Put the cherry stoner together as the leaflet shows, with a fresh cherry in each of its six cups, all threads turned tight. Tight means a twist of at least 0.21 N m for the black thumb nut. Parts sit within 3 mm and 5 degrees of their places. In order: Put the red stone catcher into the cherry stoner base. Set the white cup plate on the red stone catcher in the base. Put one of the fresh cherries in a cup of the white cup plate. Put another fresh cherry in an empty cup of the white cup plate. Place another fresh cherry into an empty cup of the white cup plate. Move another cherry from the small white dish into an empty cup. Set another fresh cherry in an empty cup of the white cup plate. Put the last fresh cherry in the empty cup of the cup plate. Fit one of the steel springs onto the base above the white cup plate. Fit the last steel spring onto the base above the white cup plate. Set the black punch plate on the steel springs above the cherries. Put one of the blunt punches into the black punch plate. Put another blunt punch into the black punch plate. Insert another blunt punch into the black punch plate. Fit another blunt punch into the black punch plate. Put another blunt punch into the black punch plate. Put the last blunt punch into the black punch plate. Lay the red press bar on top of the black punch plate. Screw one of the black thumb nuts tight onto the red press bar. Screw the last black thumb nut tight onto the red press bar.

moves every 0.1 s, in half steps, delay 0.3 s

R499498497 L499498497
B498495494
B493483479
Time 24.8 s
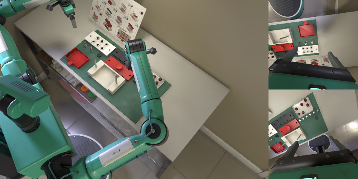C563 R503768412500600499553500415110e522726321 L409769502500600501447500585110e322731470

L500494491 B486469462
B482461450
B481460449
B485467458
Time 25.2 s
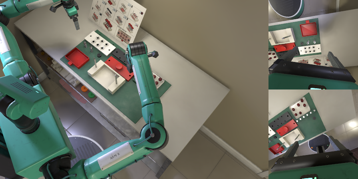C563 R505768407500600498551499414110e523726315 L413771500500600500449500586110e327731469

B491480475
hold
L495508513
hold
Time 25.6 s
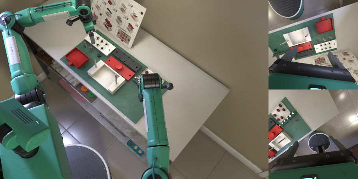C563 R519768367499600500538500407110e522726279 L441768473500600501462499593110e349731459

hold
hold
hold
hold
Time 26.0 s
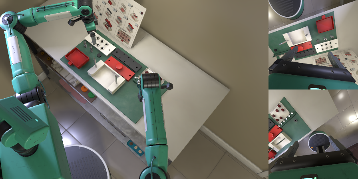C563 R518768370499600499538499407110e521726276 L441770475500600500463500593110e351731458

hold
hold
hold
R498492495 L488504493500496500460
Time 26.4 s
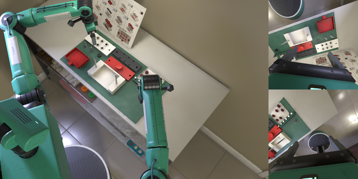C563 R518768368499600499537500407110e522726276 L442769474500600500463500593110e351731458

R497484496 L475514495500494500460e481530501
R498478499 L467524498500492500460e478534499
R498476499 L463526496500490500466e468518492
R497478496 L463528493500488500500e464486482
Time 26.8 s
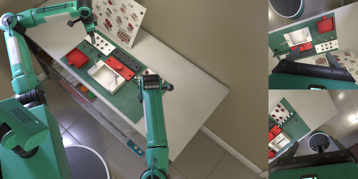C563 R518767368499600499537500407110e522726276 L440770473500600500461500592084e350733458

R498476495 L456530492502488501500
R498462495 L439550491502482501500
R499448497 L421568493500476500500
R496440498e484468509 L412580495500474500500
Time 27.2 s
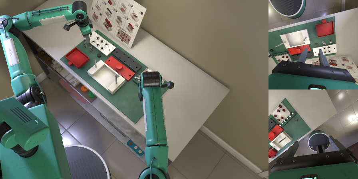C563 R518763368499600499538499407110e521724276 L434776474501600500455500589040e344736456

R496442498e477452505 L413586493500474500500
R499444497e477452505 L415592492500476500500
R499452497 L422594492500478500500
R499466497 L431598492500480500500
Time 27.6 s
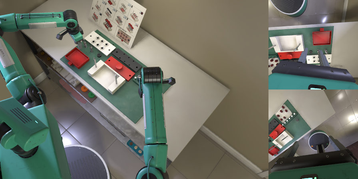C563 R518752368499600499537500407110e519719277 L418792472500600501440499580040e331723445

R500478496 L441600495500482500500
R499488497 L455592496500486500500
L469578494500492500500
L482558495502496501500
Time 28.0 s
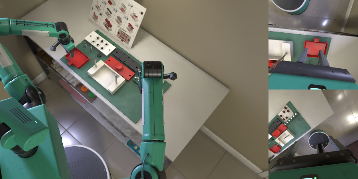C563 R518744368499600499537500407110e515711278 L402813471500600500428500570040e325717438

L492538498502498501500
L497520496
L499510497
hold
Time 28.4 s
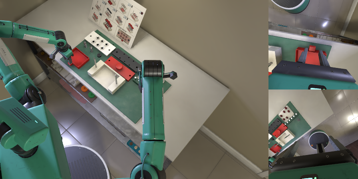C563 R518743368499600499537500407110e515711278 L397828471500600500425500566040e327719440

hold
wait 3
R498496495 L497494496
R498496492
hold
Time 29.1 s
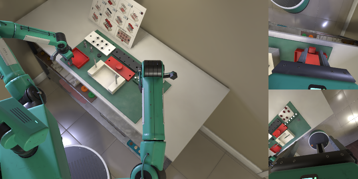C563 R518743368499600499537500407110e515711278 L397831471500600500424500566040e328720442

hold
hold
L499498497
hold
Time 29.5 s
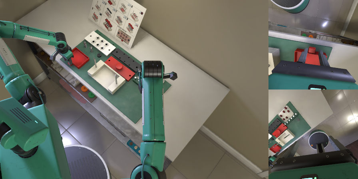C563 R518743368499600499537500407110e515711277 L397831471500600500424500566040e328719441

hold
L505502496
L511508497
L508516498497502501500
L501520498
L498520499500500500500
L498516499
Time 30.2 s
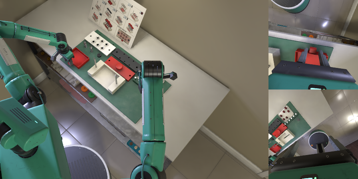C563 R518743368500600499537500407110e515711277 L398832470500600500424500565040e328721442

L497508496
hold
L499498497
L499498497500500500460
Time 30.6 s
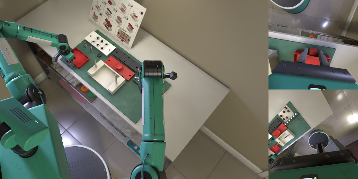C563 R518743368499600499537500407110e515711277 L398836471500600499425500566040e330723444

hold
hold
hold
hold
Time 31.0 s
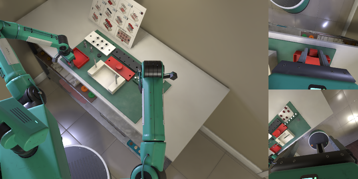C563 R518743368499600499537500407110e515711277 L398836471500600499425500566040e330723445

hold
L499482497
L499462497
L502430496
L506404494e473474467
L516386484
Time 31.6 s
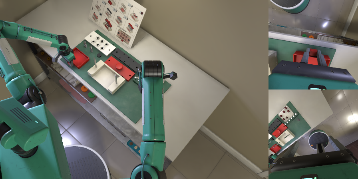C563 R518743368499600499537500407110e515711277 L398836471500600499425500566027e330722444

L528382470
L546388454
L561402440
L571416429
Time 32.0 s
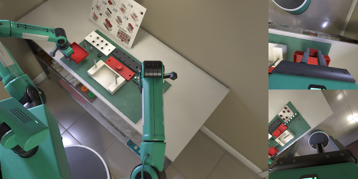C563 R518743368499600499537500407110e515711277 L400818469500600500425500566027e325717437

L577426422
L582436417
L583446416
L575464422
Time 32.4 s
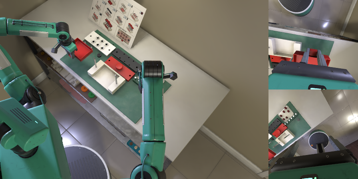C563 R518743368499600499537500407110e515711277 L411796458499600500425499566027e325714436

L567482432
L560494437e571550557
L550520446e570546547
L541546454e564496524
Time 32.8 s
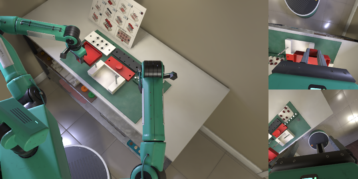C563 R518743368500600499537500407110e515711277 L428785441499600501425499566027e336720447

L536566460e562452507
L525588471e560470510
L513612480
L503616490
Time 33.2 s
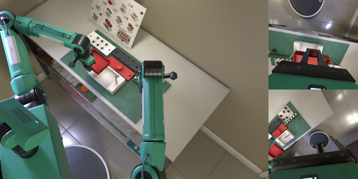C563 R518743368500600499537499407110e515711277 L439789431499600500425499566027e350726456

L499602497
L498574499
L496550498
L497524496
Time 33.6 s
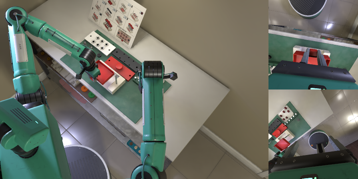C563 R518743367500600499537500407110e515710277 L443808426499600500425499566027e362724459

L499510497
L498502499
L498500499
hold
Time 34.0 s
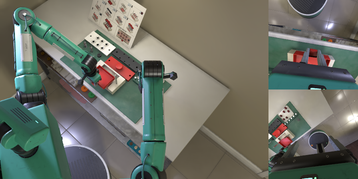C563 R518743368500600499537500407110e515710277 L443823426500600500425500566027e367726460

hold
hold
hold
hold
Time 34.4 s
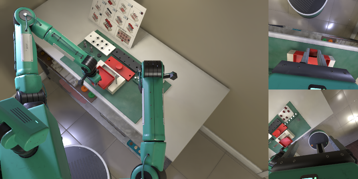C563 R518743368499600499537500407110e515710277 L443823426500600500425500566027e367726461

hold
L496506498503500499500
L494516499504500497500
L494526499
L498532499
L503532504
L509528509
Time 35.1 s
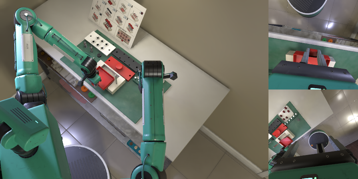C563 R518743368499600499537500407110e515710277 L442826427501600501425500566027e367727461

L515516518
L522504526
L522498526
L520498522
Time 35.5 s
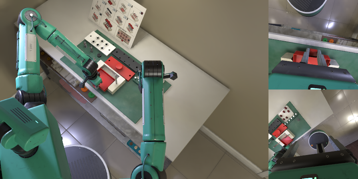C563 R518743368500600499537500407110e515710277 L444833428501600501425500566027e372728462

L515496518503500499500
L510496510
hold
hold
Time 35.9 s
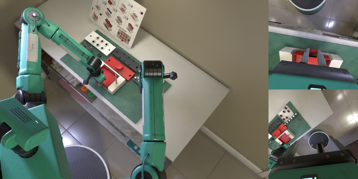C563 R518743368500600499537500407110e515710277 L448833434501600501425500566027e375727462

L502498501
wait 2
L500496500
L499496497
hold
L499496497502500501512
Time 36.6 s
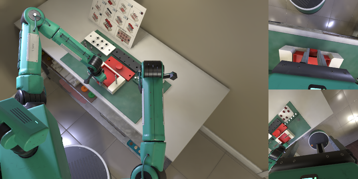C563 R518743368500600499537500407110e515710277 L449833434501600501425500566027e376727462

hold
hold
hold
L496496498
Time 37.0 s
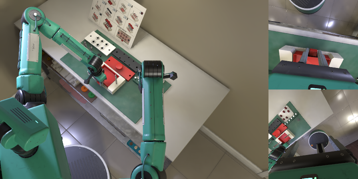C563 R518743368499600499537500407110e515710277 L449833434500600502425499566039e377726462

L498484499
L499468497
L499442497
L499418497
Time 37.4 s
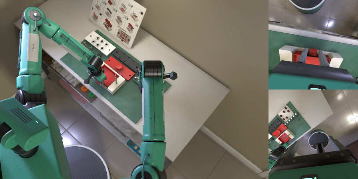C563 R518743368499600499537500407110e515710277 L449833434500600502425499566039e377726462

L500394504498502499500
L499382513498508499500
L495386538500522500500
L492402564502538501540
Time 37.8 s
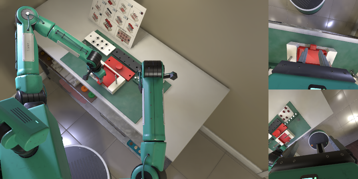C563 R518743368499600499537500407110e515710277 L449819434500600502425499566039e370724460

L492432594499552502540e458540502
L488464612499562502540e471554507
L486490625500568500533e480554507
L485504627502568501500e494534506
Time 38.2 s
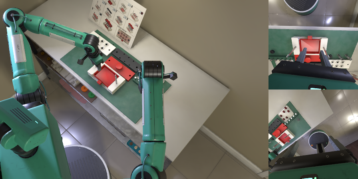C563 R518743368499600499537500407110e515710277 L448797444501600501439500580058e358725458

L484514624504568502500
L484520624504568502500
L484528624502566501500
L484534624503566499500
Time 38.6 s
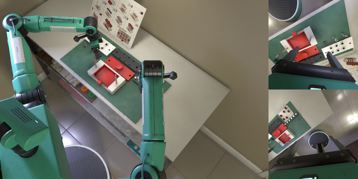C563 R518743368500600499537499407110e515711277 L446796470501600500483501599102e352737459

L484542621503566499500
L485552615504562500500
L487568598504554500500
L489586578504542500500
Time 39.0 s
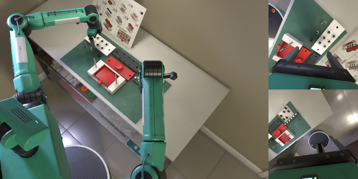C563 R518743368500600499537500407110e515711277 L443802496501600499531501595102e356737461

L492590548504526500500
L494584524503514499500
L496564507
L497542501
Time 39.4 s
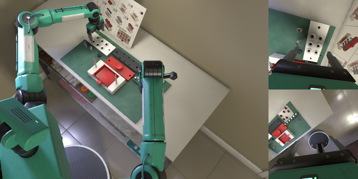C563 R518743368500600499537500407110e515710277 L442815513500600499560501580102e367735463

L498520499
L498508499
L499502497502500501500
hold
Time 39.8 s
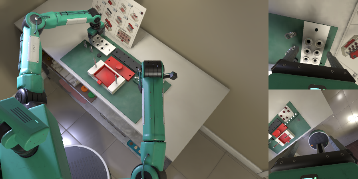C563 R518743368500600499537500407110e515710277 L441830517501600499565500576102e372738464

hold
hold
hold
hold
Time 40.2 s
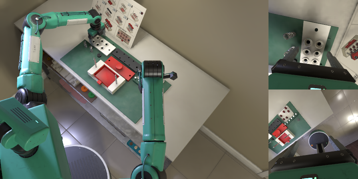C563 R518743368499600499537500407110e515710277 L441831517500600500565500576102e373738464

L496496495
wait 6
L498504495
L499510493
L499516493
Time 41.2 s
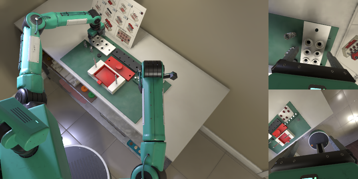C563 R518743368499600499537500407110e515710277 L441831517500600500565500576102e373738464

L498516495
L497516496
L498510499
L498504499
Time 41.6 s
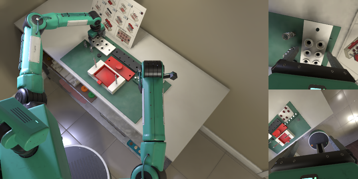C563 R518743368499600499537500407110e515710277 L441835516500600500565500576102e374739464

hold
hold
L497496496498500499460
L497496496498500499460
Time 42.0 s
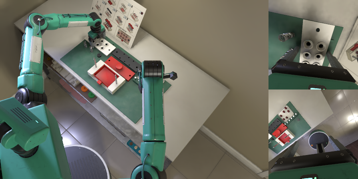C563 R518743368499600499537500407110e515710277 L441837516500600500565500576102e375740465

L497496496500500500460
L499498497503500499490
L499498497501500498490
L497498496500500500490
hold
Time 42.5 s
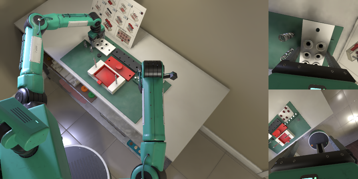C563 R518743368499600499537500407110e515710277 L441837516500600499565500576090e375740465

hold
hold
hold
L499482497
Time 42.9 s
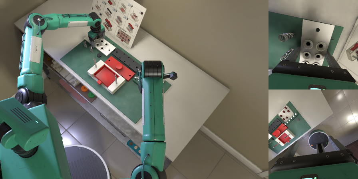C563 R518743368499600499537500407110e515710277 L441837516500600499565500576090e375740465

L504466493
L521440478
L541422459
L559412439
L566418425
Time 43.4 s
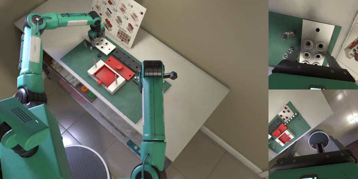C563 R518743368499600499537499407110e515711277 L442833515501600499565500576090e373739464

L568426414e531450490
L563434407e532450488
L558438399
L552442396
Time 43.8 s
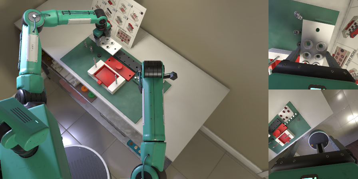C563 R518743368499600499537500407110e515710277 L453818504500600500565500576090e374732463

L544450399
L536458406
L525470422
L514482441
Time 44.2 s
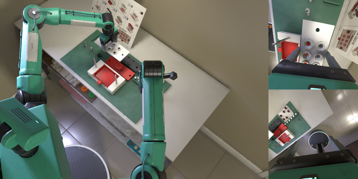C563 R518743368499600499537500407110e515711277 L466804482500600500565500576090e379722460

L506492464
L503498481
hold
hold
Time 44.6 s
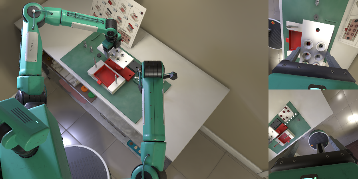C563 R518743368499600499537500407110e515711277 L471799467500600500565500576090e382716458

hold
L497496496
hold
hold
L499496497
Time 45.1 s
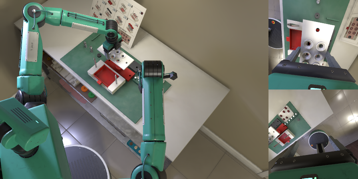C563 R518743368499600499537500407110e515711277 L472800466500600500565500576090e383715458

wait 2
L489496487
L479496475
L468496462
L462498452
L458500447
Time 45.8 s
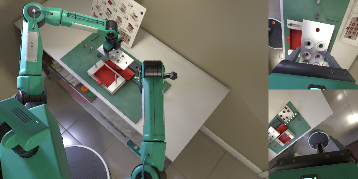C563 R518743368499600499537500407110e515711277 L472800466500600500565500576090e382715458

L459500450
L460502453500502500500
L466502458
L475506470
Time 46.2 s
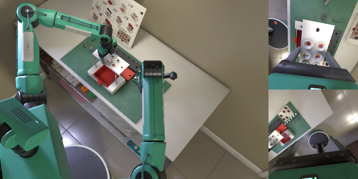C563 R518743368499600499537500407110e515711277 L464800457501600501565499576090e374717458

L484510480
L492514489
L496514495
hold
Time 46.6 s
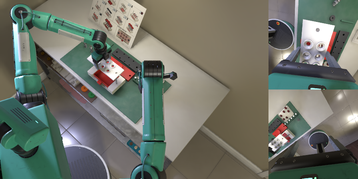C563 R518743368499600499537500407110e515711277 L457801449501600501566499575090e368719458

L499500497498500499500
L499496497
L499496497500500500500
hold
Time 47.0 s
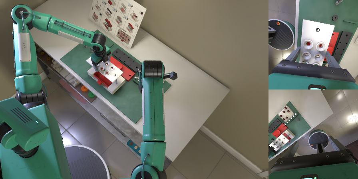C563 R518743368499600499537500407110e515711277 L456804448500600501566499575090e368720459

hold
hold
hold
L498498499
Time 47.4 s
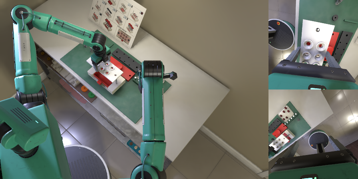C563 R518743368500600499537500407110e515711277 L456804448501600500566500575090e368721459

L498504499
L500508500
L500508500
L498508499
L498508499
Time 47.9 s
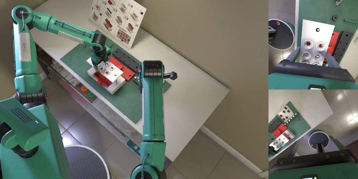C563 R518743368499600499537500407110e515711277 L456805448500600500566500575090e368721459

L497506496
L499500497
hold
hold
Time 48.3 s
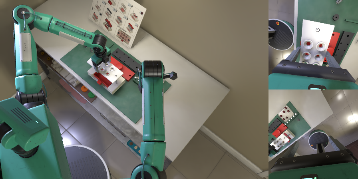C563 R518743368499600499537500407110e515711277 L456808448500600500566500575090e369721459

hold
L497508496
L497520496
L496538498
L498552499
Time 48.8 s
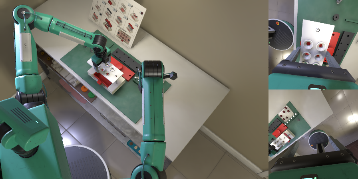C563 R518743368499600499537500407110e515711277 L457808448501600500566500575090e369721459

L498558499500500500500
L499556497
L499546497
L497534496
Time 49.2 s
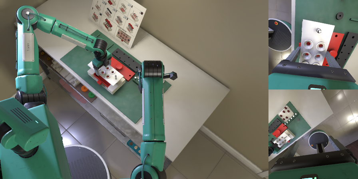C563 R518743368500600499537500407110e515711277 L457818448500600500566500575090e372723460

L497520496
L497510496
L499502497
hold
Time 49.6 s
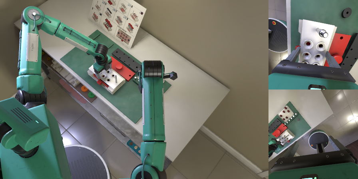C563 R518743368499600499537500407110e515711277 L457828448500600500566500575090e377725461

L498498499
hold
L499498497500500500510
hold
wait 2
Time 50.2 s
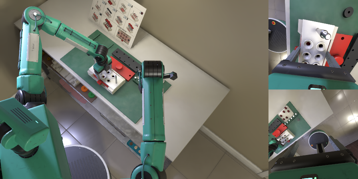C563 R518743368499600499537500407110e515711277 L456829448500600500566500575090e377725461

L496496498
L496482498
L505466498
L538456502500504500500
L571458507502506501460
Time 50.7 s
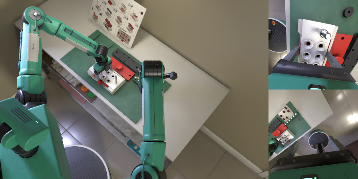C563 R518743368499600499537500407110e515711277 L457829448500600500566500575100e378725461

L579474507502506501460
L574486506500504500460
L564492508499504497460
L562492507501506498474
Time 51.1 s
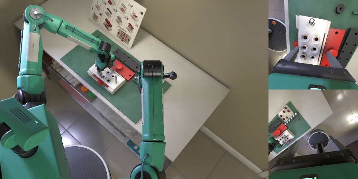C563 R518742368500600499537499407110e515711277 L464821449500600500568500574098e383721460

L565494506
L568498505501504498500
L567500507501506498500
L565500506500506500500
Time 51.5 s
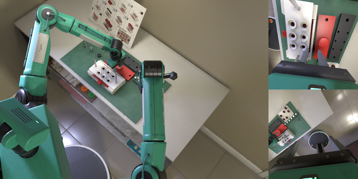C563 R518743368500600499537499407110e515710277 L479820451500600500570500571032e398718458

L565502506500504500500
L565504506501504498500
L565504506501506498500
L561504506501506498500
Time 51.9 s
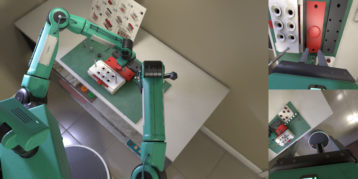C563 R518743368500600499537500407110e515710277 L493820453499600500573501568032e411720455

L539502503
hold
hold
hold
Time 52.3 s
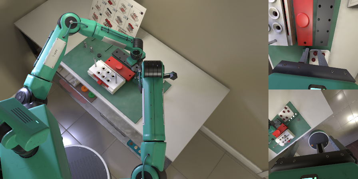C563 R518743368500600499537500407110e515710277 L507822454500600499575501566032e424723452

hold
R499504497
R499510497e500512504 L499496497e508504493
R499518497e498522504 Le504510493
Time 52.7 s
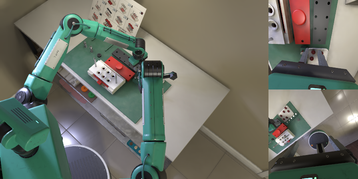C563 R518743368500600499537500407110e515710277 L509822455500600500576500566032e425724451

R499524497e500530504 Le500518496
R499530497e500536504 Le497522496
R499534497e500540504 L499496497e497526496
R497538496e500544504 Le497528496
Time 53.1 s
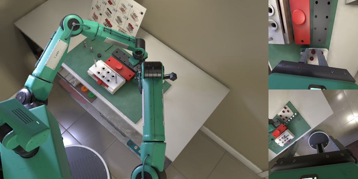C563 R518745368499600499537500407110e514712277 L509822455500600500576500566032e425724451

R497538496e500544504 Le497528496
R498536495e500542504 Le497528496
R500534496e500538504 Le499526497
R499530497e500534504 L499498497e500524496
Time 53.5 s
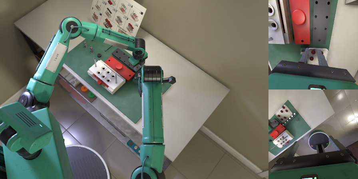C563 R518753368499600499537500407110e514720277 L509822455500600500576500566032e423728450

R499524497e500528504 Le502520496
R497516496e501522503 L499500497
hold
hold
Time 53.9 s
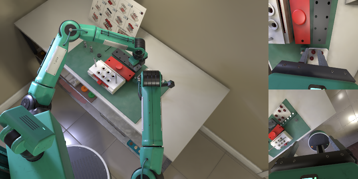C563 R518760368499600499537500407110e514728277 L509822455500600500576500566032e421733450

hold
R499500497
hold
hold
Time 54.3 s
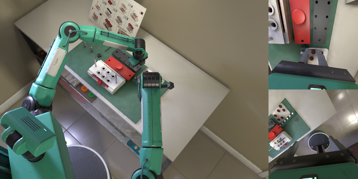C563 R518762368500600499537500407110e514730277 L509822454500600500576500565032e421735450

L526506503500502500500
L567520507502504501500
L579532505502506501500
L561536501
L531528501501502498500
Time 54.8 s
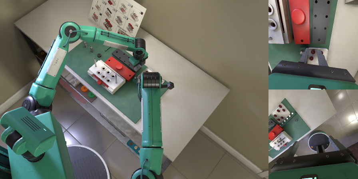C563 R518762368500600499537499407110e514730277 L511822455500600500576500565032e423735449

L511516501
hold
L499500497
hold
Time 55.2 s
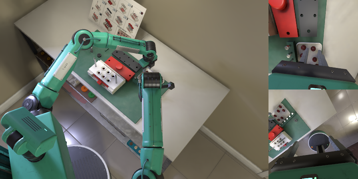C563 R519763368499600499537500407110e514730277 L524830456499600500578501563032e436743445

hold
hold
hold
hold
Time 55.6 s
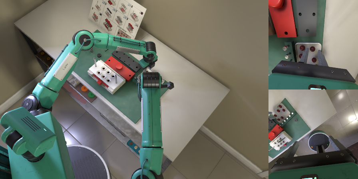C563 R518763368500600499537500407110e514730277 L524831456500600500578500563032e436744445

hold
L496508495
L494516494500502500500
L495522497
L496518498e513508493
L498512499e509502491
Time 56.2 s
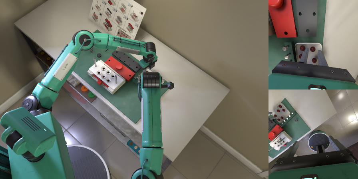C563 R518763368499600499537500407110e514730277 L524831456500600500578500563032e436744445

hold
hold
L499498497500500500497
L499498497500500500496
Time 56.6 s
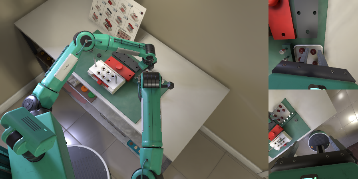C563 R518763368499600499537500407110e514730277 L523836456500600500578500562032e437745444

hold
L497496496501500498497
hold
L498496499500500500497
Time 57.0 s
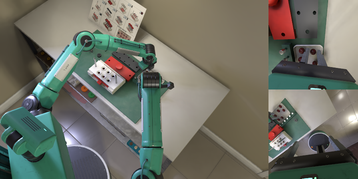C563 R518763368499600499537500407110e514730277 L523836456500600500578500562028e437745444

hold
L499498497500500500497
hold
hold
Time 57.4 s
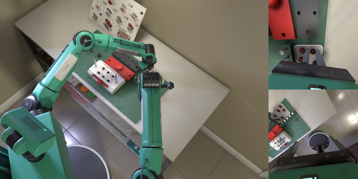C563 R518763368500600499537500407110e514730277 L523836456500600500578500562022e437744445

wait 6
L499486497
L496470500
L477448505
L449436511
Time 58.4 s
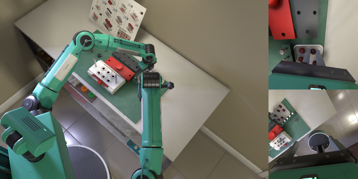C563 R518763368499600499537500407110e514730277 L523836456500600500578500562020e437744445

L416440516
L395452517
L384468516499498502500
L379476509
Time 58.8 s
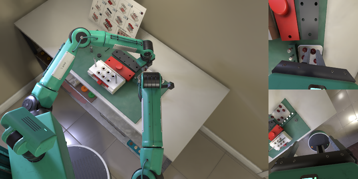C563 R518763368499600499537500407110e514730277 L518827458500600500578500562020e430739447

L375486502499500502500
L374492497e383502522
L374498488
L379502484
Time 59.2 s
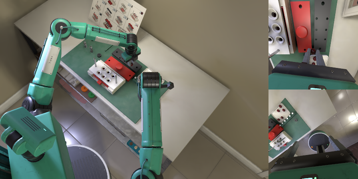C563 R518763368499600499537500407110e514730277 L495819461501600500578499563020e406733454

L392510480
L409516479
L439520482498500504500
L463524489
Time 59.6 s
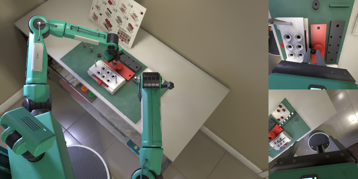C563 R518763368499600499537500407110e514730277 L473819460501600500578499562020e379736458

L483520493
L493512496
L496504498
hold
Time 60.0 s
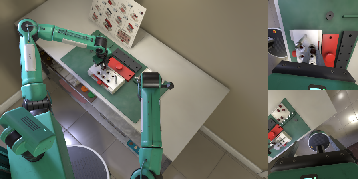C563 R518763368500600499537500407110e514730277 L456822457501600500578499562020e365745460

hold
hold
hold
hold
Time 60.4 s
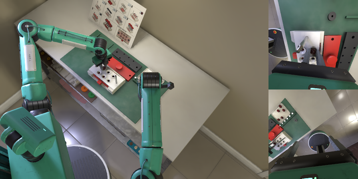C563 R518763368499600499537500407110e514730277 L455825457500600500578500563020e365746460

hold
L499502497
L497504496
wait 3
L499498497
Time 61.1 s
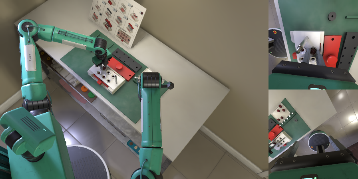C563 R518763368500600499537500407110e514730277 L455825457500600500578500563020e365746460

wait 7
L499498497500500500508
hold
hold
hold
L496494498
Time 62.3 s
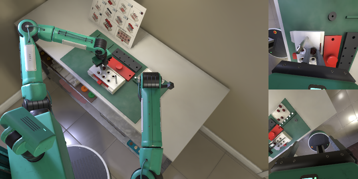C563 R518763368500600499537500407110e514730277 L455825457500600500578500563024e365746460

L497482496501500498500
L506472497
L540464494500496500500
L576466491502492501500
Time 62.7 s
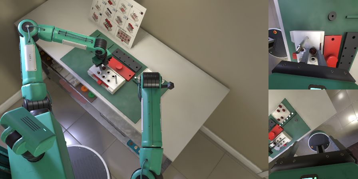C563 R518763368499600499537500407110e514730277 L455825457500600500578501563028e365746460

L608476486502490501500
L622488482501490498500
L626500483501490498500
L623506483501490498500
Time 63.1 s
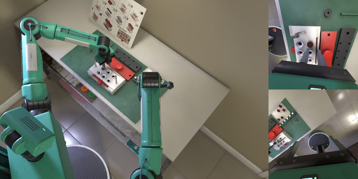C563 R518762368500600499537499407110e514730277 L463819456500600500576500565028e373738458

L623512483501490498500
L621520484501490498500
L605528487499492497500
L588534489499492497500
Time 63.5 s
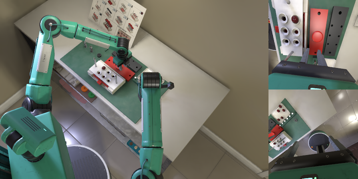C563 R518763368500600499537500407110e514730277 L489819453499600500572500570028e402730453

R496498498 L558534493
L532530495
L513520498502498496500
L503510499
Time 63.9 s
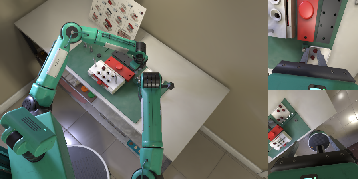C563 R518763368500600499537500407110e514730277 L511825450499600499567501574028e425734447

L498504499
hold
hold
hold
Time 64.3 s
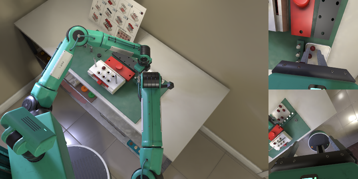C563 R518763368500600499537500407110e514730277 L516830449500600500566500575028e430737446

hold
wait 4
L497508496
L496518495
L496522495501500503500
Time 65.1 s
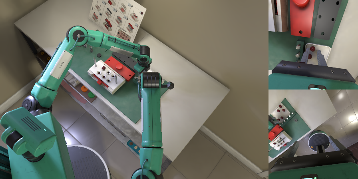C563 R518763368499600499537500407110e514730277 L516830449501600500566500575028e430738446

L497518496
L499512497500500500500
hold
hold
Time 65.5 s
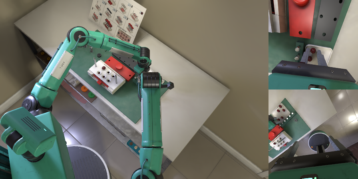C563 R518763368500600499537500407110e514730277 L516834449499600500566500575028e431739446

L497496496500500500497
hold
L499496497500500500497
hold
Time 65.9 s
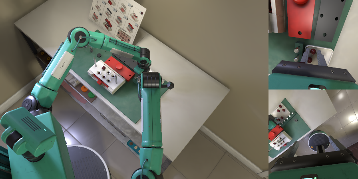C563 R518763368499600499537500407110e514730277 L516836449500600500566500575028e431740446

L498498499500500500497
hold
hold
hold
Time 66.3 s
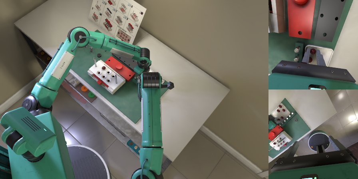C563 R518763368499600499537500407110e514730277 L516835449500600500566500575022e431740446

L499486497e507492492
L495470497500500500497e499484493
L479446497501500498509e477474501
L455432498
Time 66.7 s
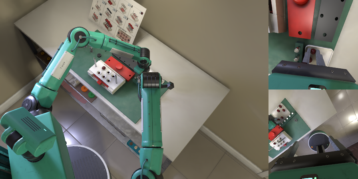C563 R518763368499600499537500407110e514730277 L516835449500600500566501575020e431740446

L423434499500500500497
L398448499499500502509
L385466498
L382478499
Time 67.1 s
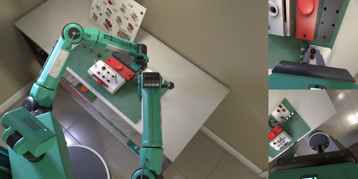C563 R518763368499600499537500407110e514730277 L511826449501600500566500575019e425734447

L377490499
L382498499
L394508499
L412516497
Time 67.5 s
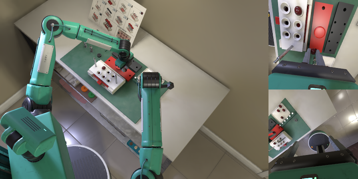C563 R518763368499600499537500407110e514730277 L486818450501600500566499575020e401729452

L440524497
L467526498
L485520499
L495510497
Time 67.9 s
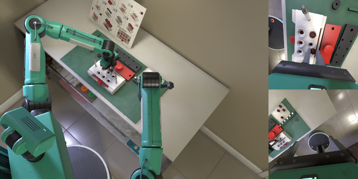C563 R518763368499600499537500407110e514730277 L467820450501600500566499575020e379734457

hold
L499500497
hold
hold
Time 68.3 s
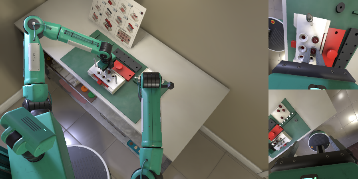C563 R518763368499600499537500407110e514730277 L463824450500600500566500575020e376736458

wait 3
L499504497
L500508496
hold
hold
L499502497500500500509
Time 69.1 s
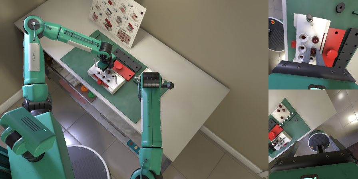C563 R518763368500600499537500407110e514730277 L463824450500600500566500575020e376736458

L499500497
hold
hold
hold
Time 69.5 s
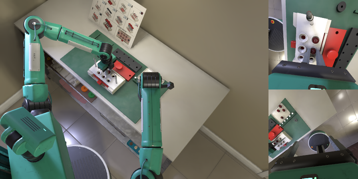C563 R518763368499600499537500407110e514730277 L463825449500600501566500575020e376737458

L499498497498500499510
L499498497498500499508
L498498499500500500500
hold
L499490497
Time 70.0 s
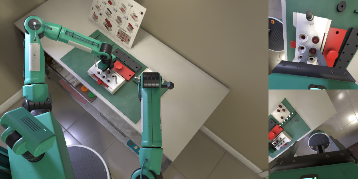C563 R518763368499600499537500407110e514730277 L463826449500600500566500575030e376737458

L499476497
L518464496500512500500
L549462490500530500500
L583472486500550500503
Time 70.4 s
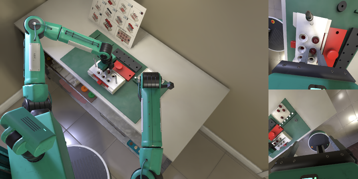C563 R518763368499600499537500407110e514730277 L463825449500600500566500575028e376737458

L610484483500564500500
L622494481501572498500
L626502478501576498500
L623510479501576498500
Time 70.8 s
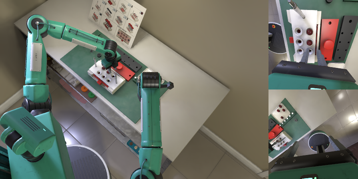C563 R518763368500600499537500407110e514730277 L472818448500600500580500560031e385732456

L623516479501574498500
L611524481499566497500
L593530485499556497500
L568534489501542498500
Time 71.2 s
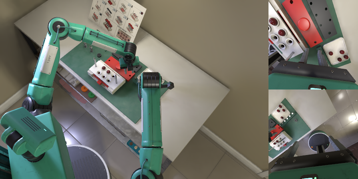C563 R518763368500600499537500407110e514730277 L499819444499600500599501511031e411732452

L542534494501528498500
L523526496501514498500
L508516498501506498500
L501506498
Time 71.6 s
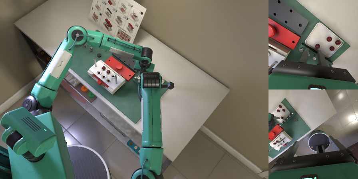C563 R518763368500600499537500407110e514730277 L519826441499600499595501470031e431740446

L498502499
hold
hold
hold
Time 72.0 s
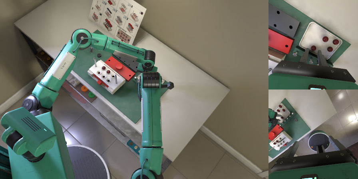C563 R518763368500600499537500407110e514730277 L522830441499600499593500463031e434743446

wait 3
L500504500
L502510501
L500516500
L498516499501500498500
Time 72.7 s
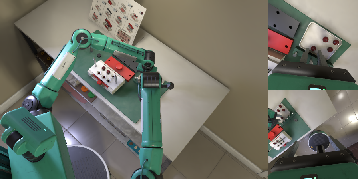C563 R518763368499600499537500407110e514730277 L522830441500600499593500464031e434743446

L498516499
L499512497
L499506497
hold
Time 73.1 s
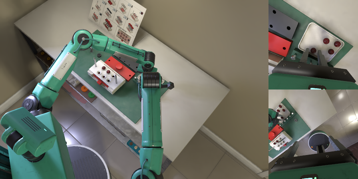C563 R518763368499600499537500407110e514730277 L522834441500600500593500464031e435745446

hold
L499496497500500500497
L499496497500500500496
hold
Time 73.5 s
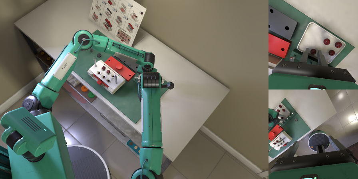C563 R518763368499600499537500407110e514730277 L522836441500600500593500464031e435745446

L498498499502500501497
hold
L499498497500500500497
hold
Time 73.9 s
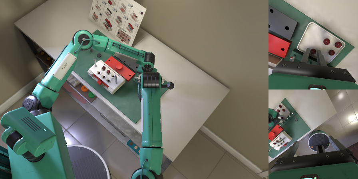C563 R518763368499600499537500407110e514730277 L522836441500600500593500464024e435745446

L497498496500500500497
hold
hold
hold
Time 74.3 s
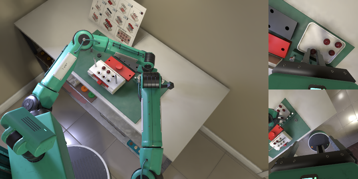C563 R518763368499600499537500407110e514730277 L522836441500600500593500464021e436745446

hold
L498482499e505494496
L496462500e497484496
L478436499e476468503
L450422500
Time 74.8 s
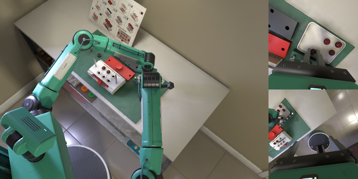C563 R518763368499600499537500407110e514730277 L522836441500600500593500464020e436745446

L415426506
L388444509
L373464510
L372478509
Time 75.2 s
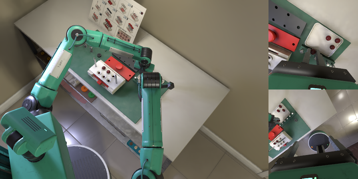C563 R518763368499600499537500407110e514730277 L517824442500600500593500464020e429738447

L367490509499500502500
L367496509
L364504510
L367510509499500502500
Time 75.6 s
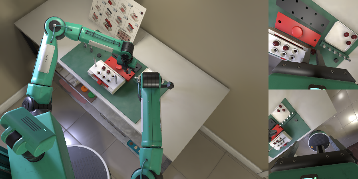C563 R518763368499600499537500407110e514730277 L489816445501600501593499464020e403734455

L380518507
L396524507498500504500
L426530502
L454530500
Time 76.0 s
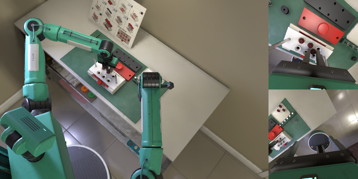C563 R518763368499600499537500407110e514730277 L462817447501600500593499464020e374744461

L478522499
L492514498
hold
hold
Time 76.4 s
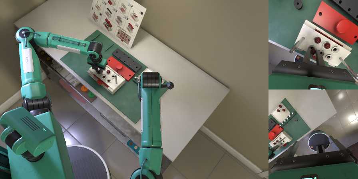C563 R518763368499600499537500407110e514730277 L448823448500600500593500464020e357763462

hold
hold
hold
hold
L496502498
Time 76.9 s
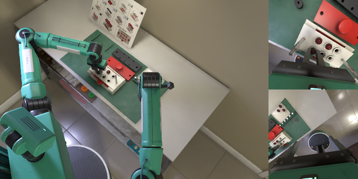C563 R518763368499600499537500407110e514730277 L448824449500600500593500464020e356764462

L494506499
hold
L496502498
hold
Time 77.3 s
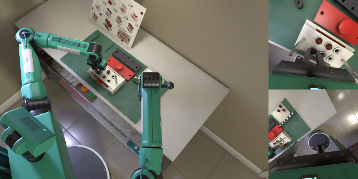C563 R518763368499600499537500407110e514730277 L448825449500600500593500464020e356764462

hold
L497500496500500500508
hold
hold
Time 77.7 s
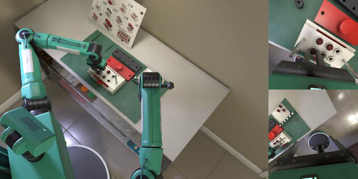C563 R518763368499600499537500407110e514730277 L448825449500600500593500464020e356765462

hold
L498490499
L498478499
L519468499e521468503
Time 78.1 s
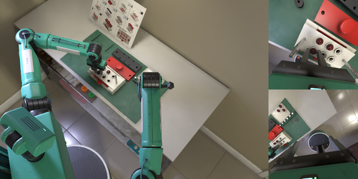C563 R518763368499600499537500407110e514730277 L447825449500600500593500464028e355766462

L553466499e558416502
L574474498500500500504e583392498
L573486497e581412494
L563494498501500498500e575442493
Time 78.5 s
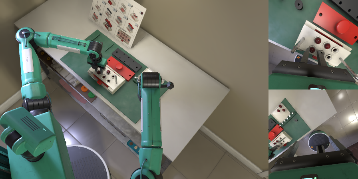C563 R518762368500600499537499407110e514730277 L450821449500600500593500464028e357764462

L557496500e570458493
L557496500
L560498499
L561500497
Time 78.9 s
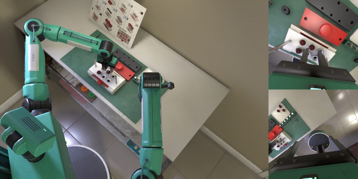C563 R518763368499600499537500407110e514730277 L465819449500600500593500464032e373745461

L561500497
L560500499
L558500498
L558502498
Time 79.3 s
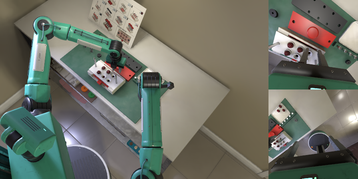C563 R518763368500600499537500407110e514730277 L478819449500600499593500464032e387739459

L560502499
L560502499503500499500
L561502497
L559504496
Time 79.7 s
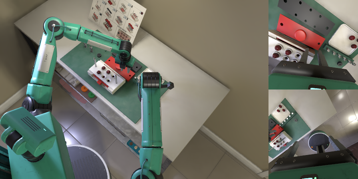C563 R518763368500600499537500407110e514730277 L491820449500600499593500464032e401736456

L558504498
L557506500
L558506498
L561506497
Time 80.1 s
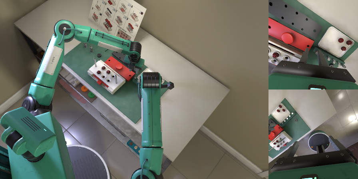C563 R518763368500600499537500407110e514730277 L504821448500600500593500464032e414736453

L558506498
L545506497
L522502498501500498500
hold
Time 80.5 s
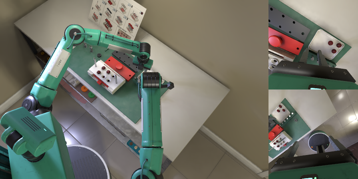C563 R518763368500600499537500407110e514730277 L517823448499600499593500464032e426739449

hold
hold
hold
hold
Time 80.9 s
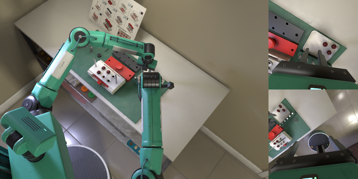C563 R518763368500600499537500407110e514730277 L521824448500600500593500464032e432741446

R499502497 L499496497
R497510496e500516504 Le504510497
R497518496e500524504 Le502516496
R499526497e500532504 Le500520496
R499530497e500536504 Le500522496
R499534497e500540504 Le500526496
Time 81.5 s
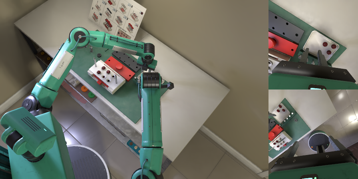C563 R518764368500600499537500407110e514731277 L521824448500600500593500464032e432741446

R497536496e500542504 Le500528496
R497538496e500542504 Le501528494
R499536497e500542504 Le501528494
R499534497e500540504 Le501528494
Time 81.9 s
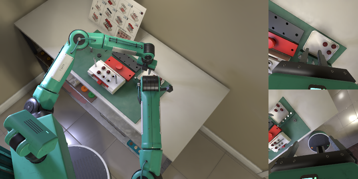C563 R518770368499600499537500407110e514738277 L521824448500600500593500464032e431745446

R499530497e500536504 Le503524495
R497524496e500530504 Le503520495
R497516496e500522504
L499500497
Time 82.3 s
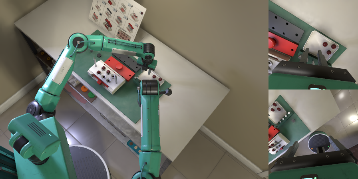C563 R518779368499600499537500407110e514746277 L521824448500600500593500464032e429750445

R499500497
hold
hold
L530506499
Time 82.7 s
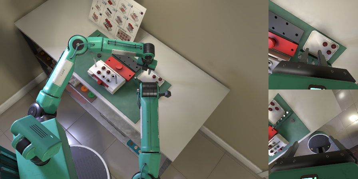C563 R518783368499600499537500407110e514750277 L521824448500600500593500464032e429753444

L564514496e565566490
L558516493e553578499
Le523546504
hold
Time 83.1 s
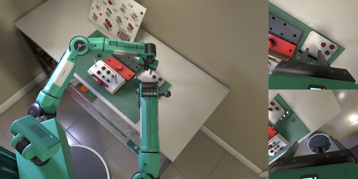C563 R518782368500600499537499407110e514750277 L523824449500600500593500464032e431753443

hold
hold
L501500498
hold
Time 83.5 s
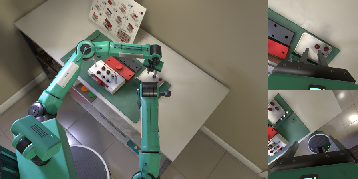C563 R518782368500600499538499407110e514750277 L531826448500600500593500464032e438763444

L500500500
hold
hold
hold
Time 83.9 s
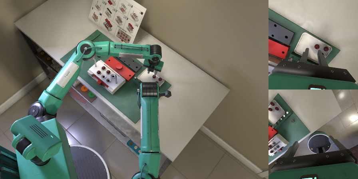C563 R518783368499600499537500407110e514750277 L531827448500600500593500464032e438763444

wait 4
L496496495
L496494495
hold
hold
hold
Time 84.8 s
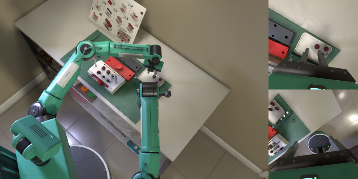C563 R518783368499600499537500407110e514750277 L531827448500600500593500464032e438763444

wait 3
L496498500
L491498504 B501499499
L486498508501498498500 B501497497
L483496514 B502495495
L477496517500498500500 B503493493
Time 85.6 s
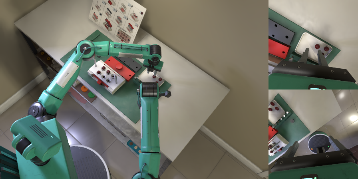C563 R518783368499600499537500407110e514750277 L530827449500600500593500464032e437763444

L471496523500496500500 B504492492
L466500529 B504491491
L461498533500496500500 B504490490
L456498538499494502500 B505488488
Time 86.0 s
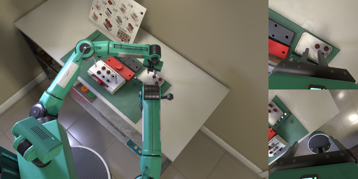C563 R521782364500600499536500407110e515750274 L531826448501600500593499464032e437763444

L454496538 B505487487
L449498543500496500500 B506486486
L447498546500494500500 B506486486
L446496548500492500500 B506485485
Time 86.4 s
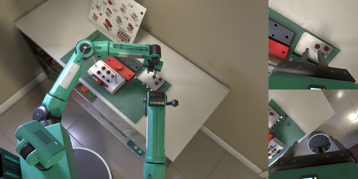C563 R526782356500600499533499406110e518750267 L531827448500600499593499464032e437763444

L444498547502494501500 B506485485
L443496546502494501500 B507485485
L443496549500494500500 B507484485
L443500549500494500500 B506484484
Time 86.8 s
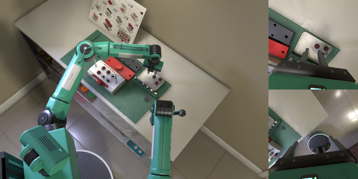C563 R533783346499600499529499404110e521750257 L531827448501600499593499464032e437763443

L445498545500494500500 B506485485
L448496545500494500500 B506486485
L450498545500494500500 B506486486
L453498540 B505487487
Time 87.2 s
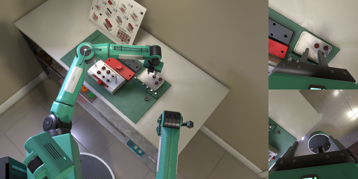C563 R540783334499600499524500403110e524750246 L531827447501600500593499464032e437765441

L456496538502496501500 B505488488
L461496533499496502500 B505489489
L466498529499496502500 B504490491
L470498525500496500500 B504491492
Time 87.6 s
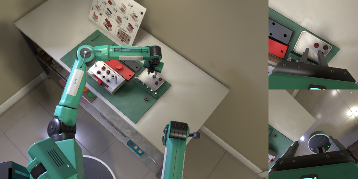C563 R545783323499600499521500402110e526750236 L531827447501600500593499463032e438767438

L473498520 B503493493
L480496516 B502495494
L485498510500498500500 B501497496
L491496504 B501498498
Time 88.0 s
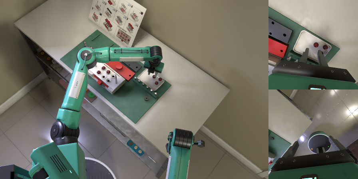C563 R549782316499600499518500402110e527750229 L532827446501600499593499464032e438769436

hold
hold
hold
hold
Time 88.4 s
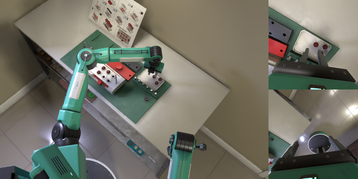C563 R550782313499600499517500401110e527750226 L532827446501600499593499464032e439770435

hold
R499494497
R499488497e502492505 Le505494498
R496482498e502484505 Le506488501
R496478498e503480504 L496498498e506484501
R497474496e502478505 L496500498e506482501
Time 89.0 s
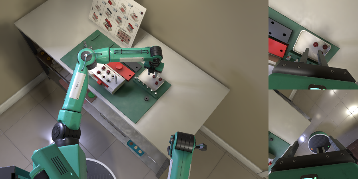C563 R550782313499600499517500401110e527750226 L532827446501600499593499464032e439770435

R499468497e500474504 Le507478499
R499464497e500468504 Le507476499
R496462498e502464505 Le509474500
R496460498e503462504 Le509470500
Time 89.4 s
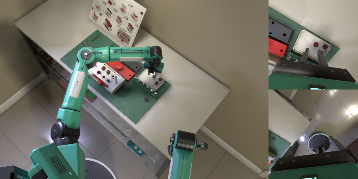C563 R550778313499600499517499401110e527746226 L532827446500600499593499464032e439767435

R497458496e502462505 Le509468500
R499454497e500462504 Le509470500
R499452497e499460506 Le511470501
R497452496e499458506 Le512470500
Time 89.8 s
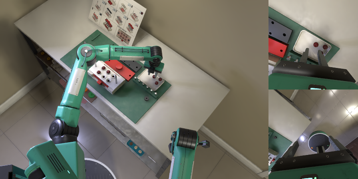C563 R550770313499600499517500401110e527738226 L532827446500600499593499464032e439761436

R497456496e499462506 Le512470500
R499456497e501464507 Le512472500
R498456499e501462507 Le512470500
R496460498e502462505 L496496498e512470500
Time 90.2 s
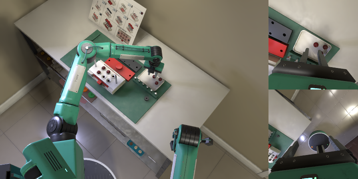C563 R550761313499600499517500401110e527729226 L532827446501600499593499464032e440755436

R496464498e503464504 Le513470498
R497468496e504466502 Le514470499
R499470497e503470504 Le514474499
R499476497e502478505 L498496499e513482498
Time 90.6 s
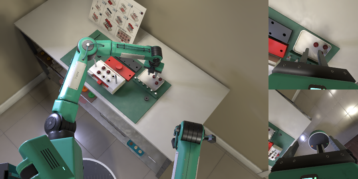C563 R550752313499600499517500401110e527720226 L532827446500600499593499464032e441749436

R497482496e502486505 Le509490496
R497484496e500490504 L498494499
hold
hold
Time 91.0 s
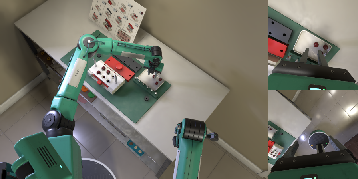C563 R550746313499600499517500401110e527714226 L532827446500600499593499464032e443743436

hold
hold
L506500501
L513506505502500501500e534492489
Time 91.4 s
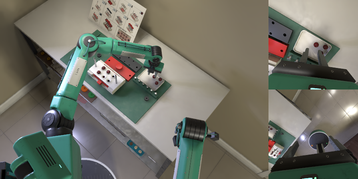C563 R550744313499600499517500401110e527712226 L532827446501600499593499464032e443742436

L517510507e539492487
L517508507e535492487
L509506505e526492489
L501502503e518492492
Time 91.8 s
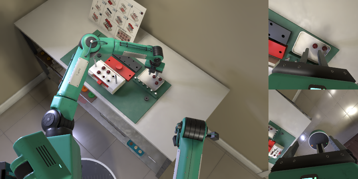C563 R550744313499600499517500401110e527712226 L533828447500600499593500464032e446742435

L498498499
hold
hold
hold
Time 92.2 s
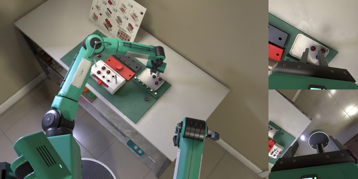C563 R550744313499600499517500401110e527712226 L536830448500600500593500464032e450740433

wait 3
L497504496
L497514496e515498494
L496520498e520498493
L496520498e518496492
L496518498e518498492
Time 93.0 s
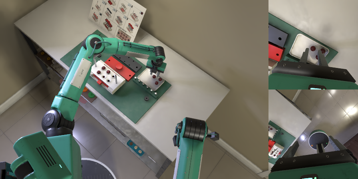C563 R550744313499600499517500401110e527712226 L536830448500600500593500464032e450739433

L499512497
L499506497
hold
hold
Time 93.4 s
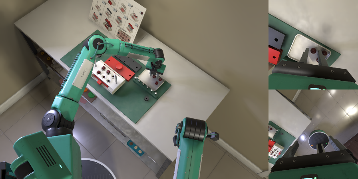C563 R550744313499600499517500401110e527712226 L536835448500600500593500464032e453738432

L498496499503500499497
hold
L496496498500500500497
hold
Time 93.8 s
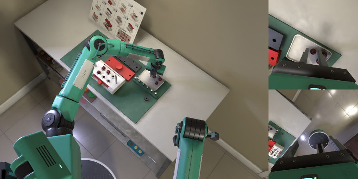C563 R550744313499600499517500401110e527712226 L536837448500600500593500464032e454739432

L498498499500500500497
hold
L499496497500500500497
hold
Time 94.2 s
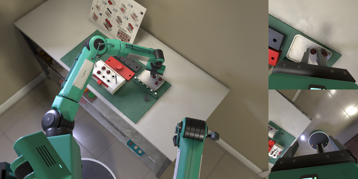C563 R550744313499600499517500401110e527712226 L536836448500600500593500464026e454739432

hold
hold
L496482498e506486494
L488466498e498472495
L455452494500498500500e458466506
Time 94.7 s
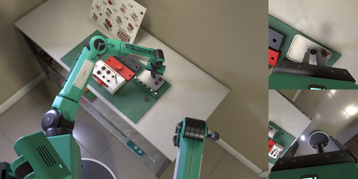C563 R550744313499600499517500401110e527712226 L536836448500600500593500464021e454739432

L418452491500494500500
L389456489500492500500
L381464487499492502500e358536534
L394474485499494502500e371560527
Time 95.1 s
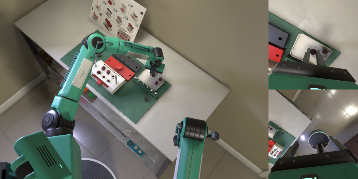C563 R550744313499600499517500401110e527712226 L534832448500600500593500464021e450733432

L413482489499494502500e395578517
L426486489499496502500e406608510
L428488486e414654498
L419488485499496502500e423664483
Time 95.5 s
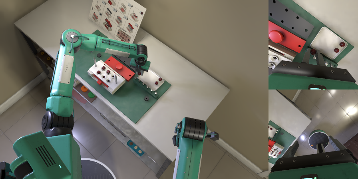C563 R550744313499600499517500401110e527712226 L510823446501600500595499469021e421740439

L408486488499494502500e426644468
L397486492501494503500e429618459
L382488490501494503500e417588452
L374496488499492502500e399544451
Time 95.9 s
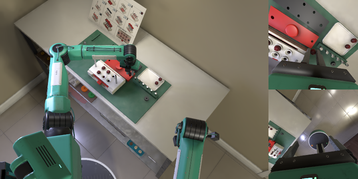C563 R550744313499600499517500401110e527712226 L495821444501600500596499472021e401771438

L376504489499492502500e394512453
L402512492501494503500e416504458
L434524496501496503500
L467526498
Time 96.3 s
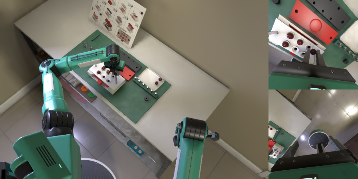C563 R550744313499600499517500401110e527712226 L471819443501600500597499477021e382791428

L487520499499498502500
L494510499
hold
hold
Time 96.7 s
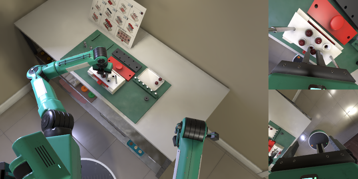C563 R550744313499600499517500401110e527712226 L457823441501600500598499480021e369793420

hold
L499498497500500500497
L499498497500500500496
L499498497500500500509
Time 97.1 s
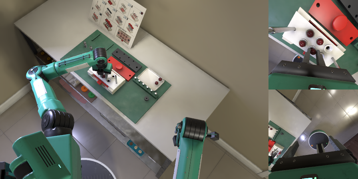C563 R550744313499600499517500401110e527712226 L456825442500600500598500480021e369794420

L502498496500500500497
L502498496500500500509
hold
hold
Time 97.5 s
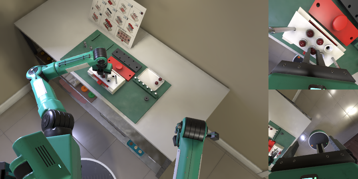C563 R550744313499600499517500401110e527712226 L456825442500600500598500480020e369793420

hold
hold
hold
hold
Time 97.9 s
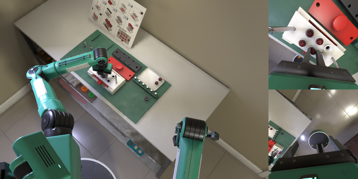C563 R550744313499600499517500401110e527712226 L456825442499600500598501480020e369793420

hold
L496490500
L494484503
L494490503
L496500500
L496504498
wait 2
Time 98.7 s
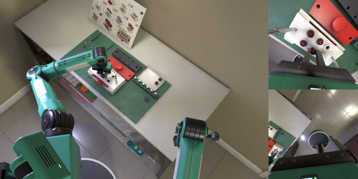C563 R550744313499600499517500401110e527712226 L456823442500600500598500480020e369793420

hold
hold
hold
L498496499
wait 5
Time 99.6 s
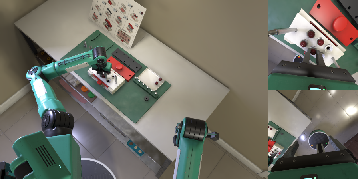C563 R550744313499600499517500401110e527712226 L455824442500600500598500480020e369794420

hold
L496502498
L496506498
hold
L498500499
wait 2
L499498497501500498510
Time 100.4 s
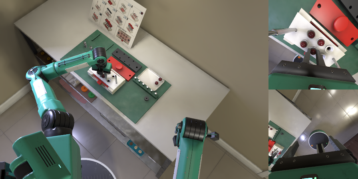C563 R550744313499600499517500401110e527712226 L455825442500600500598500480020e368794419

L499498497501500498508
L496494498
L498480499
L506468497
L544466495502494501500
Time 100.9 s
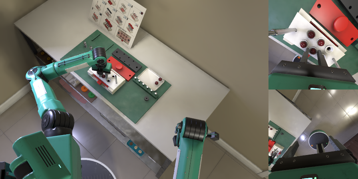C563 R550744313499600499517500401110e527712226 L455825442501600500598499480029e368794419

L584474492502490501497
L614484492500486500500
L625494489500484500500e600408567
L629500489500484500500e608384561
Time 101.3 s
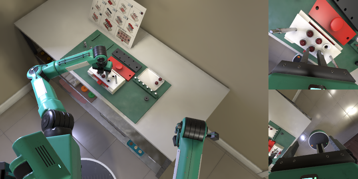C563 R550744313499600499517500401110e527712226 L457821442501600500598499481028e372792422

L629506489501484498500e619368549
L627508492501484498500e628356534
L628510491501484498500
L628514491502484496500
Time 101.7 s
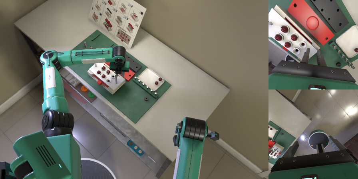C563 R550744313499600499517499401110e527712226 L485819440499600500600501492025e393773436

L630516492502482496500e664398476
L621520491499484497500e658418461
L609524494500486496500e646444455
L583524495502490496500e612472459
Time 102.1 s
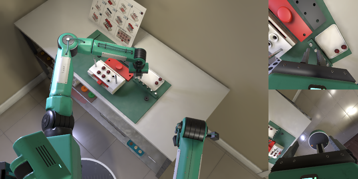C563 R550744313499600499517499401110e527712226 L512822439499600501600501503025e422745440

L557524495501494498500e583488466
L530518496e551498478
L513512498501498498500
hold
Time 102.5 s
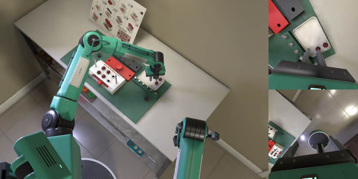C563 R550744313499600499517500401110e527712226 L533827437499600500599501513025e451732431

hold
hold
hold
hold
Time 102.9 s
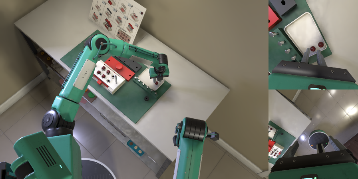C563 R550744313499600499517500401110e527712226 L540831437499600500599500515025e457731429

hold
L497504496
L496512495
L496518495
L496518498e515504494
L498516499e519498490
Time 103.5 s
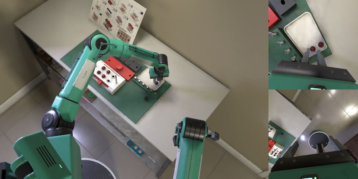C563 R550744313499600499517500401110e527712226 L539832436500600500599500515025e457732429

L498512499e519498490
R497498496 Le513500493
hold
hold
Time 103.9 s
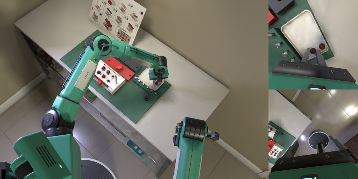C563 R550744313499600499517500401110e527712226 L539836436500600500599500515025e459732428

L499498497501500498497
L499498497501500498496
L499496497500500500500
hold
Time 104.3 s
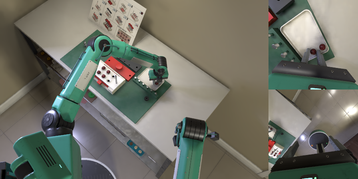C563 R550744313499600499517500401110e527712226 L539837436500600500599500515025e460731427

hold
L496498498500500500497
L496498498500500500496
L496498498500500500509
hold
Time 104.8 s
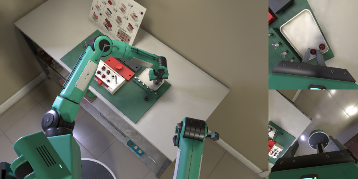C563 R550744313499600499517500401110e527712226 L539837436500600500599500515022e460732427

hold
L499496497
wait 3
L496482498
L490466501
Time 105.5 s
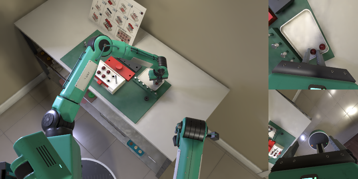C563 R550744313499600499517500401110e527712226 L539837436500600500599500515021e460732427

L463450514500496500500
L430444528500490500500
L400448536500486500500
L386460533499486502500
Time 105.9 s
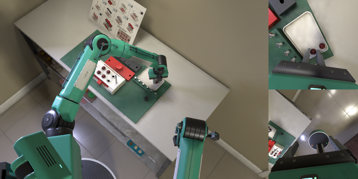C563 R550744313499600499517500401110e527712226 L538833437500600500599500515021e458730428

L394474522499486502500
L409484512499488502500e398540524
L419486506499490502500e403554519
L432488504499492502500e417558514
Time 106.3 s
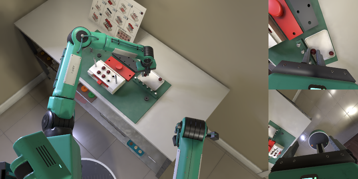C563 R550744313499600499517500401110e527712226 L518823444501600500597499525021e436728434

L448492499501494503500
L456494496501494503500e458528502
L460494494e472492496
L460492494500496500500e478456490
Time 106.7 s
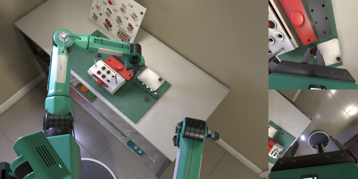C563 R550744313499600499517500401110e527712226 L503821446501600500595499531021e414739439

L457492495502494501500e483440486
L456492496500494500500
L435492489500492500500
L402492478500488500500
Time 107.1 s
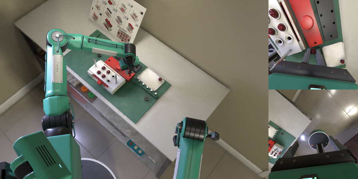C563 R550744313499600499517500401110e527712226 L495820445501600500594499534021e407738438

L383494468500484500500
L390500460500484500500
L417510464499488502500
L445518475499494502500e491474484
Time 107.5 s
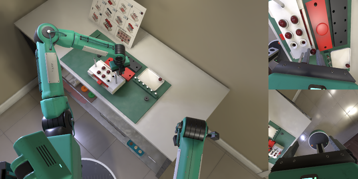C563 R550744314499600499517499401110e527712226 L479819442501600501591499541021e400721432

L472520485
L489514494
L497508496
hold
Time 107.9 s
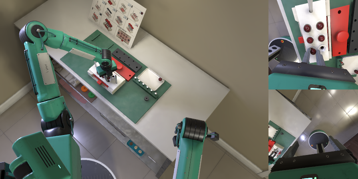C563 R550744313499600499517500401110e527712226 L464822436500600500588500548021e392709424

hold
hold
hold
hold
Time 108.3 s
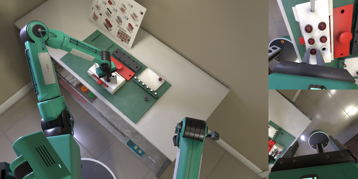C563 R550744313499600499517500401110e527712226 L463824436500600500588500548021e392709424

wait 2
L503494495500498500500
L505494491
L505498491
L500504496
L498504499
hold
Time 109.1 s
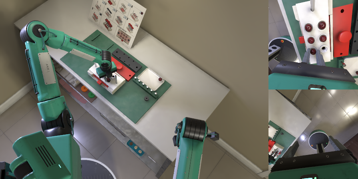C563 R550744313499600499517500401110e527712226 L464824435500600500588500548021e393709424

hold
hold
hold
hold
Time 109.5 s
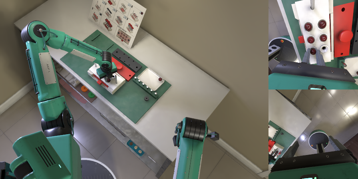C563 R550744313499600499517500401110e527712226 L464825435500600500588500548021e393710425

hold
L499502497
L499504497
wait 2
L497498496
hold
L499498497500500500510
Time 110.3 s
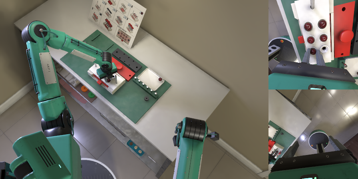C563 R550744313499600499517500401110e527712226 L464826435500600500588500548021e393710425

L498498499500500500507
hold
hold
L499494497
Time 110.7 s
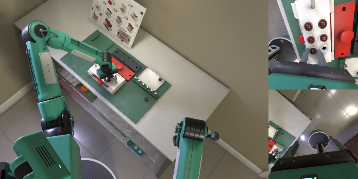C563 R550744313499600499517500401110e527712226 L464826435500600500588500548031e393710425

L499482497
L506470501
L537468520
L575478539500500500504
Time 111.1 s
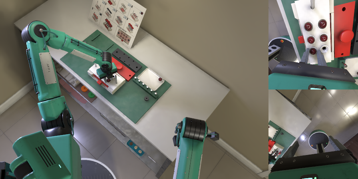C563 R550744313499600499517500401110e527712226 L464825435500600500588500548028e393710425

L604494548e553578550
L614502547500502500500e560598553
L588504530
L552502513
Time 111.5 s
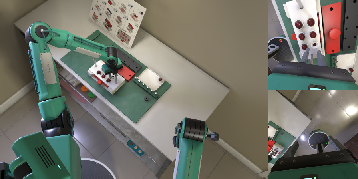C563 R550744313499600500517500401110e527712226 L475820440500600500588500548032e395713427

L537500504
L535500503
L536502506e519560515
L535504508e525550512
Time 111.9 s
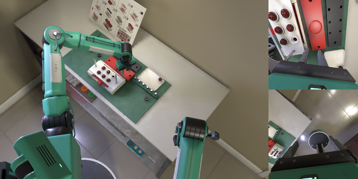C563 R550744314499600499517499401110e527712226 L491821446500600500588501548032e404730436

L535502508e533522507
L538502505e556476499
L546500503e576436490
L553502499501500498500e589430483
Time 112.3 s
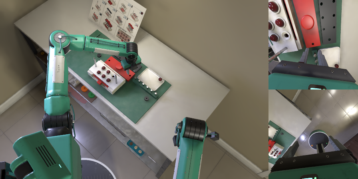C563 R550744313499600499517500401110e527712226 L499822448500600500588500548032e409741439

L556502501e589440478
L565504502e600456475
L593508496501500498500e624476470
L614516487e636498465
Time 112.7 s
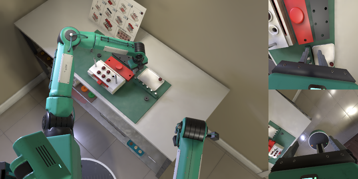C563 R550744313499600499517500401110e527712226 L508823449500600500588500548032e423732437

L617520478
L600518475
L574514477
L549510481502500496500
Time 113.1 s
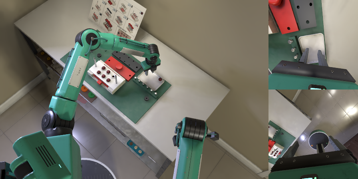C563 R550744313499600499517499401110e527712226 L530827448499600499588501548032e447726431

L524506490
L510502494
hold
hold
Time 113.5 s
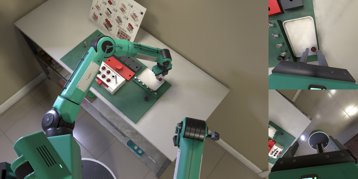C563 R550744313499600499517500401110e527712226 L545831443500600500588500548032e464730425

L498496499
hold
hold
hold
hold
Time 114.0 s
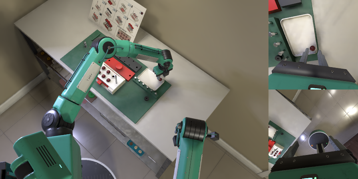C563 R550744313499600499517500401110e527712226 L546831443501600500588500548032e465731425

hold
L495504497
L490510497
L492518498
L496520498502500501500
L499518497
L499512497
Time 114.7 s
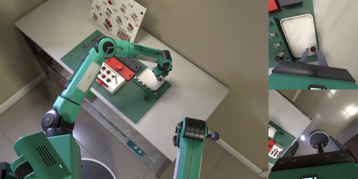C563 R550744313499600499517500401110e527712226 L545833443501600500588500548032e465731425

hold
hold
L498496499500500500497
L498498499500500500496
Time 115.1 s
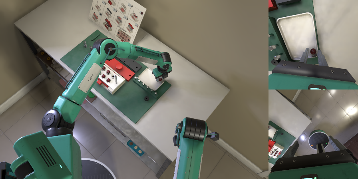C563 R550744313499600499517500401110e527712226 L545837443500600500588500548032e466733425

hold
L497496496500500500497
L497496496
L497496496500500500497
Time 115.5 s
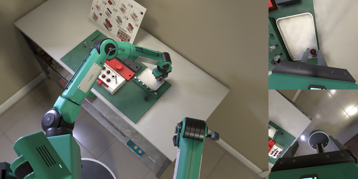C563 R550744313499600499517500401110e527712226 L545837443500600500588500548028e466734425

hold
L498496499500500500497
hold
hold
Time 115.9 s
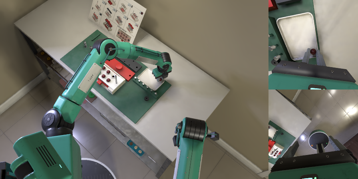C563 R550744313499600499517500401110e527712226 L545837443500600500588500548022e466734425

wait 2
L497484496
L492470498
L462458498500502500500
L426454498500504500500e430464523
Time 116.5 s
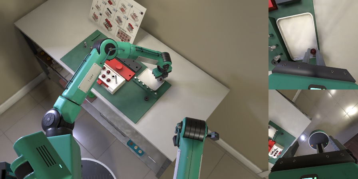C563 R550744313499600499517500401110e527712226 L545837443500600500588500548020e466734425

L396458498500506500500e401462530
L381464496500506500500e383476534
L375470495500508500500e372494534
L378476494499508502500e364520532
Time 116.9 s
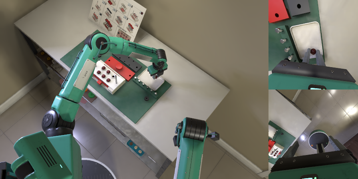C563 R550744313499600499517500401110e527712226 L535828443500600500589500546020e457728428

L394482494499508502500e378540527
L412488495499506502500e409524512
L420488497499506502500e438476493
L408486497499506502500e447432476
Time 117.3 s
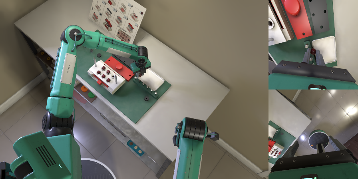C563 R550744313499600499517500401110e527712226 L510823443501600500591499541020e428726435

L392486498501506503500e443420466
L387490497501506503500e441434465
L395496499499506502500e448448469
L419506501500504500500
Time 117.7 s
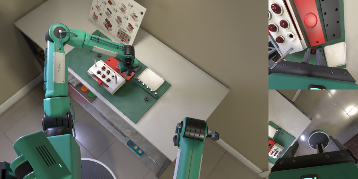C563 R550744313499600499517500401110e527712226 L495821443501600500593499537020e412723434

L448516499500504500500
L474518497
L489514499
hold
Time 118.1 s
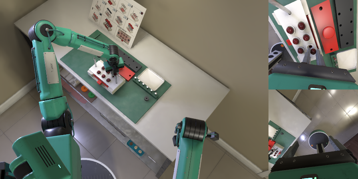C563 R550744313499600499517500401110e527712226 L473822443501600500594499533020e400710427

hold
hold
L499498497
hold
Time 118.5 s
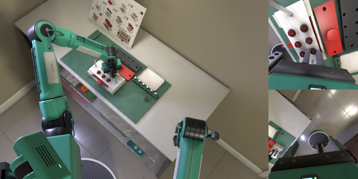C563 R550744313499600499517500401110e527712226 L471825443501600500595500532020e399711427

hold
hold
L499502497
L499506497
L499504497
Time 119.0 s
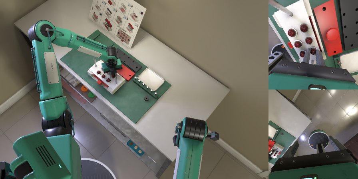C563 R550744313499600499517500401110e527712226 L471825443501600500595500532020e399711427

hold
L497498496502500501500
hold
L499498497500500500500
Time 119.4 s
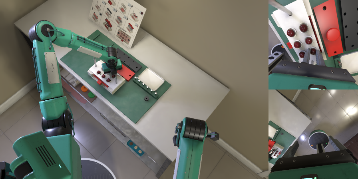C563 R550744313499600499517500401110e527712226 L471826442500600500595500532020e400712428

hold
hold
hold
hold
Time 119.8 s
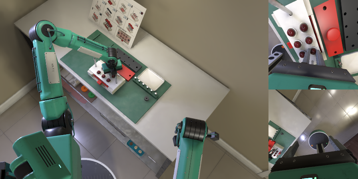C563 R550744313499600499517500401110e527712226 L471826442500600500595500532020e400712428

hold
L498496499500500500508
hold
hold
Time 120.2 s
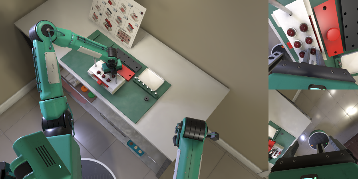C563 R550744313499600499517500401110e527712226 L471826442500600500595500532020e400712428

L499498497
L499490497
L498476499
L484466516
L461466547
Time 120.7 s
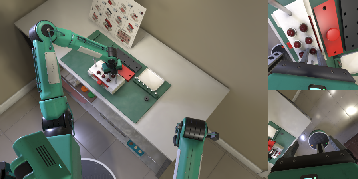C563 R550744313499600499517500401110e527712226 L471826442500600500595500532028e400712428

L441472577
L429484596e470502493
L424494602e476510498
L423500603e479520505
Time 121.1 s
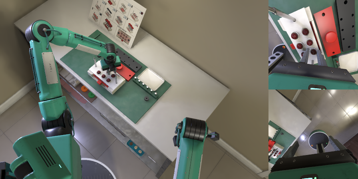C563 R550744313499600499517500401110e527712226 L468820447500600500595500532028e396709425

L424504602e481530510
L421506603e486536513
L425510598e493540517
L432512590e498542520
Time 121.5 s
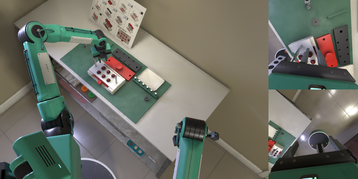C563 R550744313499600499517500401110e527712226 L453819468500600499595500532028e390710424

L443510574
L457510554
L472510535
L483506518
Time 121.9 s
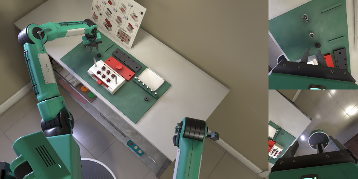C563 R550744313499600499517500401110e527712226 L438821489501600499595500532028e387718427

L493504505502500501500
L497500501
hold
hold
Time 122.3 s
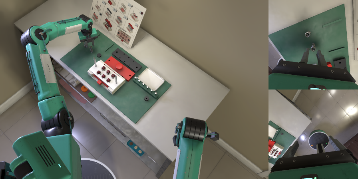C563 R550744313499600499517500401110e527712225 L431824498501600499595500532028e387723429

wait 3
L500504496
L503512495
L503520495
L499522497
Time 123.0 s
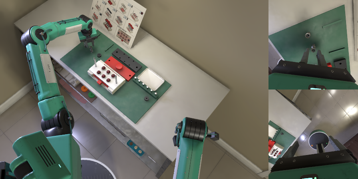C563 R550744313499600499517500401110e527712226 L431824498500600500595500532028e387723429

L499518497
L499514497
L499506497502500501500
L496500498
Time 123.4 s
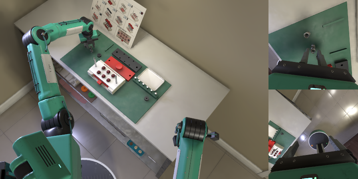C563 R550744313499600499517500401110e527712226 L432828498500600500595500532028e388725430

hold
L498498499500500500485
hold
L499498497
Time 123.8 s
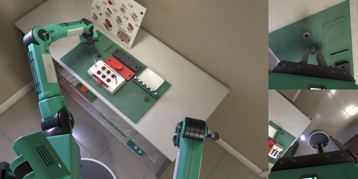C563 R550744313499600499517500401110e527712226 L432831498500600500595500532028e388726431

hold
hold
L499496497500500500496
hold
hold
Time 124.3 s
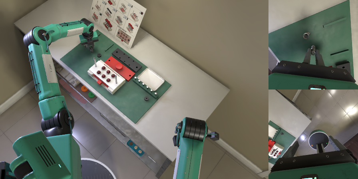C563 R550744313499600499517500401110e527712226 L432831498500600500595500532017e388726431

hold
L498482499
L497462496
L501434485e491464484
L507414470e488448473
L514400446501500498500e480432462
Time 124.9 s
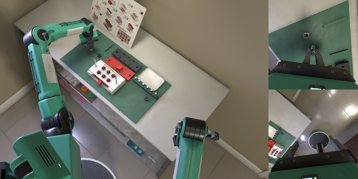C563 R550744313499600499517500401110e527712226 L432830498499600500595501532017e388726431

L521398420499500497500e475424450
L525402404e477424446
L528414399e480432446
L528426399e483440447
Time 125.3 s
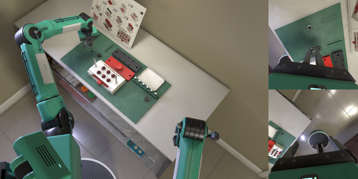C563 R550744313499600499517499401110e527712225 L434811490500600501595500532017e385715424

L526440403498500499500e486450451
L521464420e492464464
L515484440
L508500465
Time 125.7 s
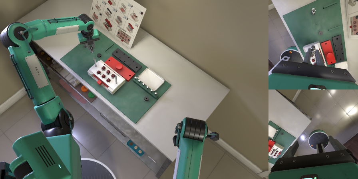C563 R550744313499600499517500401110e527712226 L439795472500600501595500532017e380699412

L504506484
hold
hold
hold
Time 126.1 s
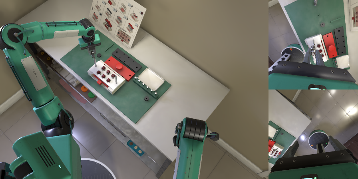C563 R550744313499600499517500401110e527712226 L443791459500600501595500532017e378693406

hold
hold
hold
L498506504
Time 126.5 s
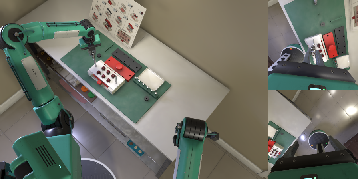C563 R550744313499600499517500401110e527712226 L443792459500600500595500532017e378693406

L498514508
L497522505
L497530501
L496540498e516512520
L497552496e519516524
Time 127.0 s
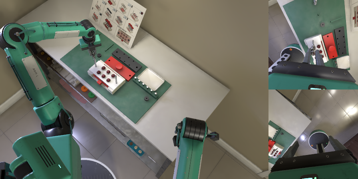C563 R550744313499600499517500401110e527712226 L443794460500600500595500532017e379694407

L497562496e520524529
L496570498e521530532
L498558499e520526529
L496544498e517520523
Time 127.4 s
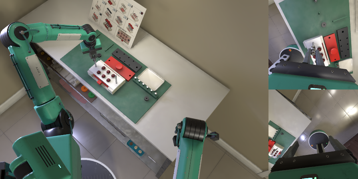C563 R550744313499600499517500401110e527712226 L443804460500600500595500532017e381697411

L496526498
L496516498
L496506498
hold
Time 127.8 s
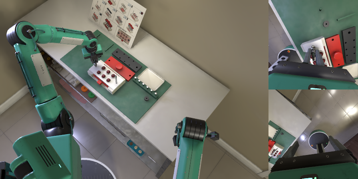C563 R550744313499600499517500401110e527712226 L443815460501600500595499532017e384701416

hold
L496498498500500500511
hold
hold
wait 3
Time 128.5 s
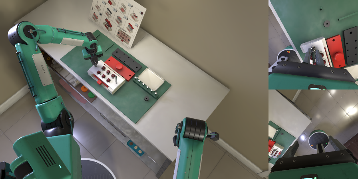C563 R550744313499600499517500401110e527712226 L443818460501600500595499532017e385702417

L499494497
L499482497
L499466497
L499448497
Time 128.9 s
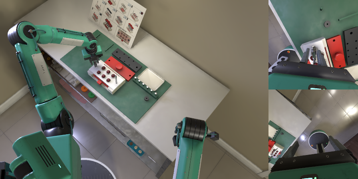C563 R550744313499600499517500401110e527712226 L442818460500600500595500532028e385703417

L498438499
L495436509500498500500e492482482
L487446525500496500500e495490488
L470474559500494500500e498512508
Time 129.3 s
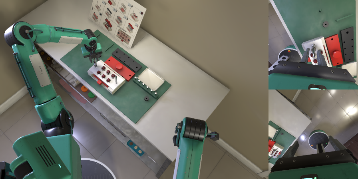C563 R550744313499600499517500401110e527712226 L443810460500600500595500532028e383700414

L454506589500490500500e500538530
L445528604500488500500e506552542
L444540606500488500500e512560548
L448544604500490500500e516566550
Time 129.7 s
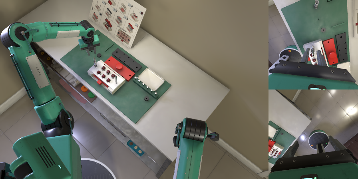C563 R550744313499600500517500401110e527712226 L438802469500600500594500535028e380698412

L448548599502490501500e520572550
L453552590504490502500e524572547
L459552575502492501500e525570541
L471544553502494501500
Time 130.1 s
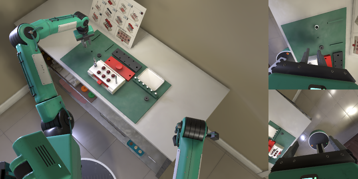C563 R550744313499600499517500401110e527712226 L427810492501600499590500543028e382710421

L483536532
L490522515
L495512504
hold
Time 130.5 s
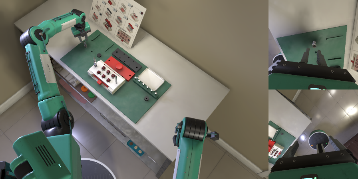C563 R550744314499600499517499401110e527712226 L421820506501600499588500548028e386724429

hold
hold
hold
hold
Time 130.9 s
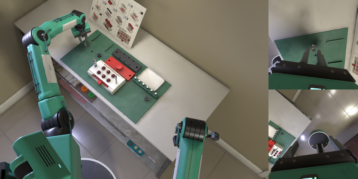C563 R550744313499600499517500401110e527712225 L420824508500600500588500548028e387727430

hold
L501506498
L503514499
L503520499
L499522497
L499520497
L499514497
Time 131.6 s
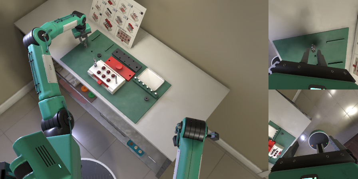C563 R550744313499600499517500401110e527712226 L420826508500600500588500548028e387728431

L498506499
hold
hold
L497498496500500500486
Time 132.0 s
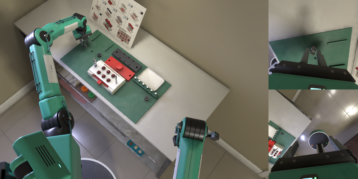C563 R550744313499600499517500401110e527712226 L420830508500600500588500548028e388731432

hold
hold
hold
L499498497500500500496
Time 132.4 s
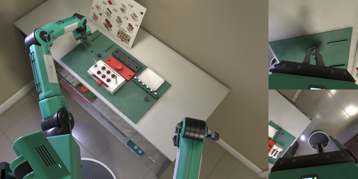C563 R550744313499600499517500401110e527712226 L420831508500600500588500548017e388731432

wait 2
L499482497
L500466496
L509444484
L521430466
L539424442e490436472
L555432421e495430468
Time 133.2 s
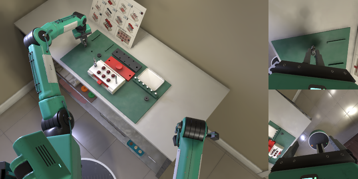C563 R550744313499600499517499401110e527712226 L420826508500600500588500548016e387729431

L567438407e498434467
L568444405e498442467
L568450401e503446470
L571452400e506452472
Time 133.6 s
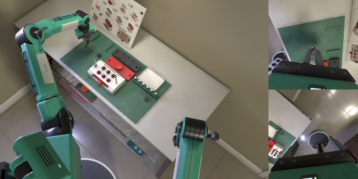C563 R550744313499600499517500401110e527712225 L428813497500600500588500548016e385716425

L571456400e512456475
L571458400e515460476
L572460398e519464478
L571464400e521468482
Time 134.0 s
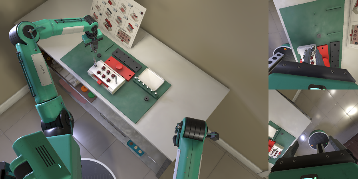C563 R550744313499600499517499401110e527712226 L445802474499600501588500548016e385703418

L572468398497498496500e526472487
L573472396e515494501
L567476402498500499500e516504509
L561482415e527500508
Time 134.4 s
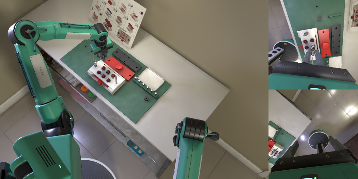C563 R550744313499600499517500401110e527712226 L460794453499600501588500548016e389694412

L548492433e533494507
L533500452e528498506
L518506471e519502506
L507506488e512504507
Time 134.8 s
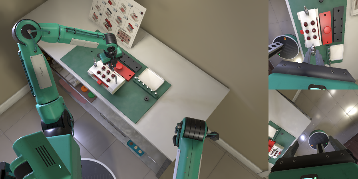C563 R550744313499600499517499401110e527712226 L474790434499600501588500548016e393692412

L500502496
L499500497
hold
hold
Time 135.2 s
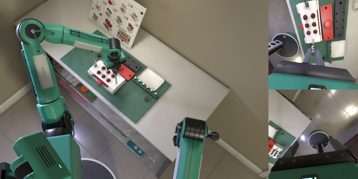C563 R550744313499600499517500401110e527712226 L477791429500600500588500548016e397691412

hold
hold
hold
L494502503
L489510508
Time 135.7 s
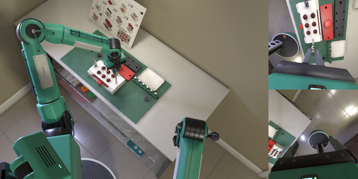C563 R550744313499600499517500401110e527712226 L477791429500600500588500548016e397691412

L490518506
L495524502
L499528497
L499532497
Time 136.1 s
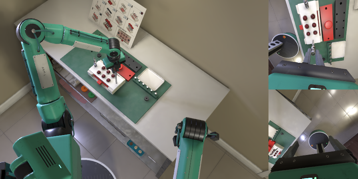C563 R550744313499600499517500401110e527712226 L476793431500600500588500548016e397692413

L497544496e524512518
L496556498e532516520
L496562498
L496560498
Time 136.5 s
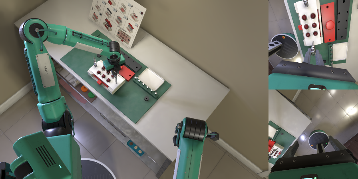C563 R550744313499600499517500401110e527712226 L476799431500600500588500548016e398694415

L496548498
L496532498
L496518498
L496512498
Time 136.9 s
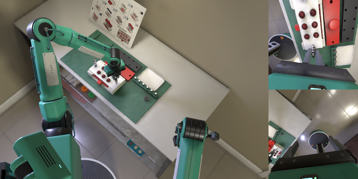C563 R550744313499600499517500401110e527712226 L476813431500600500588500548017e404698420

hold
hold
hold
L496498498502500501512
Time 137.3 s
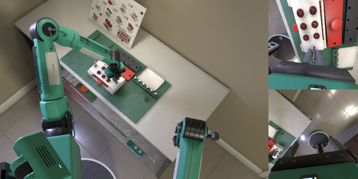C563 R550744313499600499517500401110e527712226 L476818431500600500588500548016e406701422

hold
hold
hold
L499494497
L499480497e498494495
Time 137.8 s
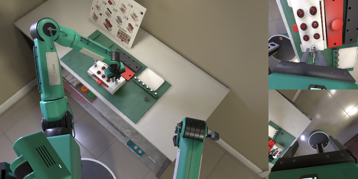C563 R550744313499600499517500401110e527712226 L476818431500600501588500548028e406701422

L499464497e492486489
L499444497e482480483
L499432502e477478480
L502436517498496499500e483486486
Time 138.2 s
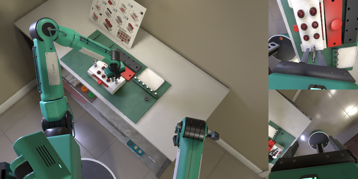C563 R550744313499600499517499401110e527712226 L476816431500600501587500548028e406700422

L508452539498492499536
L518486576500486500500
L525518608500480500500e535548540
L528542623500476500500e548562549
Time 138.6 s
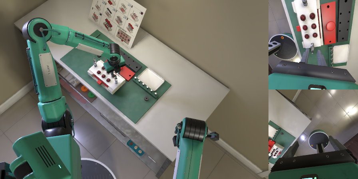C563 R550744313499600499517500401110e527712226 L476804432500600500587500549028e401696417

L527552617502476501500e549572552
L524560614502478501500e549582552
L523568608503480499500e551592549
L521574591503482499500e546592541
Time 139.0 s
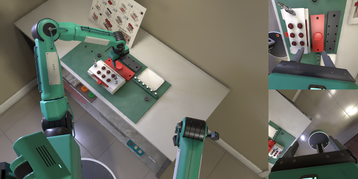C563 R550744314499600499517499401110e527712226 L482808455500600499578501562064e406704424

L515574572503486499500e541586534
L508564548503490499500
L503550524503494499500
L501530507
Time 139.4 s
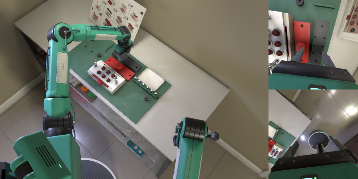C563 R550744313499600499517500401110e527712226 L488823477499600499569501572064e415722434

L498512499
hold
L499498497
hold
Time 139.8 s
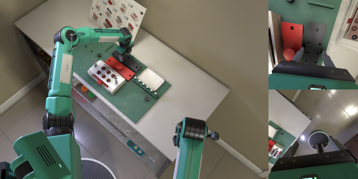C563 R550744313499600499517500401110e527712225 L488832482499600499566501575064e419732437

hold
hold
hold
hold
hold
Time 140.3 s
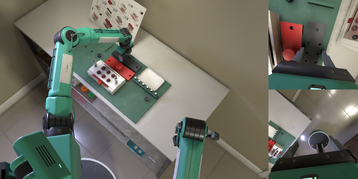C563 R550744313499600499517500401110e527712225 L489833482500600500566500575064e420732437

L497506496
L496514495500498500500
L496520495
L496516498
L496508498
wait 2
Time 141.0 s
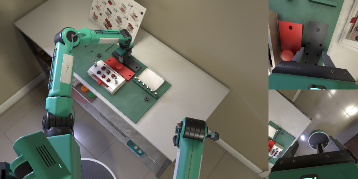C563 R550744313499600499517500401110e527712225 L488836482500600500565501576064e420734438

L497496496501500498460
L497496496501500498460
L497496496500500500460
L497496496500500500490
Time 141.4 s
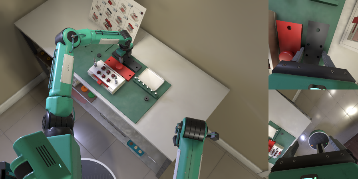C563 R550744313499600499517500401110e527712225 L488837482500600500565500576064e420735438

L496496498500500500490
L496496498500500500490
hold
hold
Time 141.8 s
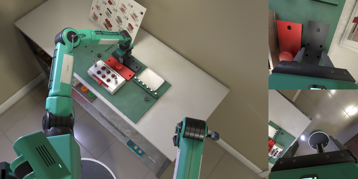C563 R550744313499600499517500401110e527712225 L488837482500600500566500576059e420735438

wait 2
L497482496e504492497
L495462493e499474493
L486428483e488444484
L474404472e474424477
L460390457e459410466
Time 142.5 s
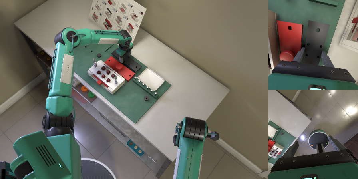C563 R550744314499600499517499401110e527712225 L488835482500600500566500576059e420734438

L445392447e451406457
L440402442e447412450
L442416443e449426451
L452440451e460446460
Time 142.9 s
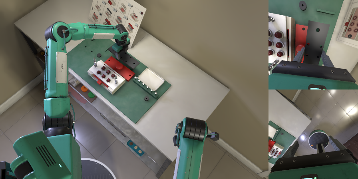C563 R550744313499600499517500401110e527712225 L482816475500600500566499575059e414719432

L464460462e472464471
L477480476e485482485
L487492486
hold
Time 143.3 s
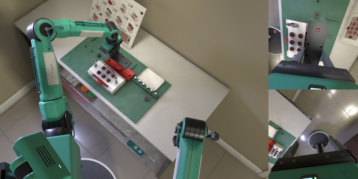C563 R550744313499600499517500401110e527712226 L471801465500600500566500575059e403702422

hold
hold
hold
hold
hold
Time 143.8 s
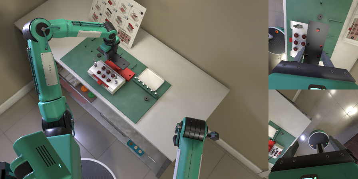C563 R550744313499600499517499401110e527712226 L469800463499600500566500575059e400699419

L488496484
L477496471
L466496458501500498500
L461498451
L459500450e478476474
L463500455e482478474
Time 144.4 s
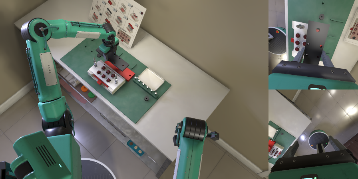C563 R550744314499600499517499401110e527712226 L467800460500600500566500575059e398697418

L471504466e488488484
L482510479498502499500e494496494
L491512488e503502504
L496514495500500500500e507506508
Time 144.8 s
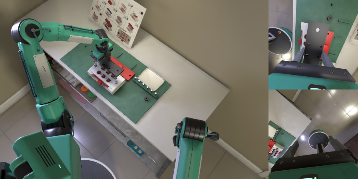C563 R550744313499600499517500401110e527712226 L459801450500600501566500575059e393692412

L497508496
hold
hold
hold
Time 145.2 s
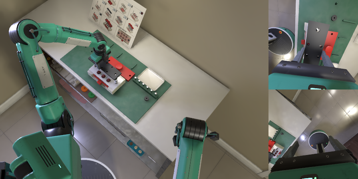C563 R550744313499600499517500401110e527712226 L457803448500600500567500575059e392692411

hold
hold
hold
L498500499
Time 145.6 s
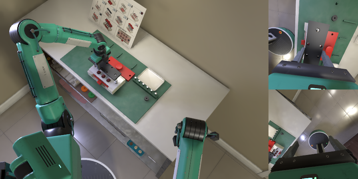C563 R550744313499600499517500401110e527712226 L457804448500600500566500575059e392692411

L498504499
L498508499
L498508499
L499508497
L497508496
L497508496
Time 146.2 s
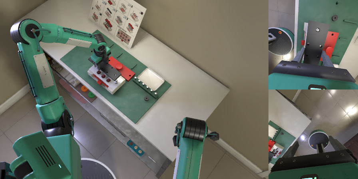C563 R550744313499600499517500401110e527712226 L457806448500600500566500575059e393692412

L496508498
L498508499
L499508497
L499508497
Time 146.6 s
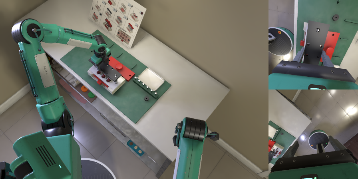C563 R550744313499600499517500401110e527712226 L457808448500600500566500575059e393693413

L497508496
L496508498
L499508497
L499508497
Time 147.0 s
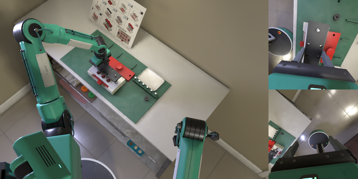C563 R550744313499600499517500401110e527712226 L457811448500600500566500575059e394694414

L499504497
hold
hold
L496496498500500500511
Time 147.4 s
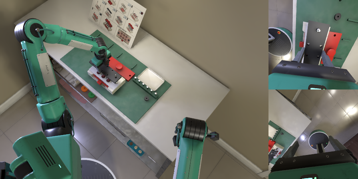C563 R550744313499600499517500401110e527712226 L457813448500600500566500575059e395696415

hold
L499498497
hold
L499496497
L498484499
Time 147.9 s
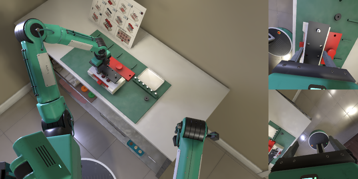C563 R550744313499600499517500401110e527712226 L457813448500600500566500575070e395696416

L503470499e500488491
L521454503e507488492
L547450505500500500460e520496502
L582466509500500500460e545512522
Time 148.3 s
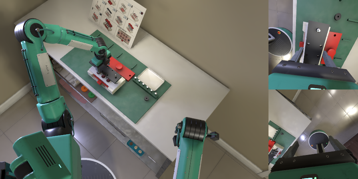C563 R550744313499600499517500401110e527712226 L457812448500600500566500575070e394695415

L608494507500500500460e572528540
L620516498500500500478e587538545
L617528487e591542541
L610540474e595542534
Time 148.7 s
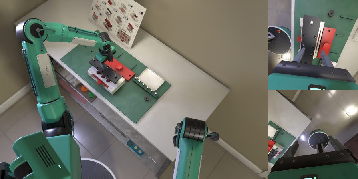C563 R550744313499600499517500401110e527712226 L464804449500600500566500575058e399694415

L601550466e597540526
L580556466e588538519
L560558469e576534512
L535550478
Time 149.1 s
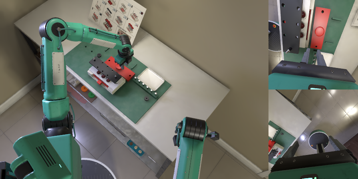C563 R550744314499600499517499401110e527712226 L489808448499600500566501575025e418702424

L516536488
L505522496
L499510497
L499502497
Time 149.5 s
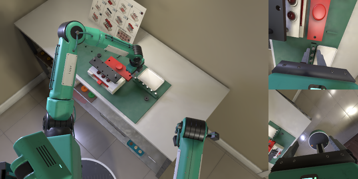C563 R550744313499600499517500401110e527712226 L505822442499600500566501575025e433709426

L497500496
hold
hold
hold
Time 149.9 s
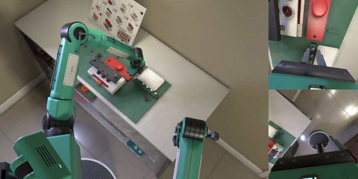C563 R550744313499600499517500401110e527712226 L506825441500600500566500575025e435711427

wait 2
L498508499
L496518498
L496522498
L499516497
L499508497
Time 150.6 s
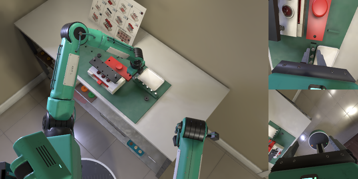C563 R550744313499600499517500401110e527712226 L506825441500600500566500575025e435711427

hold
hold
L498496499503500499485
L498498499
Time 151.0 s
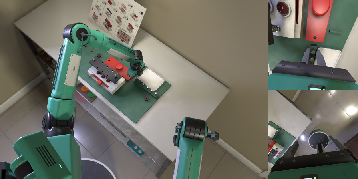C563 R550744313499600499517500401110e527712226 L506830441500600500566500575025e436713428

L499498497500500500500
hold
hold
L496498498500500500496
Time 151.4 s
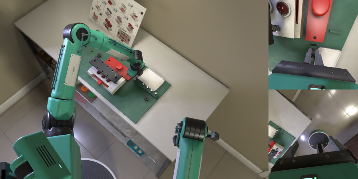C563 R550744313499600499517500401110e527712226 L506830441500600501566499575013e437713428

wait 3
L499482497e505492496
L498466499e497486494
L496446500e482476490
L484434500e468474492
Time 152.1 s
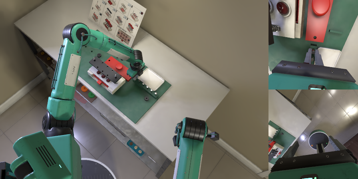C563 R550744313499600499517500401110e527712226 L506830441500600500566500575013e436713428

L457420508e440466490
L428416520e416462486
L403422527e403464481
L390432531e401464473
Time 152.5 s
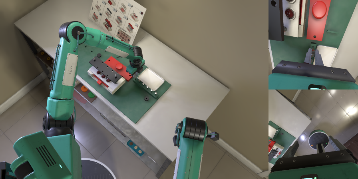C563 R550744313499600499517500401110e527712226 L505821442500600500566500575013e432708426

L383444529e407468470
L381452533e412472465
L387464531e423480467
L395476529e434486471
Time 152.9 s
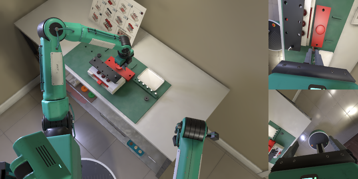C563 R550744313499600499517500401110e527712226 L490806446501600500566499575012e411699422

L417492523e454494479
L438504516e474500490
L466510509
L486508501
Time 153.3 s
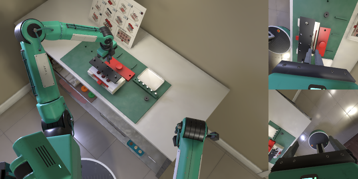C563 R550744313499600499517500401110e527712226 L464797454501600500566499575012e393694414

L496504498
hold
hold
hold
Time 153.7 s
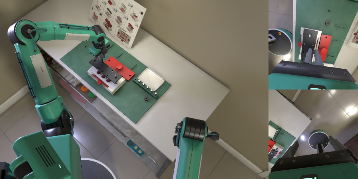C563 R550744313499600499517500401110e527712226 L455799456500600500566500575012e389694412

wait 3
L496504498
L496510500
L496512498
L498510499
L499506497
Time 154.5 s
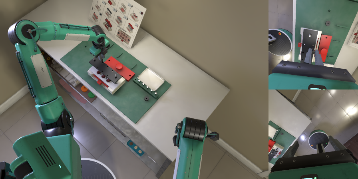C563 R550744313499600499517500401110e527712226 L455800456500600500566500575012e389695413

hold
hold
hold
L496506498
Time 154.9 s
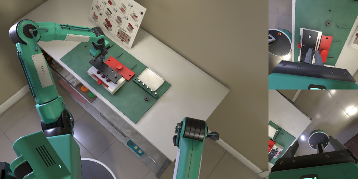C563 R550744313499600499517500401110e527712226 L455803457500600500566500575012e389696414

L496518498498500499500
L497528496
L499532497e516512516
L499526497
L497516496
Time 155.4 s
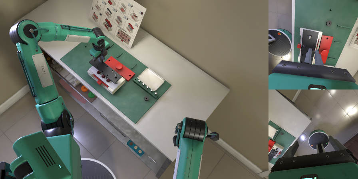C563 R550744313499600499517500401110e527712226 L455805456500600500566500575012e389697415

hold
L496498498500500500510
L498496499500500500509
hold
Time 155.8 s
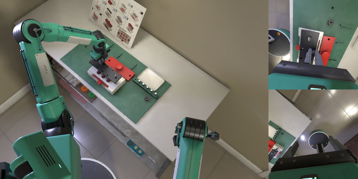C563 R550744313499600499517500401110e527712226 L455810456500600499566500575012e391699417

L499498497
L499496497
L499484497
L507472495500500500504
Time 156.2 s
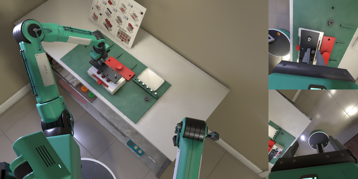C563 R550744313499600499517500401110e527712226 L455810456500600499566500575021e391699417

L539472483
L573482472e544502515
L601498462e567512528
L612512459e577522533
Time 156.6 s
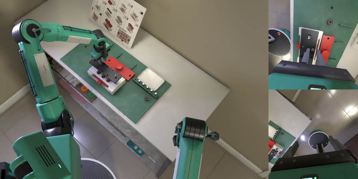C563 R550744313499600499517500401110e527712226 L456807456500600499566500575025e391698416

L615522456e585530536
L614526455e589534533
L611532456501500498500e596536528
L607538459e602536522
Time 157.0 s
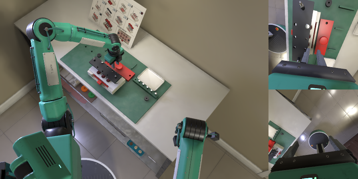C563 R550744313499600499517500401110e527712226 L478808448499600499566501575025e403700421

L595544463e600536514
L579544468e588532505
L553540479e567528503
L530534487
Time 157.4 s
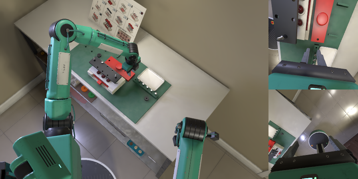C563 R550744313499600499517500401110e527712226 L501815440499600500566501575025e423706426

L513522493
L504512497
L499502497
hold
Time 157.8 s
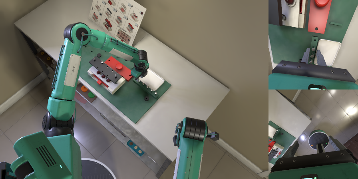C563 R550744313499600499517500401110e527712226 L512824436499600499566501575025e438711427

hold
hold
hold
hold
hold
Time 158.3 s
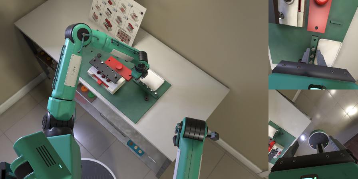C563 R550744313499600499517500401110e527712226 L512825436500600499566500575025e439712427

L498508499
L496518498
L496520498
L498518499
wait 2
L497496496
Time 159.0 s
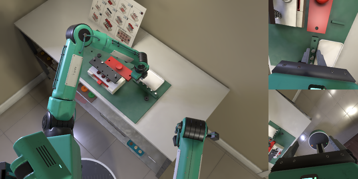C563 R550744313499600499517500401110e527712226 L512829436500600499566500575025e440714428

L497498496502500501484
hold
hold
hold
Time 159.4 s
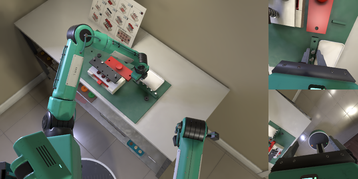C563 R550744313499600499517500401110e527712226 L512830436500600499566500575025e440715428

hold
L498498499501500498496
hold
hold
L499484497
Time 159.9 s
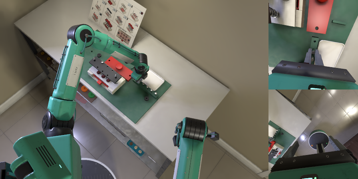C563 R550744313499600499517500401110e527712226 L512830436500600500566500575013e441715428

L496468498e494486494
L494448499e483478493
L483436502e469476494
L456428510e440474497
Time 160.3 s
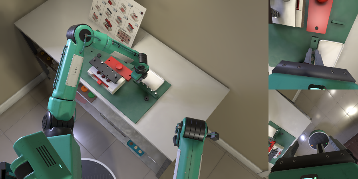C563 R550744313499600499517500401110e527712226 L512828436500600500566500575013e440714428

L424426518e411470497
L402428524497500501500e397470492
L392434525e398468483
L387442527e401468473
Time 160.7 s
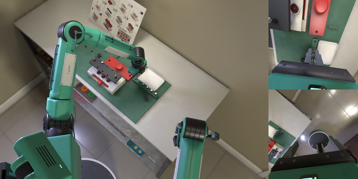C563 R550744313499600499517500401110e527712226 L506815438501600501566499575013e431708426

L386450529e407466465
L389458528e417472464
L400470525e431480469
L421486518e453490478
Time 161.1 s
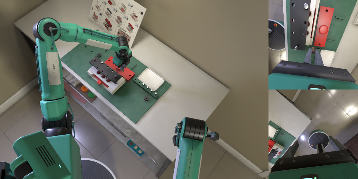C563 R550744313499600499517500401110e527712226 L484803444501600500566500575013e408701422

L447500514e475496488
L470506509
L486506501
L495504497
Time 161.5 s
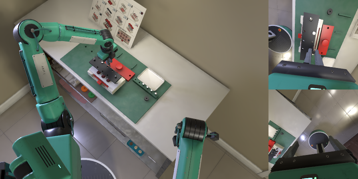C563 R550744313499600499517500401110e527712226 L465798448501600499566500575013e392696415

L496500498
hold
hold
hold
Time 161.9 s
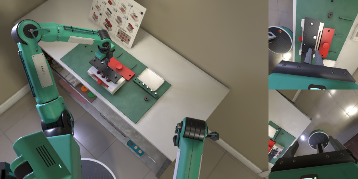C563 R550744313499600499517500401110e527712226 L463800449500600500566500575013e391696415

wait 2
L497504496
L497510496
L497512496
L499508497
L499504497
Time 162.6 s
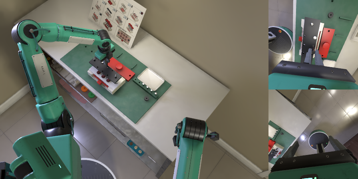C563 R550744313499600499517500401110e527712226 L463801449500600499566500575013e391697415

hold
hold
hold
L498506499
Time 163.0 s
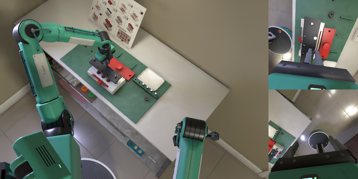C563 R550744313499600499517500401110e527712226 L463803449500600500566500575013e391697416

L498518499
L498528499
L499532497e517510514
L496524498e517506511
L496514498e510506508
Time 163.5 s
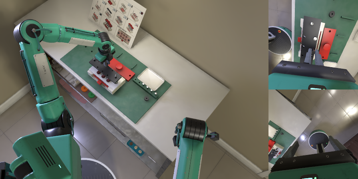C563 R550744313499600499517500401110e527712226 L463806449500600499566500575013e392698417

Le504506505
L497500496502500501510
L499498497502500501508
hold
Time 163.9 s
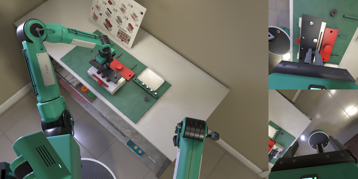C563 R550744313499600499517500401110e527712226 L463810449500600499566500575013e394700418

hold
L496494498
L499484497
L506472494501500498504
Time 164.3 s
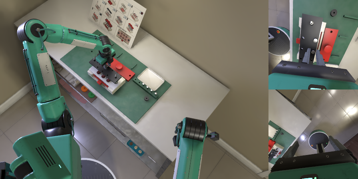C563 R550744313499600499517500401110e527712226 L463811449500600500566500575021e395700419

L537472486
L572480473500500500500
L597498464e569522533
L611512460e584528535
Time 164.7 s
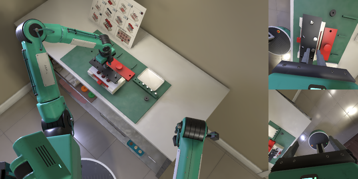C563 R550744313499600499517500401110e527712226 L464807449500600500566500575025e394699418

L614522458e593534535
L613528457e600538530
L609532460e605534521
L606538460e612530512
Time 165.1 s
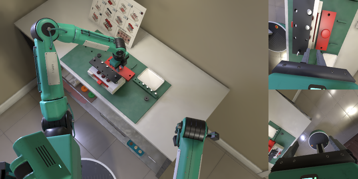C563 R550744313499600499517499401110e527712226 L485808442499600500566500575025e406702423

L594544465e606526501
L575546471e593526496
L550540480e568524496
L529532489e545518497
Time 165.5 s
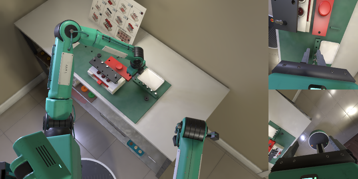C563 R550744313499600499517499401110e527712226 L508816434499600500566501575025e428708427

L512520495
L502510496
L499502497
hold
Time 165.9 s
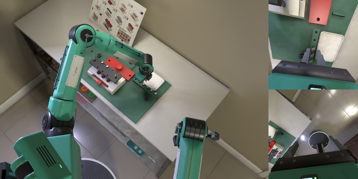C563 R550744313499600499517500401110e527712226 L518824430499600500566501575025e443713426

hold
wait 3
L498508499
L496516498501502498500
L496520498
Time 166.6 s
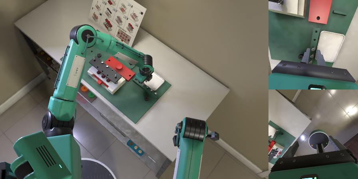C563 R550744313499600499517500401110e527712226 L518825430500600500566500575025e444713426

L498516499500500500500
L498510499
hold
hold
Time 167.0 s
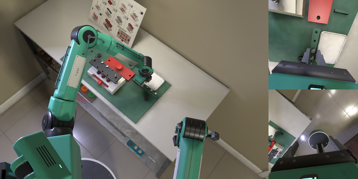C563 R550744313499600499517500401110e527712226 L518829430500600500567500574025e445715427

L499496497500500500485
hold
hold
hold
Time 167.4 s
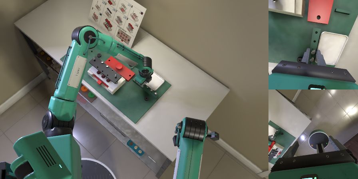C563 R550744313499600499517500401110e527712226 L518830430500600500566500575024e445716427

hold
L496496498501500498496
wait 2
L499498497
L499496497
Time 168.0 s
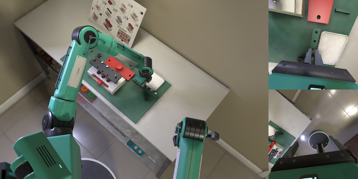C563 R550744313499600499517500401110e527712226 L518830430500600500567500575013e445716427

L499484497
L496468498
L494452499e487480495
L486438501
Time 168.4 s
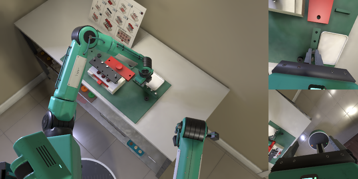C563 R550744313499600499517500401110e527712226 L518830430501600500566500575013e445716427

L459430507
L428426515499500502500
L404428520e393474500
L393434524e394472490
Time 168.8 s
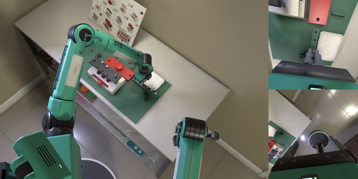C563 R550744313499600499517500401110e527712226 L517821431501600500567499575013e440711426

L388440525e394470481
L390448526e401470473
L392458525e413470468
L403472522e428476469
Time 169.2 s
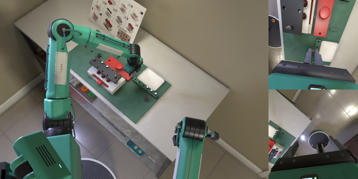C563 R550744314499600499517500401110e527712226 L499807435501600500567499575013e417706426

L424486518e451484477
L448498512
L469506506
L487508502
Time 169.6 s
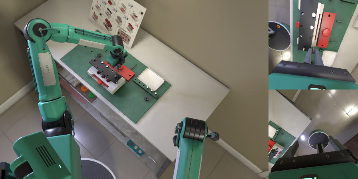C563 R550744313499600499517500401110e527712226 L478798441501600500567500574013e397700419

hold
L496500498
hold
hold
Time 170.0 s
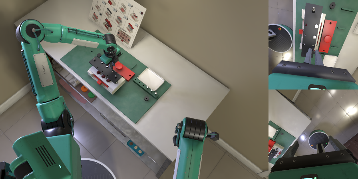C563 R550744313499600499517500401110e527712226 L471799443500600500567500574013e393699418

L499496497
hold
hold
hold
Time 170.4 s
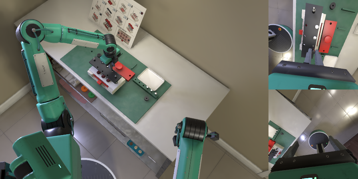C563 R550744313499600499517500401110e527712226 L471800443500600500567500574013e393699418

L496502498500498500500
L497508496
L499512497
L499510497
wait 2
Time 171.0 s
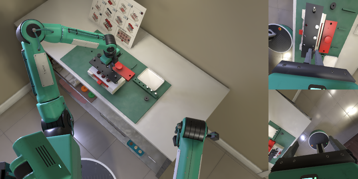C563 R550744313499600499517500401110e527712226 L471801442500600500566500575013e393699418

hold
L498508499
L498518499
L498528499
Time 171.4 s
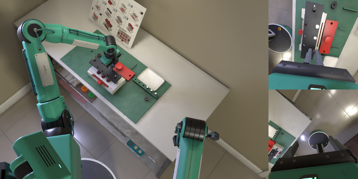C563 R550744313499600499517500401110e527712226 L471802442500600500566500575013e394700418

L496532498
L497526496
L497514496e512506507
L498504499
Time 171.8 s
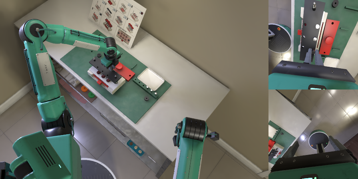C563 R550744313499600499517500401110e527712226 L471807443500600500566500575013e395701420

L498500499500500500510
L499498497500500500508
hold
hold
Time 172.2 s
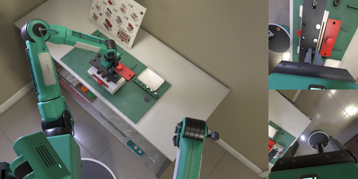C563 R550744313499600499517500401110e527712226 L471810443500600500566500575013e396703421

L498494499
L498484499
L505474498501500498504
L537476495
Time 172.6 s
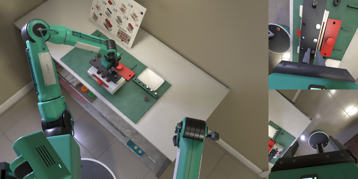C563 R550744313499600499517500401110e527712226 L471810443500600500566500575021e396703421

L570486493e550522525
L598506488e577536538
L611518481e590546540
L610528474500500500500e598546533
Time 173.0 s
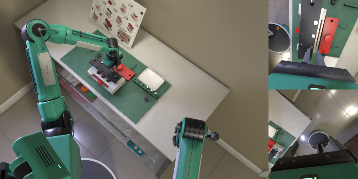C563 R550744313500600499517500401110e527712226 L476806442501600500566500575021e397703421

L607530467e605536521
L604534457e614524508
L599538449e617514494
L587540450e608510486
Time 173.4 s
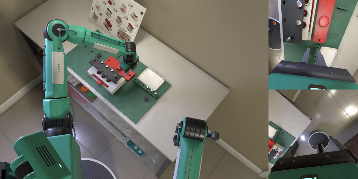C563 R550744314499600499517499401110e527712226 L499811439499600500566501575025e414710429

L571538454e594510483
L549532465
L529526477
L514516487
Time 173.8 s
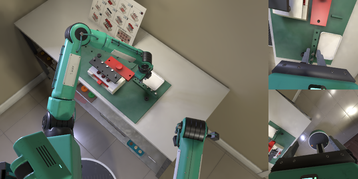C563 R550744313499600499517500401110e527712226 L518819429499600500566501575025e438713428

L504510493
hold
hold
hold
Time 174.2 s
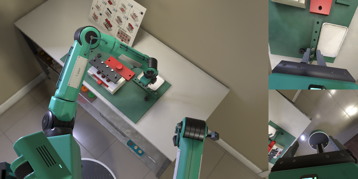C563 R550744313499600499517500401110e527712226 L524825425500600500566501575025e448715426

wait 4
L496506498
L496516498
L498520499
L498516499
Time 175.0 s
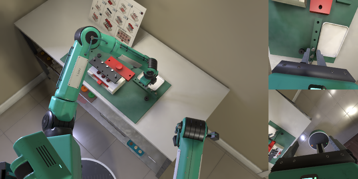C563 R550744313499600499517500401110e527712226 L524826425500600500566500575025e448715426

L497508496
L497500496
hold
L498498499503500499485
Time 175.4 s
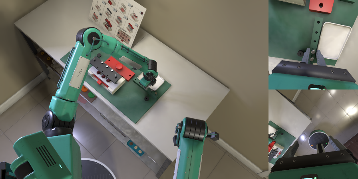C563 R550744313499600499517500401110e527712226 L524830425500600500566500575025e450717426

hold
L499498497500500500500
hold
hold
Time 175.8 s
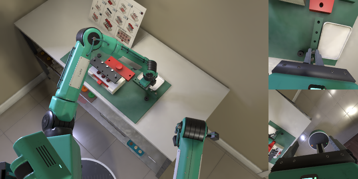C563 R550744313499600499517500401110e527712226 L524830425500600501566499575013e450717426

L496498498500500500496
hold
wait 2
L499482497
L498466499
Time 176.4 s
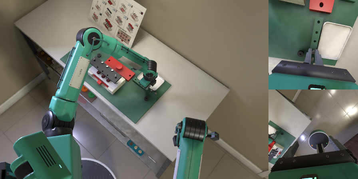C563 R550744313499600499517500401110e527712226 L524830425500600500566500575013e450717426

L491448500
L476438503e461476501
L447428514e430474507
L416426524e397478512
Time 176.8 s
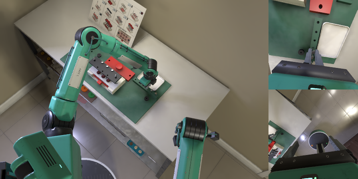C563 R550744313499600499517500401110e527712226 L524826425500600500566500575013e449716426

L397430530e385474505
L391438529e389474494
L388444530e389474487
L389448532e393474478
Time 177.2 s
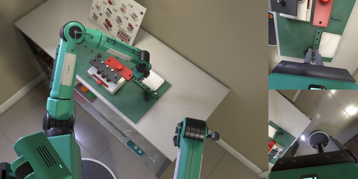C563 R550744313499600499517500401110e527712226 L511811429501600500566499575013e432711428

L382450536e397468466
L378454535e401466457
L375460536e405468452
L372468537e412472449
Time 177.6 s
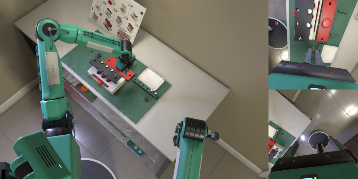C563 R550744313499600499517500401110e527712226 L488800436501600500566499575013e407705425

L378484535e423482453
L389500532e439492462
L421518523e463500480
L451528514e486504497
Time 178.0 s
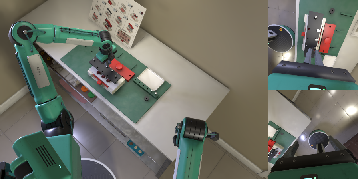C563 R550744313499600499517500401110e527712226 L463793444501600500566499575013e386699415

L477526505e500504504
L490516501500500500500e503504506
L496506498
hold
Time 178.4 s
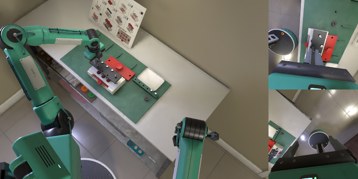C563 R550744313499600499517500401110e527712226 L449797448500600500566500575013e376698409

hold
hold
hold
hold
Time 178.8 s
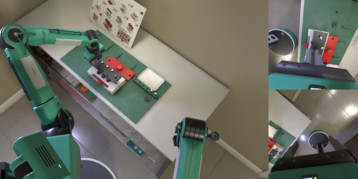C563 R550744313499600499517500401110e527712226 L448800448500600500566500575013e376699410

hold
L498504499
L498510499
L496512498
L496510498
L499506497
L499500497
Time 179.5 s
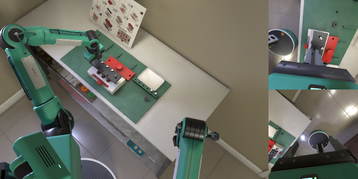C563 R550744313499600499517500401110e527712226 L448801449500600500566500575013e376699410

hold
hold
L499506497
L499518497
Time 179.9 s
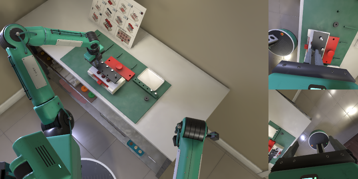C563 R550744313499600499517500401110e527712226 L448803449500600500566500575013e377700411

L496528498
L496530498502500501500
L497524496
L499514497
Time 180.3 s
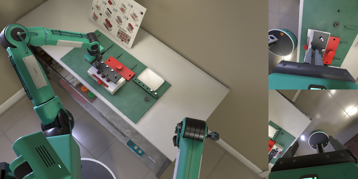C563 R550744313499600499517500401110e527712226 L448805449500600500566500575013e377700412

L499506497
L496500498500498500510
L496498498500500500508
hold
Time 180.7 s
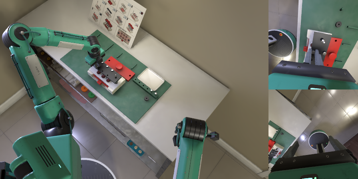C563 R550744313499600499517500401110e527712226 L448810449500600501566500575013e379702414

L499498497
L499496497
L499484497
L506470497
L538464493e518494505
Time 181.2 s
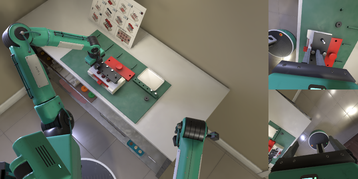C563 R550744313499600499517500401110e527712226 L448811449500600500566500575021e379702414

L575466489501500498504e542504523
L605482480e562520541
L617498473e574534552
L622508469e584544555
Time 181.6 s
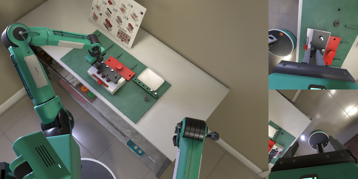C563 R550744313499600499517500401110e527712226 L451806448500600501566500575021e380701414

L620512465500500500500e586552554
L617518462e588560551
L614522458e589572549
L604522457e586564538
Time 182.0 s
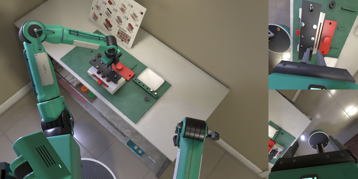C563 R550744313499600499517499401110e527712226 L475804444500600501566500575025e394706423

L593522460e590534520
L588522460e606492494
L597528453e626474478
L601536446e634482471
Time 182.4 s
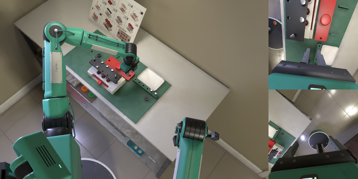C563 R550744313499600499517499401110e527712226 L499809436499600501566500575025e413719433

L590542449e618496472
L569540458
L546536470
L527528480
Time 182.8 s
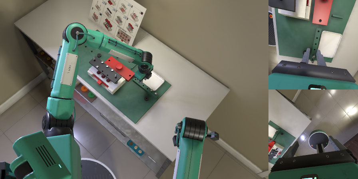C563 R550744313499600499517500401110e527712226 L516814428499600501566500575025e437716429

L510516490
L503506495
hold
L498500499
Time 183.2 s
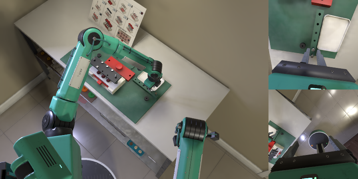C563 R550744313499600499517499401110e527712226 L530824420499600500566500575025e452718426

hold
hold
hold
hold
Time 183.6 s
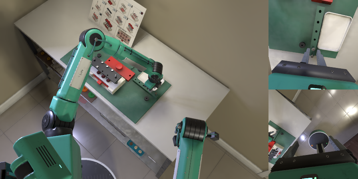C563 R550744313499600499517500401110e527712226 L531825419500600500566500575025e453718425

hold
L496506498
L496516498
L496520498
L498516499
L498508499
hold
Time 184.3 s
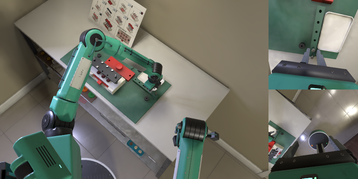C563 R550744313499600499517500401110e527712226 L530827419500600500566500575025e454719426

hold
L499496497501500498485
hold
L496498498
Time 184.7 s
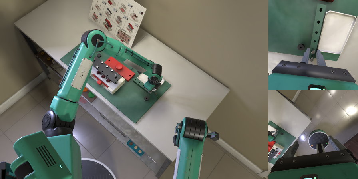C563 R550744313499600499517500401110e527712226 L530830420500600500566500575025e455720426

L496498498
hold
L499498497500500500496
hold
hold
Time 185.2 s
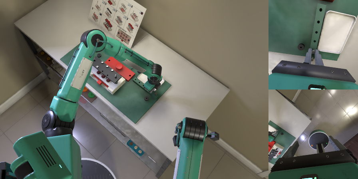C563 R550744313499600499517500401110e527712226 L530830420500600500566499575013e454720426

L498484499
L496466498
L494448499
L487434499
L461422508e443474508
L431418517e412476515
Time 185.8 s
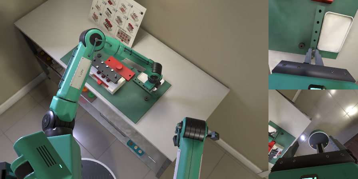C563 R550744313499600499517500401110e527712226 L530826420501600500566499575013e453719426

L407424524499500502500e387492522
L395436529e373518528
L396452527e377532524
L404464525e403502502
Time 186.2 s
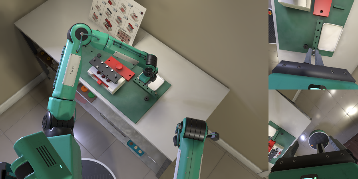C563 R550744313499600499517500401110e527712226 L523812422501600501566499575013e439714428

L407466524e413476484
L401466526501500503500e413466475
L393472528e411466467
L384476532e409460457
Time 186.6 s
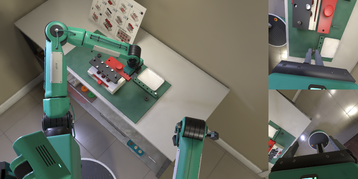C563 R550744314499600499517499401110e527712226 L500801429501600500566499575013e413717432

L378480535e409460450
L383488534e418466450
L392500530e434474454
L418512521e456486469
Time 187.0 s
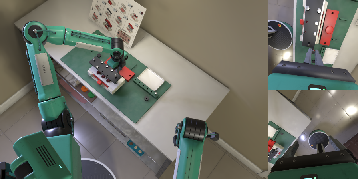C563 R550744313499600499517500401110e527712226 L478795435501600500566499575013e393709424

L446520516e476496485
L470520509e493502496
L487512502e501502503
L496504498e503502504
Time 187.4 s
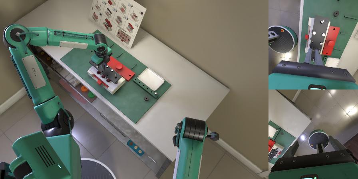C563 R550744313499600499517500401110e527712226 L458797441500600500566500575013e378704415

Le503502504
hold
hold
hold
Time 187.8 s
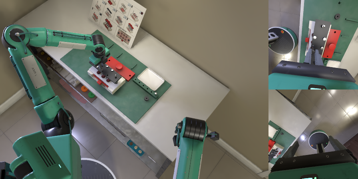C563 R550744313499600499517500401110e527712226 L456800442500600500566500575013e376704414

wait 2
L496504498
L496510498
L496512498
L498510499
hold
L499500497501500498500
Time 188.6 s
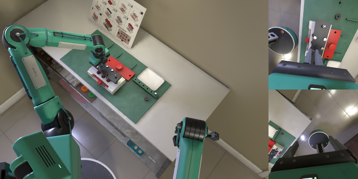C563 R550744313499600499517500401110e527712226 L456801442500600500566500575013e377704414

hold
hold
L496506498
L496516498
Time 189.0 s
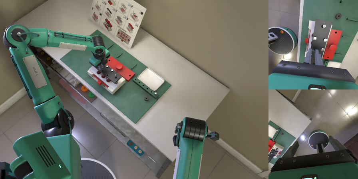C563 R550744313499600499517500401110e527712226 L456803442500600500566500575013e377705415

L498528499
L498532499
L499524497
L497514496
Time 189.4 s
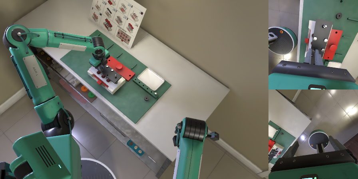C563 R550744313499600499517500401110e527712226 L456804442500600500566499575013e377705415

hold
L496500498500500500510
L498498499500500500508
hold
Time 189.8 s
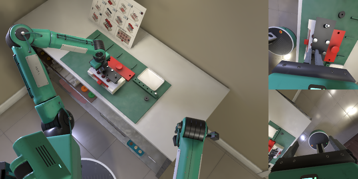C563 R550744313499600499517500401110e527712226 L456810442500600500566500575013e379707417

hold
L499494497
L499482497
L505470498
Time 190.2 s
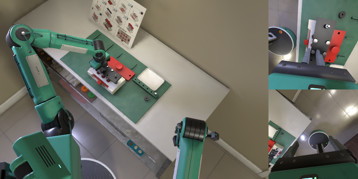C563 R550744313499600499517500401110e527712226 L456810442500600500566500575021e379707418

L537468500e522504514
L572472501500500500504e551520535
L606488499
L619502495
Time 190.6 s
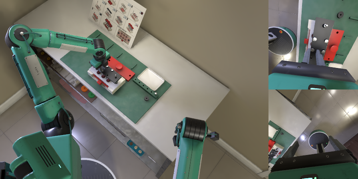C563 R550744313499600499517500401110e527712226 L457806442500600500566499575021e378707417

L622514485
L617518478500502500500e590596561
L590516477e571588546
L559512480e542584532
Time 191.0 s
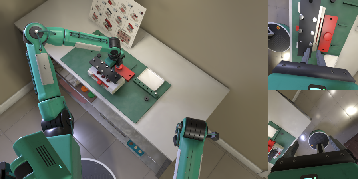C563 R550744313499600499517500401110e527712226 L476805442500600500566500575025e391714426

L545508481e535576524
L541508484e543534512
L543508485e557480500
L554510477e582426484
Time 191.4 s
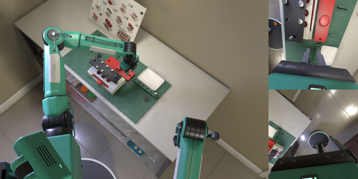C563 R550744313499600499517500401110e527712226 L497808438500600500567500575025e405732436

L569516465e607408472
L579520457501500498500e618430469
L586526447e620460468
L590532440e621478466
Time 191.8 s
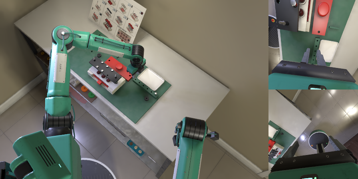C563 R550744314499600499517499401110e527712226 L506811435499600500567500575025e416730437

L585534437
L571534441
L551528453
L532522467
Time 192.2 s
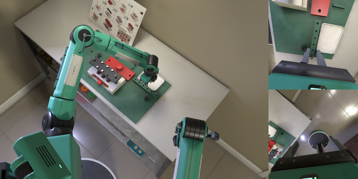C563 R550744313499600499517499401110e527712226 L526818423499600500567501574025e441719430

L517514482
L505508491
L499502497
hold
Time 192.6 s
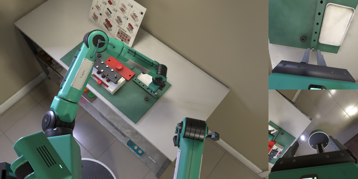C563 R550744313499600499517500401110e527712226 L536824414499600500567501575025e457719424

hold
hold
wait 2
L498508499
L498516499
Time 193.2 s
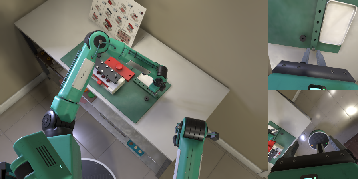C563 R550744313499600499517500401110e527712226 L537825414500600500567500575025e458720424

L498520499
L496516498
L496510498
hold
hold
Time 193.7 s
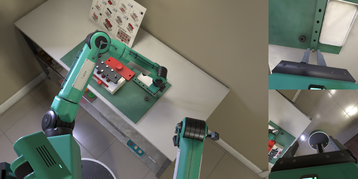C563 R550744313499600499517500401110e527712226 L537828414500600500567500575025e459721424

L499496497501498498485
hold
L498496499500500500500
hold
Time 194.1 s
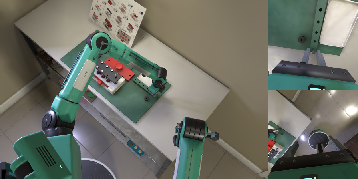C563 R550744313499600499517500401110e527712226 L537830414500600500567500575025e460722424

L496498498500500500496
L497498496
hold
hold
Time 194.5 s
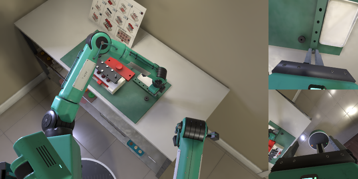C563 R550744313499600499517500401110e527712226 L537830414500600500566500575013e460722424

L498482499
L498466499
L496450500
L487440507
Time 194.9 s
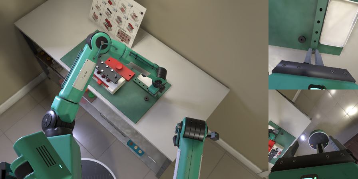C563 R550744313499600499517500401110e527712226 L537830414500600500566500575013e460722424

L464432528e448478512
L437432548
L414436557
L404446559
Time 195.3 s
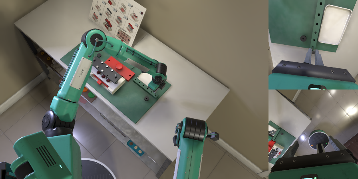C563 R550744313499600499517500401110e527712226 L535819416501600500566500575013e455719425

L403458552
L410466539501500503500e395552529
L416470529e405560523
L422476521e423532508
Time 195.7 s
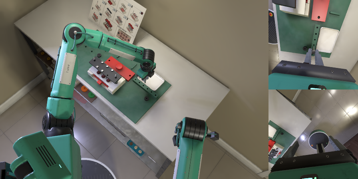C563 R550744313499600499517500401110e527712226 L517807428502600500566499575013e432718431

L428480515e440480490
L424480513e450432470
L406476512e438410455
L383476509e417422448
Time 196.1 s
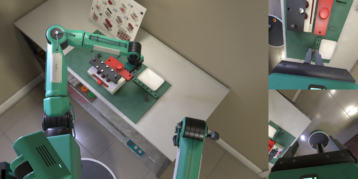C563 R550744314499600499517500401110e527712226 L503802434501600500566499575013e410728436

L381480501e408452452
L390490492
L414500489
L442506489
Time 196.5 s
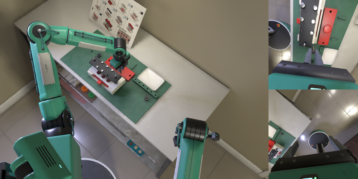C563 R550744313499600500517500401110e527712225 L481798437501600501566499575013e395712427

L468508492
L485508494
hold
L496500498
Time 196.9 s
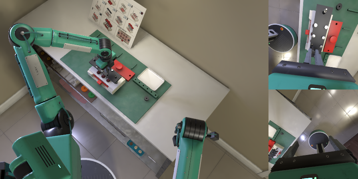C563 R550744313499600499517500401110e527712226 L465798435500600501566499575013e381706418

hold
hold
hold
hold
hold
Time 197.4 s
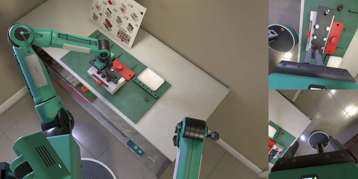C563 R550744313499600499517500401110e527712226 L464800435500600500566500575013e380706417

L498502499
L498508499
L498512499
L498510499
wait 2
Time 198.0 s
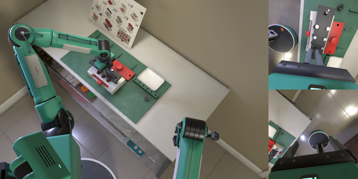C563 R550744313499600499517500401110e527712226 L464801435500600500566500575013e380706418

L497498496
hold
L499500497
L499506497
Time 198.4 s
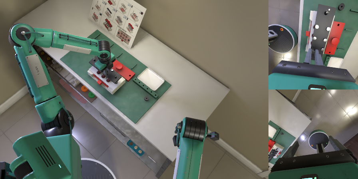C563 R550744313499600499517500401110e527712226 L464802435500600500566500575013e381707418

L499516497
L496528498
L496532498
L496526498
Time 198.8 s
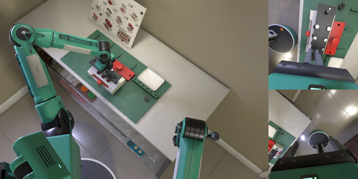C563 R550744313499600499517500401110e527712226 L464804435500600500566500575013e381707419

L497514496
L497506496
L499500497500500500510
L498498499500500500508
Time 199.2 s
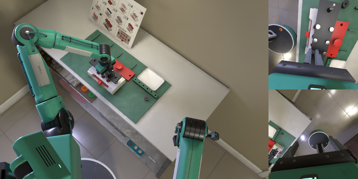C563 R550744313499600499517500401110e527712226 L464810435500600500566500575013e383709421

hold
hold
L499494497
L499482497
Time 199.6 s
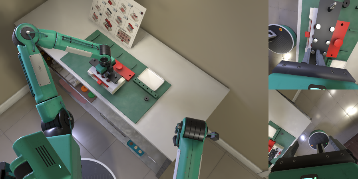C563 R550744313499600499517500401110e527712226 L464811435500600500566500575021e383710421

L500468500500494500538
L507458516500472500500
L518456530500448500500e517486498
L524470543500430500500e531488506
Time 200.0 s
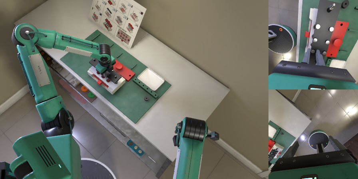C563 R550744313499600499517500401110e527712226 L464809435500600500566500575021e383709421

L527488547500420500500e539496512
L526504548501416498500e543502517
L528512549501416498500e547506519
L528522549501416498500e551512523
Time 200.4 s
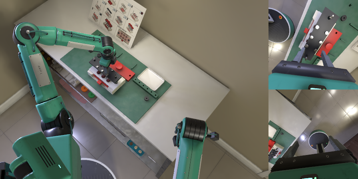C563 R550744313499600499517500401110e527712226 L468801442500600500531500595059e385706420

L526532548500416500500e553518524
L526546548500418500500e555526528
L525560546503424499500
L519568536503438499500
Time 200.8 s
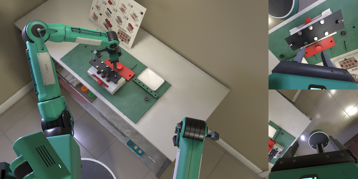C563 R550744313499600499517500401110e527712226 L474805453500600500470500595059e394707423

L511568522501458498500
L506556510501478498500
L501538503503490499500
L498520499
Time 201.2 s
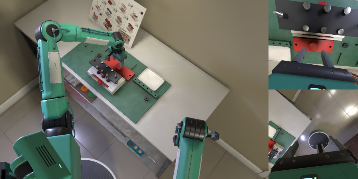C563 R550744313499600499517500401110e527712226 L479817461500600500430500572059e405713429

L499508497
hold
hold
hold
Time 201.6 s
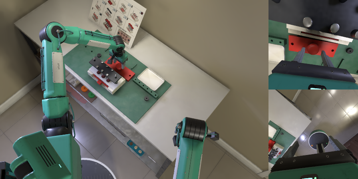C563 R550744313499600499517500401110e527712226 L480827463500600501422500563059e408719432

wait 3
L498506499498500499500
L498516499497500501500e510518508
L498524499
L498526499
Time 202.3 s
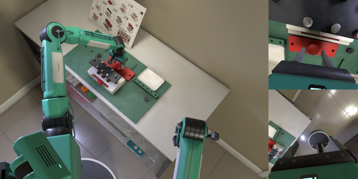C563 R550744313499600499517500401110e527712226 L480827463500600501423500563059e408720432

L496522498
L496516498
L499508497
hold
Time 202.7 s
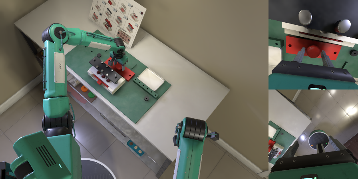C563 R550744313499600499517500401110e527712226 L480833463500600499423500563059e409723434

hold
L496496498500500500460
L496496498500500500460
L498496499501500498460
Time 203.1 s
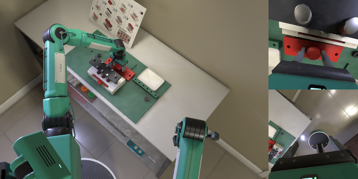C563 R550744313499600499517500401110e527712226 L480835463500600499423500563059e409725435

L499496497501500498490
L499498497500500500490
L499498497500500500490
hold
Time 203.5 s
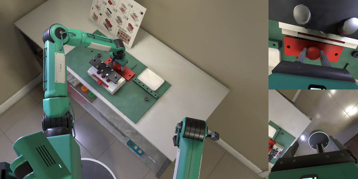C563 R550744313499600499517500401110e527712226 L480834463500600500423500563047e409725434

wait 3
L498482499
L498462499
L499428497
L496400495e487446477
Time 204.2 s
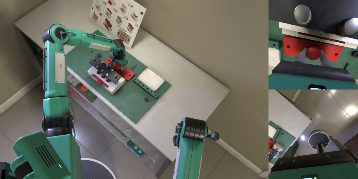C563 R550744313499600499517500401110e527712226 L480834463500600499423500563047e409725435

L496378495e482436470
L492370493e478438465
L482372483500502500500e469440460
L469382474e458440456
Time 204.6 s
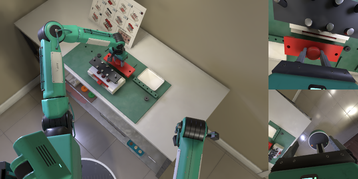C563 R550744313499600499517500401110e527712226 L480818463500600500423500563047e407717431

L449414460500504500500e450448454
L437450452500504500500e446460457
L450494461500504500500e465484476
L474524481e492502498
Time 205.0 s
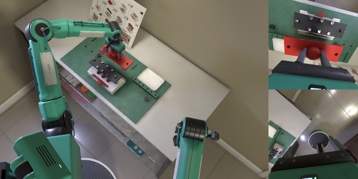C563 R550744313499600499517500401110e527712226 L475794459500600500423500564047e399702422

L492530493
L499516497
L497504496
hold
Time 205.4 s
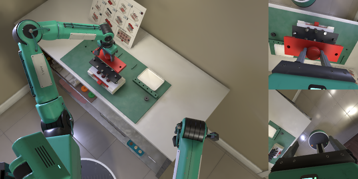C563 R550744313499600499517500401110e527712226 L467794453500600500425500566047e391697416

hold
hold
hold
hold
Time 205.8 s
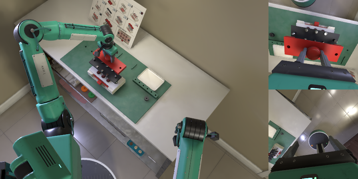C563 R550744313499600499517500401110e527712226 L467795453500600500425500566047e391698416

hold
hold
L489496487
L479498477
L470498467
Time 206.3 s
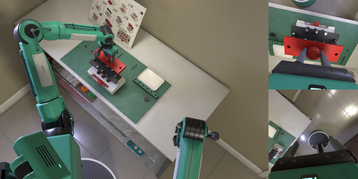C563 R550744313499600499517500401110e527712226 L467795453500600500425500566047e391698416

L467500464
L474506472499500502500
L484512484
L495514493
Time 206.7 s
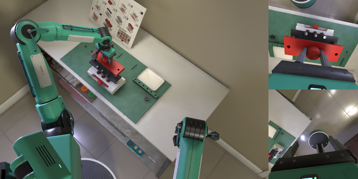C563 R550744313499600499517500401110e527712226 L464796450500600500425500566047e388696414

L497514496
hold
L497500496
hold
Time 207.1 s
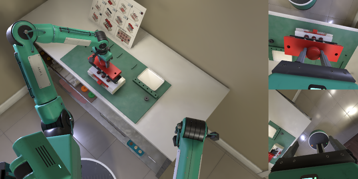C563 R550744313499600499517500401110e527712226 L460799446499600500425500566047e387695412

hold
hold
L498500499
L498506499
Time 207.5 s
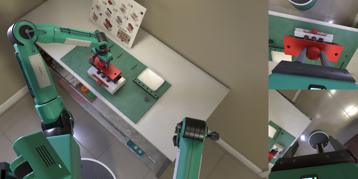C563 R550744313499600499517500401110e527712226 L460800446499600500425500566047e387696413

L499508497
L499508497
L497508496
L497508496
L497508496
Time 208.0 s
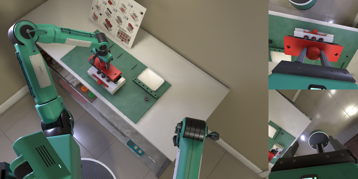C563 R550744313499600499517500401110e527712226 L460802446499600500425500566047e388696414

L498508499
L498508499
L498506499
L497502496
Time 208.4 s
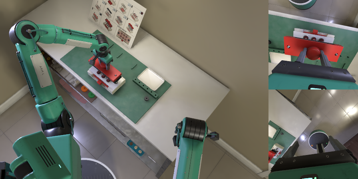C563 R550744313499600499517500401110e527712226 L460804446499600500425500566047e388697414

hold
hold
hold
L498498499500500500511
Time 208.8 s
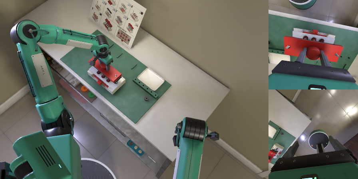C563 R550744313499600499517500401110e527712226 L460806446500600500425500566047e389698415

Le508498502
hold
hold
L499494497
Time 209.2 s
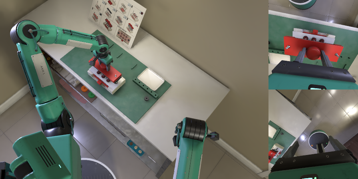C563 R550744313499600499517500401110e527712226 L460806446500600500425500566058e389698415

L499480497
L497462501501496498500
L494446511501488498500
L489442524500472500482
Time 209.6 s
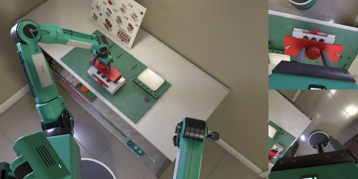C563 R550744313499600499517500401110e527712226 L460805446499600500425500566058e389697415

L480458548500446500500
L473480570500426500500e524486497
L470502579500418500500e535492508
L470516579502416501500e539502517
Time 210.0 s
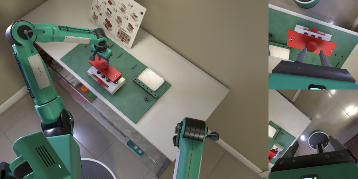C563 R550744313499600499517500401110e527712226 L458795450500600500416500554040e387694411

L468530578503416499500e541512525
L468542578503418499500e544522531
L470558575503420499500e546536541
L471578573503420499500e546550548
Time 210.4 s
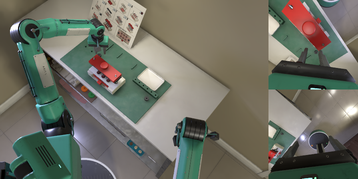C563 R550744313499600499517500401110e527712226 L453796464500600499400500505040e392693412

L475594562502432501500e537564552
L480602548502448501500e516580554
L485596531503466499500
L491580513503482499500
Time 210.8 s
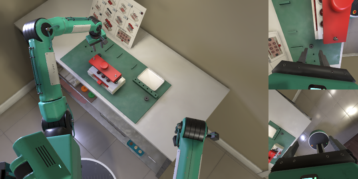C563 R550744313499600499517500401110e527712226 L447811482500600500419500442040e401699420

L496556503
L500534500500498500500
L498514499
L497506496
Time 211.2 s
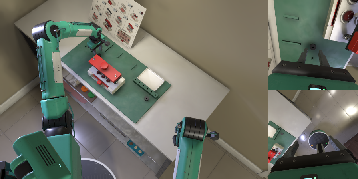C563 R550744313499600499517500401110e527712226 L444830489500600500434500425040e403713429

L499500497
hold
hold
hold
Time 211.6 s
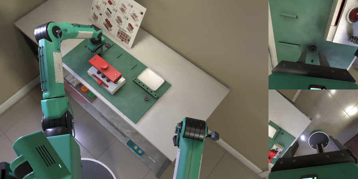C563 R550744313499600499517500401110e527712226 L445834489500600500434500425040e404717431

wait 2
L499508497
L499520497
L499524497
L499522497
L499512497
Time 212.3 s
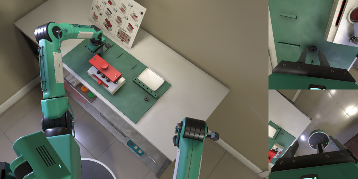C563 R550744313499600499517500401110e527712226 L445835489500600500434500425040e404718431

hold
hold
L496496498501500498460
hold
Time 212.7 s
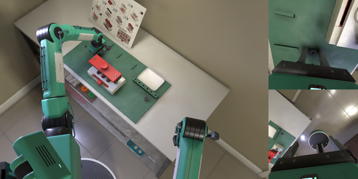C563 R550744313499600499517500401110e527712226 L445840489500600500434500425040e405721433

hold
hold
hold
hold
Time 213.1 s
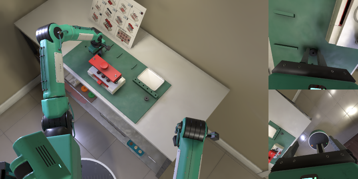C563 R550744313499600499517500401110e527712226 L445840489500600500434500425027e404721432

L499482497
L497464496500498500500
L491434488500490500500
L481410476500480500500e496430466
L471394461500466500500e481416451
L466392445500452500500e468416441
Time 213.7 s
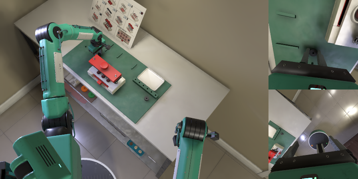C563 R550744313499600499517499401110e527712226 L445836489500600500435500424027e404719431

L471398432498440499500e452426437
L479406422498434499500e442440436
L492426423498436499500e448456444
L503448429498442499500e464470457
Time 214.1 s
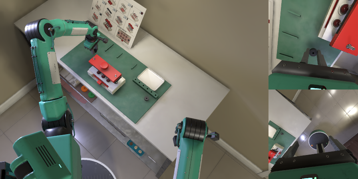C563 R550744313499600499517500401110e527712225 L440816481500600501454501411027e399701421

L509472441497452501500e477484476
L512492457497468501500e486496492
L507502474498482499500e495502502
L501506489e501504503
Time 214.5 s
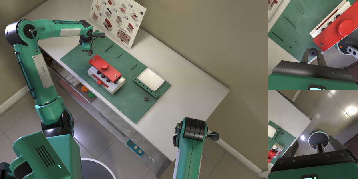C563 R550744313499600499517500401110e527712226 L437802468500600501493501400027e389690408

L500504496500498500500e504504505
L499500497
hold
hold
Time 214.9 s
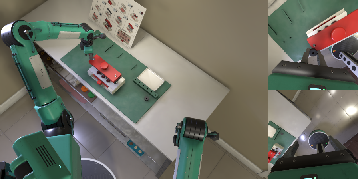C563 R550744313499600499517499401110e527712226 L439800460500600499514499401027e387689407

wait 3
L508498498
L514500499
L516504500502500501500
L513508498
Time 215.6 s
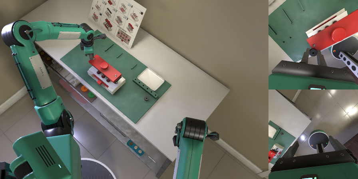C563 R550744313499600499517500401110e527712226 L439801460499600499514499401027e387689407

L506512497
L502514496
L498512499
L498510499
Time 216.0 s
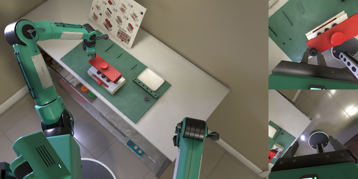C563 R550744313499600499517500401110e527712226 L443802460499600500514500401027e390690408

hold
hold
hold
L499498497500544500500
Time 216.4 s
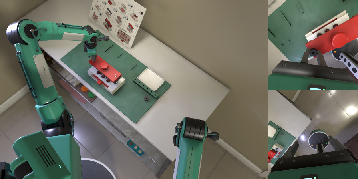C563 R550744313499600499517500401110e527712226 L443805460499600500514500401027e391691410

L499498497500586500500
L499500497498604499500
L499498497498608499500
L500498496498608499500
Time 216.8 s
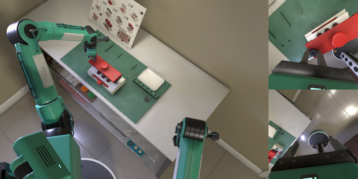C563 R550744313499600499517500401110e527712226 L443805460499600500511500401027e389692411

L500498496497608501500e470538513
L500498496497608501500
L500498496497608501500
L500500496497608501500
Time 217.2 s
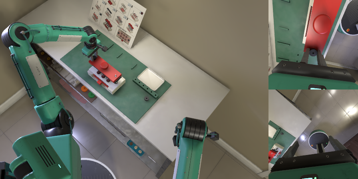C563 R550744313499600499517500401110e527712226 L443805461499600501432500426027e379701413

L500500496497608501500
L500500496497606501500
L501500494497608501500
L501500494497606501500
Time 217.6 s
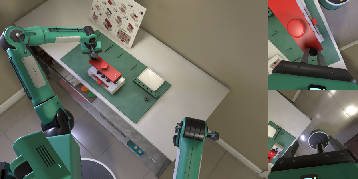C563 R550744313499600499517500401110e527712226 L443805461499600501400499497027e373708415

L501500494497606501500
L501500494498606499500
L501500494498608499500
L501500494498608499500
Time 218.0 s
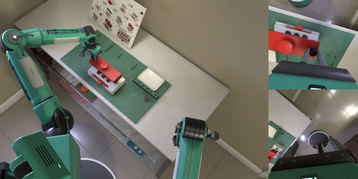C563 R550744313499600499517500401110e527712226 L443805461499600500426499568027e369715416

L501500494496608500500
L501500494496606500500
L501500494497606501500
L501500494498608499500
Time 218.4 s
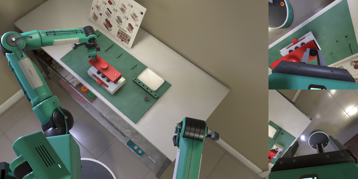C563 R550744313499600499517500401110e527712226 L443805461499600501495499600027e366720417

L501502494496608498500
L501502494496608500500
L501502494497608501500
L501502494497606501500
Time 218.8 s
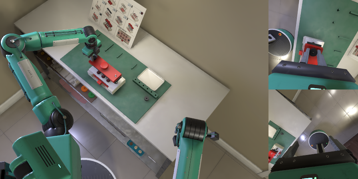C563 R550744313499600499517500401110e527712226 L443805461499600501567500574027e364724418

L501502494497606501500
L501502494497608501500
L503502495497600501510
L503502495497564501508
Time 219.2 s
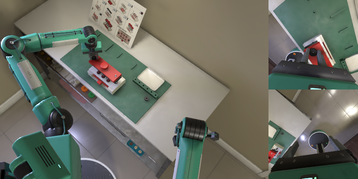C563 R550744313499600499517500401110e527712226 L443805461499600501600501506027e363728418

L500500496498526499500
hold
hold
hold
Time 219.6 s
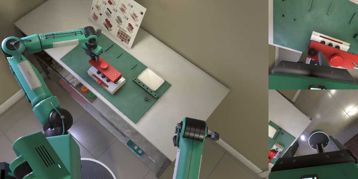C563 R550744313499600499517500401110e527712226 L443806460498600500582501443036e362731419

hold
L499498497500456500500
L499498497502412501500
L496496498502392501500
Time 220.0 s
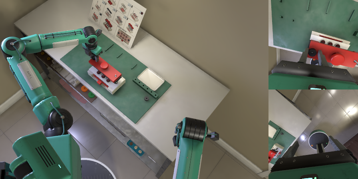C563 R550744313499600499517500401110e527712226 L443806460499600500581501441035e362731419

L496496498502392501500e506490501
L498496499502392501500
L499498497500392500500
L498498499501392498500
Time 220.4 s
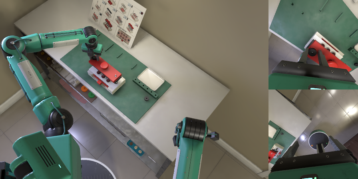C563 R550744313499600499517500401110e527712226 L443806460499600500599501487035e363728419

L496498498503392499500
L497496496502394501500
L499498497500392500500
L498498499500392500500
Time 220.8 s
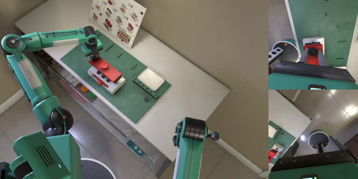C563 R550744313499600499517500401110e527712226 L443806460499600499584501554035e364725418

L498498499502394501500
L499496497502394501500
L497496496500392500500
L496496498501392498500
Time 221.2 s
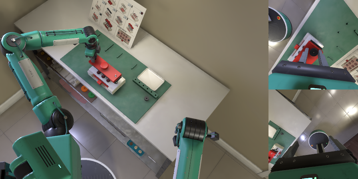C563 R550744313499600499517500401110e527712226 L443806460499600500512500599035e366721417

L498496499503394499500
L498498499502394501500
L498498499500392500500
L498496499501392498500
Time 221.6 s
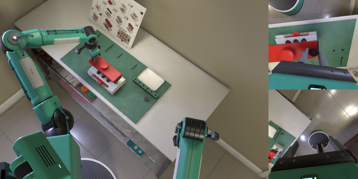C563 R550744313499600499517500401110e527712226 L443806460499600500438500578035e368715416

L497496496503392499500
L497496496502394501500
L498496499500392500500
L498498499501392498500
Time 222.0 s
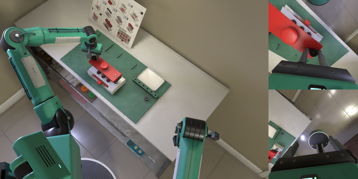C563 R550744313499600499517500401110e527712226 L443806461499600500401499511035e372709415

L498498499503392499500
L496496498503392499500
L498496499503394499500
L496496498503394499500
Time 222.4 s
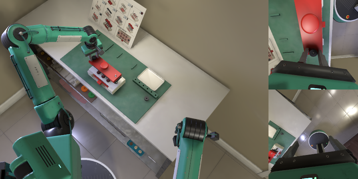C563 R550744313499600499517500401110e527712226 L443806460499600500422499438035e378702414

L496496498501400498500
L499496497501434498500
L498498499
hold
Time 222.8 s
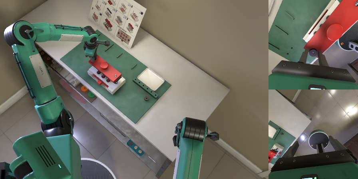C563 R550744313499600499517500401110e527712226 L443806460499600500488500401035e386695411

L498498499500500500465
hold
hold
hold
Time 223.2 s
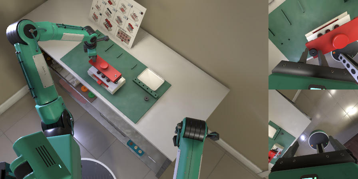C563 R550744313499600499517500401110e527712226 L443806460499600500517500402035e390692411

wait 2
L499498497500546500500
L499498497500590500500
L499498497498608499500
L499498497497608501500
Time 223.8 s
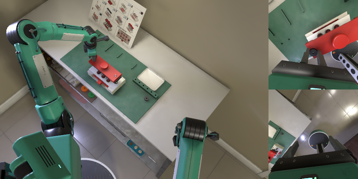C563 R550744313499600499517500401110e527712226 L443806460499600500518500402027e390692411

L500500496497608501500
L500500496497608501500
L500500496497610501500e474538513
L500500496497612501500
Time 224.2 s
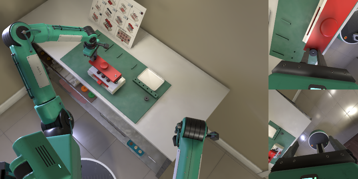C563 R550744313499600499517500401110e527712226 L443805460499600501450500414027e381699413

L500500496497610501500
L500500496497610501500
L500500496497610501500
L500500496497610501500
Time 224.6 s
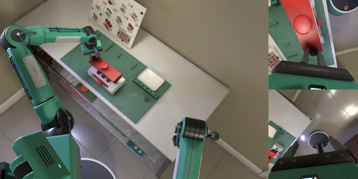C563 R550744313499600499517500401110e527712226 L443805461499600501403500474027e374707414

L501500494497610501500
L501502494497608501500
L501502494497610501500
L501502494497610501500
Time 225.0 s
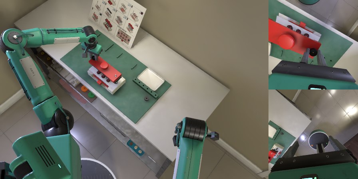C563 R550744313499600499517500401110e527712226 L443805461499600500414499551027e369714416

L501502494498608499500
L501502494498610499500
L501502494496610500500
L501502494496610500500
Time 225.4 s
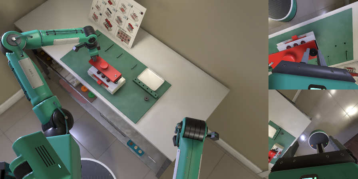C563 R550744313499600499517500401110e527712226 L443805461499600501475499597027e366719417

L501502494497608501500
L501502494498610499500
L501502494496610500500
L501502494496610500500
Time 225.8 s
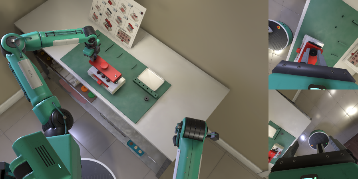C563 R550744313499600499517500401110e527712226 L443805461499600501551500586027e364724418

L501502494497610501500
L501502494498610499500
L501502494497610501500
L501502494497604501510
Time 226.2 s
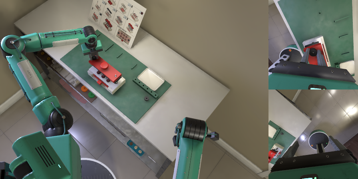C563 R550744313499600499517500401110e527712226 L443805461499600500597501524027e363727418

L502502492498566499508
hold
L499498497500504500500
hold
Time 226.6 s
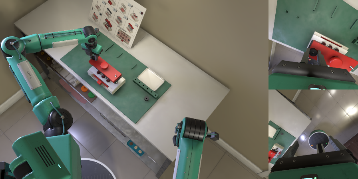C563 R550744313499600499517500401110e527712226 L443805461499600500586501449035e362730419

hold
hold
L498496499500456500500
L498496499500412500500
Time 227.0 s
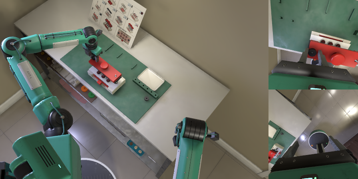C563 R550744313499600499517500401110e527712226 L443806460499600500580501440035e362731419

L497498496502392501500e506490501
L497498496502392501500
L496498498503392499500
L498496499503392499500
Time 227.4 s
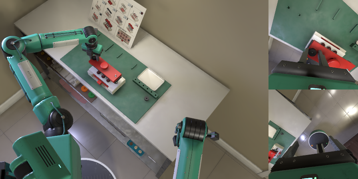C563 R550744313499600499517500401110e527712226 L443806460499600500597501476035e363730419

L498496499502392501500
L498496499500392500500
L498498499501392498500
L497498496503394499500
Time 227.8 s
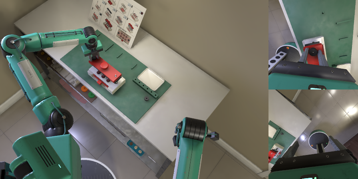C563 R550744313499600499517500401110e527712226 L443806460499600500586501552035e363726418

L497498496502392501500e511486501
L498496499502390501500
L498498499501392498500
L498498499501392498500
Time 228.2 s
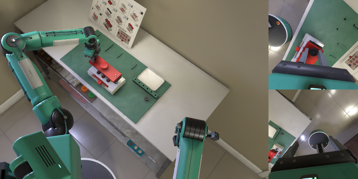C563 R550744313499600499517500401110e527712226 L443806460499600501524500597035e365722418

L497496496502392501500
L498496499502392501500
L499498497501392498500
L498498499501390498500
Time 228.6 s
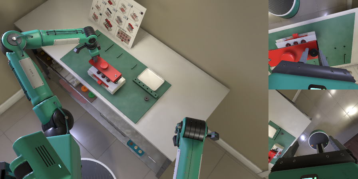C563 R550744313499600499517500401110e527712226 L443806460499600500447499585035e367718417

L496496498503392499500
L496496498503392499500
L497496496501392498500
L499496497501392498500
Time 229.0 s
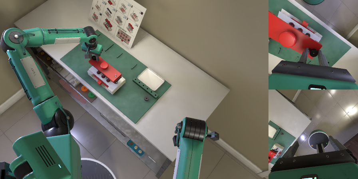C563 R550744313499600499517500401110e527712226 L443806460499600500403499522035e371712416

L498496499503392499500
L498498499502394501500
L498498499501392498500
L498496499501392498500
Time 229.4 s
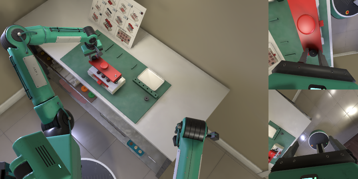C563 R550744313499600499517500401110e527712226 L443806460499600500415499447035e375706415

L496496498503394499500
L496496498503400499500
L497496496501436498500
L499498497
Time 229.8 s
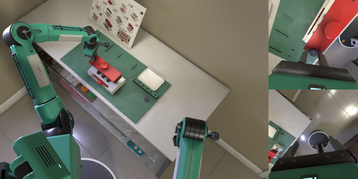C563 R550744313499600499517500401110e527712226 L443806460499600500478500402035e382699413

L498498499500496500500
L498498499500500500465
hold
hold
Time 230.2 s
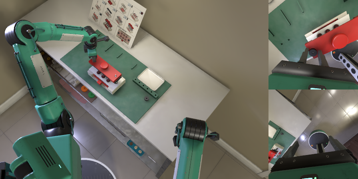C563 R550744313499600499517500401110e527712226 L443806460499600500517500401035e387694411

hold
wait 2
L497498496500544500500
L499498497500588500500e471530511
L499498497500608500500
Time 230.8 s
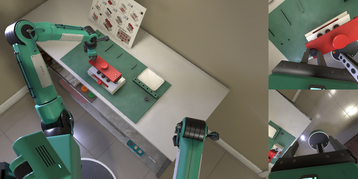C563 R550744313499600499517500401110e527712226 L443806460499600500517500401026e387694411

L499500497498610499500
L499500497497608501500
L500500496497608501500
L500500496497608501500
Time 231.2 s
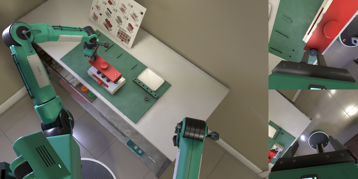C563 R550744313499600499517500401110e527712226 L443806460499600501457500410026e382699413

L500500496497608501500
L500500496498610499500
L500500496498610499500
L500502496497608501500
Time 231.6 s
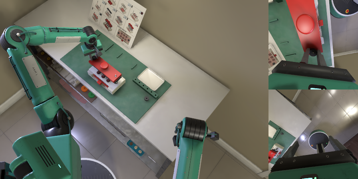C563 R550744313499600499517500401110e527712226 L443805461499600501406499466026e374707415

L500502496497608501500
L500502496497608501500
L501502494498610499500
L501502494496608498500
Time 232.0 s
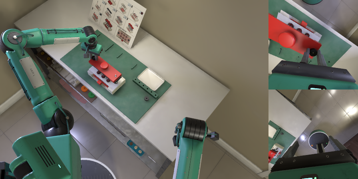C563 R550744313499600499517500401110e527712226 L443805461499600500410499544026e369714416

L501502494496608500500
L501502494497608501500
L503502495496610498500
L501502494496610498500
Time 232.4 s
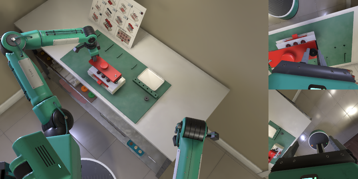C563 R550744313499600499517500401110e527712226 L443805461499600500468499595026e366719417

L502502492496610498500
L502502492497610501500
L502502492497608501500
L502502492496608500500
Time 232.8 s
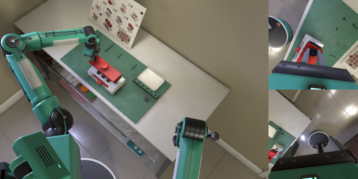C563 R550744313499600499517500401110e527712226 L442805461499600500545500589026e364724418

L502502492496610500500
L502502492496610500500
L502502492497608501500
L502502492497608501500
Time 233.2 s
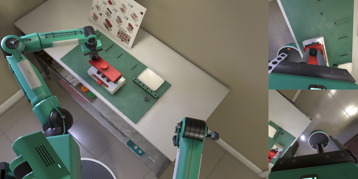C563 R550744313499600499517500401110e527712226 L443805461499600501592501540026e363727418

L502502492497600501510
L502502492498566499509
L500502496498526499500
hold
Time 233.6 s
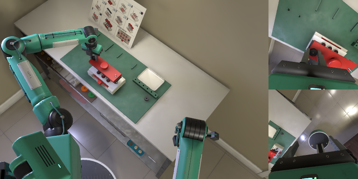C563 R550744313499600499517500401110e527712226 L443805461498600501589502454026e362730419

hold
hold
hold
L499496497502454501500
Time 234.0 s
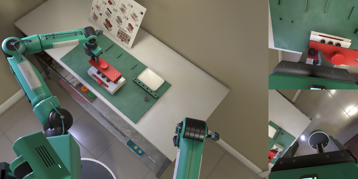C563 R550744313499600499517500401110e527712226 L443806460499600500578501437035e362732419

L499496497502410501500e505496503
L497498496502390501500
L496498498503388499500
L498496499503390499500
L498496499502390501500
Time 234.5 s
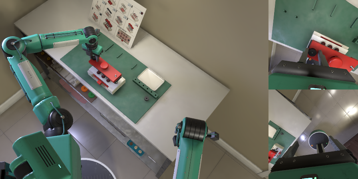C563 R550744313499600499517500401110e527712226 L443806460498600500593502464035e362731419

L498498499502390501500
L496498498502388501500
L497496496503388499500
L499496497503390499500
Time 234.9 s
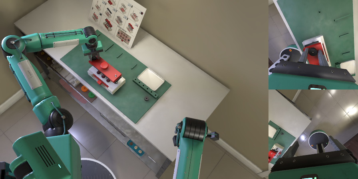C563 R550744313499600499517500401110e527712226 L443806460498600500591501542035e363727419

L499498497502390501500e511488501
L498498499500390500500
L498498499501390498500
L496496498502390501500
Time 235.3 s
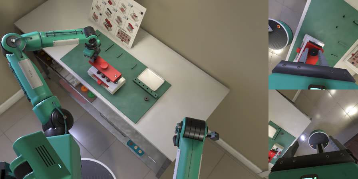C563 R550744313499600499517500401110e527712226 L443806460498600500541500591035e365723418

L497496496502388501500
L498496499502388501500
L498498499503388499500
L498498499503390499500
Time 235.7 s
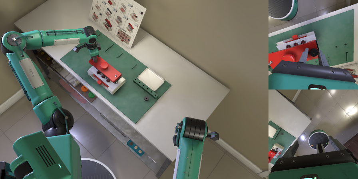C563 R550744313499600499517500401110e527712226 L443806460499600500454500589035e367719417

L497498496503390499500
L497496496503390499500
L498496499503388499500
L498496499501396498500
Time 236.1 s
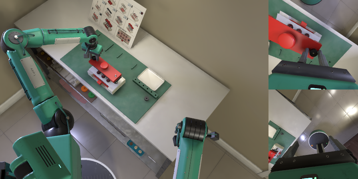C563 R550744313499600499517500401110e527712226 L443806460498600500404499528035e370713416

L498498499500436500500
L496498498500476500500
hold
L499496497500500500465
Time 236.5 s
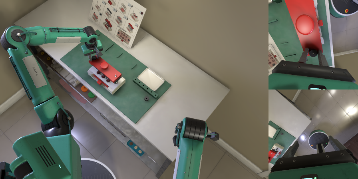C563 R550744313499600499517500401110e527712226 L443806460499600500413499451035e375707415

hold
L499498497
hold
hold
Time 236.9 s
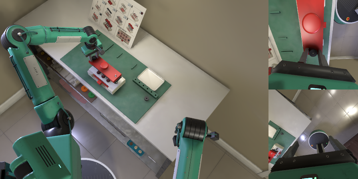C563 R550744313499600499517500401110e527712226 L443806460499600500419499442034e376706415

hold
L499498497500544500500
L499498497498588499500
L499498497498608499500
L500498496496610498500
L500498496496610498500
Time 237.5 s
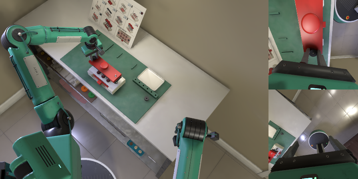C563 R550744313499600499517500401110e527712226 L443806460498600500413498451026e375707415

L500500496498608499500
L502500496498608499500
L502500496496610498500
L503500495496610498500
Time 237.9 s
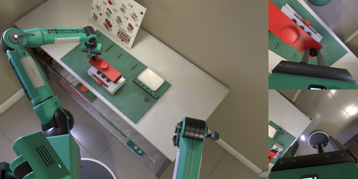C563 R550744313499600499517500401110e527712226 L443806460499600500402499518026e370714416

L503500495496608498500
L503500495496608498500
L503500495496610498500
L503500495496610498500
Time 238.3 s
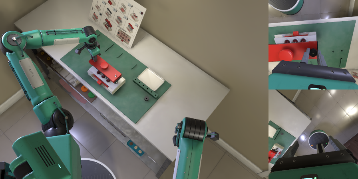C563 R550744313499600499517500401110e527712226 L442806461498600500443499582026e367719417

L504500493496610498500
L502500492496608500500
L502500492496606500500
L502500492496588500500
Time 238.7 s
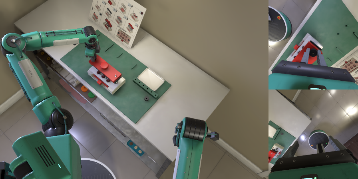C563 R550744313499600499517500401110e527712226 L442806461498600500518500598026e365724418

L502500492496566498500
L502500492496544498500
L502500492496528498500
L502500492497522501500
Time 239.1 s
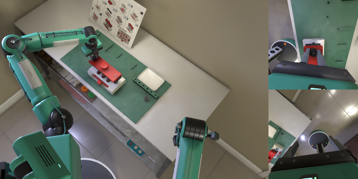C563 R550744313499600499517500401110e527712226 L442806461497600501584502554026e364727419

L502500492497520501500
L501500494498520499500
L501500494498522499500
L499498497500500500500
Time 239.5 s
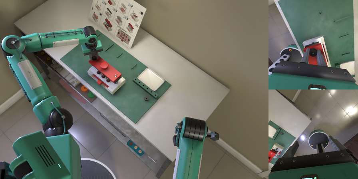C563 R550744313499600499517500401110e527712226 L443806461498600500595502532026e363728419

hold
hold
hold
hold
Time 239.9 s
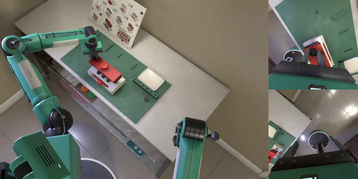C563 R550744313499600499517500401110e527712226 L443806461498600500597502524026e363728419

L499498497500498500514
hold
hold
L498488499
L498474499500498500500
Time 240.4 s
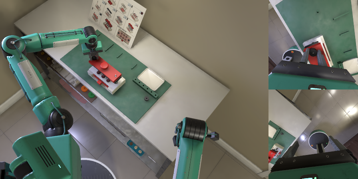C563 R550744313499600499517500401110e527712226 L443806461498600500597502526028e363728419

L511458488500490500500
L531448476500476500500
L562454459500458500500
L585472444500442500500
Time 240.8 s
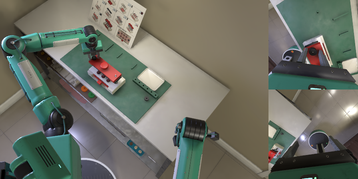C563 R550744313499600499517500401110e527712226 L443805461498600500596502526040e363728418

L600492434500434500500
L602504431500430500500
L602512431501428498500
L602518431501430498500
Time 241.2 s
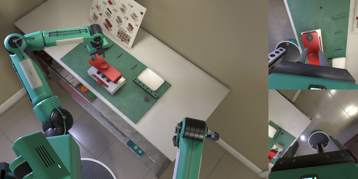C563 R550744313499600499517500401110e527712226 L455795453498600500585502553040e369727422

L601524432500430500500
L601530432500430500500
L599536431501430498500
L596540434501432498500
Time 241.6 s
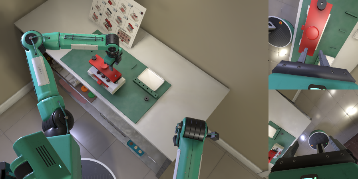C563 R550744313499600499517499401110e527712226 L476798439499600500548501587040e384735432

L594546433500434500500
L592552436502436501500e615610499
L585562442503440499500e603594488
L577568447503446499500e590580481
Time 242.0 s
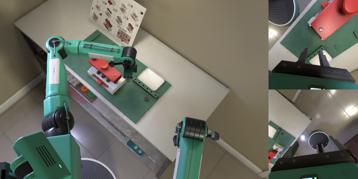C563 R550744313499600499517499401110e527712226 L498805426499600499500501600040e406757440

L561574456501456498500
L546572466501468498500
L525560479501480498500
L510546490501490498500
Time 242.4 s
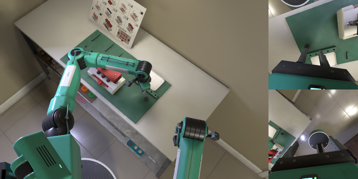C563 R550744313499600499517500401110e527712226 L514816415500600500461500592040e427777438

L502528496
L499514497500500500500
L499504497500500500500
hold
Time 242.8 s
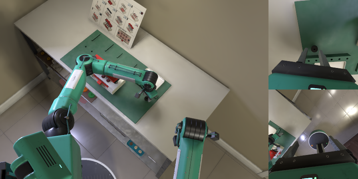C563 R550744313499600499517500401110e527712226 L523831409500600500443500582040e434785435

hold
hold
hold
hold
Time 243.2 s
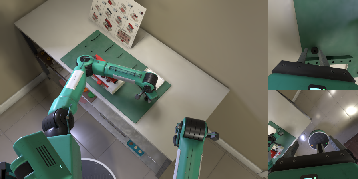C563 R550744313499600499517500401110e527712226 L524834409500600500442500581040e434786435

hold
L495500504
L494504511
L496510507
L497516501
L496516498
L496512498
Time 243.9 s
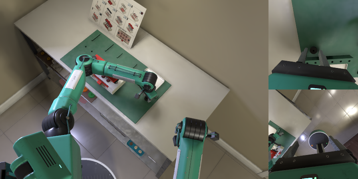C563 R550744313499600499517500401110e527712226 L523835410500600500442500582040e433786435

hold
L499500497
L499498497500502500460
hold
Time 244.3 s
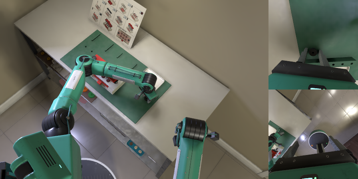C563 R550744313499600499517500401110e527712226 L523838411500600500442500582040e433787435

hold
hold
hold
hold
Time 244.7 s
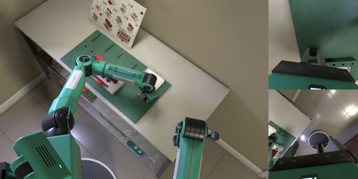C563 R550744313499600499517500401110e527712226 L523839411500600500443500582026e433787435

L498484499501498498500
L496466500501496498500
L485444506500482500500
L471428511500466500500
L453418520500446500500
L439418524500430500500
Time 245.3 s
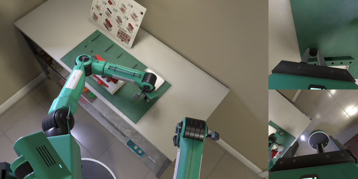C563 R550744313499600499517500401110e527712226 L523837411500600500442500581026e432786435

L433428527501422503500
L430438528501422503500
L432446529499420502500
L432450529500420500500
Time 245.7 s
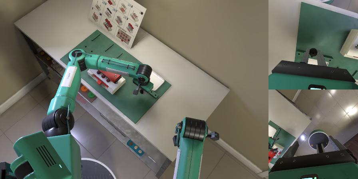C563 R550744313499600499517500401110e527712226 L514820415501600500416501555026e424776438

L430454528500418500500
L430458528500420500500e427414487
L430462528500420500500e431420480
L432466529502420501500e434422475
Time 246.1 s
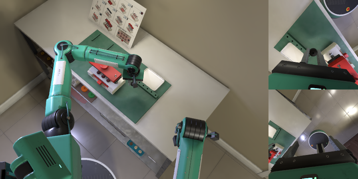C563 R550744313499600499517500401110e527712226 L501810420500600500400500507026e408760440

L435474526501426503500e442428473
L441482525499432502500e449440472
L451492519500444500500e461458476
L463500514500460500500
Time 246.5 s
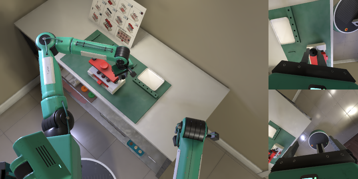C563 R550744313499600499517500401110e527712226 L485801427499600501417500444026e393741436

L478506506500476500500
L490506501502490501500
L496504500
L498500499500500500500
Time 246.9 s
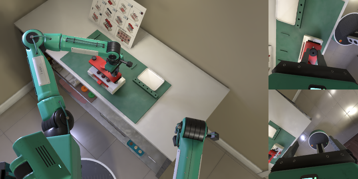C563 R550744313499600499517500401110e527712226 L475799431499600500447499416026e383730430

hold
hold
hold
hold
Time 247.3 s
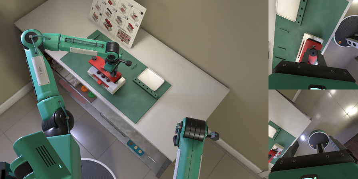C563 R550744313499600499517500401110e527712226 L474801432498600500451499413026e383729430

hold
L506500494501500498500
L514504492
L511510492501500498500
L505516496
L499516497
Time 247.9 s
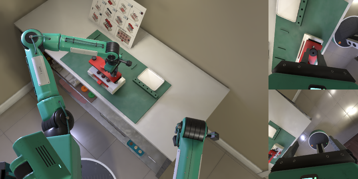C563 R550744313499600499517500401110e527712226 L475801432499600500451500413026e383730430

L498512499
L498506499
hold
hold
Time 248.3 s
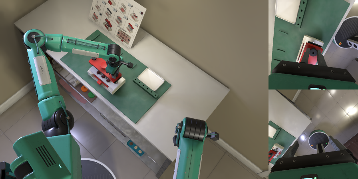C563 R550744313499600499517500401110e527712226 L476804431500600500451500413026e384731431

hold
L499500497498544499500
L499500497498590499500
L499500497500610500500
L499500497500610500500
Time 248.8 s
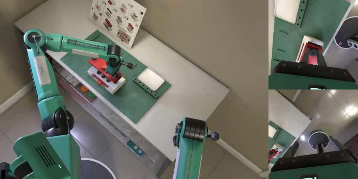C563 R550744313499600499517500401110e527712226 L476805431500600500451500413026e385731431

L499500497499610497500
L499500497498610499500
L499500497500612500500e502516505
L499500497501610498500
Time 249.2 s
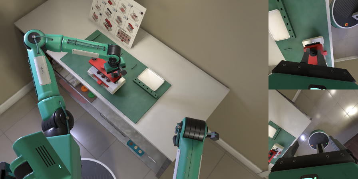C563 R550744313499600499517500401110e527712226 L476805431500600500406500466026e384732431

L499500497499608497500
L499500497498610499500
L499500497500610500500
L499500497500612500500
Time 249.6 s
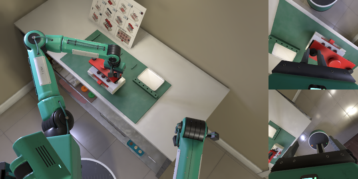C563 R550744313499600499517500401110e527712226 L476805431500600500410500543026e384734432

L499500497499612497500e501514503
L499500497499612497500
L499500497500610500500
L499500497500608500500
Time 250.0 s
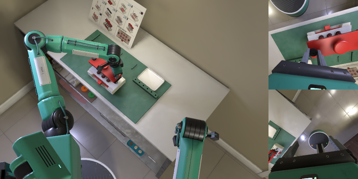C563 R550744313499600499517500401110e527712226 L476805431500600500468500595026e384735432

L499500497500610500500
L499500497498610499500
L499500497498610499500
L499500497500612500500
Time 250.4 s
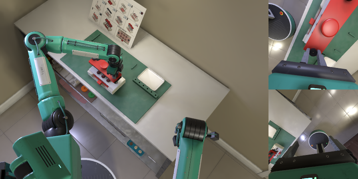C563 R550744313499600499517500401110e527712226 L476805431500600500545500589026e384737432

L499500497501612498500e503514504
L499500497499612497500
L499500497498610499500
L499500497501610498500
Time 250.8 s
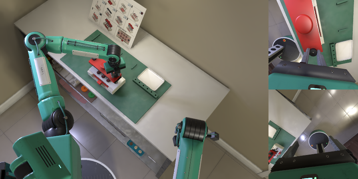C563 R550744313499600499517500401110e527712226 L476805431500600500595500530026e384737432

L499500497501608498500
L499500497499610497500
L499500497498610499500
L499500497498600499510
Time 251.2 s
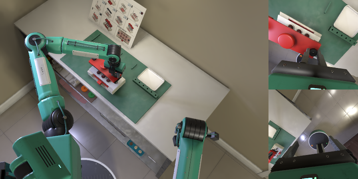C563 R550744313499600499517500401110e527712226 L476805431500600500592500461026e384739432

L499500497498564499509
L499498497500526500500
hold
hold
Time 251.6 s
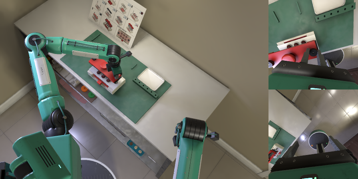C563 R550744313499600499517500401110e527712226 L476805431500600500529500404036e383739432

hold
hold
L498498499500454500500e504504502
L498498499501408498500
L499498497501386498500
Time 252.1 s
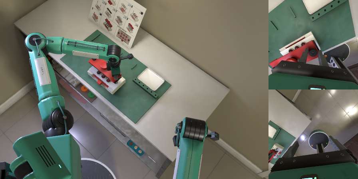C563 R550744313499600499517500401110e527712226 L476805431500600500518500402035e384739433

L497498496500386500500e504504502
L497498496500386500500
L498498499502388501500
L498498499502388501500
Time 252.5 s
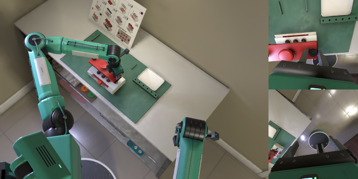C563 R550744313499600499517500401110e527712226 L476805431501600500565500424035e383738432

L499498497500388500500
L499496497500386500500
L498496499500386500500
L496498498500388500500e504504502
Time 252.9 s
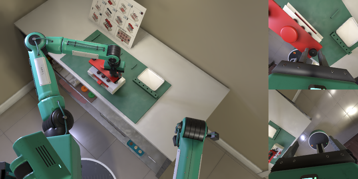C563 R550744313499600499517500401110e527712226 L476805431500600501600500496035e383738432

L497498496500388500500
L499498497502388501500
L498498499501388503500
L499498497500386500500
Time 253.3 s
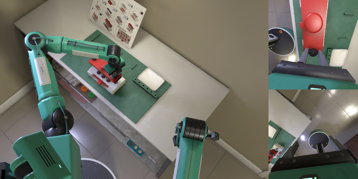C563 R550744313499600499517500401110e527712226 L476805431500600501577500564035e384737432

L497498496500386500500
L497498496500388500500
L498496499500388500500e504502502
L498496499502388501500
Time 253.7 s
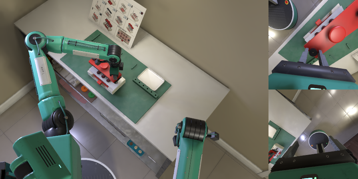C563 R550744313499600499517500401110e527712226 L476805431499600501506499600035e384736432

L498498499502388501500
L497498496500386500500
L497496496501386498500
L499496497502388501500
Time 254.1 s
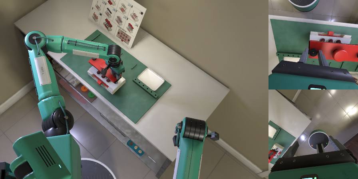C563 R550744313499600499517500401110e527712226 L476805431499600500430499572035e384735432

L498498499500388500500e502502501
L498498499500388500500
L499498497500388500500
L499498497502388501500
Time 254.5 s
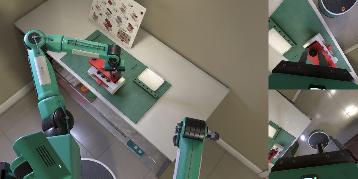C563 R550744313499600499517500401110e527712226 L476805431499600500401499487035e385733432

L499498497502394501500
L497498496501432498500
hold
L498496499500496500500
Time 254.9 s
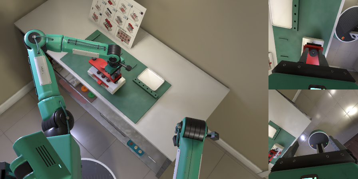C563 R550744313499600499517500401110e527712226 L476805431500600499442499418035e385732431

L498496499502500501465
hold
hold
hold
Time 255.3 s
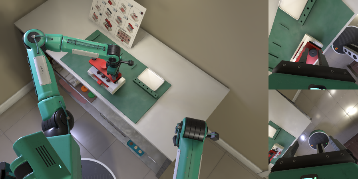C563 R550744313499600499517500401110e527712226 L476805431500600500469500405035e385731431

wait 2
L498498499500546500500
L499498497498592499500
L499498497498612499500
L499498497498612499500e502518505
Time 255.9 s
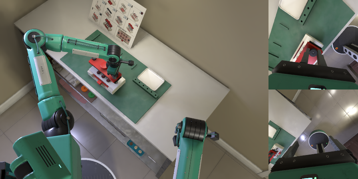C563 R550744313499600499517500401110e527712226 L476805431500600500469500405027e385731431

L498498499500612500500
L498498499500612500500
L498498499500614500500
L499498497498614499500
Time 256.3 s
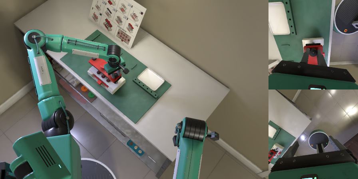C563 R550744313499600499517500401110e527712226 L476805431500600500413500450027e384733431

L499498497498612499500
L499498497498614499500
L499498497501614498500e498514504
L499498497499612497500
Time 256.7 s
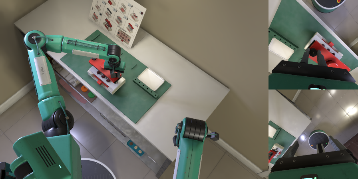C563 R550744313499600499517500401110e527712226 L476805431500600500402499520027e384734432

L499498497498614499500
L499498497498614499500
L499498497498612499500
L499498497498612499500
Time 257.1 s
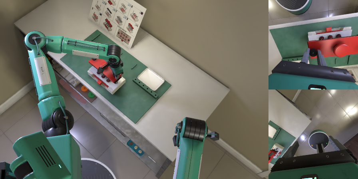C563 R550744313499600499517500401110e527712226 L476805431500600501457499590027e384736432

L499498497498614499500
L499498497498614499500
L499498497498612499500e503514504
L499498497500614500500
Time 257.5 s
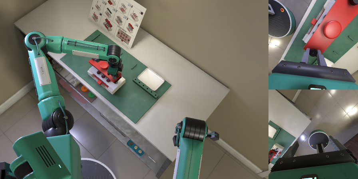C563 R550744313499600499517500401110e527712226 L476805431500600501528499596027e384736432

L499498497500614500500
L499498497498612499500
L499498497498614499500
L499498497501614498500
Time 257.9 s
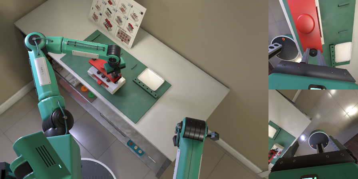C563 R550744313499600499517500401110e527712226 L476805431500600501594500535027e384738432

L499498497501612498500
L499498497498612499500e503512504
L499498497498614499500
L499498497498606499510
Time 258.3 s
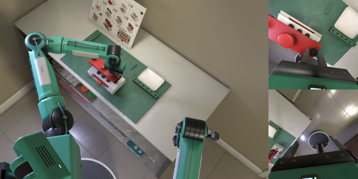C563 R550744313499600499517500401110e527712226 L476805431500600500589500455027e384738432

L499498497499568497508
L499498497499526497500
L499498497498504499500
hold
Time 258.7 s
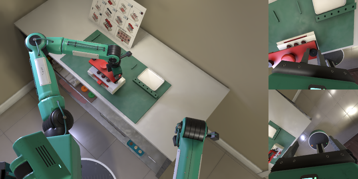C563 R550744313499600499517500401110e527712226 L476805431499600501529501404027e384740433

hold
hold
hold
L497498496500454500500
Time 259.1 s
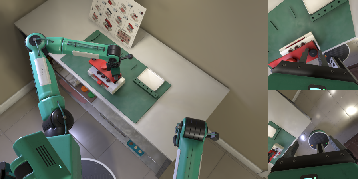C563 R550744313499600499517500401110e527712226 L476806431500600500518500402035e383740433

L497498496500408500500
L498498499502388501500
L498496499502388501500e505506503
L499498497499388502500
L497498496500386500500
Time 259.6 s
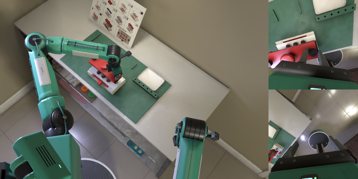C563 R550744313499600499517500401110e527712226 L476806431500600500549500413035e383739432

L496498498502388501500
L496496498502388501500
L499498497499388502500
L499498497500388500500
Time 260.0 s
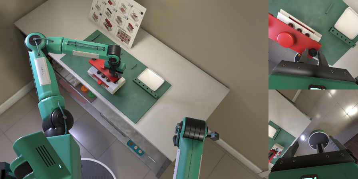C563 R550744313499600499517500401110e527712226 L476806431500600500597500476035e383739432

L499498497500388500500e504504502
L499498497500388500500
L498498499499386502500
L498496499499388502500
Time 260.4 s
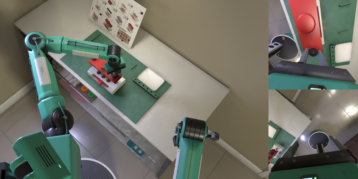C563 R550744313499600499517500401110e527712226 L476806431500600500584500555035e384737432

L499496497500388500500
L497498496502386501500
L496498498501388503500
L498498499500386500500e502502501
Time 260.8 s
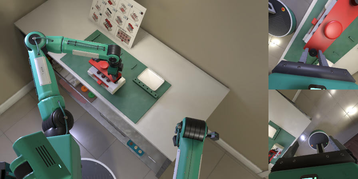C563 R550744313499600499517500401110e527712226 L476806431500600499516501599035e384737432

L498498499500388500500
L499496497500388500500
L499496497500388500500
L499498497500386500500
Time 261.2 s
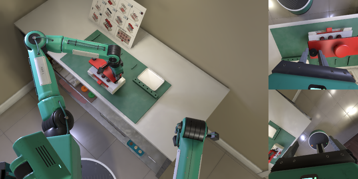C563 R550744313499600499517500401110e527712226 L476806431500600500438500579035e384735432

L496498498500388500500
L496498498499388502500e504500502
L499496497499388502500
L499498497502386501500
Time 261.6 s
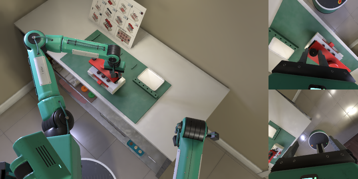C563 R550744313499600499517500401110e527712226 L476806431501600500400501508035e384733431

L499498497502386501500
L499498497500394500500
L498496499500432500500
hold
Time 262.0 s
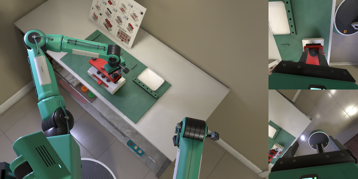C563 R550744313499600499517500401110e527712226 L476805431500600499420500440035e384732431

L496498498500496500500
L497498496500500500465
hold
hold
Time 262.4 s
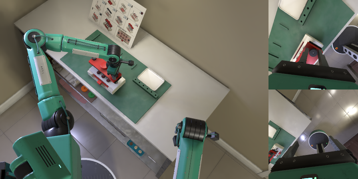C563 R550744313499600499517500401110e527712226 L476805431500600500469500405035e385731431

hold
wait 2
L499498497501546498500
L499498497501592498500
L499498497501612498500e500518504
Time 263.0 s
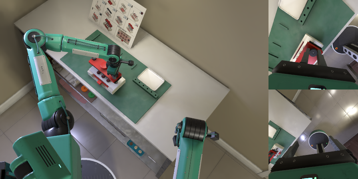C563 R550744313499600499517500401110e527712226 L476806431500600500469500405027e385731431

L499498497499612497500
L499498497499612497500
L499498497499614497500
L499498497499614497500
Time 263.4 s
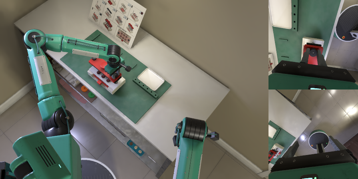C563 R550744313499600499517500401110e527712226 L476806431500600500425500434027e385732431

L499498497499612497500
L499498497499614497500
L499498497499614497500
L499498497499612497500e498514504
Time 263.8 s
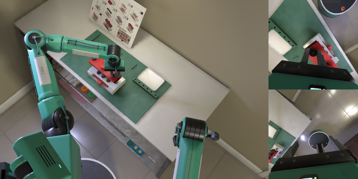C563 R550744313499600499517500401110e527712226 L476806431500600499400500499027e384734431

L499498497499612497500
L499498497499614497500
L499498497497614496500
L499498497498614499500
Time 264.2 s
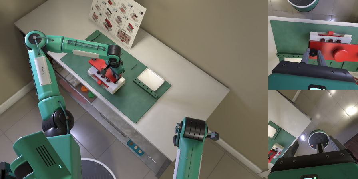C563 R550744313499600499517500401110e527712226 L476806431499600500440500580027e384735432

L499498497498612499500
L499498497498612499500
L499498497498612499500e504514505
L499498497498614499500
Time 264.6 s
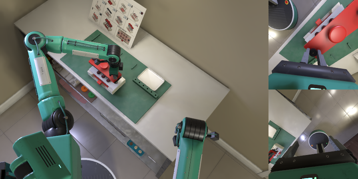C563 R550744313499600499517500401110e527712226 L476806431500600500518500598027e384736432

L499498497499614497500
L499498497499612497500
L499498497501612498500
L499498497499612497500
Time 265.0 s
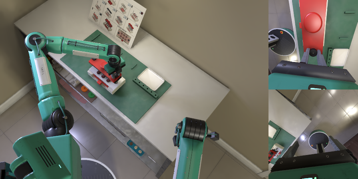C563 R550744313499600499517500401110e527712226 L476806431499600499585501553027e384738432

L499498497499612497500
L499498497499614497500e501512503
L499498497499612497500
L499498497499614497500
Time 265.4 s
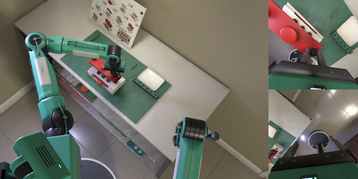C563 R550744313499600499517500401110e527712226 L476806431499600500597501475027e384739432

L499498497499606497510
L499498497499568497508
hold
hold
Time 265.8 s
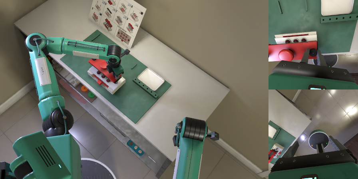C563 R550744313499600499517500401110e527712226 L476806431499600501547501412026e384740433

hold
hold
hold
L499496497500454500500
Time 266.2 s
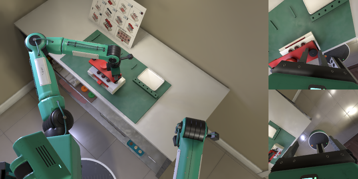C563 R550744313499600499517500401110e527712226 L476806431500600500518500402034e383740433

L499496497500408500500
L498498499500388500500e504504502
L498498499500388500500
L499498497500388500500
L497498496500386500500
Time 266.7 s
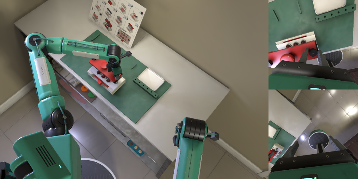C563 R550744313499600499517500401110e527712226 L476806431500600500549500413034e383739432

L497498496500386500500
L498496499500386500500
L498498499500386500500
L498498499500386500500e504504502
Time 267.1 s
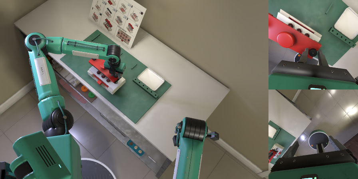C563 R550744313499600499517500401110e527712226 L476806431501600500597499476034e383739432

L497498496499386502500
L499496497499388502500
L499498497502388501500
L499498497502386501500
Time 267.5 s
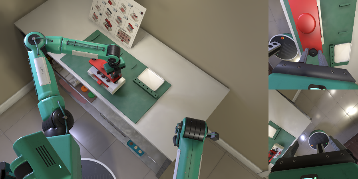C563 R550744313499600499517500401110e527712226 L476806431501600500583499556034e383737432

L496498498500386500500
L498496499500394500500
L498496499500434500500
L499498497500474500500
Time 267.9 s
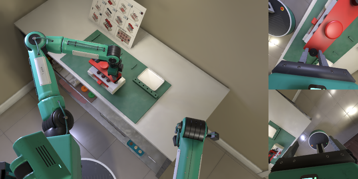C563 R550744313499600499517500401110e527712226 L476806431500600501516499599034e384736432

hold
L497498496500500500465
hold
hold
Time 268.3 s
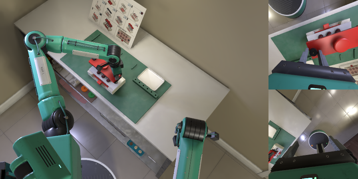C563 R550744313499600499517500401110e527712226 L476806431500600501466499594034e384735432

hold
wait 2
L497498496500540500500e503514504
L497498496500580500500
L497498496500598500500
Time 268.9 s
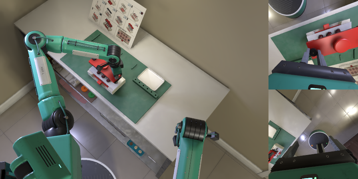C563 R550744313499600499517500401110e527712226 L476806431500600501465499594026e384735432

L499498497500600500500
L499498497500600500500
L498498499500600500500
L498498499499598502500
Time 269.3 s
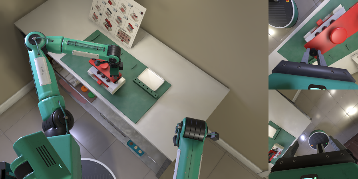C563 R550744313499600499517500401110e527712226 L476806431500600501511499599026e384737432

L498498499499598502500
L498498499498598499500
L498498499498596499500e501510503
L498498499500584500500
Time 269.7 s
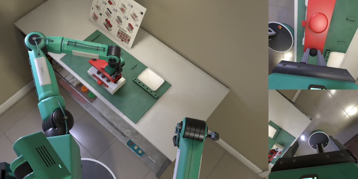C563 R550744313499600499517500401110e527712226 L476806431500600501568499574026e384737432

L498498499500570500500
L498498499500560500500
L498498499500560500500
L498498499500560500500
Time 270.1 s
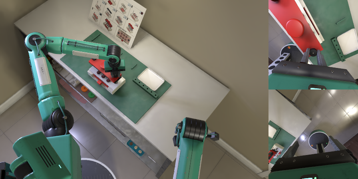C563 R550744313499600499517500401110e527712226 L476806431500600500599500513026e384738432

L498498499500558500500
L498498499500544500500
L499498497500530500500
L498498499500490500500
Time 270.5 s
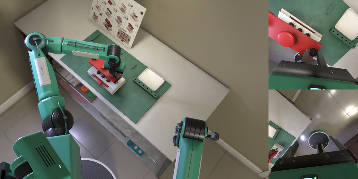C563 R550744313499600499517500401110e527712226 L476806431500600500593501463026e384739432

hold
hold
hold
hold
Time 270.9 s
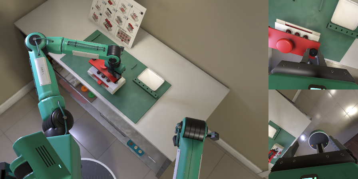C563 R550744313499600499517500401110e527712226 L476806431499600500585501448026e384739432

L497498496500498500514
hold
hold
hold
L498492499
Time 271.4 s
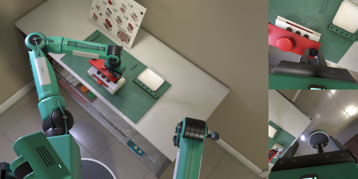C563 R550744313499600499517500401110e527712226 L476806431499600500587500452039e384738432

L498482499
L497466496500500500540
L492444489501500498540
L484426480500500500540
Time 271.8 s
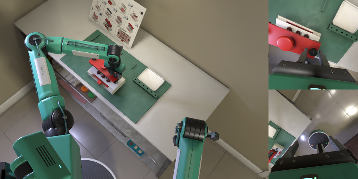C563 R550744313499600499517500401110e527712226 L476805431499600500588501452040e384738432

L473416467500500500538
L466420458
L466434458
L469454465
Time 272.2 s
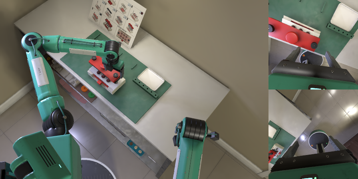C563 R550744313499600499517500401110e527712226 L474793429500600500588500452101e381737431

L479478475
L486492483
hold
hold
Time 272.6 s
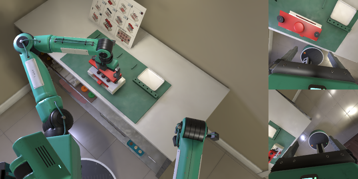C563 R550744313499600499517500401110e527712226 L467781421500600501588501452110e375734428

hold
hold
hold
hold
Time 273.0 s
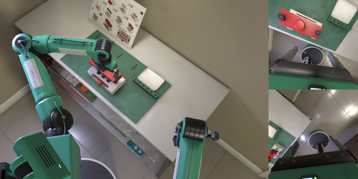C563 R550744313499600499517500401110e527712226 L466781420499600500588501452110e374733427

hold
hold
hold
hold
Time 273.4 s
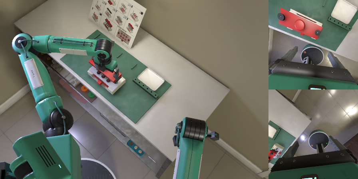C563 R550744313499600499517500401110e527712226 L466781420499600500588501452110e374733427

hold
hold
hold
hold
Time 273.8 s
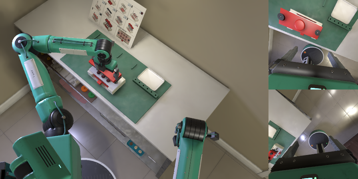C563 R550744313499600499517500401110e527712226 L466781420499600500588501452110e374733427

done
